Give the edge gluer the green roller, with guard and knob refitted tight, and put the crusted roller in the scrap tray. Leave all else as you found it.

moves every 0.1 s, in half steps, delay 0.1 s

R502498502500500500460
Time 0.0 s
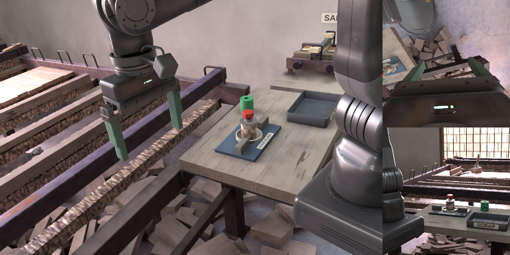C530 R476574369500600500428500430110e561482384

R504500506500506500460
R506502512500514500460
R517504530500522500500
R529508553500530500460
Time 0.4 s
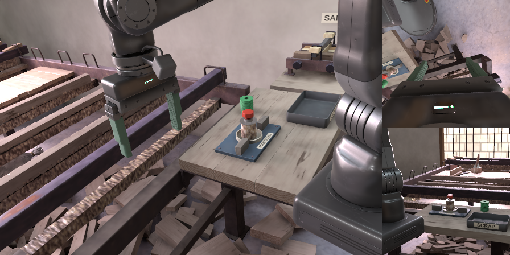C530 R476574370500600500424500435087e561482384

R540510573500534500480
R546514585500534500500
R548516591500534500500
R548518593500534500500
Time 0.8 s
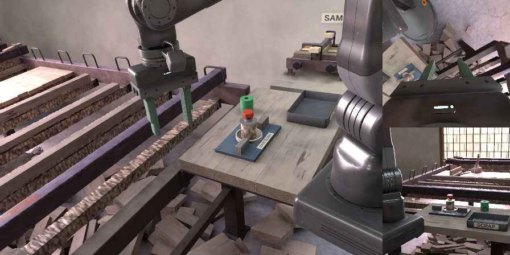C530 R485577387500600500410500456056e568481389

R548518595500536500500
R548518593502536500500
R550520593502534500500
R548522593502534500500
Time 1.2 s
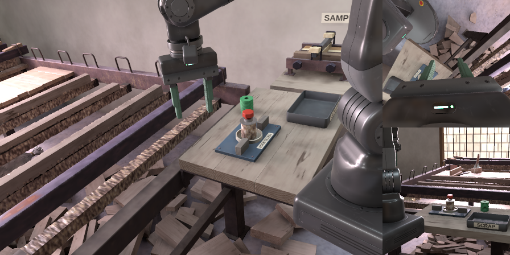C530 R495581407500600500402500482056e575480393

R548522593502534500500
R546524593502534500500
R548526591500534500500
R546526591500534500500
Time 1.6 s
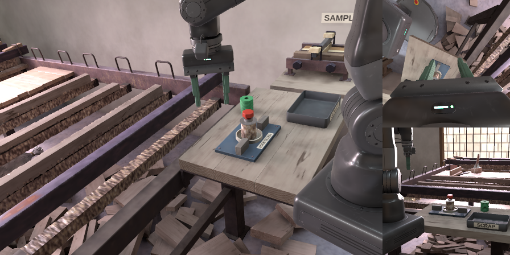C530 R505587427500600499400500508056e577480395

R546528591502536500500
R546530591502536498500
R546532591502534498500
R546536591502534500500
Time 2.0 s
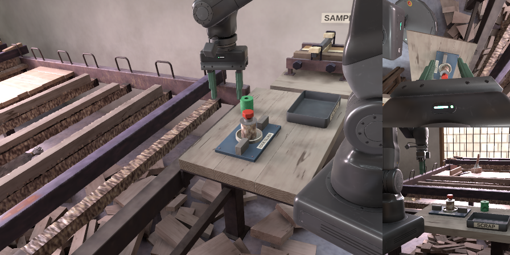C530 R515593447500600499406500534056e574480399

R544540589502534500500
R544544587502534498500
R542548583502534498500
R540554581502534500500
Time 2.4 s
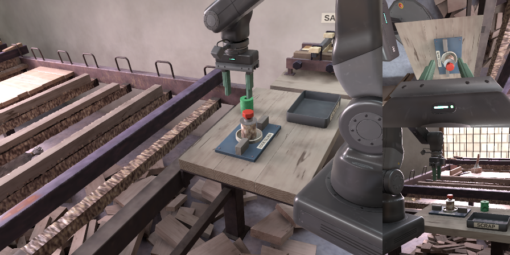C530 R525602466500600499418501558056e567482408

R536558571502534500500
R529558557502536500500
R519546538502532500500
R508528520500524500500
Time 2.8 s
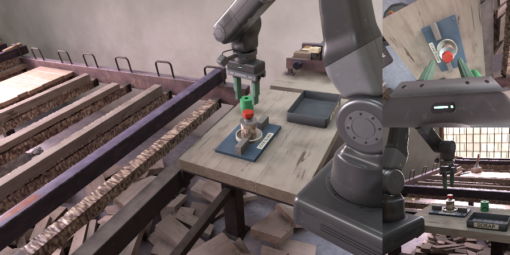C530 R532615481500600500438500579056e558488425

R502512506500514500500
hold
hold
hold
hold
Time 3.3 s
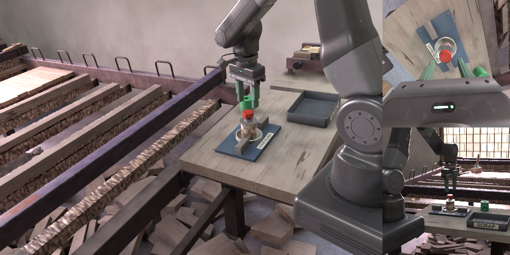C530 R532617482500600500443500582056e558488427

hold
R502498498
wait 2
R500500498
R500506496500502500500
R498516494
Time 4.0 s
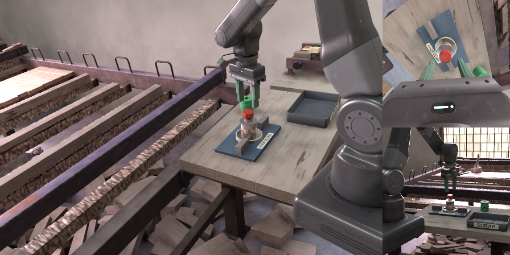C530 R533617482500600500443500582056e558488426

R498534494
R500548494
R500542496
R500524498502502500500
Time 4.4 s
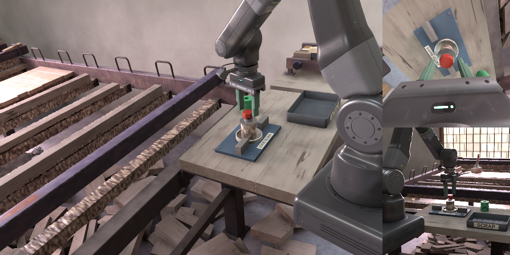C530 R532625481500600499444500583056e554491430

R500510498
R502502498500500500500
hold
hold
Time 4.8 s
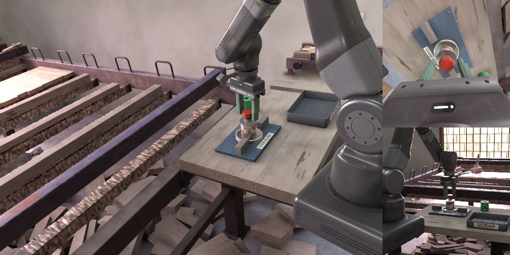C530 R532627481500600500444500583056e552492432

R500498498500500500460
R500498498500500500460
R500498498500500500460
hold
R502500498500500500460
R502500498500500500490
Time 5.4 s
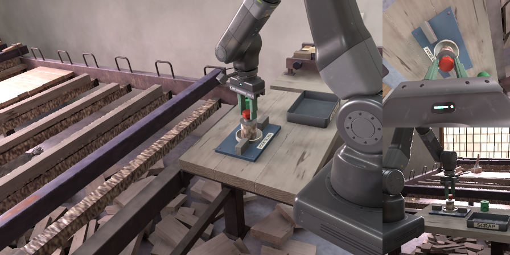C530 R532627481500600500444500583036e552492432

R502500498500496500490
R502500498500474500490
R502500498500448500500
R502500498500422500500
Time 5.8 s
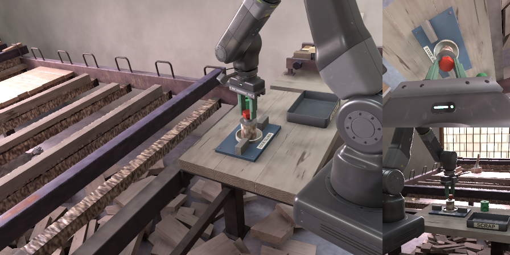C530 R532627481500600500434500575036e552492432

R502500498500404500500
R502500498500398500500
R502500498500396500500
R500500498500394500500
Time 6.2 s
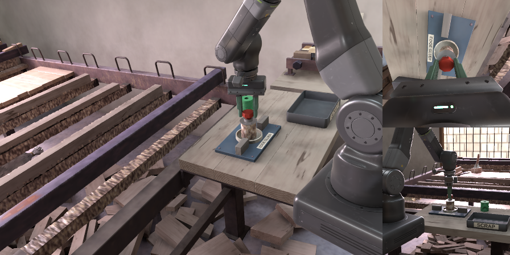C530 R532627481500600500403500523036e552492432

R500500498500394500500
R500500498500394500500
R500500498500394500500
R500500498500394500500
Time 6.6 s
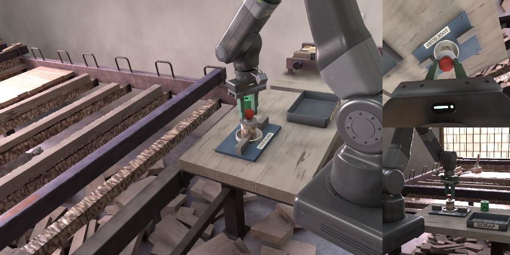C530 R532627481500600500415500447036e552492432

R500500498500394500500
R500500498500394500500
R500500498500394500500
R500500498500396500500
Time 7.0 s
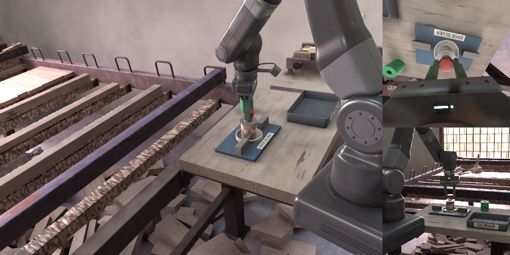C530 R532627481500600500489500401036e552492432

R500500498500396500500
R500500496500394500500
R500500496500394500500
R500500496500394500500
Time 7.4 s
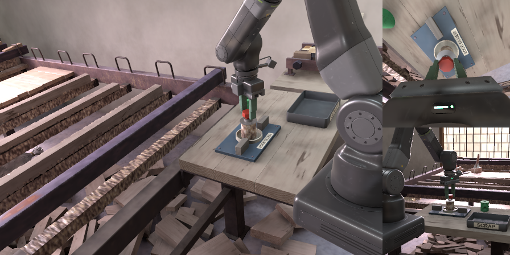C530 R532627481500600500555500417036e552492432

R500500496500394500500
R500500496500394500500
R500500496500398500500
R500500496500414500500
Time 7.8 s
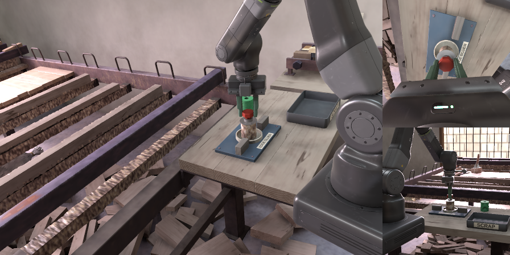C530 R532627481500600500598500481036e552492432

R500500496500434500500
R500500496500462500500
hold
hold
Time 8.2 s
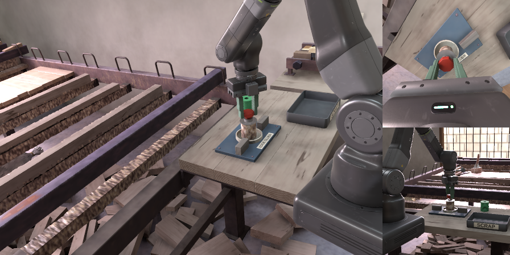C530 R532627481500600500595500531036e552492432

R502500496500500500510
hold
hold
hold
hold
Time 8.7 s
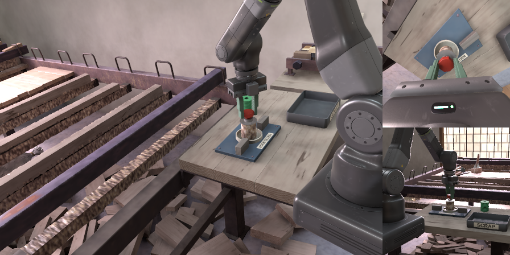C530 R532627481499600500595500532042e552492432

R500498498
R500498498500506500500
R500498498500528500500
R500500500500554500500
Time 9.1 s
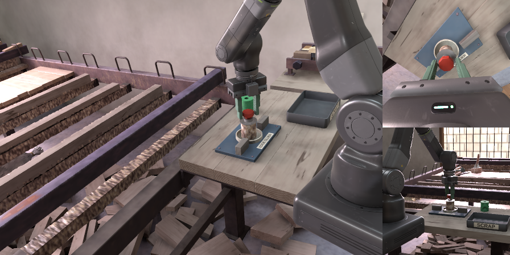C530 R532627480500600500596500527046e552492432

R500500500500582500500
R502498498500602500500
R502498498500608500500
R502498498500610500500
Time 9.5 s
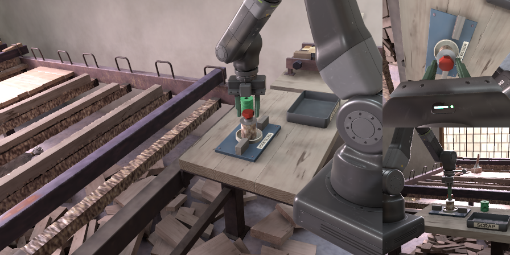C530 R532627480500600500593500464046e552492432

R500500500500612500500
R500500500500612500500
R500500498500610500500
R502498498500610500500
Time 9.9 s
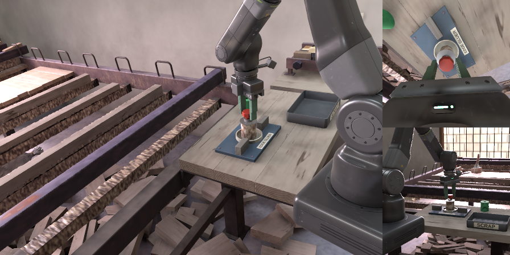C530 R532627481500600500535500406046e552492432

R502498498500610500500
R500498498500610500500
R500500498500612500500
R500500500500612500500
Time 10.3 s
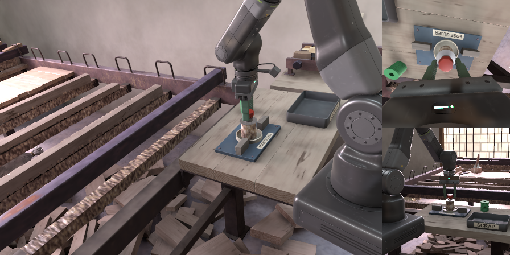C530 R532627481500600500455500411046e552492432

R502498500500610500500
R502498498500610500500
R502500498500610502500
R500500498500610502500
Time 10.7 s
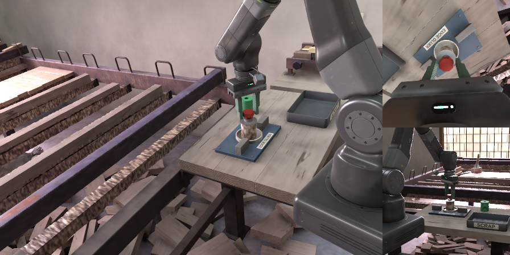C530 R532627481500600500404500474046e552492432

R500498498500612500500
R500498500500612500500
R500500500500610500500
R502500498500610500500
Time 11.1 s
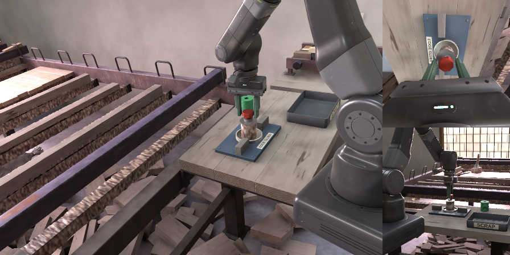C530 R532627481500600500422500563046e552492432

R502498498500610500500
R500498498500610500500
R500498498500612500500
R500500498500608500500
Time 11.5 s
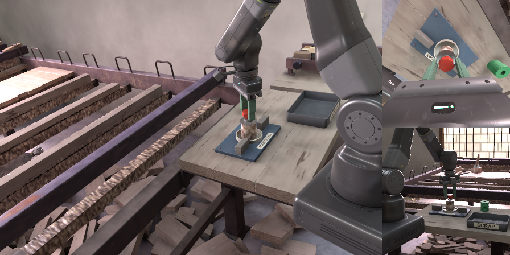C530 R532627481500600500483500599046e552492432

R502500500500592500500
R502498500502570500500
R502498498502538500500
R500498498500512500500
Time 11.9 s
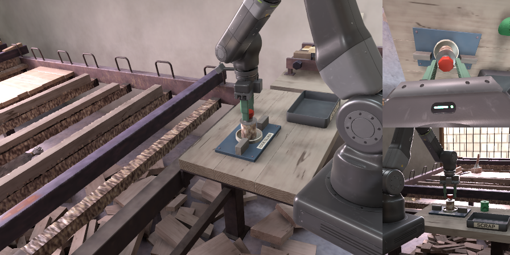C530 R532627481500600500545500589046e552492432

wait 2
R502500498500500500460
R502500498500500500460
R500500498500500500460
hold
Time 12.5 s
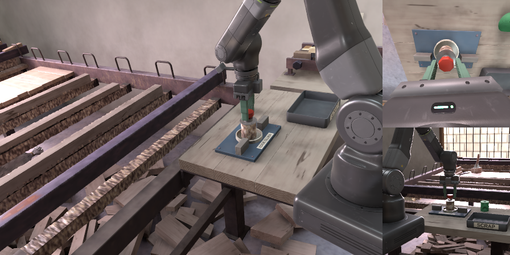C530 R532627481500600500546500589046e552492432

R500498498500500500463
hold
R500498498500494500500
R500498498500472500500
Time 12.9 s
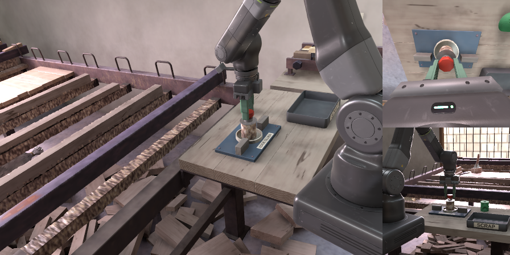C530 R532627481500600500545500589036e552492432

R500498498500446500500
R500498498500420500500
R500498498500400500500
R500498498500390502500
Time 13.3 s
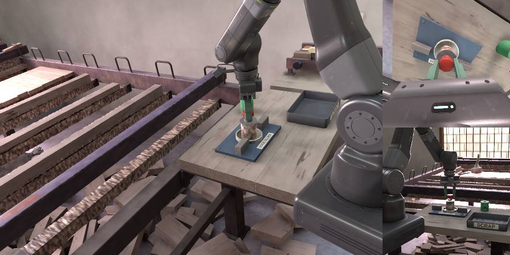C530 R532627481500600500500500600036e552492432

R500498500500388502500
R500498500500390500500
R500498500500390500500
R500498500500388500500
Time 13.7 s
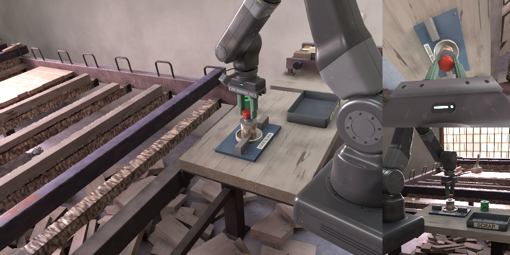C530 R532627481500600500426500567036e552492432

R500498500500388500500
R500498500500390500500
R500498500500390500500
R500498500500388500500
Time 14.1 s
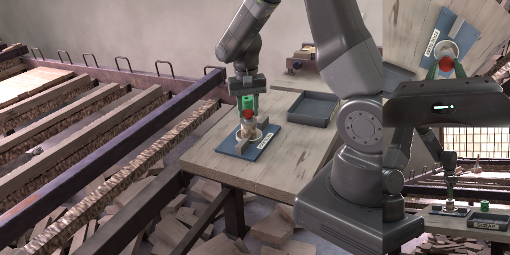C530 R532627481500600500402500479036e552492432

R500498500500388500500
R500498500500390500500
R500498500500390500500
R500498500500388500500
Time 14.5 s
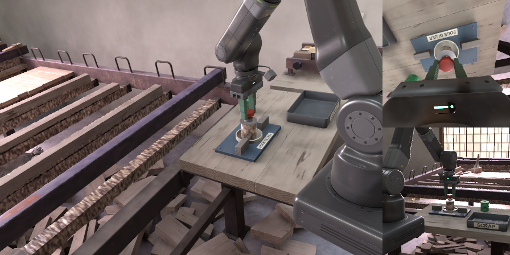C530 R532627481500600500441500419036e552492432

R500498500500388500500
R500498500500390500500
R500498498500390500500
R500498498500388500500
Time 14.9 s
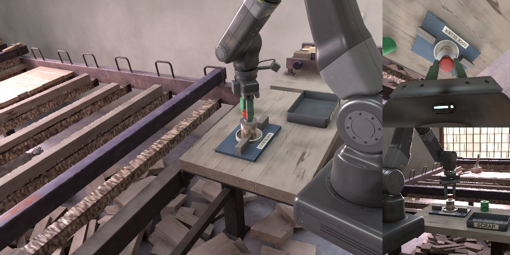C530 R532627481500600500520500402036e552492432

R500498498500388500500
R500498498500390500500
R500498498500390500500
R500498498500388500500
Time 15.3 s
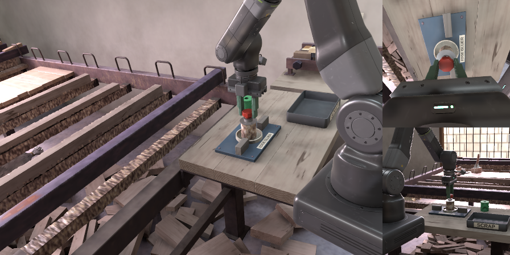C530 R532627481500600500586500449036e552492432

R500498498500392500500
R500498498500410500500
R500498498500430500500
R500498498500460500500
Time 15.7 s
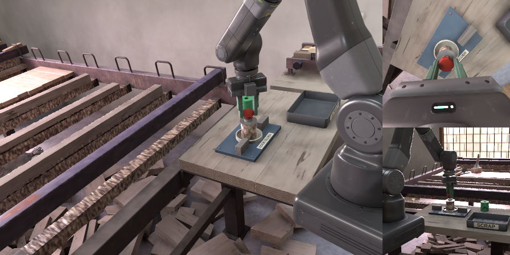C530 R532627481500600500598500520036e552492432

hold
hold
R500498498500500500510
hold
hold
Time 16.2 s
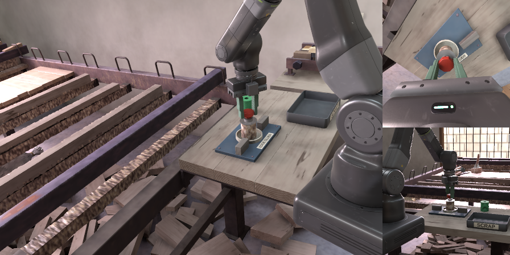C530 R532627481500600500595500531036e552492432

hold
R502500498500504500500
R502500498500528500500
R502498498500554500500
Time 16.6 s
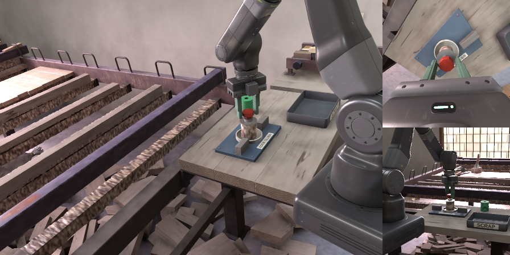C530 R532627481500600500596500527046e552492432

R500498500500580500500
R500498500500600500500
R502500498500610500500
R502500498500612500500
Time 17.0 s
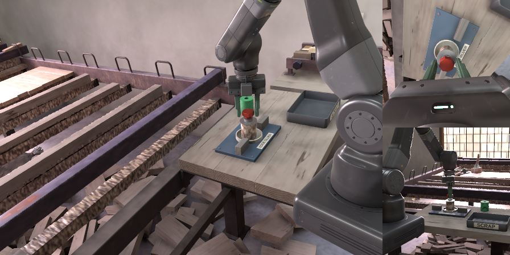C530 R532627481500600500597500474046e552492432

R500498498500610500500
R500498498500610500500
R502498498500612500500
R502500500500612500500
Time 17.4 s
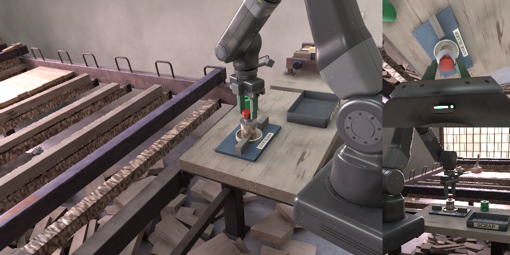C530 R532627481500600500545500411046e552492432

R500500500500610500500
R500500498500610500500
R502498498500610500500
R502498498500610500500
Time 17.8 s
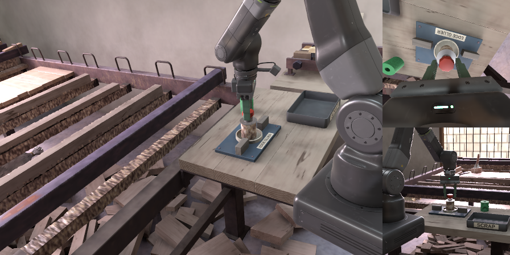C530 R532627481500600500455500411046e552492432

R500498498500612500500
R500500498500612500500
R500500498500610500500
R502498500500610500500
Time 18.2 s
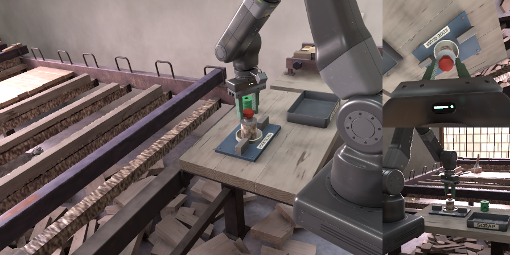C530 R532627481500600500407500464046e552492432

R502498500502610500500
R500498498502610500500
R500500498500612502500
R502500498500612502500
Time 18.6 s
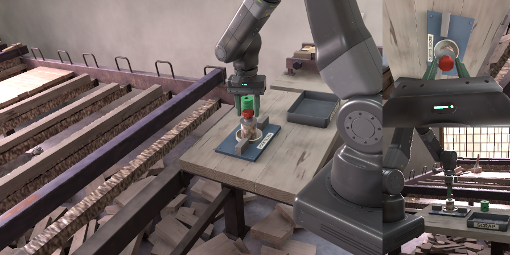C530 R532627481500600500416500554046e552492432

R502498498500610500500
R500498498500610500500
R500500498500610500500
R502500498500608500500
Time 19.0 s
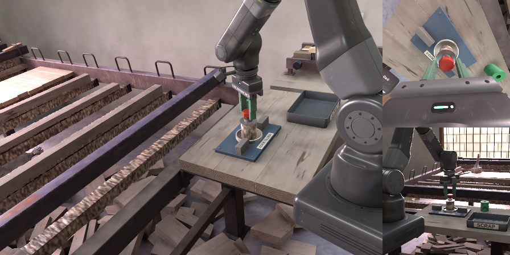C530 R532627481500600500473500596046e552492432

R502498500500592500500
R500498500500570500500
R500498498500538500500
hold
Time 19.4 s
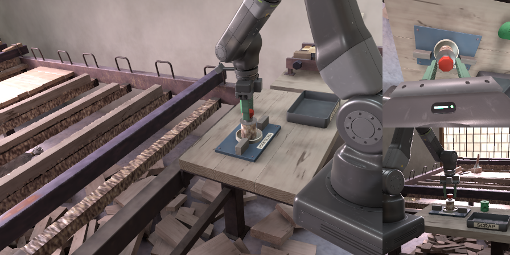C530 R532627481500600500540500591046e552492432

hold
hold
R502500500500500500460
R502500500500500500460
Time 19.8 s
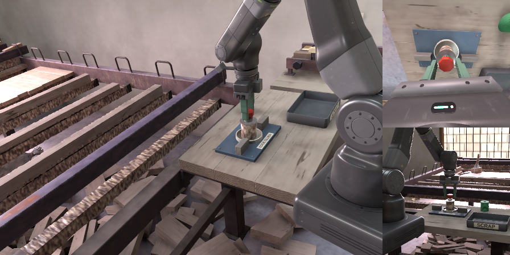C530 R532627481500600500545500589046e552492432

R500500498500500500460
R500498498
R500498498502500500460
R502498498502500500490
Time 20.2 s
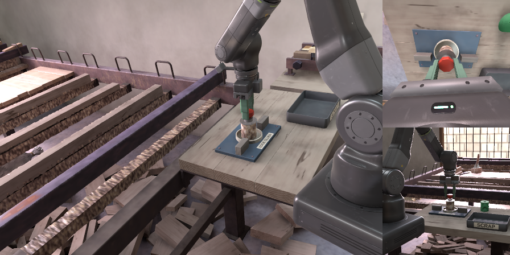C530 R532627481500600500545500589036e552492432

R502498498500486500490
R502498498500460500490
R502498498500432500500
R502498498500408500500
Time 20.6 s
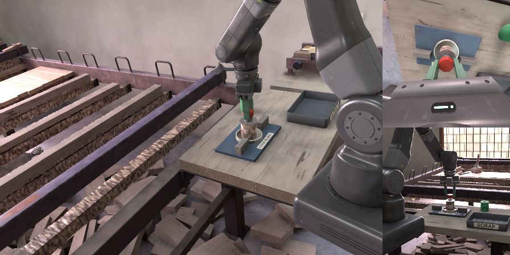C530 R532627481500600500518500598036e552492432

R502498498500394500500
R502498500500390500500
R502498500500390500500
R502498500500388500500
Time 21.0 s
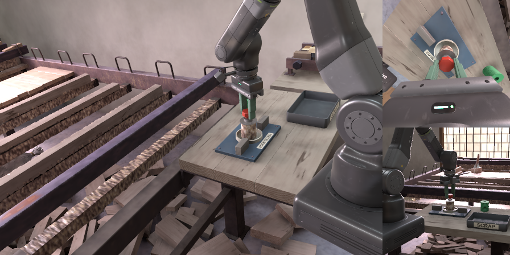C530 R532627481500600500450500587036e552492432

R502498500500388500500
R500498500500390500500
R500498500500390500500
R500498500500388500500
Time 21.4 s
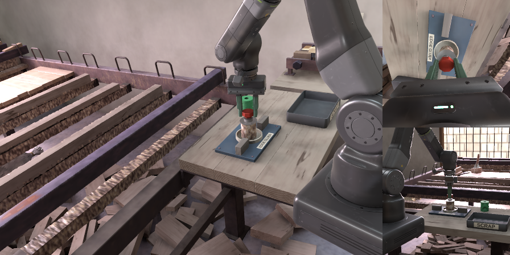C530 R532627481500600500402500521036e552492432

R500498500500388500500
R500498500500390500500
R500498500500390500500
R500498500500388500500
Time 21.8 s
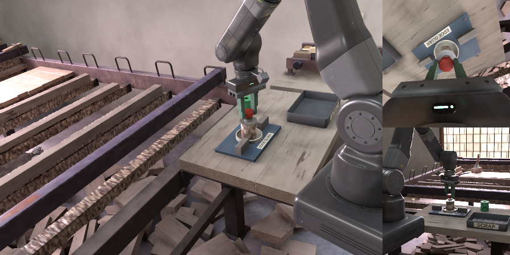C530 R532627481500600500425500433036e552492432

R500498500500388500500
R500498500500390500500
R500498500500390500500
R500498500500388500500
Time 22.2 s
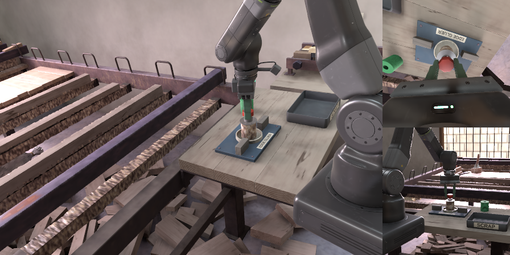C530 R532627481500600500499500400036e552492432

R500498500500388500500
R500498498500390500500
R500498498500390500500
R500498498500388500500
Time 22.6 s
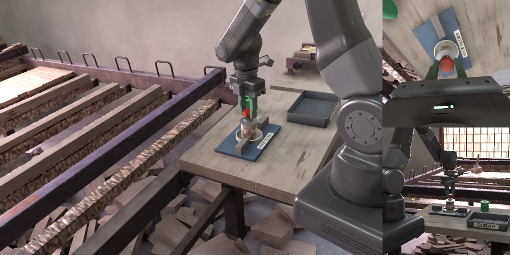C530 R532627481500600500566500425036e552492432

R500498498500388500500
R500498498500390500500
R500498498500400500500
R500498498500418500500
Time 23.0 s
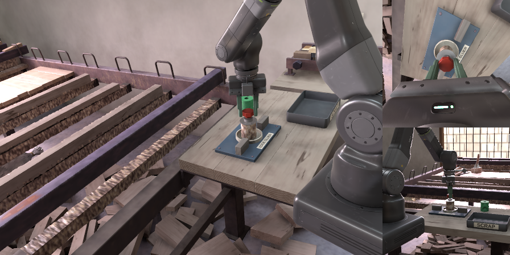C530 R532627481500600500600500498036e552492432

R500498498500446500500
R500498498500476500500
hold
hold
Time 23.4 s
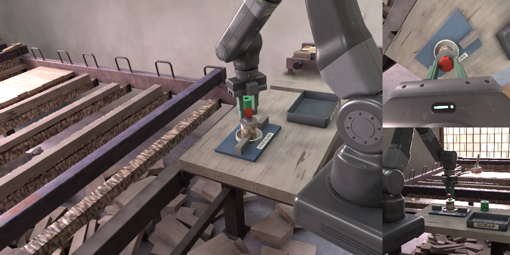C530 R532627481499600500595501531036e552492432

R500498498500500500510
hold
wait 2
R502498498500504498500
R502500498500526500500
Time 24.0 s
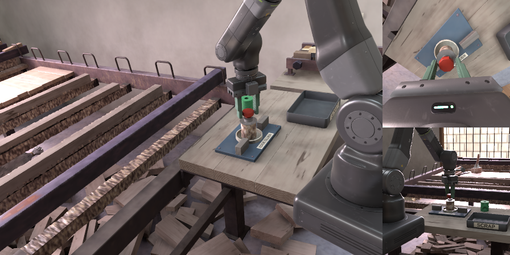C530 R532627481500600500595500531046e552492432

R502500498500554500500
R502498500500582500500
R500498500500602500500
R500500498500610500500
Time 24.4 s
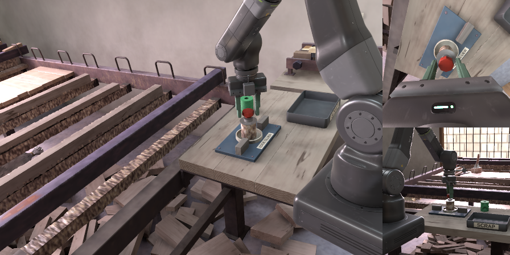C530 R532627481500600500599500484046e552492432

R500500498500610500500
R502498498500610500500
R502498498500610500500
R502498498500610500500
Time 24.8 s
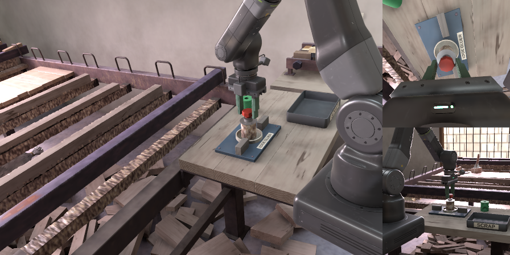C530 R532627481500600500563500422046e552492432

R500500498500610500500
R500500498500612500500
R500498500500612500500
R502498500500610500500
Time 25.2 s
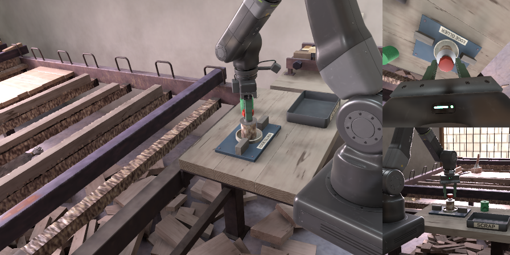C530 R532627481500600500474500403046e552492432

R502498498500610500500
R502500498500610500500
R500500498500610500500
R500498498500612500500
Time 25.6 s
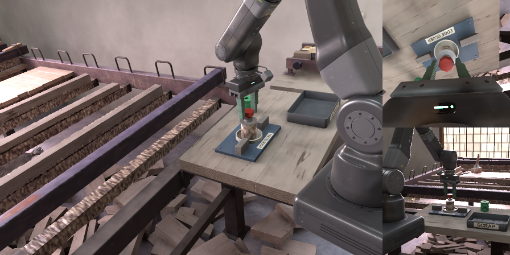C530 R532627481500600500416500445046e552492432

R500498498500612500500
R502498500500610500500
R502500500500610500500
R500500498500610500500
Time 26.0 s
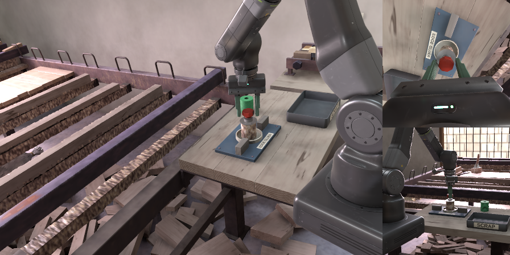C530 R532626481500600500403500525046e552492432

R500498498502612500500
R500498498502612500500
R502500498500610500500
R502500498500610500500
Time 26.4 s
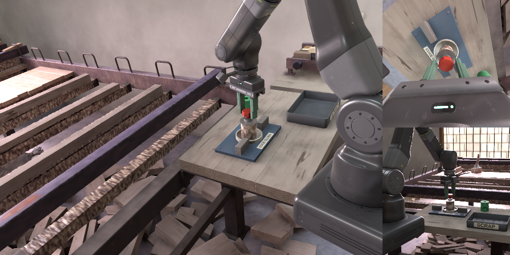C530 R532626481500600500454500589046e552492432

R500498500500608500500
R500498498500592502500
R502500498502570500500
R502498498502538500500
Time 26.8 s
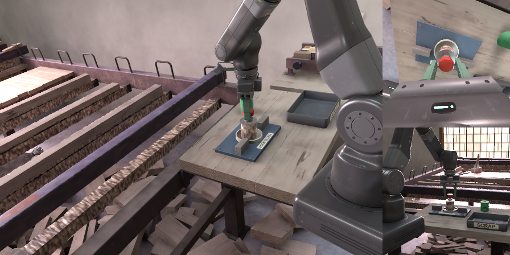C530 R532627481500600499530501596046e552492432

R500498498500512500500
hold
hold
R500500500500500500460
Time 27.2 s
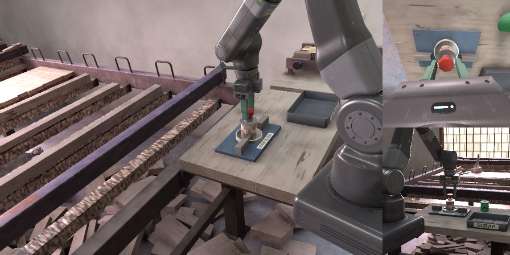C530 R532627481500600500546500589046e552492432

R502500500500500500460
R502498498500500500460
hold
R500498500500500500490
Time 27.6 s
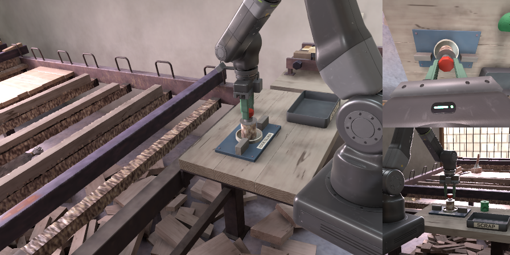C530 R532627481500600500546500589036e552492432

R500498500500500500490
R500498500500484500490
R500498500500458500500
R500498500500432502500
R500498500500408502500
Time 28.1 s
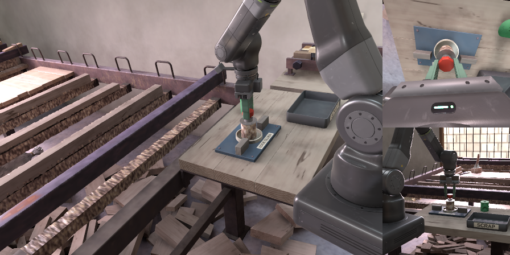C530 R532627481500600500526500597036e552492432

R500498500500394500500
R500498500500388500500
R500498500500388500500
R500498500500388500500
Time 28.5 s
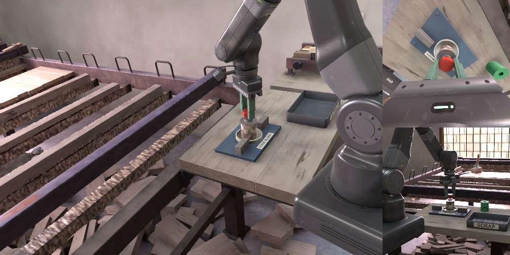C530 R532627481500600500459500591036e552492432

R500498500500388500500
R500498500500388500500
R500498500500388500500
R500498500500388500500
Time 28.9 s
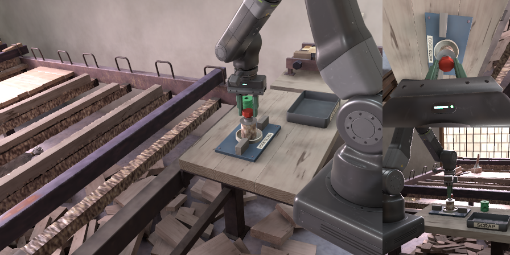C530 R532627481500600500405500531036e552492432

R500498500500388500500
R500498500500388500500
R500498500500388500500
R500498500500388500500
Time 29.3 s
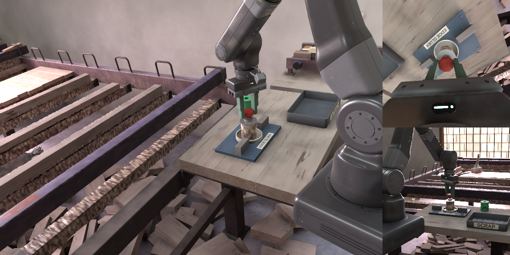C530 R532627481500600500413500451036e552492432

R500498500500388500500
R500498500500388500500
R500498500500388500500
R500498500500388500500
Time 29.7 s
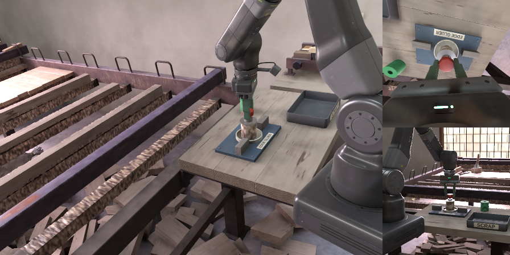C530 R532626481500600500479500402036e552492432

R500498500500388500500
R500498500500388500500
R500498500500388500500
R500498500500388500500
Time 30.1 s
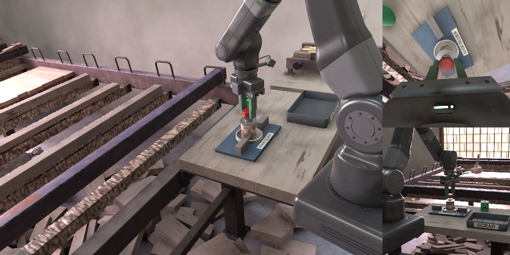C530 R532626481500600500558500419036e552492432

R500498500500390500500
R500498500500390500500
R500498500500400500500
R500498500500418500500
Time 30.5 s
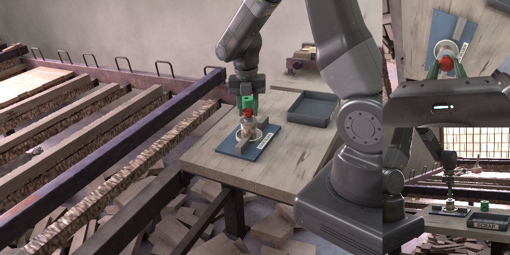C530 R532626481500600500599500489036e552492432

R500498500500444500500
hold
R500498500500494500500
hold
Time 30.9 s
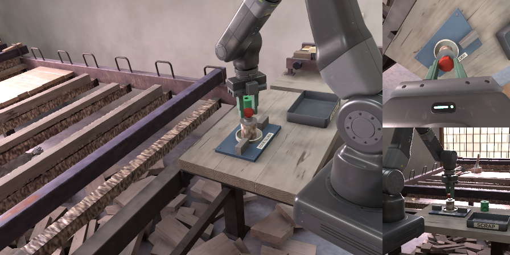C530 R532626481500600500595500531036e552492432

hold
R500498500500502500510
hold
hold
hold
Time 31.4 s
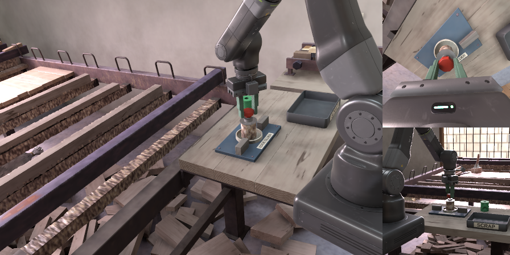C530 R532626481500600500595500531046e552492432

R502498498502514500500
R502498498502540500500
R502500496500570500500
R502500498500594500500
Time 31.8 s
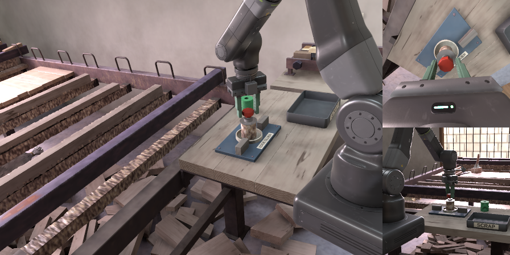C530 R532626481500600500599500511046e553492432

R500500498500606500500
R500498498500610500500
R502498498500610500500
R502498500500610500500
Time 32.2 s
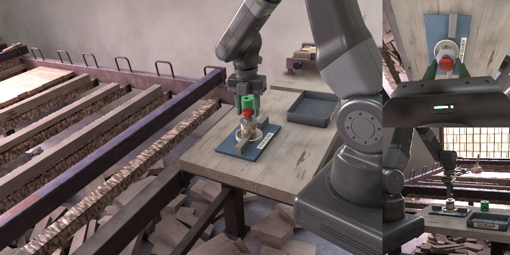C530 R532626481500600500584500445046e552492432

R500500498500610500500
R500500498500612500500
R500498498500612500500
R502498500500610500500
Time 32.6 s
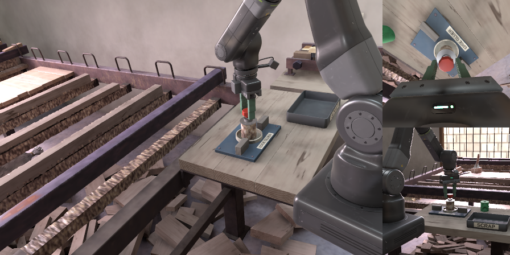C530 R532626481500600500505500400046e552492432

R502498500500610500500
R500500498500610500500
R500500498500610500500
R502498498500612500500
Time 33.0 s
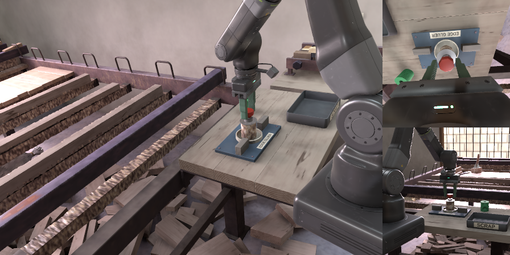C530 R532626481500600500437500422046e552492432

R502498498500612500500
R500500498502610500500
R500500500502610500500
R500498498500610500500
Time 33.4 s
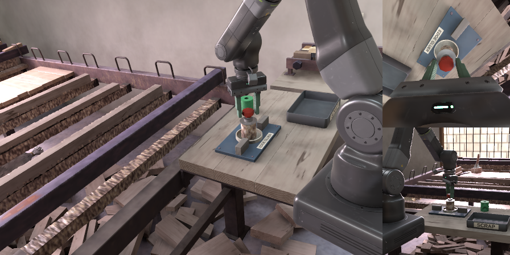C530 R532626481500600500400500494046e552492432

R502498498500610502500
R502498498500612502500
R502500498500612500500
R500500500500610500500
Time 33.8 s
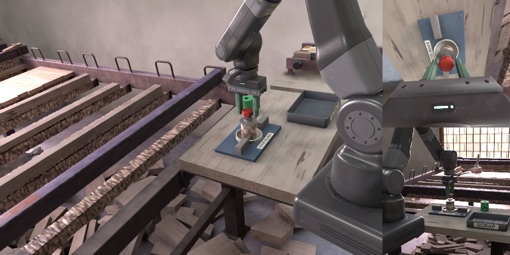C530 R532626481500600500437500578046e553492432

R500498500500610500500
R500498498500610500500
R500498498500600500500
R502500498500582500500
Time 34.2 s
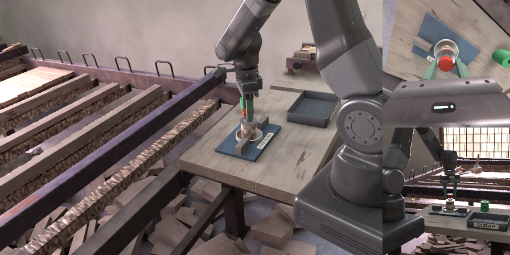C530 R532626481500600500504500600046e553492432

R502500498500554500500
R500498498500524500500
R500498500
hold
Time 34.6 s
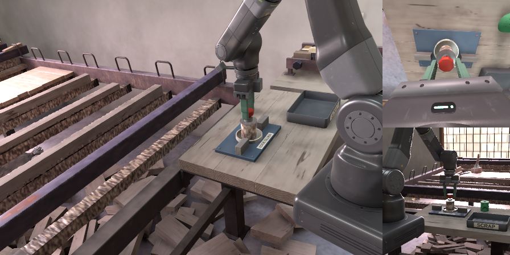C530 R532626481500600499546500589046e553492432

hold
R502500498502500500460
R502498498502500500460
R500498498500500500460
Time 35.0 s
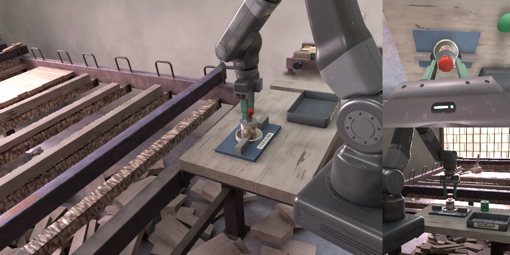C530 R532626481500600500545500589046e553492432

hold
R500500500500500500490
R500500500500500500490
R500500500500486500490
R500498500500460500500
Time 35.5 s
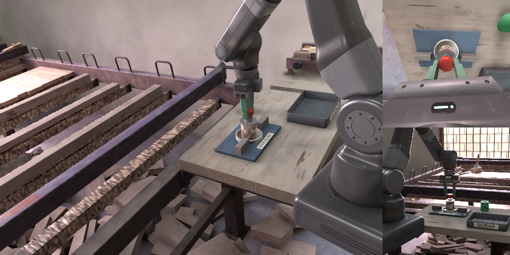C530 R532626481500600500544500590036e552492432

R500498500500432500500
R500496500500410500500
R502496500500396500500
R502496500500392500500
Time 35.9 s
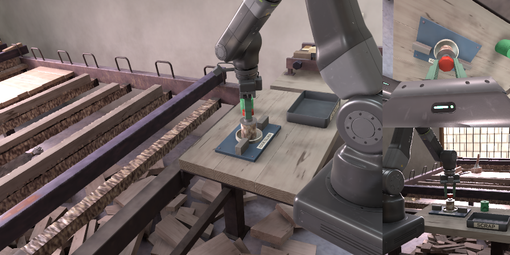C530 R532626481500600500491500600036e553492431

R500494500500392500500
R500494500500390500500
R500494500500390500500
R500494500500392500500
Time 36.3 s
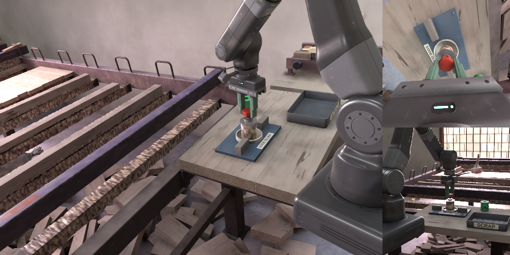C530 R532626481500600500421500561036e553492431

R500494500500392500500
R500494500500392500500
R500494500500392500500
R500494500500392500500
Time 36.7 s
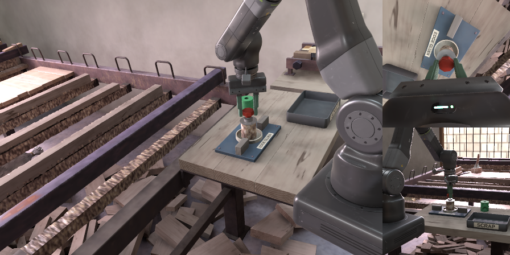C530 R532626481500600500401500485036e553492431

R500494500500392500500
R500494500500390500500
R500494500500390500500
R500494500500392500500
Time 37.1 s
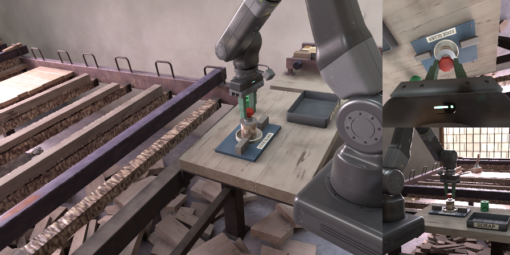C530 R532626481500600500435500424036e553492432

R500494500500392500500
R500494500500392500500
R500494500500392502500
R500494500500392502500
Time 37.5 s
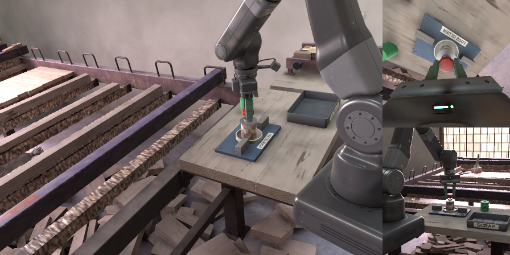C530 R532626481500600500511500401036e553492431

R500494500500402500500
R500494498500420500500
R500498498502446500500
R502500498500476500500
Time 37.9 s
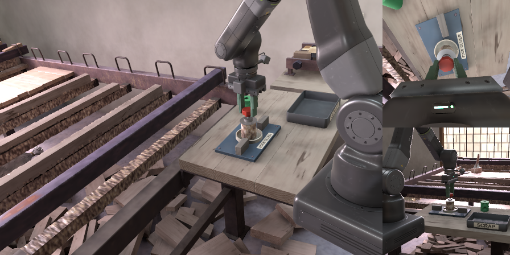C530 R532625481500600500574500433036e553491431

hold
hold
hold
R502490498
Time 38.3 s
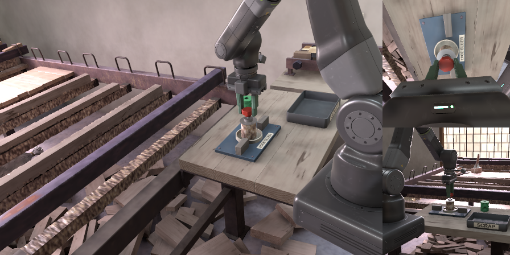C530 R532625481500600500581500441036e553491431

R506484496
R530480489
R560484483
R583498476
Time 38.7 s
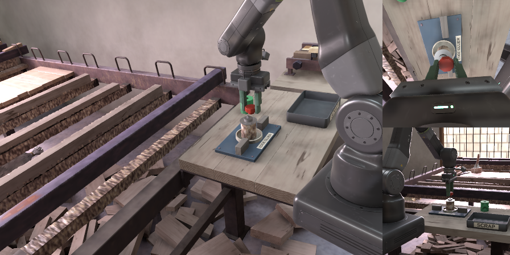C530 R536622480500600500581500441036e556490429

R593518474
R589542474
R577562476
R556578483
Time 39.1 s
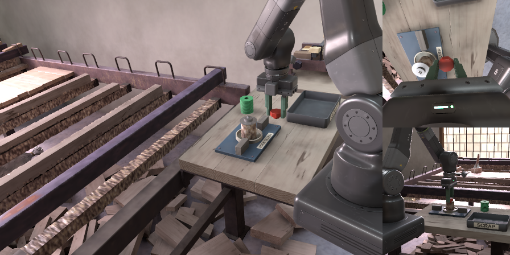C530 R555628474500600500581500441036e563488430

R538586489
R520574496
R508556498
R502532498
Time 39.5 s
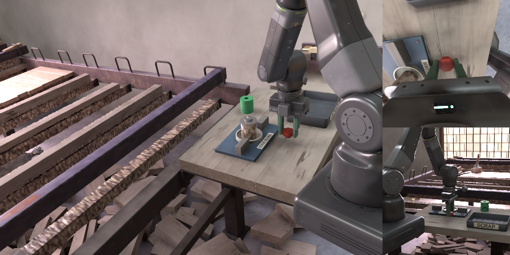C530 R563645473500600499581500441036e558497446

R500516498
hold
hold
hold
R500500498502500500512
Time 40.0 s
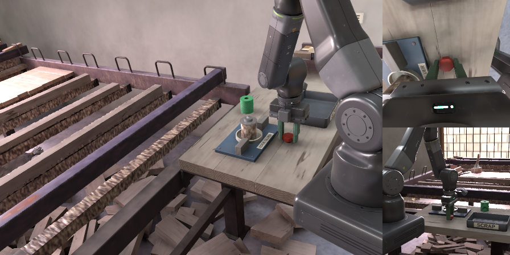C530 R563649473500600500581500441036e556501450

hold
hold
hold
hold
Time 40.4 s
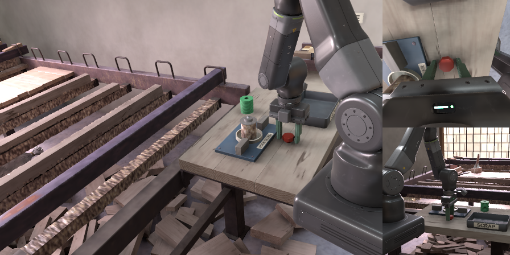C530 R563649473500600500581500441048e555501450

hold
R500494498
R500484498
R500460498
R498438500
R490420502
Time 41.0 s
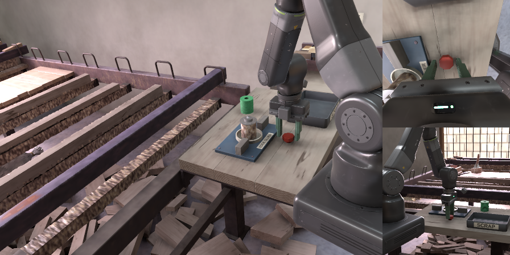C530 R563645473500600500581500441048e558497446

R478412505
R458416509
R440430515
R420452522
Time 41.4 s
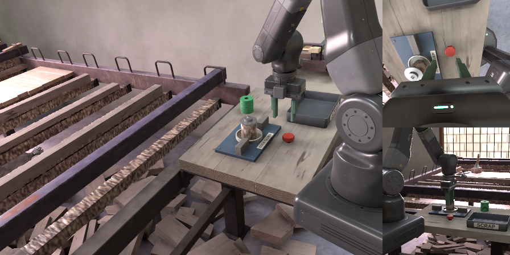C530 R558627474500600501581500441048e564487429

R411474524
R411496524
R418514522
R448538513
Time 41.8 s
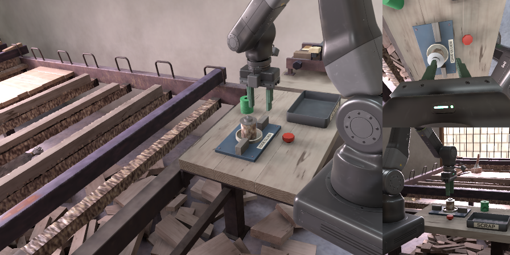C530 R537621480501600500581500441048e556489428

R480556504500500502500
R498544500
R502522498
R502508498
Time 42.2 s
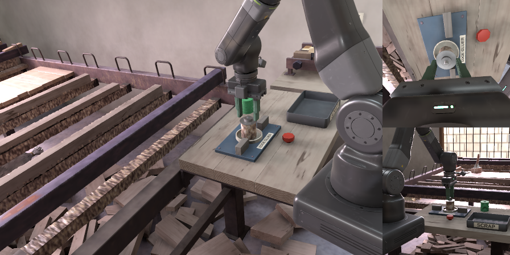C530 R532630481500600500581500441048e551493434

R502502498
hold
hold
R502498498500500500460
R500498498500500500460
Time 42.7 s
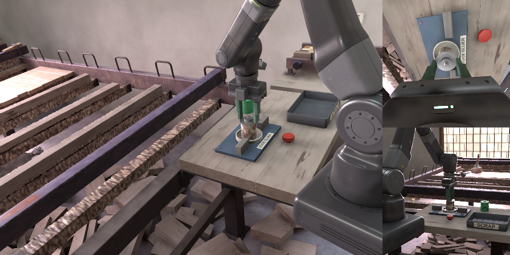C530 R532631481500600500581500441048e550494434

R500500498500500500460
R500500498500500500460
R502500498500500500490
R502500498500500500490
R502496498500500500490
R502490500
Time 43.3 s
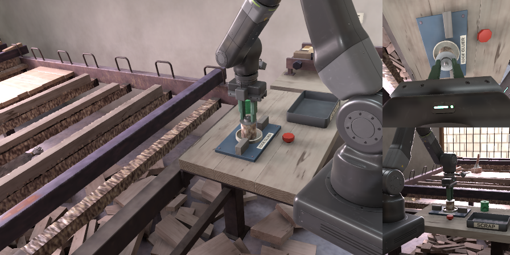C530 R532631481500600500581500441027e550494434

R502470500
R502444500
R512436516
R531446541
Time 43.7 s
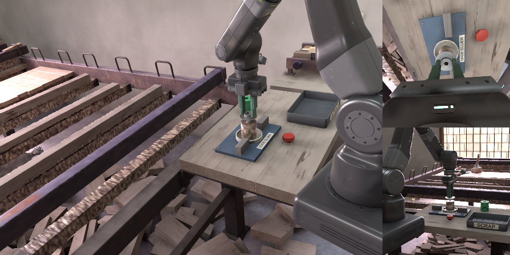C530 R533623481500600500581500441027e556490429

R547470563
R556496577
R558520579
R556534577
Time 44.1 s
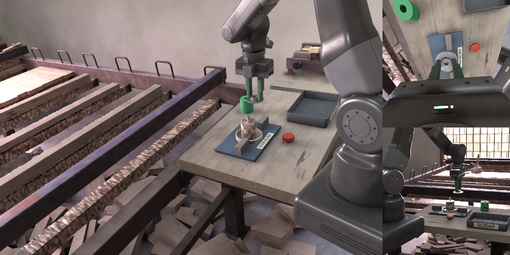C530 R541618493500600500581500441027e560491434

R552550567
R543568557
R533580541
R521588528
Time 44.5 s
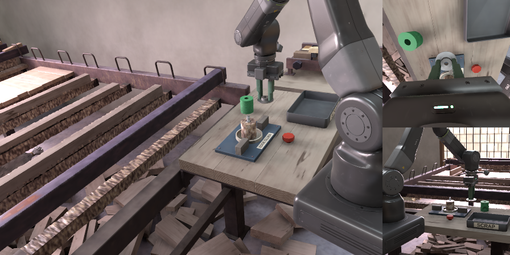C530 R553631510500600499581500441027e560502454

R510580514
R504562504
R502538498
R502520498
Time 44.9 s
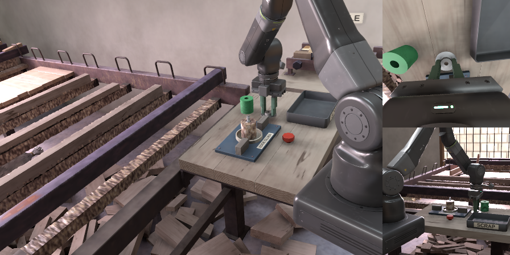C530 R555646513500600500581500441027e557509463

R500508498
R500502498
hold
hold
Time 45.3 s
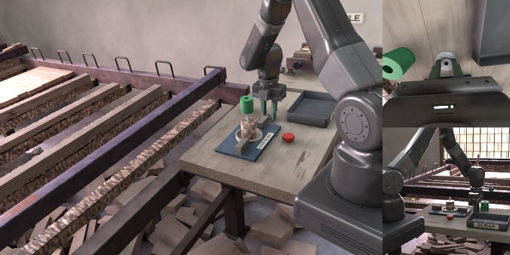C530 R555649513500600500581500441027e557511465

R500500496500500500513
hold
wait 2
R500500498
hold
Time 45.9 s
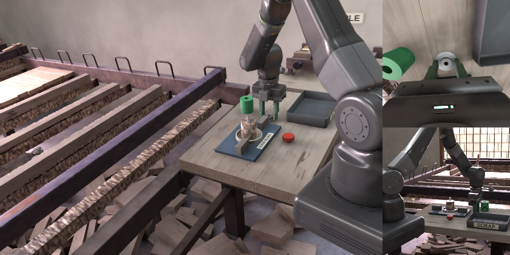C530 R555649513500600500581500441040e557511465

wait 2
R500492498500500500526
R500480498
R500456498
R500434496
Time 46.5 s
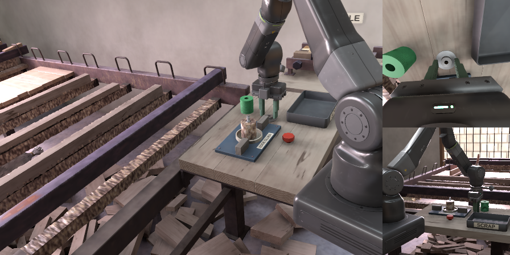C530 R555645513500600500581500441053e558509462

R496414490
R490406482
R477408467
R465418451
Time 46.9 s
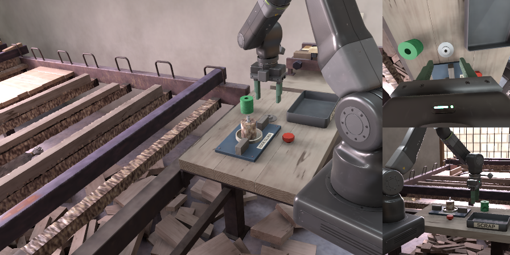C530 R554628511500600500581500441066e561500453

R455436437
R448454427
R444470421
R442484419
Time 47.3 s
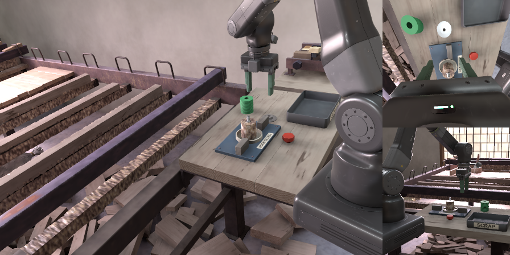C530 R544615497500600500581500441066e561491436

R446508425
R454534435
R473566461
R490588484
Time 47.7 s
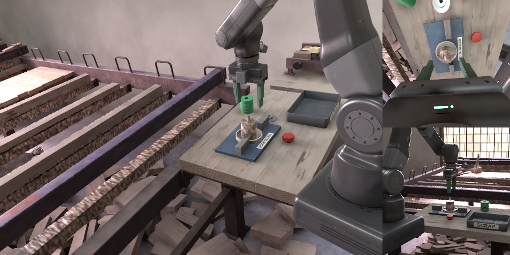C530 R533620482500600500581500441066e557489428

R498590496
R500574498
R502548498
R502524498
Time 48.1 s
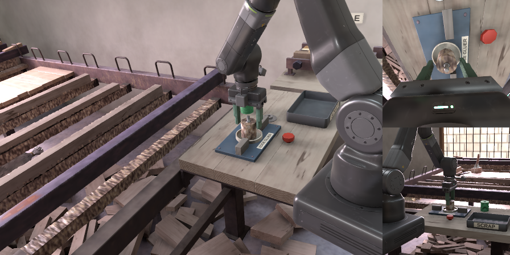C530 R532637481500600500581499441066e547497438

R502508498
hold
hold
R500498500500500500460
R500498498500500500460
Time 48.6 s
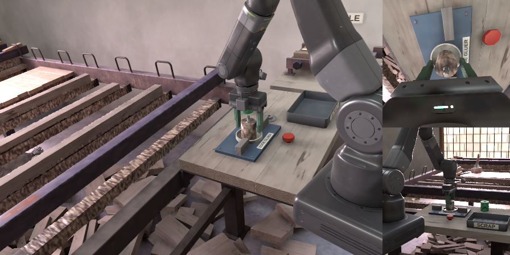C530 R532639481500600500581500441066e545499440

R500498498500500500460
hold
hold
R502500498500500500460
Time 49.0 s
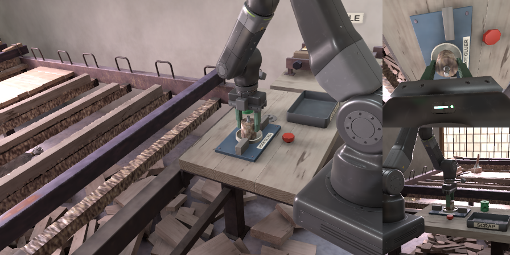C530 R532639481500600500581500441050e545499440

R502498498500500500490
R502492498500500500490
R500478498502500500490
R500448500
R502420498
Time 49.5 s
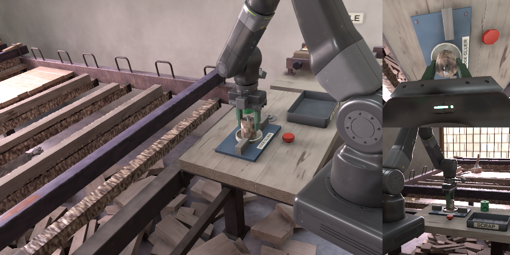C530 R532637481500600500581500441050e546497439

R502398500
R506392502
R526402511
R553420523
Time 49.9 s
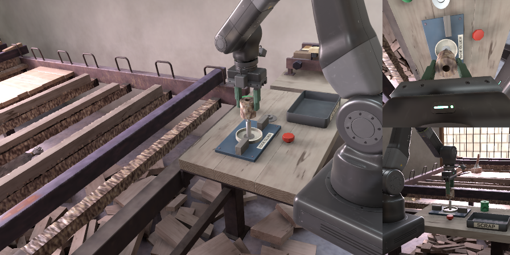C530 R533615481500600501581500441050e561487423

R577454536
R595486544
R601502550
R601506550500500500500
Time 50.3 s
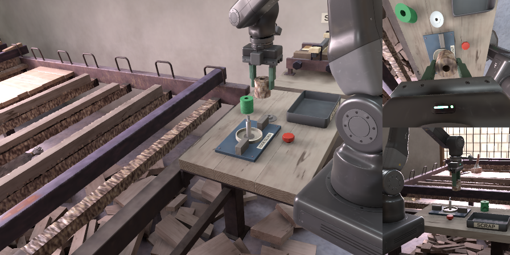C530 R548606488500600500581500441050e568485423

R601512548
R601518546
R599522548
R597530546
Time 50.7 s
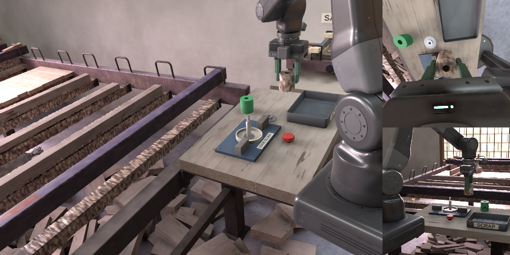C530 R570609499499600500581500441050e574487432

R593544544
R585558538
R563570529
R538574519
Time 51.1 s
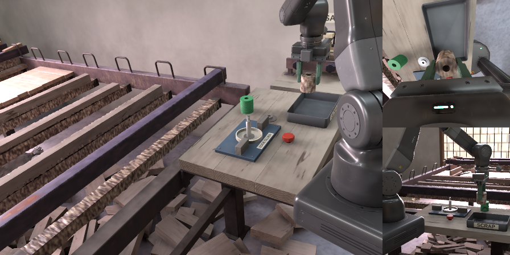C530 R590618509499600500581500441050e580493445

R518554508
R506530500
hold
R498502498
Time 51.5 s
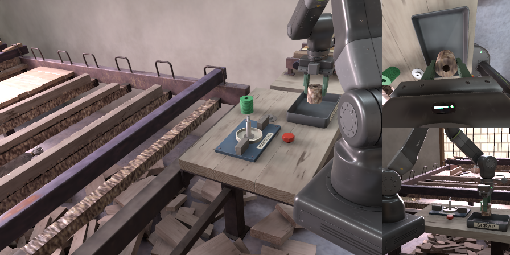C530 R595630512500600500581500441050e582499455

hold
hold
R500502498
R500510498
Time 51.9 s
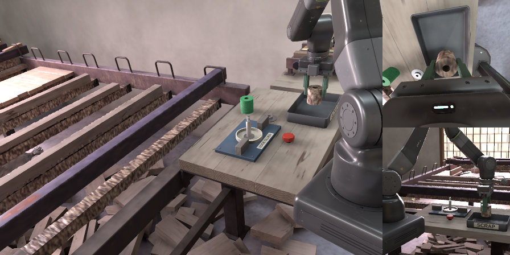C530 R595631512500600500581500441050e582499456

R500528498
R500544498
R498544498
R498534498
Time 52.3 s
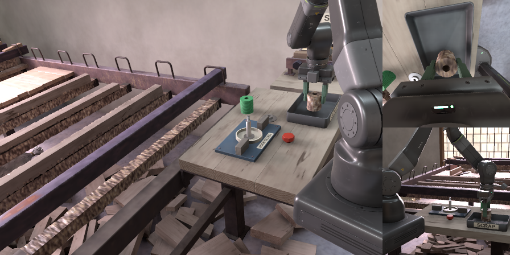C530 R595638512500600500581500441050e582502460

R500522498
R500510498
R500502496
hold
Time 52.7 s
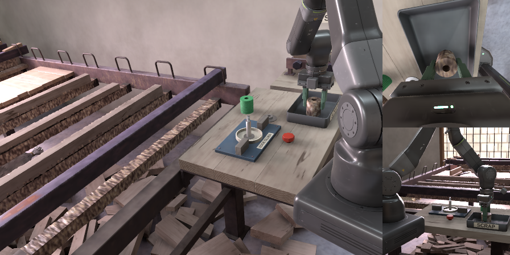C530 R595642512500600500581500441050e581506464

hold
R500500496500500500512
hold
hold
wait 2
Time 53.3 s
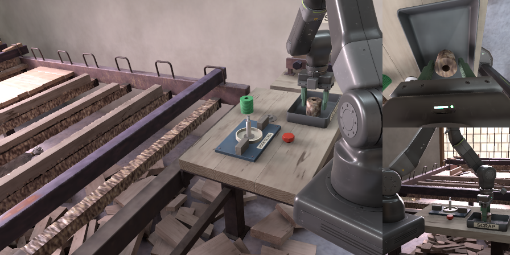C530 R595643512500600500581500441062e581506464

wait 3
R500492498500500500506
R500480498
R500456498
R496432500
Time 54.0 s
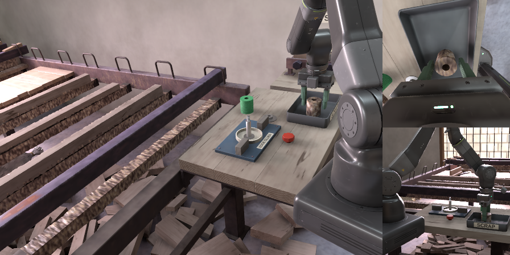C530 R595641512500600500581500441062e581505463

R474424509
R448432517
R425460526
R409486534
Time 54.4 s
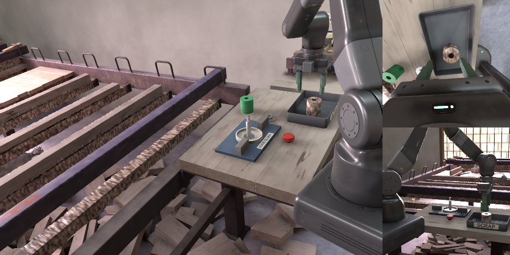C530 R590626514500600500581500441068e579498454

R401502536
R401504536
R403504534
R403504534
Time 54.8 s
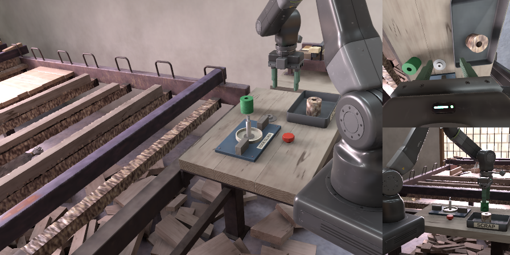C530 R566625523500600500581500441068e566502457

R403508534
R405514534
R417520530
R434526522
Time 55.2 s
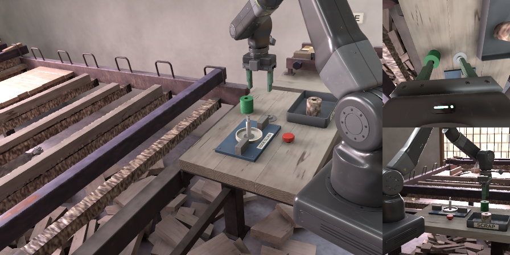C530 R548627530500600500581499441068e558508461

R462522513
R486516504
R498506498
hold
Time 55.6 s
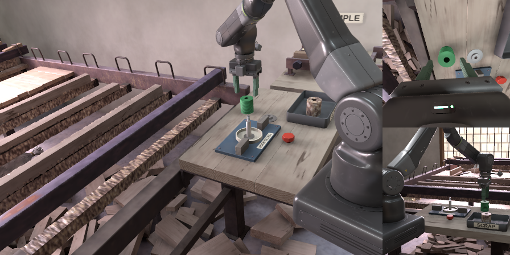C530 R538632533500600500581500441068e552513464

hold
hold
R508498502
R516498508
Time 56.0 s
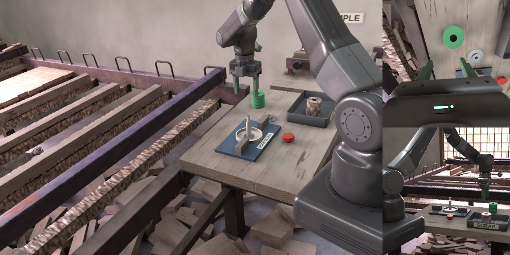C530 R538633533500600500581500441068e552513464

R520498510
R518498508
R510498504
R504498500
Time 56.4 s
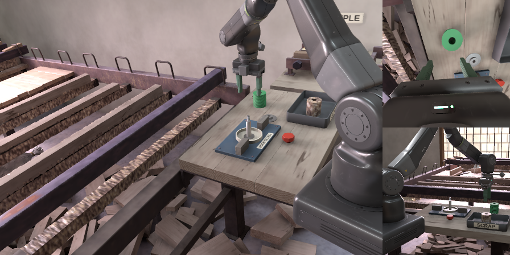C530 R542633535500600500581500441068e554514466

hold
hold
R506498502
R516498508
R534498519
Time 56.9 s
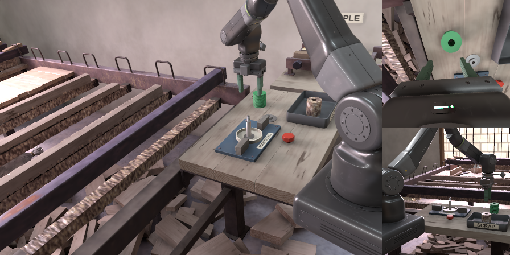C530 R543633536500600500581500441068e554514466

R547498529
R539500523
R522500513
R510498504
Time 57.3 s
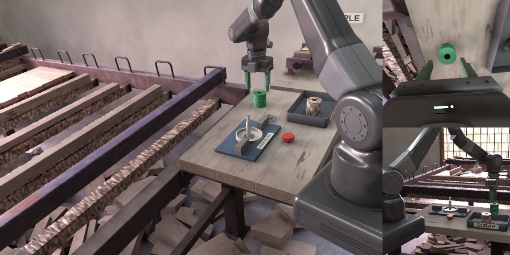C530 R551633541500600500581500441068e558516469

hold
hold
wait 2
R500506498
R500516498
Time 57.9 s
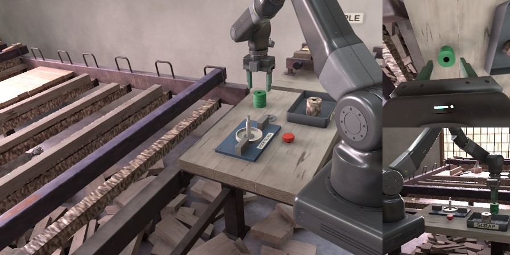C530 R552633542500600500581500441068e559516470

R500536496
R500548496
R500542496
R500524498
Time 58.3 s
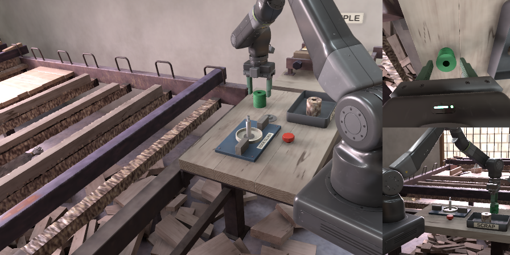C530 R552640542500600500581500441068e558520473

hold
hold
hold
hold
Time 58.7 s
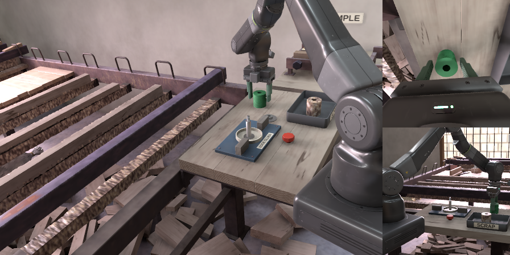C530 R552643542500600500581500441068e558521474

R500498496500500500460
R500498496500500500460
R500498498500500500460
hold
R500498498500500500460
R498498498500500500490
R498498498500500500490
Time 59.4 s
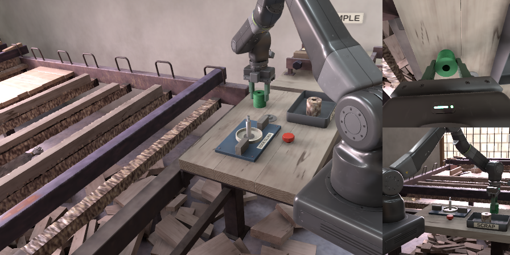C530 R552643542500600500581500441049e558521474

R500492498502500500490
R500480496
R498452490500500500500
R494428480
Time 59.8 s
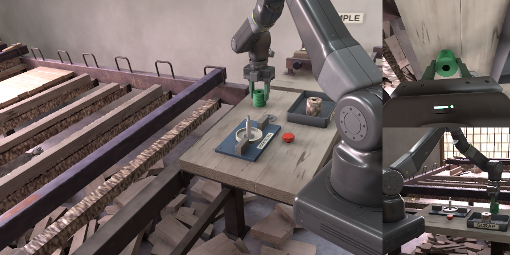C530 R552642542500600500581500441050e558520473

R487416460
R481418440
R476430423
R472446411
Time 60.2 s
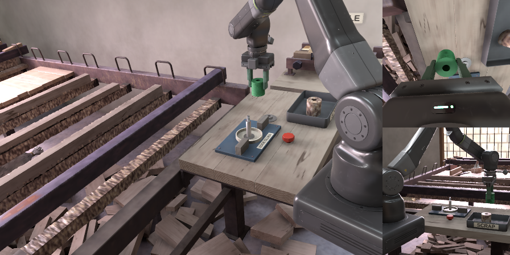C530 R549626534500600500581500441050e559508462

R470460405
R468470401
R466478399
R466484397
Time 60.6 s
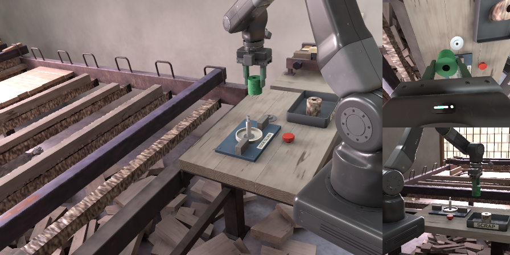C530 R543616514500600500581500441050e559497446

R468490397
R468494397
R470500407
R476506423
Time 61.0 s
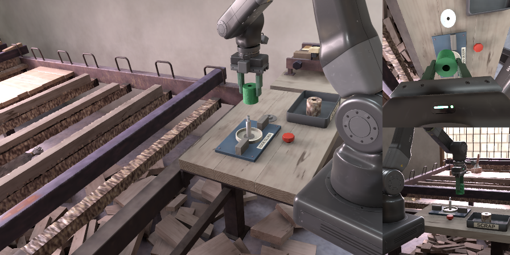C530 R535614489500600500581500441050e558489428

R487512454
R494512482
R498508496
hold
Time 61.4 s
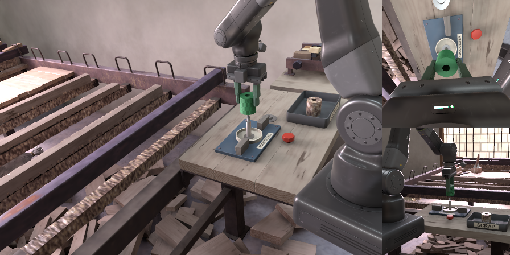C530 R532617481500600500581500441050e558488426

hold
hold
R502502498
R502510498
R500524498
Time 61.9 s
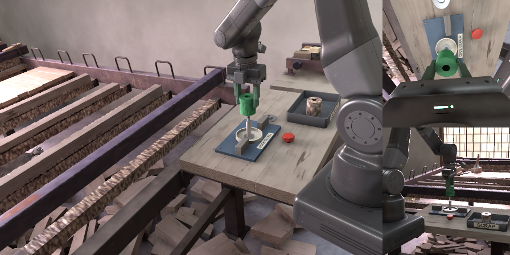C530 R532617481500600500581500441050e557488426

R500534498
R500534498
R500526498
R500516498
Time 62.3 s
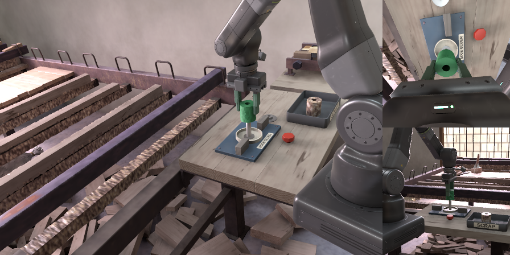C530 R532624481500600500581500441050e554491430

R502510498
hold
hold
hold
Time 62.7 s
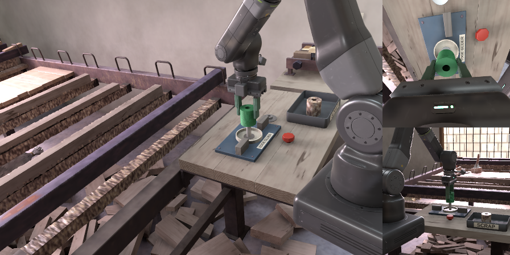C530 R532627481500600500581500441050e552492432

R500502498
R500510498
R500530498
R500546498
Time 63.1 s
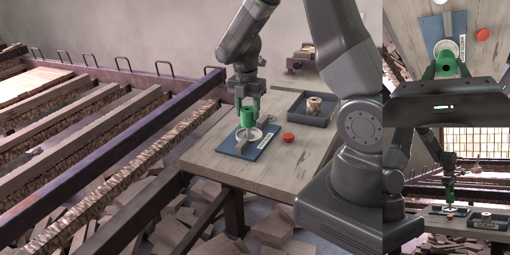C530 R532629480500600500581500441050e551493433

R500546498
R500538498
R500526498
R500512500
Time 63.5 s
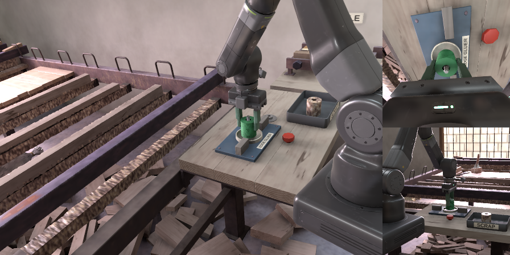C530 R532639480500600500581500441050e545498440

R500504498
hold
hold
R500502498500500500513
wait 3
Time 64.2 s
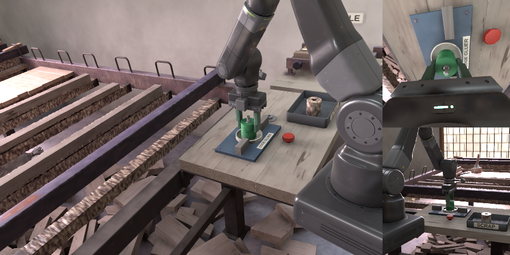C530 R532639480500600500581500441050e545499440

hold
R502498500
hold
hold
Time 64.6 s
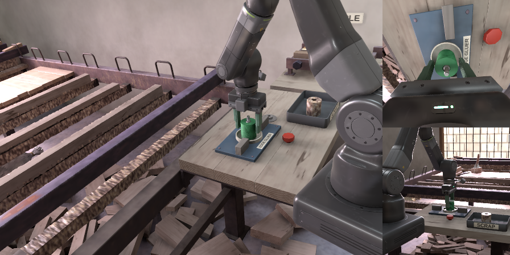C530 R532640480500600500581500441063e545499440

hold
R500490498
R500478498
R502450498
R502424498
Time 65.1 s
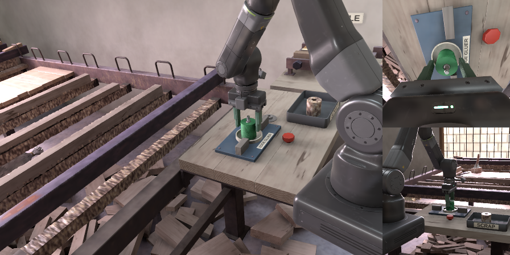C530 R532636481500600500581500441063e548496437

R504402502
R510400510
R529426537
R550460567
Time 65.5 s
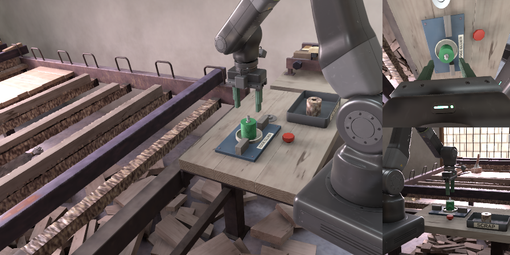C530 R533618482500600500581500441063e557489427

R562486585
R564502587
R562524581
R556548575
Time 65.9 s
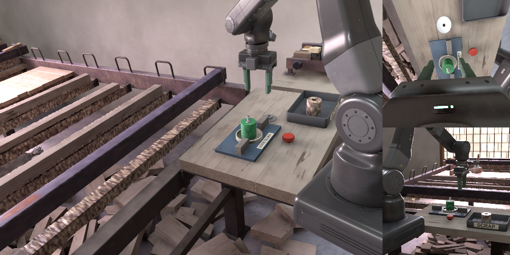C530 R546614501500600499581500441063e562492438

R543574559
R531592539
R519594522
R508582510
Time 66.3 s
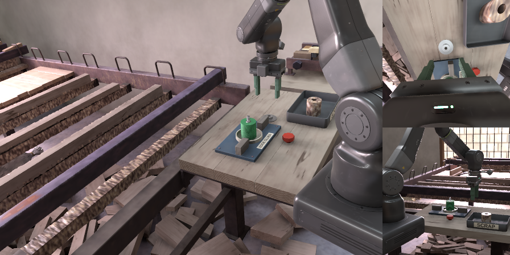C530 R554629512500600499581500441063e561500452

R502556502
R500528498
R500510496
hold
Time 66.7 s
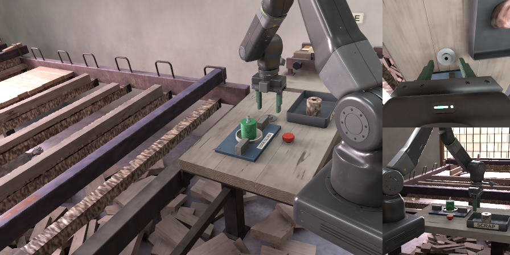C530 R555642513500600500581500441063e559507461

hold
hold
R500502498500500500483
R500510498
R502522498
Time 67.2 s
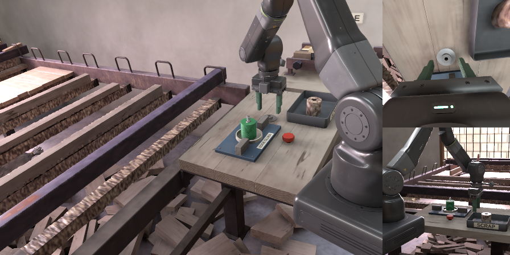C530 R555642513500600500581500441063e558507461

R502530498
R500526498
R500514496
R500504496
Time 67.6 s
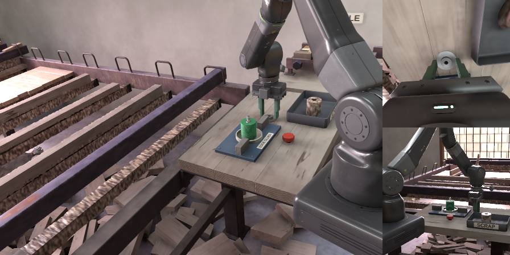C530 R555648513500600500581500441046e557511464

R500500498
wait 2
R500498498500500500460
R500498498500500500460
R500498498502500500460
hold
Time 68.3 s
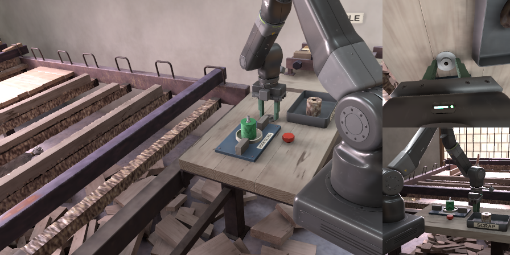C530 R555649513500600499581500441046e557511465

R500498498500500500465
hold
hold
R502490498
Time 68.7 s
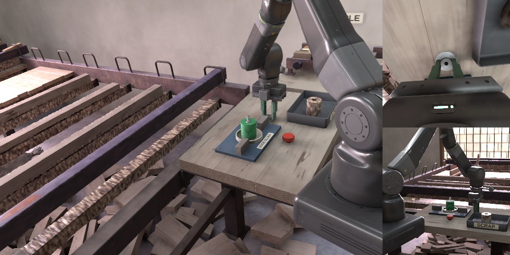C530 R555649513500600500581500441027e557511465

R500478496
R498452492
R492426486
R481412472
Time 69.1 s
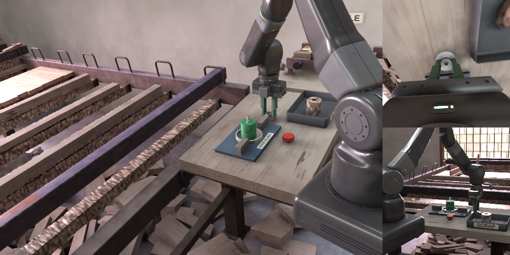C530 R555642513500600500581500441027e559505458

R467412455
R455426437
R446444423
R440464415
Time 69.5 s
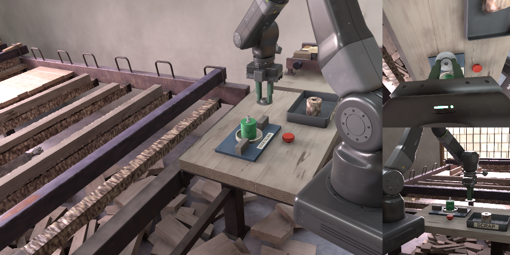C530 R549626504500600500581500441027e559496445

R438478413
R444492421
R452504433
R471512459
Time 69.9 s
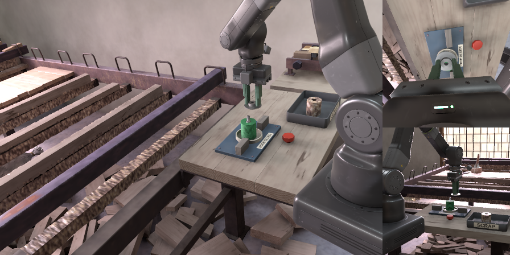C530 R536621486500600500581500441027e556490431

R490512484
R500508496
hold
hold
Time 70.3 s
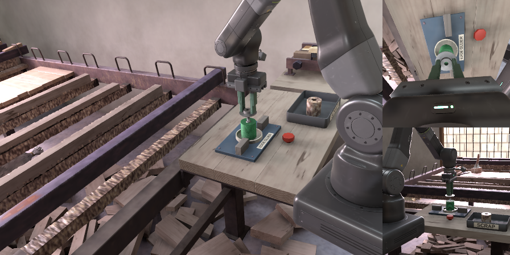C530 R532623481500600500581500441027e554491430

hold
R500502500
R500506500
R502512500
R502514498
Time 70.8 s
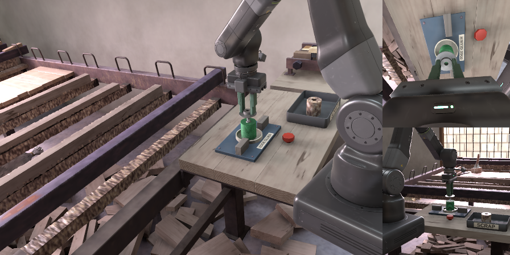C530 R532625481500600500581500441027e553491431

R500512498
R500508498
hold
hold
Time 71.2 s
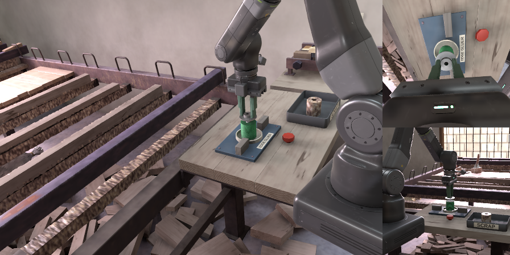C530 R532627481500600500581500441027e552492432

hold
R502506498
R502512498
R500516500
R500514500
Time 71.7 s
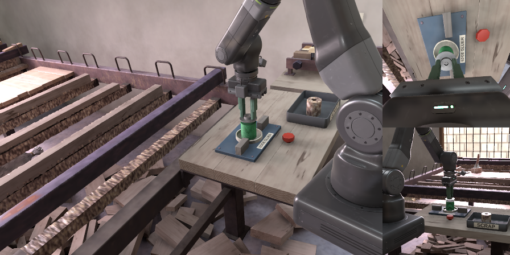C530 R532629481500600500581500441027e551493434

hold
hold
R502500498500500500513
hold
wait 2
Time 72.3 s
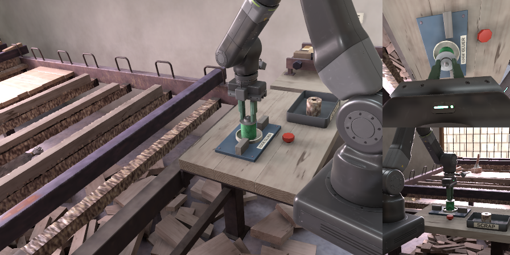C530 R532631481500600500581500441027e550494435

R500500498
hold
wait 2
R502492498500500500512
R502480498
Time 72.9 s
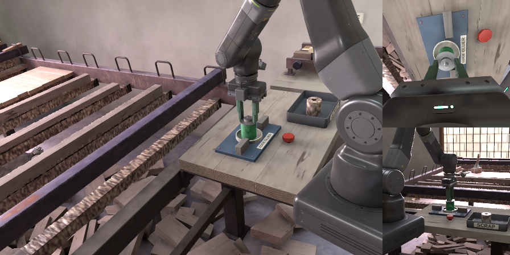C530 R532631481500600500581500441040e550494434

R504454498
R512434496
R544444487
R576470478
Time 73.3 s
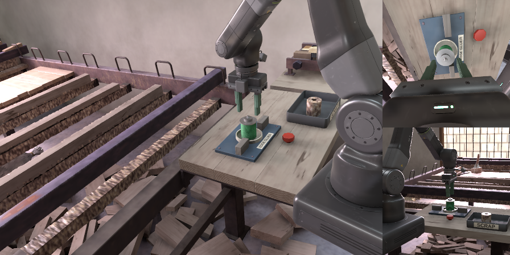C530 R533622480500600500581500441052e555490429

R593500474
R595526474
R585552476
R570570480
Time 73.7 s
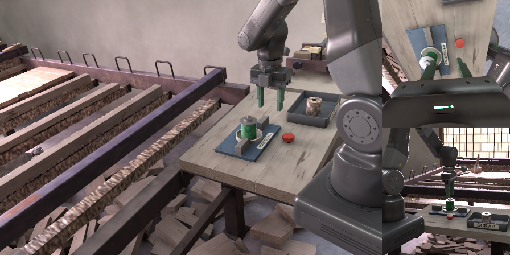C530 R552621476500600500581500441052e565486425

R546578487
R524574491
R510552496
R504526498
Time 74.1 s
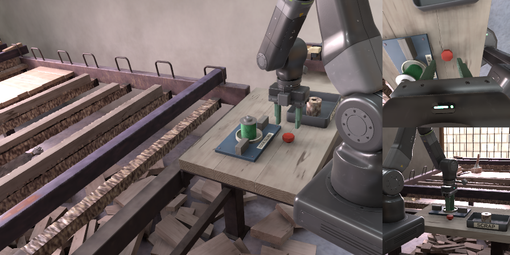C530 R562637473500600499581500441052e562492439

R500508498
R500502498
hold
hold
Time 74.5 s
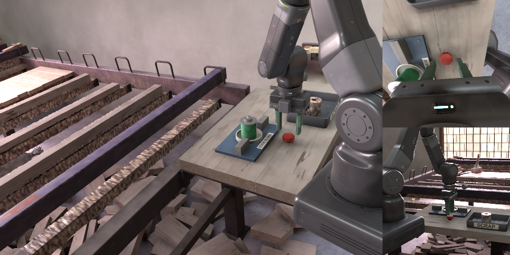C530 R563641473500600500581500441052e560495443

R500504498
R500512498
R500526498
R500536498
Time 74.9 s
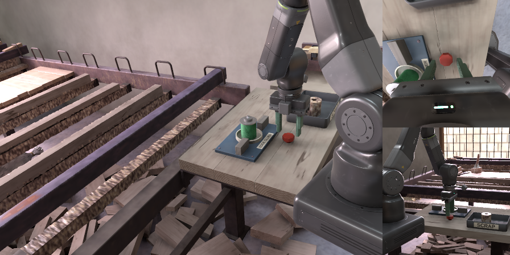C530 R563643473500600500581500441052e559496444

R500530500
R500518500
hold
hold
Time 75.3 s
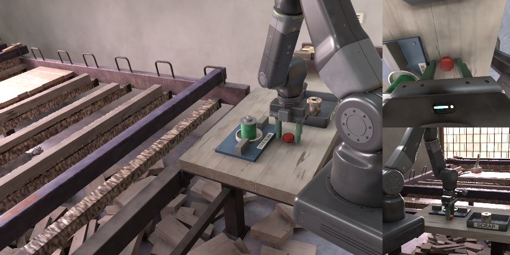C530 R563649473500600500581500441052e556500450

hold
R500498498500500500460
R500500498500500500460
R500500498502500500460
R502498498502500500460
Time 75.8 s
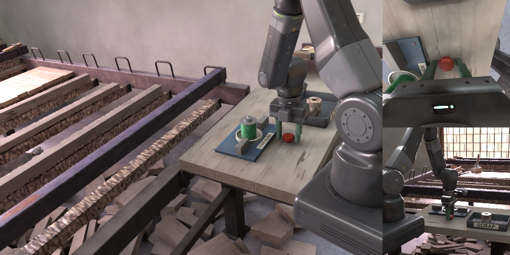C530 R563649473500600500581500441037e556500450

hold
hold
R500496498
R500490498
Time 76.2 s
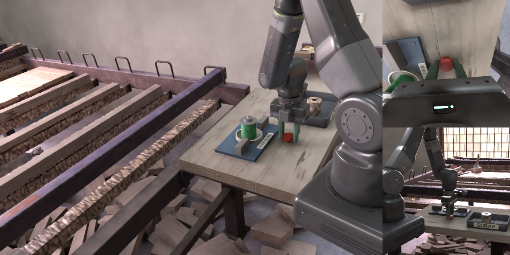C530 R563649473500600500581500441036e556500450

R498474498
R496450500
R488428502
R474414505
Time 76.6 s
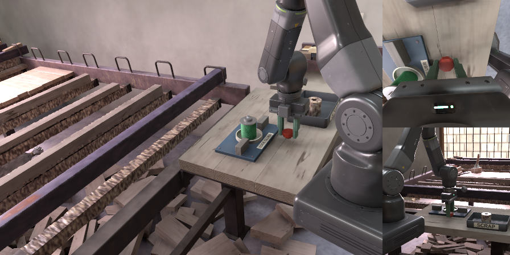C530 R562643473500600500581500441036e559496444

R456416509
R438428515
R422446522
R413464524
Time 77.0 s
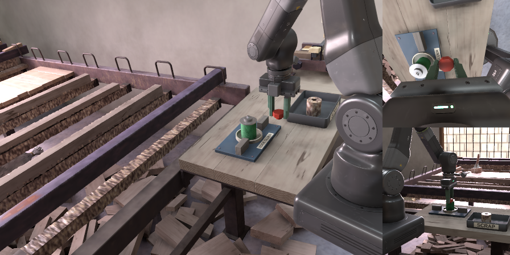C530 R553625475500600501581500441036e563487428

R414482522
R424500520
R448510513
R476514507
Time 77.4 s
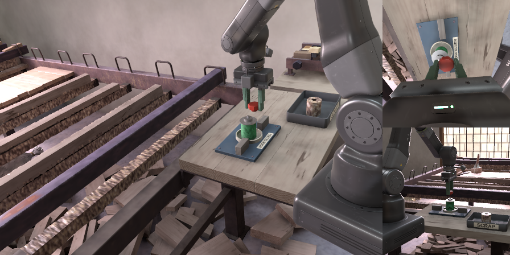C530 R535621480501600500581500441036e557489428

R496510500
hold
R502500498
hold
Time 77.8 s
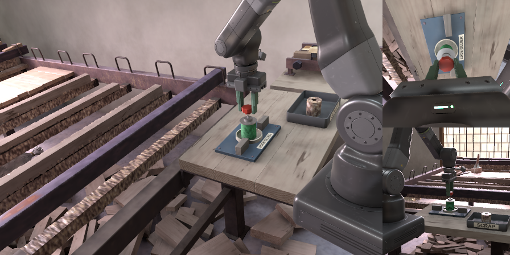C530 R532623481500600500581500441036e554490429

hold
R502502498
R500506498
R500510498
R500512500
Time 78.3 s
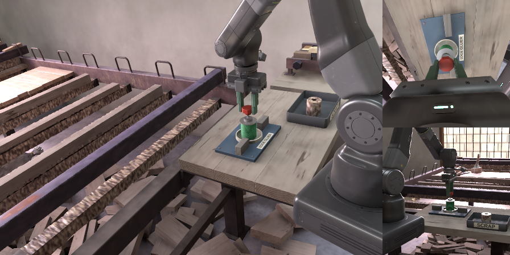C530 R532624481500600500581500441036e553491430

R502510500
R502506498
R500504500
hold
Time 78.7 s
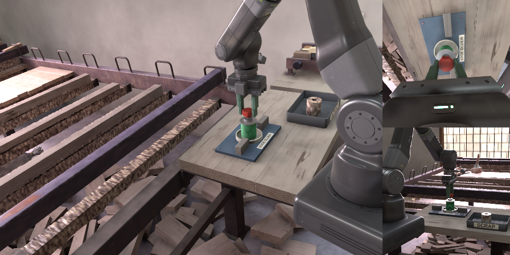C530 R532626481501600500581500441036e553492431

hold
R500504500500526502500
R500504500500556502500
R500504500500582500500
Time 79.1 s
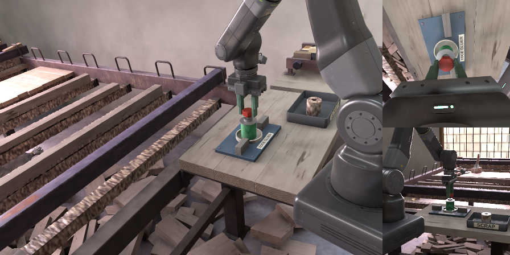C530 R532626481500600500576500435036e553492431

R500504500500600500500
R500504498500608500500
R500504498500610500500
R500502498500610500500
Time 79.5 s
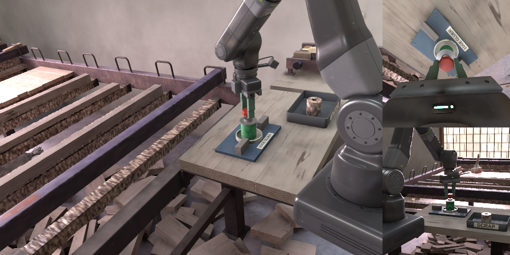C530 R532626481500600500507500400036e553492432

R500502498500610500500
R500502498502610500500
R500502498500610500500
R500502498500610500500
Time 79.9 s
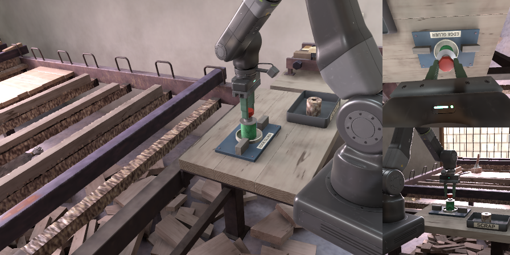C530 R532626481500600500440500420036e553492432

R500502498502608500500
R500502498500608500500
R500502498500610500500
R500502498500610500500
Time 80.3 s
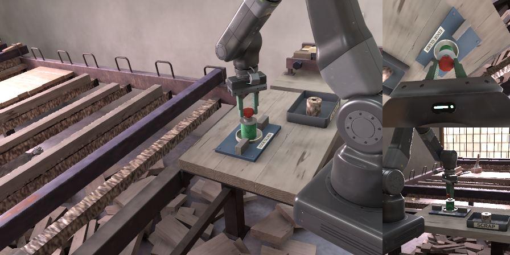C530 R532626481500600500401500488036e553492432

R500502498500610500500
R500502498500610500500
R500502498500610500500
R500502498500610500500
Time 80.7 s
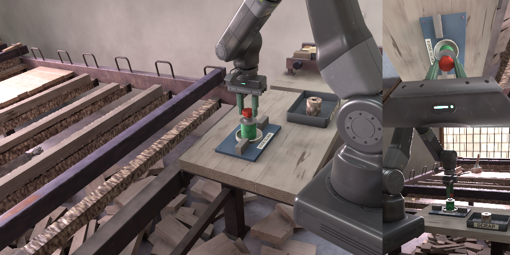C530 R532626481500600500424500565036e553492432

R500502498500610500500
R500500498500610500500
R500500498500606500500
R500500498500590500500
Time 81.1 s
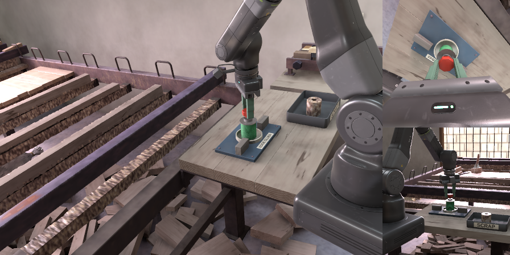C530 R532626481500600500495500600036e553492431

R500500498500568500500
R500500498500538500500
hold
hold
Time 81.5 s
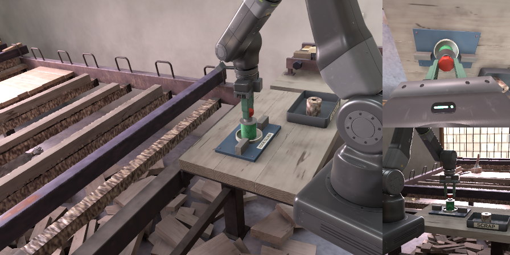C530 R532626481500600500545500589036e553492431

R500500500500500500510
hold
hold
hold
R500500498
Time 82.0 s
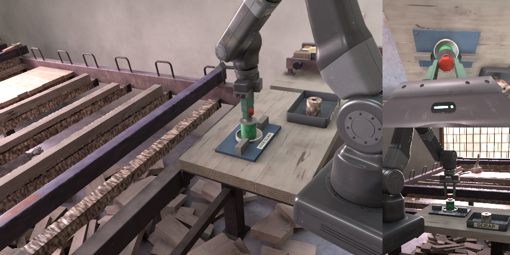C530 R532626481500600500545500589046e552492432

hold
R502500498500496500500
R502500498500474500500
R500498498500446500500
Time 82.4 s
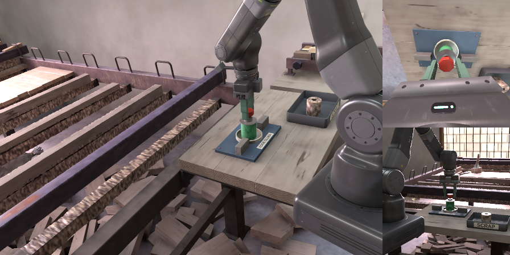C530 R532626481500600500542500591046e552492432

R500498498500418500500
R502498500500400500500
R502500500500392500500
R500500498500388500500
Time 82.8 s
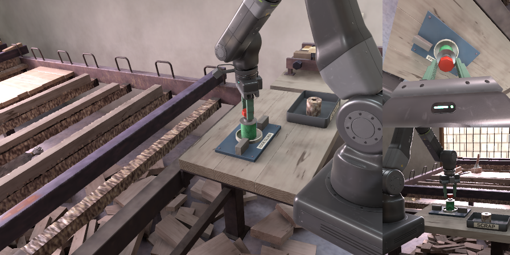C530 R532626481500600500469500595046e552492432

R500498498500388500500
R502498498500390500500
R502498498500390500500
R500498498500390500500
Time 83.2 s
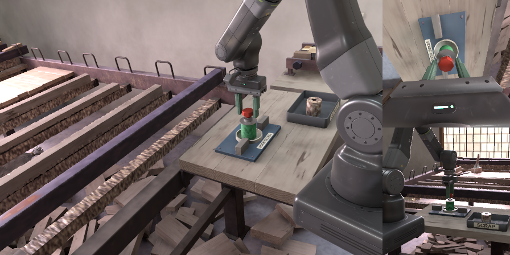C530 R532626481500600500409500541046e552492431

R500498498500390500500
R502500500500388500500
R502500500500388500500
R500498498500390500500
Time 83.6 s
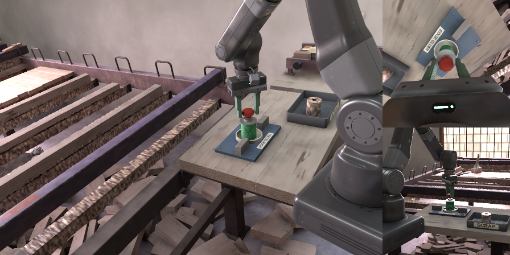C530 R532626481500600500405500469046e553492432

R500498498500390500500
R502498498500390500500
R502500500500390500500
R500500500502388500500
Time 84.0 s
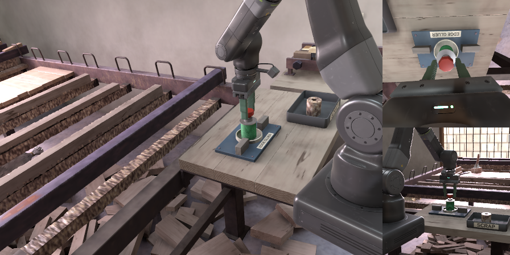C530 R532626481500600500459500409046e553492432

R500498498502388500500
R502498498500390500500
R502498498500390500500
R500500498500390500500
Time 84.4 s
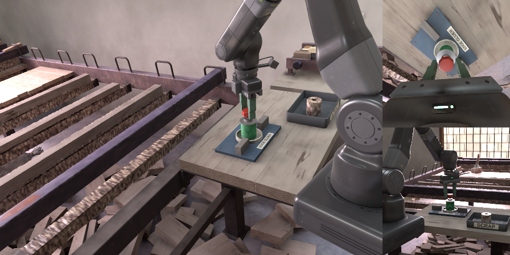C530 R532626481500600500540500408046e553492432

R500500498500388500500
R500498500502388500500
R502498500502390500500
R502498498500394500500
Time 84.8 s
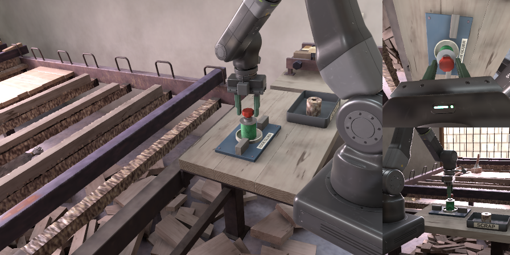C530 R532626481500600500598500478046e553492432

R502500498500408500500
R500500498500430500500
R500498498500462500500
R500498498500488500500
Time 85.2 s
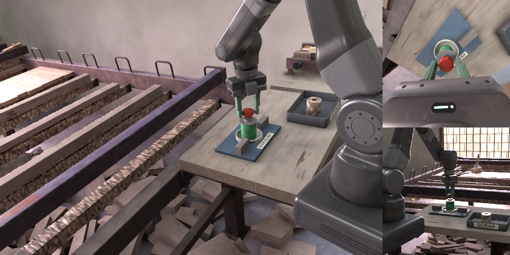C530 R532626481500600500596500529046e552492432

hold
hold
R502498500500500500460
R502498500500500500460
R500500498500500500460
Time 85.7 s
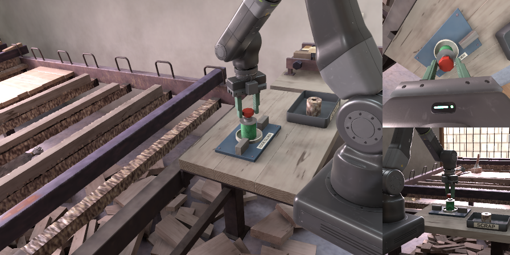C530 R532626481500600500595500531046e553492432

R500500498
R500500498500500500463
hold
R500500498500514500500
R500500498500540500500
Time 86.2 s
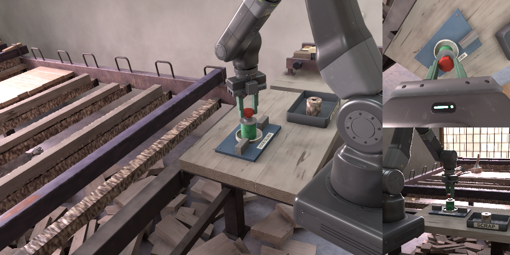C530 R532626481500600500596500530036e552492432

R500500498500570500500
R500500498500594500500
R500500498500606500500
R500500498500610500500
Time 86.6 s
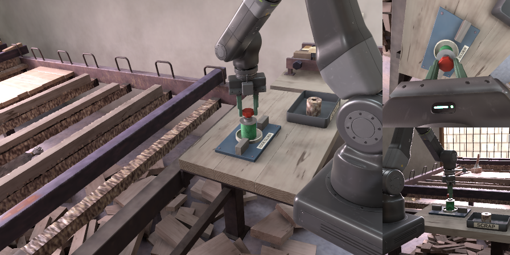C530 R532626481500600500596500473036e553492432

R500500498500610500500
R500500498500610500500
R500500498500612500500
R500500498500612500500
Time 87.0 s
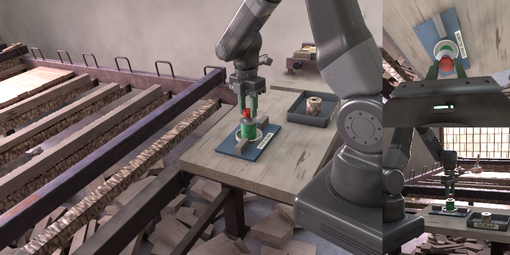C530 R532626481500600500545500411036e553492432

R500500498500612500500
R500500500500610500500
R500500500500610500500
R500500500500612500500
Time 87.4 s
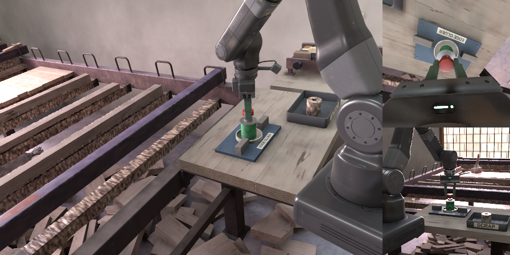C530 R532626481500600500474500403036e553492432

R500500500500612500500
R500500500500610500500
R500500500500610500500
R500500500500612500500
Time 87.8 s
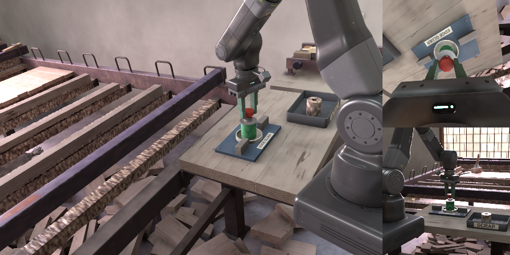C530 R532626481500600500411500455036e553492432

R500500500500612500500
R500500500500610500500
R500500500500610500500
R500500500500610500500
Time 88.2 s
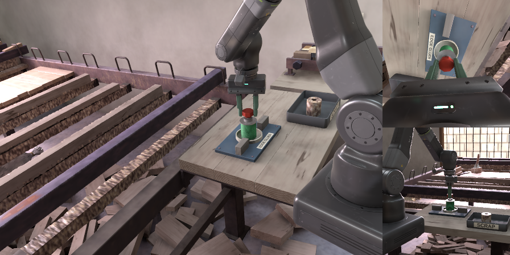C530 R532626481500600500407500536036e552492432

R500500500500610500500
R502500500500612500500
R502500500500612500500
R502500500500610500500
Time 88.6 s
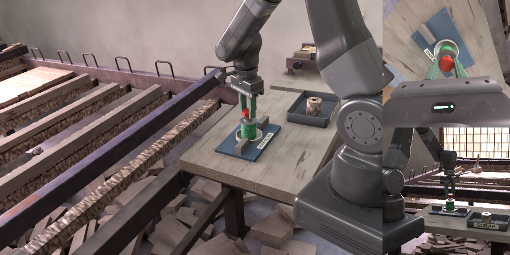C530 R532626481500600500464500593036e552492432

R502500500500600500500
R502500500500582500500
R502500498500554500500
R502500498500524500500
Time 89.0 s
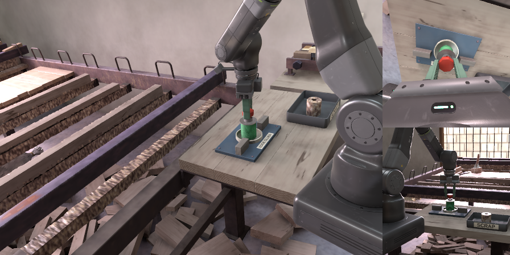C530 R532626481500600500540500592036e552492432

hold
hold
R502500498500500500510
hold
hold
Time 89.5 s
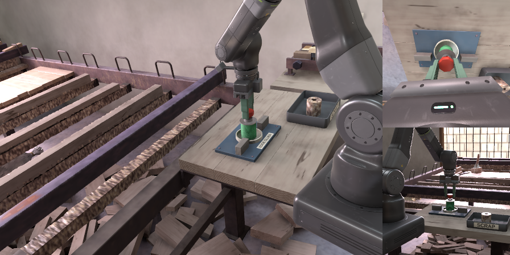C530 R532626481500600500545500589036e552492432

hold
R500498500500496500500
R500498500500474500500
R500498498500446500500
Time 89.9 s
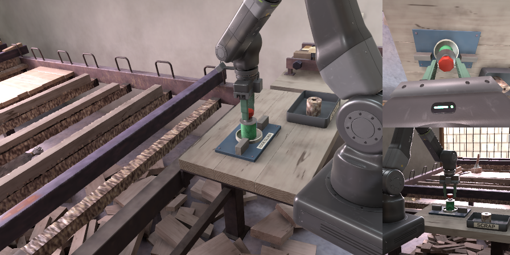C530 R532627481500600500542500591046e552492432

R500498498500418500500
R502498498500400500500
R502500500500392500500
R500500500500390500500
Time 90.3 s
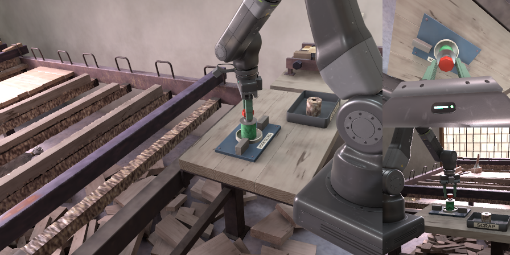C530 R532626481500600500479500598046e552492432

R500498498500388500500
R500498498500388500500
R502498498500390500500
R502500498500390500500
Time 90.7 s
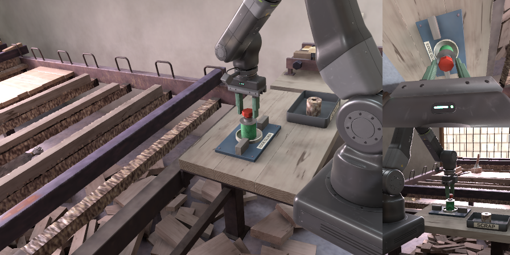C530 R532626481500600500419500559046e552492432

R502500498500390500500
R500500500500390500500
R500498500500388500500
R502498498500388500500
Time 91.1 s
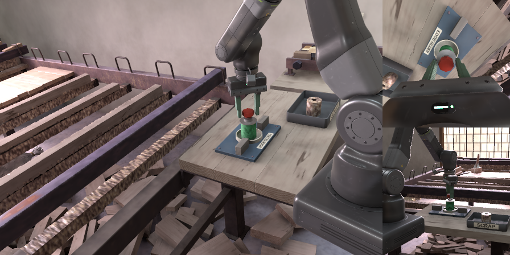C530 R532627481500600500402500480046e552492432

R502498498500390500500
R500500498500390500500
R500500498500390500500
R500498498500390500500
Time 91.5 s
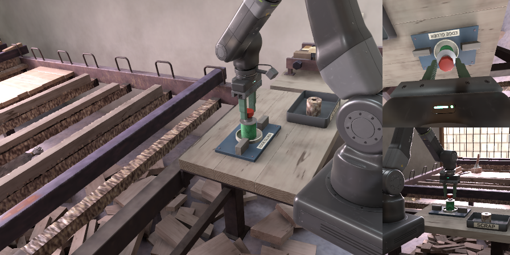C530 R532627481500600500450500414046e552492432

R502498500500388500500
R502498500502388500500
R500500498502390500500
R500500498500390500500
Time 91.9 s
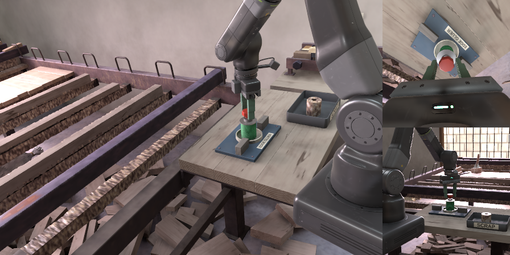C530 R532626481500600500530500405046e552492432

R502498498500390500500
R502498498500390500500
R500498498500388500500
R500500500500392500500
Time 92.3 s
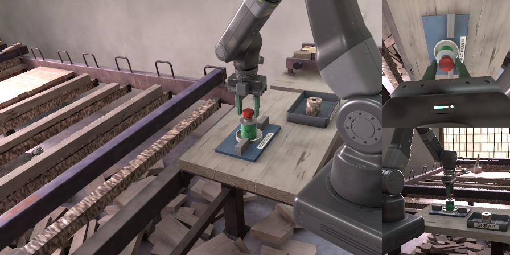C530 R532626481500600500595500468046e552492432

R502500500500408500500
R502498498500430500500
R500498498500462500500
hold
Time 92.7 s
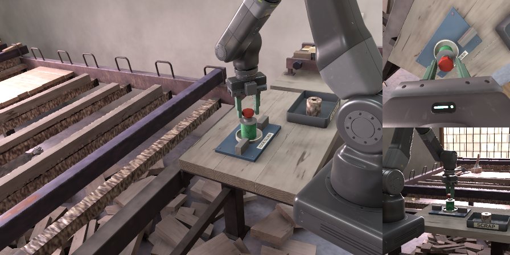C530 R532626481500600500597500525046e552492432

hold
hold
R502498498500500500460
R502498498500500500460
R502500498500500500460
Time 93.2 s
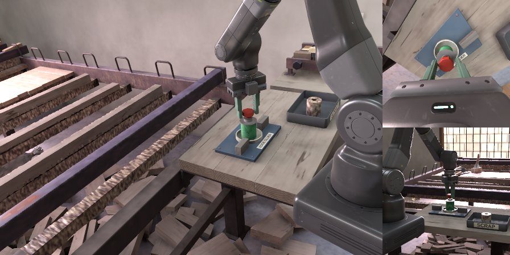C530 R532626481500600500595500531046e552492432

R500500498500500502460
R500500498500500502490
R500500498500500500490
R500500498500514500490
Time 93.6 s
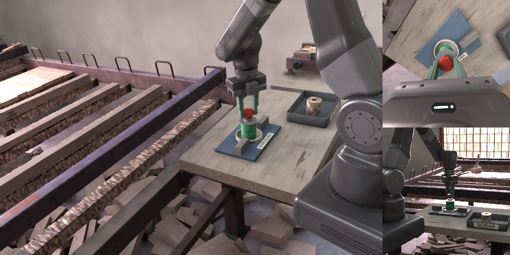C530 R532626481500600500595500531036e552492432

R500500498500540500500
R500500500500568500500
R500500500500592500500
R500500500502606500500
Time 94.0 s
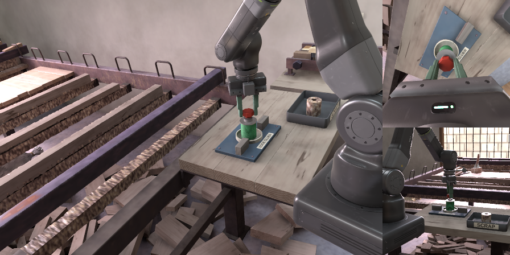C530 R532626481500600500600500494036e552492432

R500500498502610500500
R500500498500612500500
R500500498500612500500
R500500500500610500500
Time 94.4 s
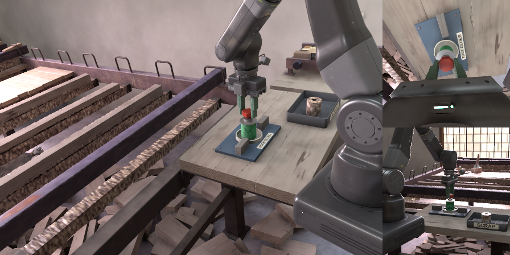C530 R532626481500600500562500422036e552492432

R500500500500610500500
R500500500500612500500
R500500500500612500500
R500500500500610500500
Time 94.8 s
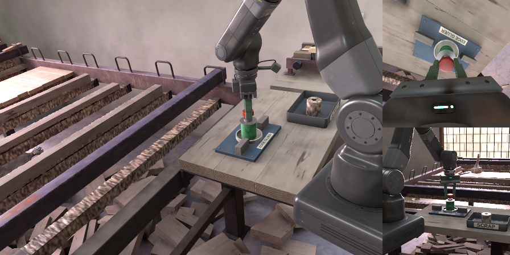C530 R532627481500600500484500401036e552492432

R500500500500610500500
R500500500500612500500
R500500500500612500500
R500500500502610500500
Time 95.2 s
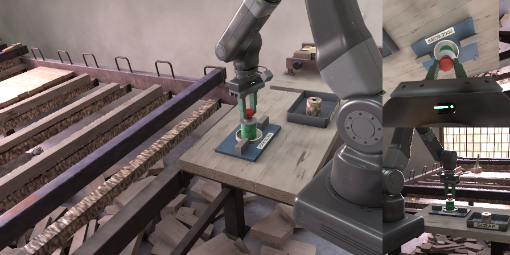C530 R532627481500600500411500455036e552492432

R500500500502610500500
R500500500500612500500
R500500500500612500500
R500500500500610500500
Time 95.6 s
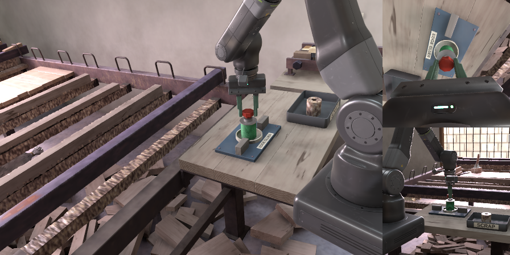C530 R532627481500600500403500526036e552492432

R500500500500610500500
R500500500500612500500
R500500500500612500500
R500500500500610500500
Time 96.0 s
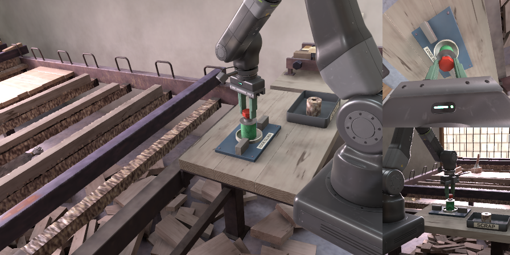C530 R532627481500600500455500589036e552492432

R500500500500610500500
R502500500500600500500
R502500500500582500500
R500500500500554500500
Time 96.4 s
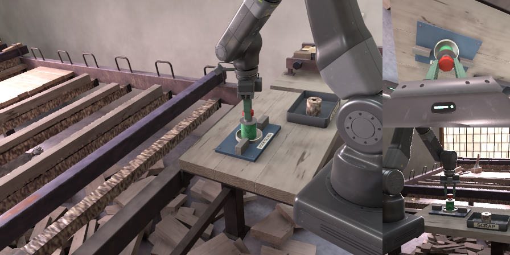C530 R532627481500600500536500593036e552492432

R500500500500524500500
hold
hold
R500500500500500500510
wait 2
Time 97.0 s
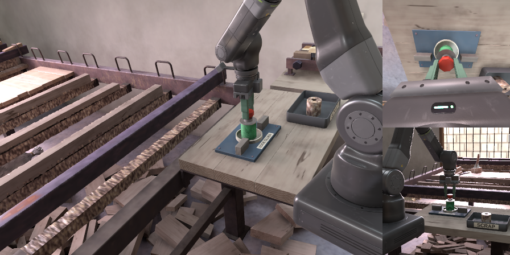C530 R532627481500600500546500589036e552492432

hold
hold
R502500498
R502498498500494500500
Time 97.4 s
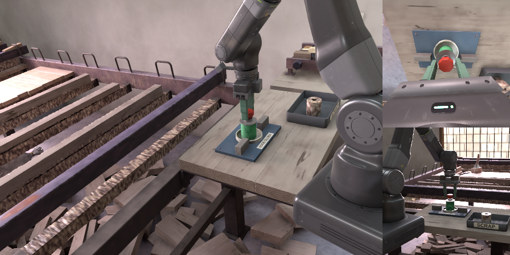C530 R532627481500600500546500589046e552492432

R502498498500472500500
R502498498500446500500
R502500498500418500500
R500500498500400500500
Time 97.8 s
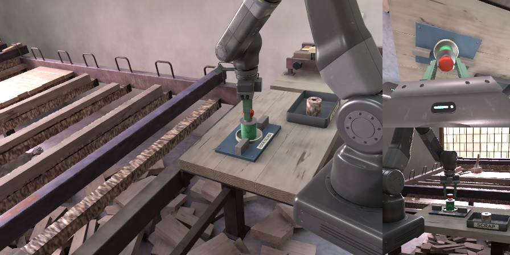C530 R532627481500600500509500600046e552492432

R500500498500392500500
R500498498500390500500
R502498498500388500500
R502498498500388500500
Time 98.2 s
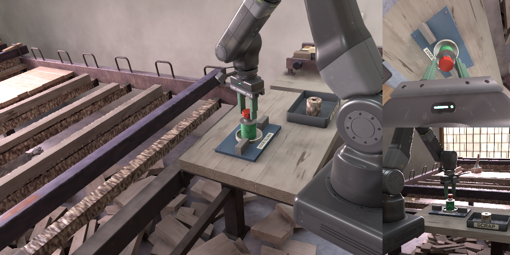C530 R532627481500600500441500581046e552492432

R502500498500390500500
R500500500500390500500
R500498500500390500500
R500498498500390500500
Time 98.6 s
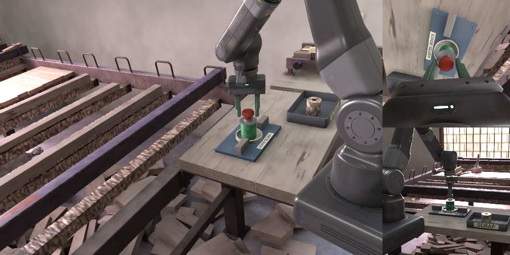C530 R532627481500600500401500511046e552492432

R502498498500388500500
R502500498500388500500
R502500498500390500500
R500500498500390500500
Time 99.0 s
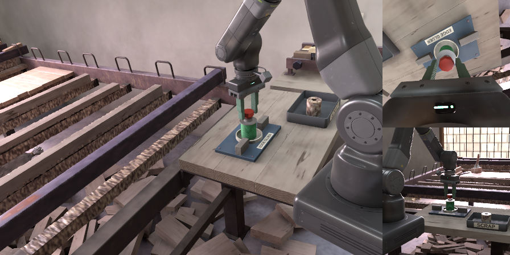C530 R532627481500600500425500433046e552492432

R500498498500390500500
R500498500500388500500
R502498500500388500500
R502500498500390500500
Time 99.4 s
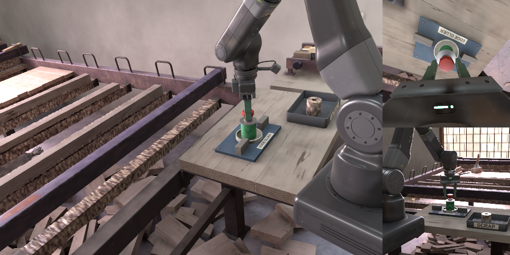C530 R532627481500600500500500400046e552492432

R500500498502390500500
R500498498502390500500
R502498498500390500500
R502498498500388500500
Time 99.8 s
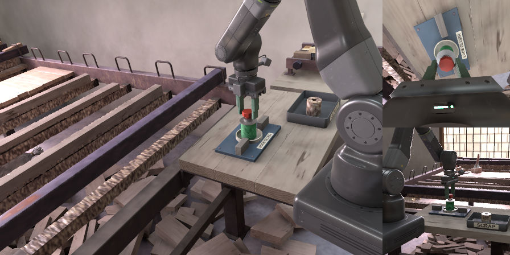C530 R532627481500600500574500432046e552492432

R500500500500388500500
R500500498500392500500
R502498498500410500500
R502498498500432500500
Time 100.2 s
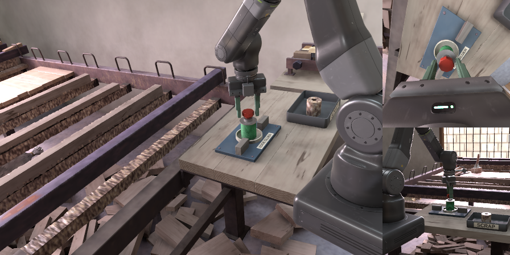C530 R532627481500600500599500514046e552492432

R502498500500462500500
R500500500500486500500
hold
hold
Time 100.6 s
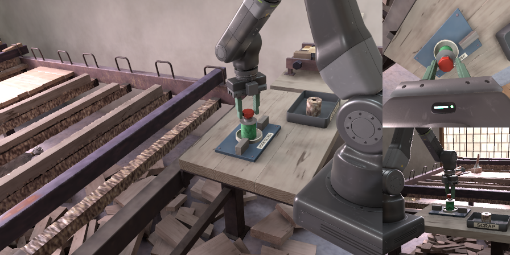C530 R532627481500600500595500531046e552492432

R502498498500502500460
R502498498500500500460
R500498498500500500460
hold
R500500498500500500460
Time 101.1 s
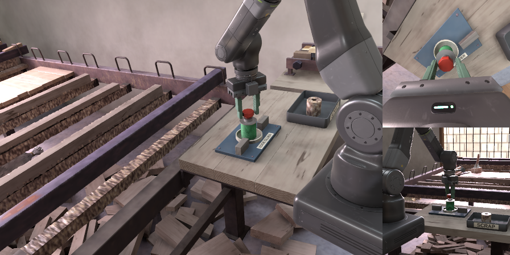C530 R532627481500600500595500531037e552492432

hold
R502500498500504502500
R502500498500528502500
R502500498500554500500
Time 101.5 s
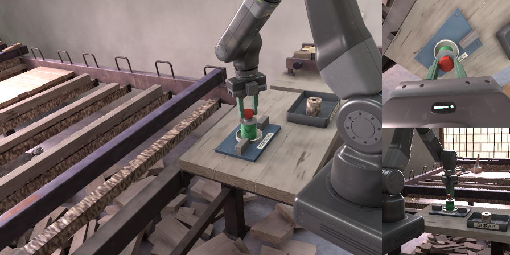C530 R532627481500600500597500523036e552492432

R500500498500582500500
R500500498500602500500
R500500498500608500500
R500500498500610500500
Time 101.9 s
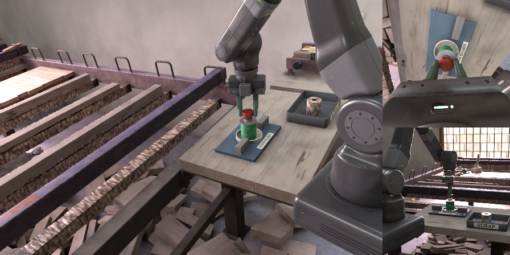C530 R532627481500600500593500463036e552492432

R500500498500612500500
R500500498500612500500
R500500498500610500500
R500500500500610500500
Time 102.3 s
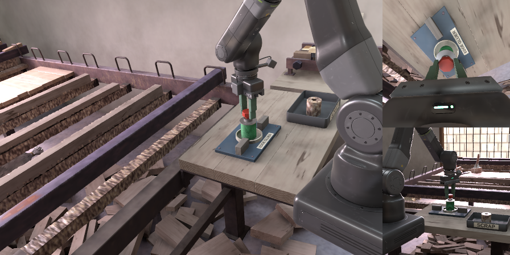C530 R532627481500600500535500406036e552492432

R500500500500612500500
R500500500500612500500
R500500500500610500500
R500500500500610500500
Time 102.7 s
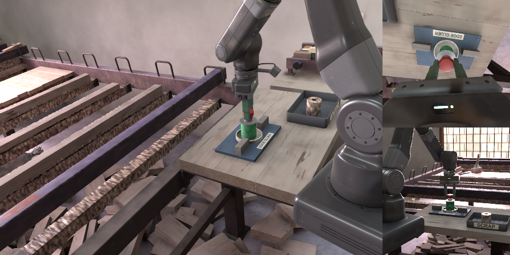C530 R532627481500600500445500416036e552492432

R500500500500610500500
R500500500500612500500
R500500500500612500500
R500500500500610500500
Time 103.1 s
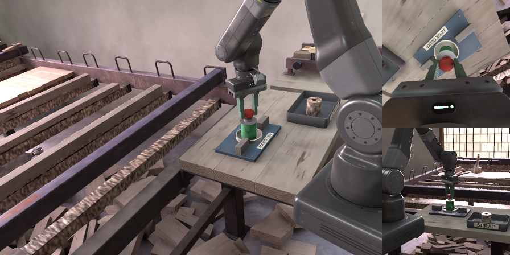C530 R532627481500600500403500474036e552492432

R500500500500610500500
R500500500500612500500
R500500500500612500500
R502500500500610500500
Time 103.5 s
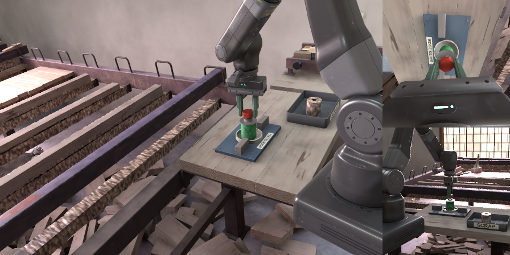C530 R532627481500600500416500555036e552492432

R502500500500610500500
R502500500500612500500
R502500500500612500500
R502500500500608500500
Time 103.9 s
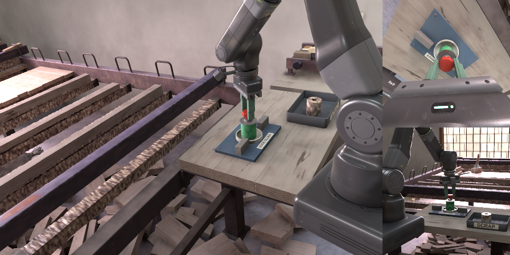C530 R532627481500600500484500599036e552492432

R502500500500590500500
R502500500500568500500
R502500500500540500500
hold
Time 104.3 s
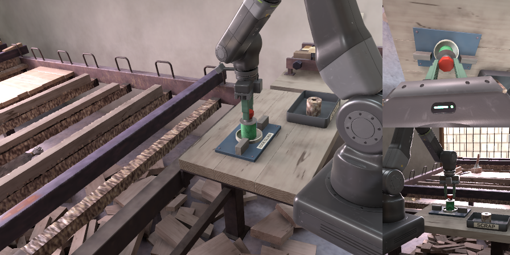C530 R532627481500600500543500590036e552492432

hold
hold
R502500498500500500510
hold
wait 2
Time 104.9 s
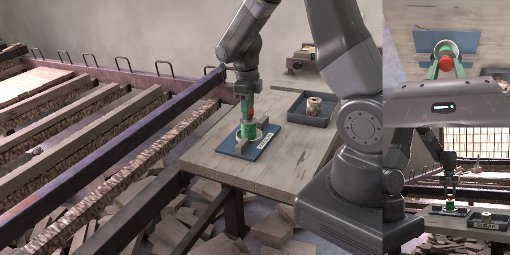C530 R532627481500600500546500589044e552492432

R500498500500484500500
R500498500500458500500
R502498498500432500500
R502500498500408500500
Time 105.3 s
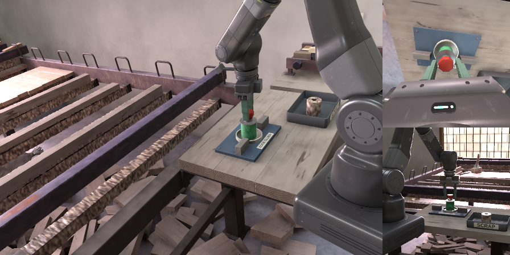C530 R532627481500600500533500594046e552492432

R500500498500394500500
R500498498500390500500
R500498498500390500500
R502498498500388500500
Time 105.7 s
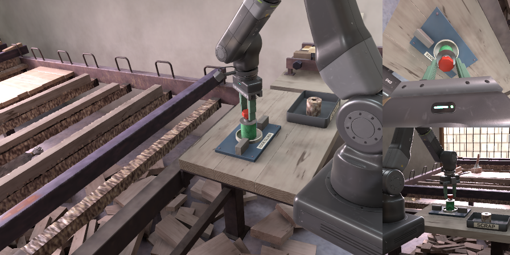C530 R532627481500600500459500591046e552492432

R502500500500388500500
R502500500500390500500
R500498498500390500500
R500498498500390500500
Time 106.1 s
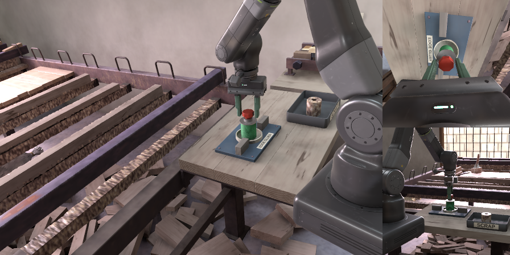C530 R532627481500600500405500531046e552492432

R500498498500390500500
R502500498500388500500
R502500498500388500500
R502500498500390500500
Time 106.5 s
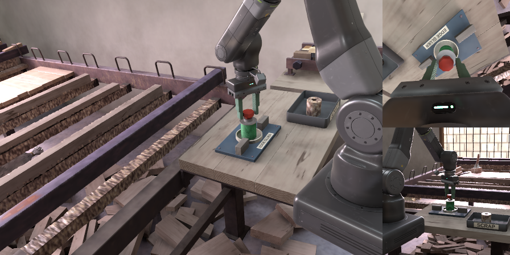C530 R532627481500600500419500441046e552492432

R500498500502390500500
R500498500502390500500
R500498498500388500500
R502500498500388500500
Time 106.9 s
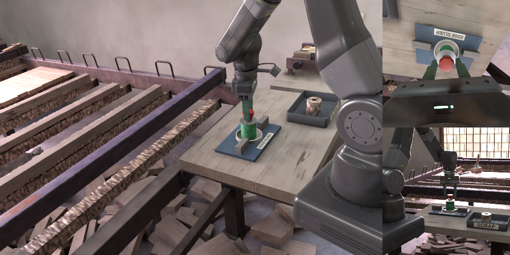C530 R532627481500600500478500402046e552492432

R502500498500390500500
R502498498500390500500
R500498498500390500500
R500498498500390500500
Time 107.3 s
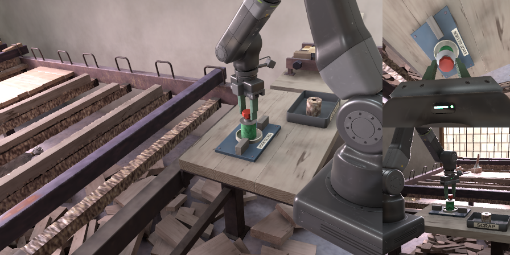C530 R532627481500600500566500425046e552492432

R500500498500388500500
R502500500500388500500
R502498500500400500500
R500498498500420500500
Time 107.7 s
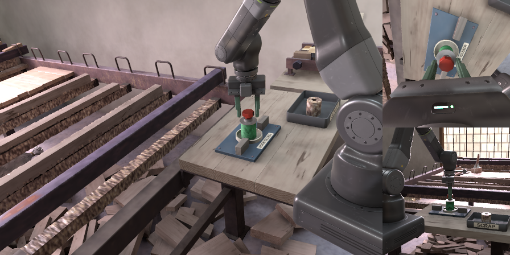C530 R532627481500600500599500489046e552492432

R500498498500446502500
R502500498500476502500
hold
hold
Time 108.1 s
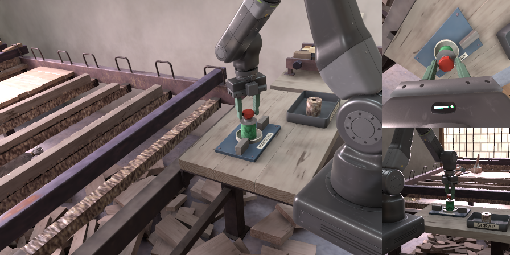C530 R532627481500600500595500531046e552492432

hold
R500498498500500500460
R500498498500500500460
R500498500502500500460
hold
R500498498500500500490
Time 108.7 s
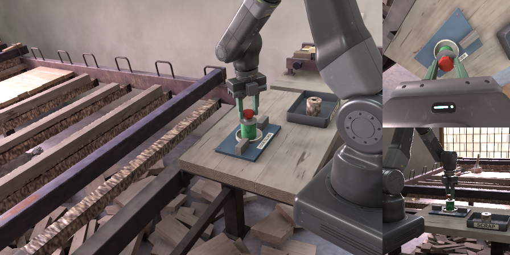C530 R532627481500600500595500530037e552492432

R500498498500500500490
R500498498500514500490
R500498498500536500500
R500498498500562500500
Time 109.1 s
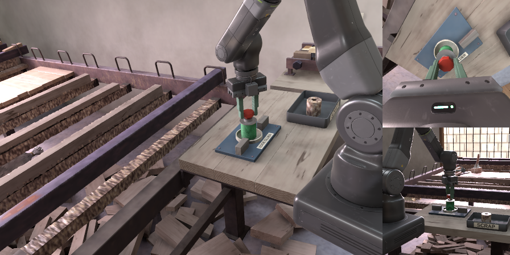C530 R532627481500600500598500518036e552492432

R500500498500586500500
R500500498500600500500
R500500498500604500500
R500500498500602500500
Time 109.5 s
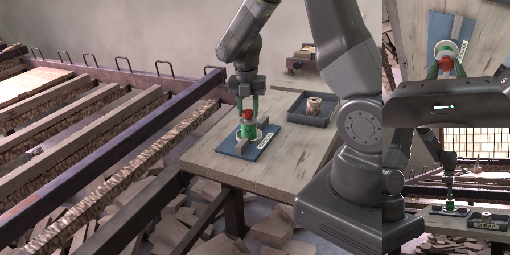C530 R532627481500600500591500459036e552492432

R500500498500602500500
R500500498500604500500
R500500498500604500500
R500500498500602500500
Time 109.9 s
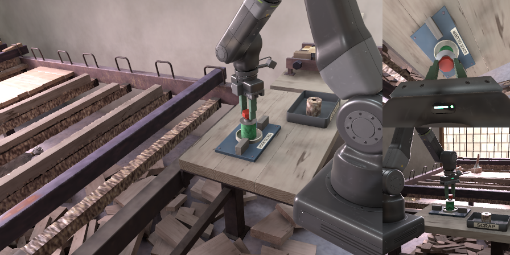C530 R532627481500600500527500404036e552492432

R500500500500602500500
R500500500500604500500
R500498500500604500500
R500498500500602500500
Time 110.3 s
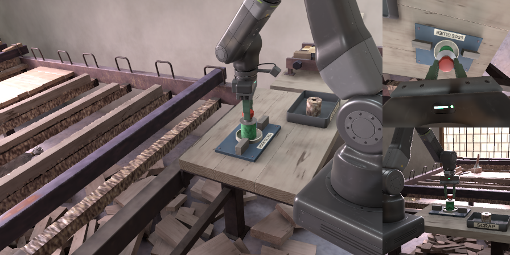C530 R532627481500600500452500412036e552492432

R500498500500602500500
R500498500500604500500
R500498500500604502500
R500498500500604502500
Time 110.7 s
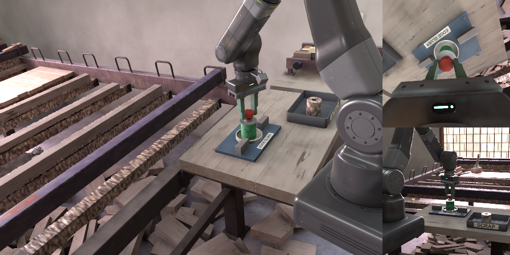C530 R532627481500600500404500471036e552492432

R500498500500602500500
R500498500500592500500
R500498500500576500500
R500498500500560500500
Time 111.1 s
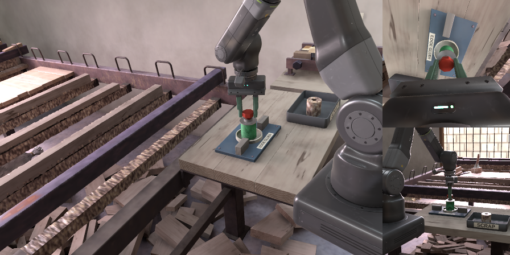C530 R532627481500600500407501538036e552492432

R500498500502548500500
R502498500502542500500
R502498500500540500500
R502498500500540500500
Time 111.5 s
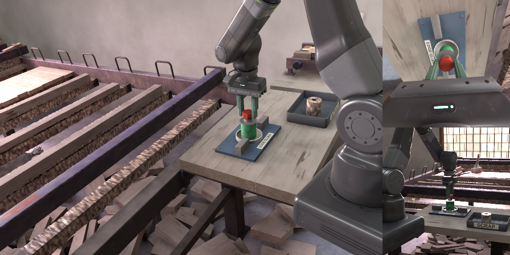C530 R532627481500600500425500566036e552492432

R500498500500542500500
R500498500500542500500
R500500498502544502500
R500500498502536502500
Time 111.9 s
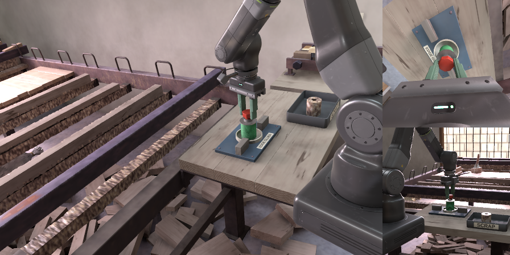C530 R532627481501600500443501582037e552492433

hold
R500500500500508500500
hold
hold
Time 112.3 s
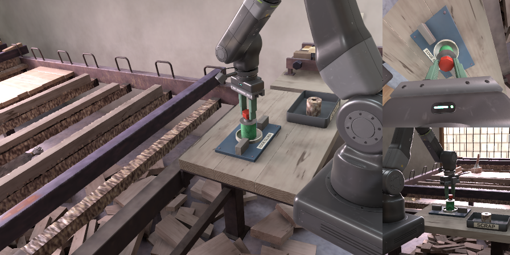C530 R532627481500600500453500588036e552492432

R500500500500504500524
hold
hold
hold
R502498498
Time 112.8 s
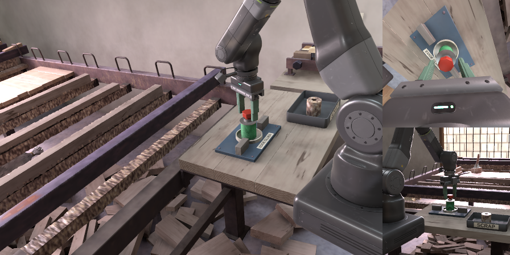C530 R532628481500600500454500589060e552492432

hold
R502496498
R502492498
R500476498
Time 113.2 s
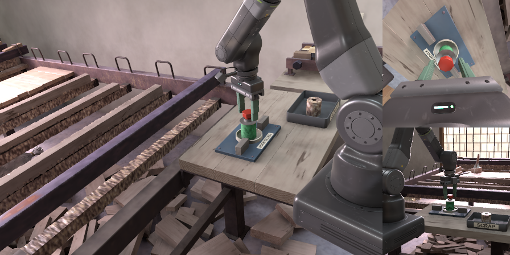C530 R532627481500600500454500589060e552492432

R500454498
R504432494
R510418484
R517418470
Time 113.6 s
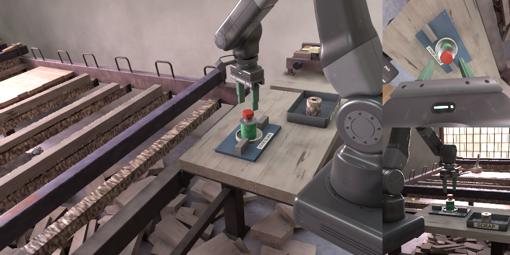C530 R533616480500600500454500589060e557488426

R527426453
R533440445
R533458447
R525476459
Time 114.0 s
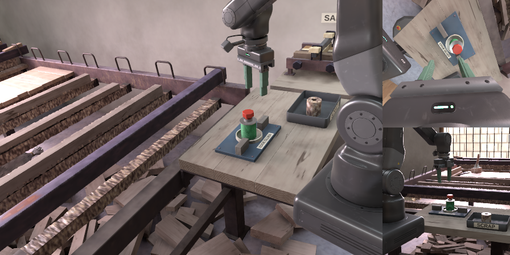C530 R539600469500600501454499589060e573481407

R515488476
R506494490
hold
hold
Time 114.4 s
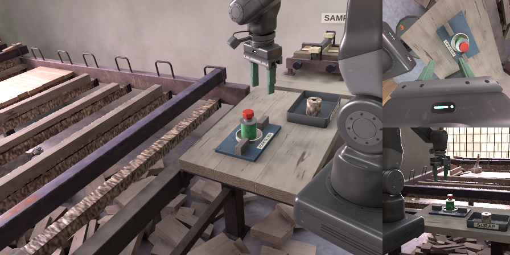C530 R541599466500600500454500589060e576480404

hold
hold
hold
R500500500
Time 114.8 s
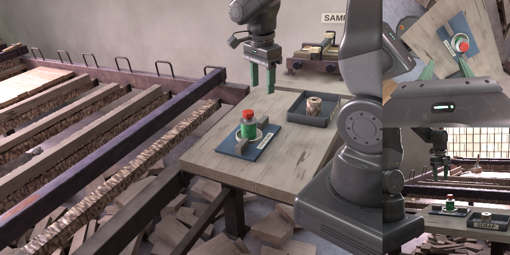C530 R541599466500600500454500589060e576480404

hold
hold
hold
hold
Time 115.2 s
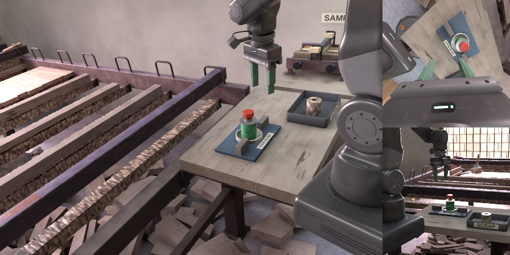C530 R541599466500600500454500589060e575480404

done
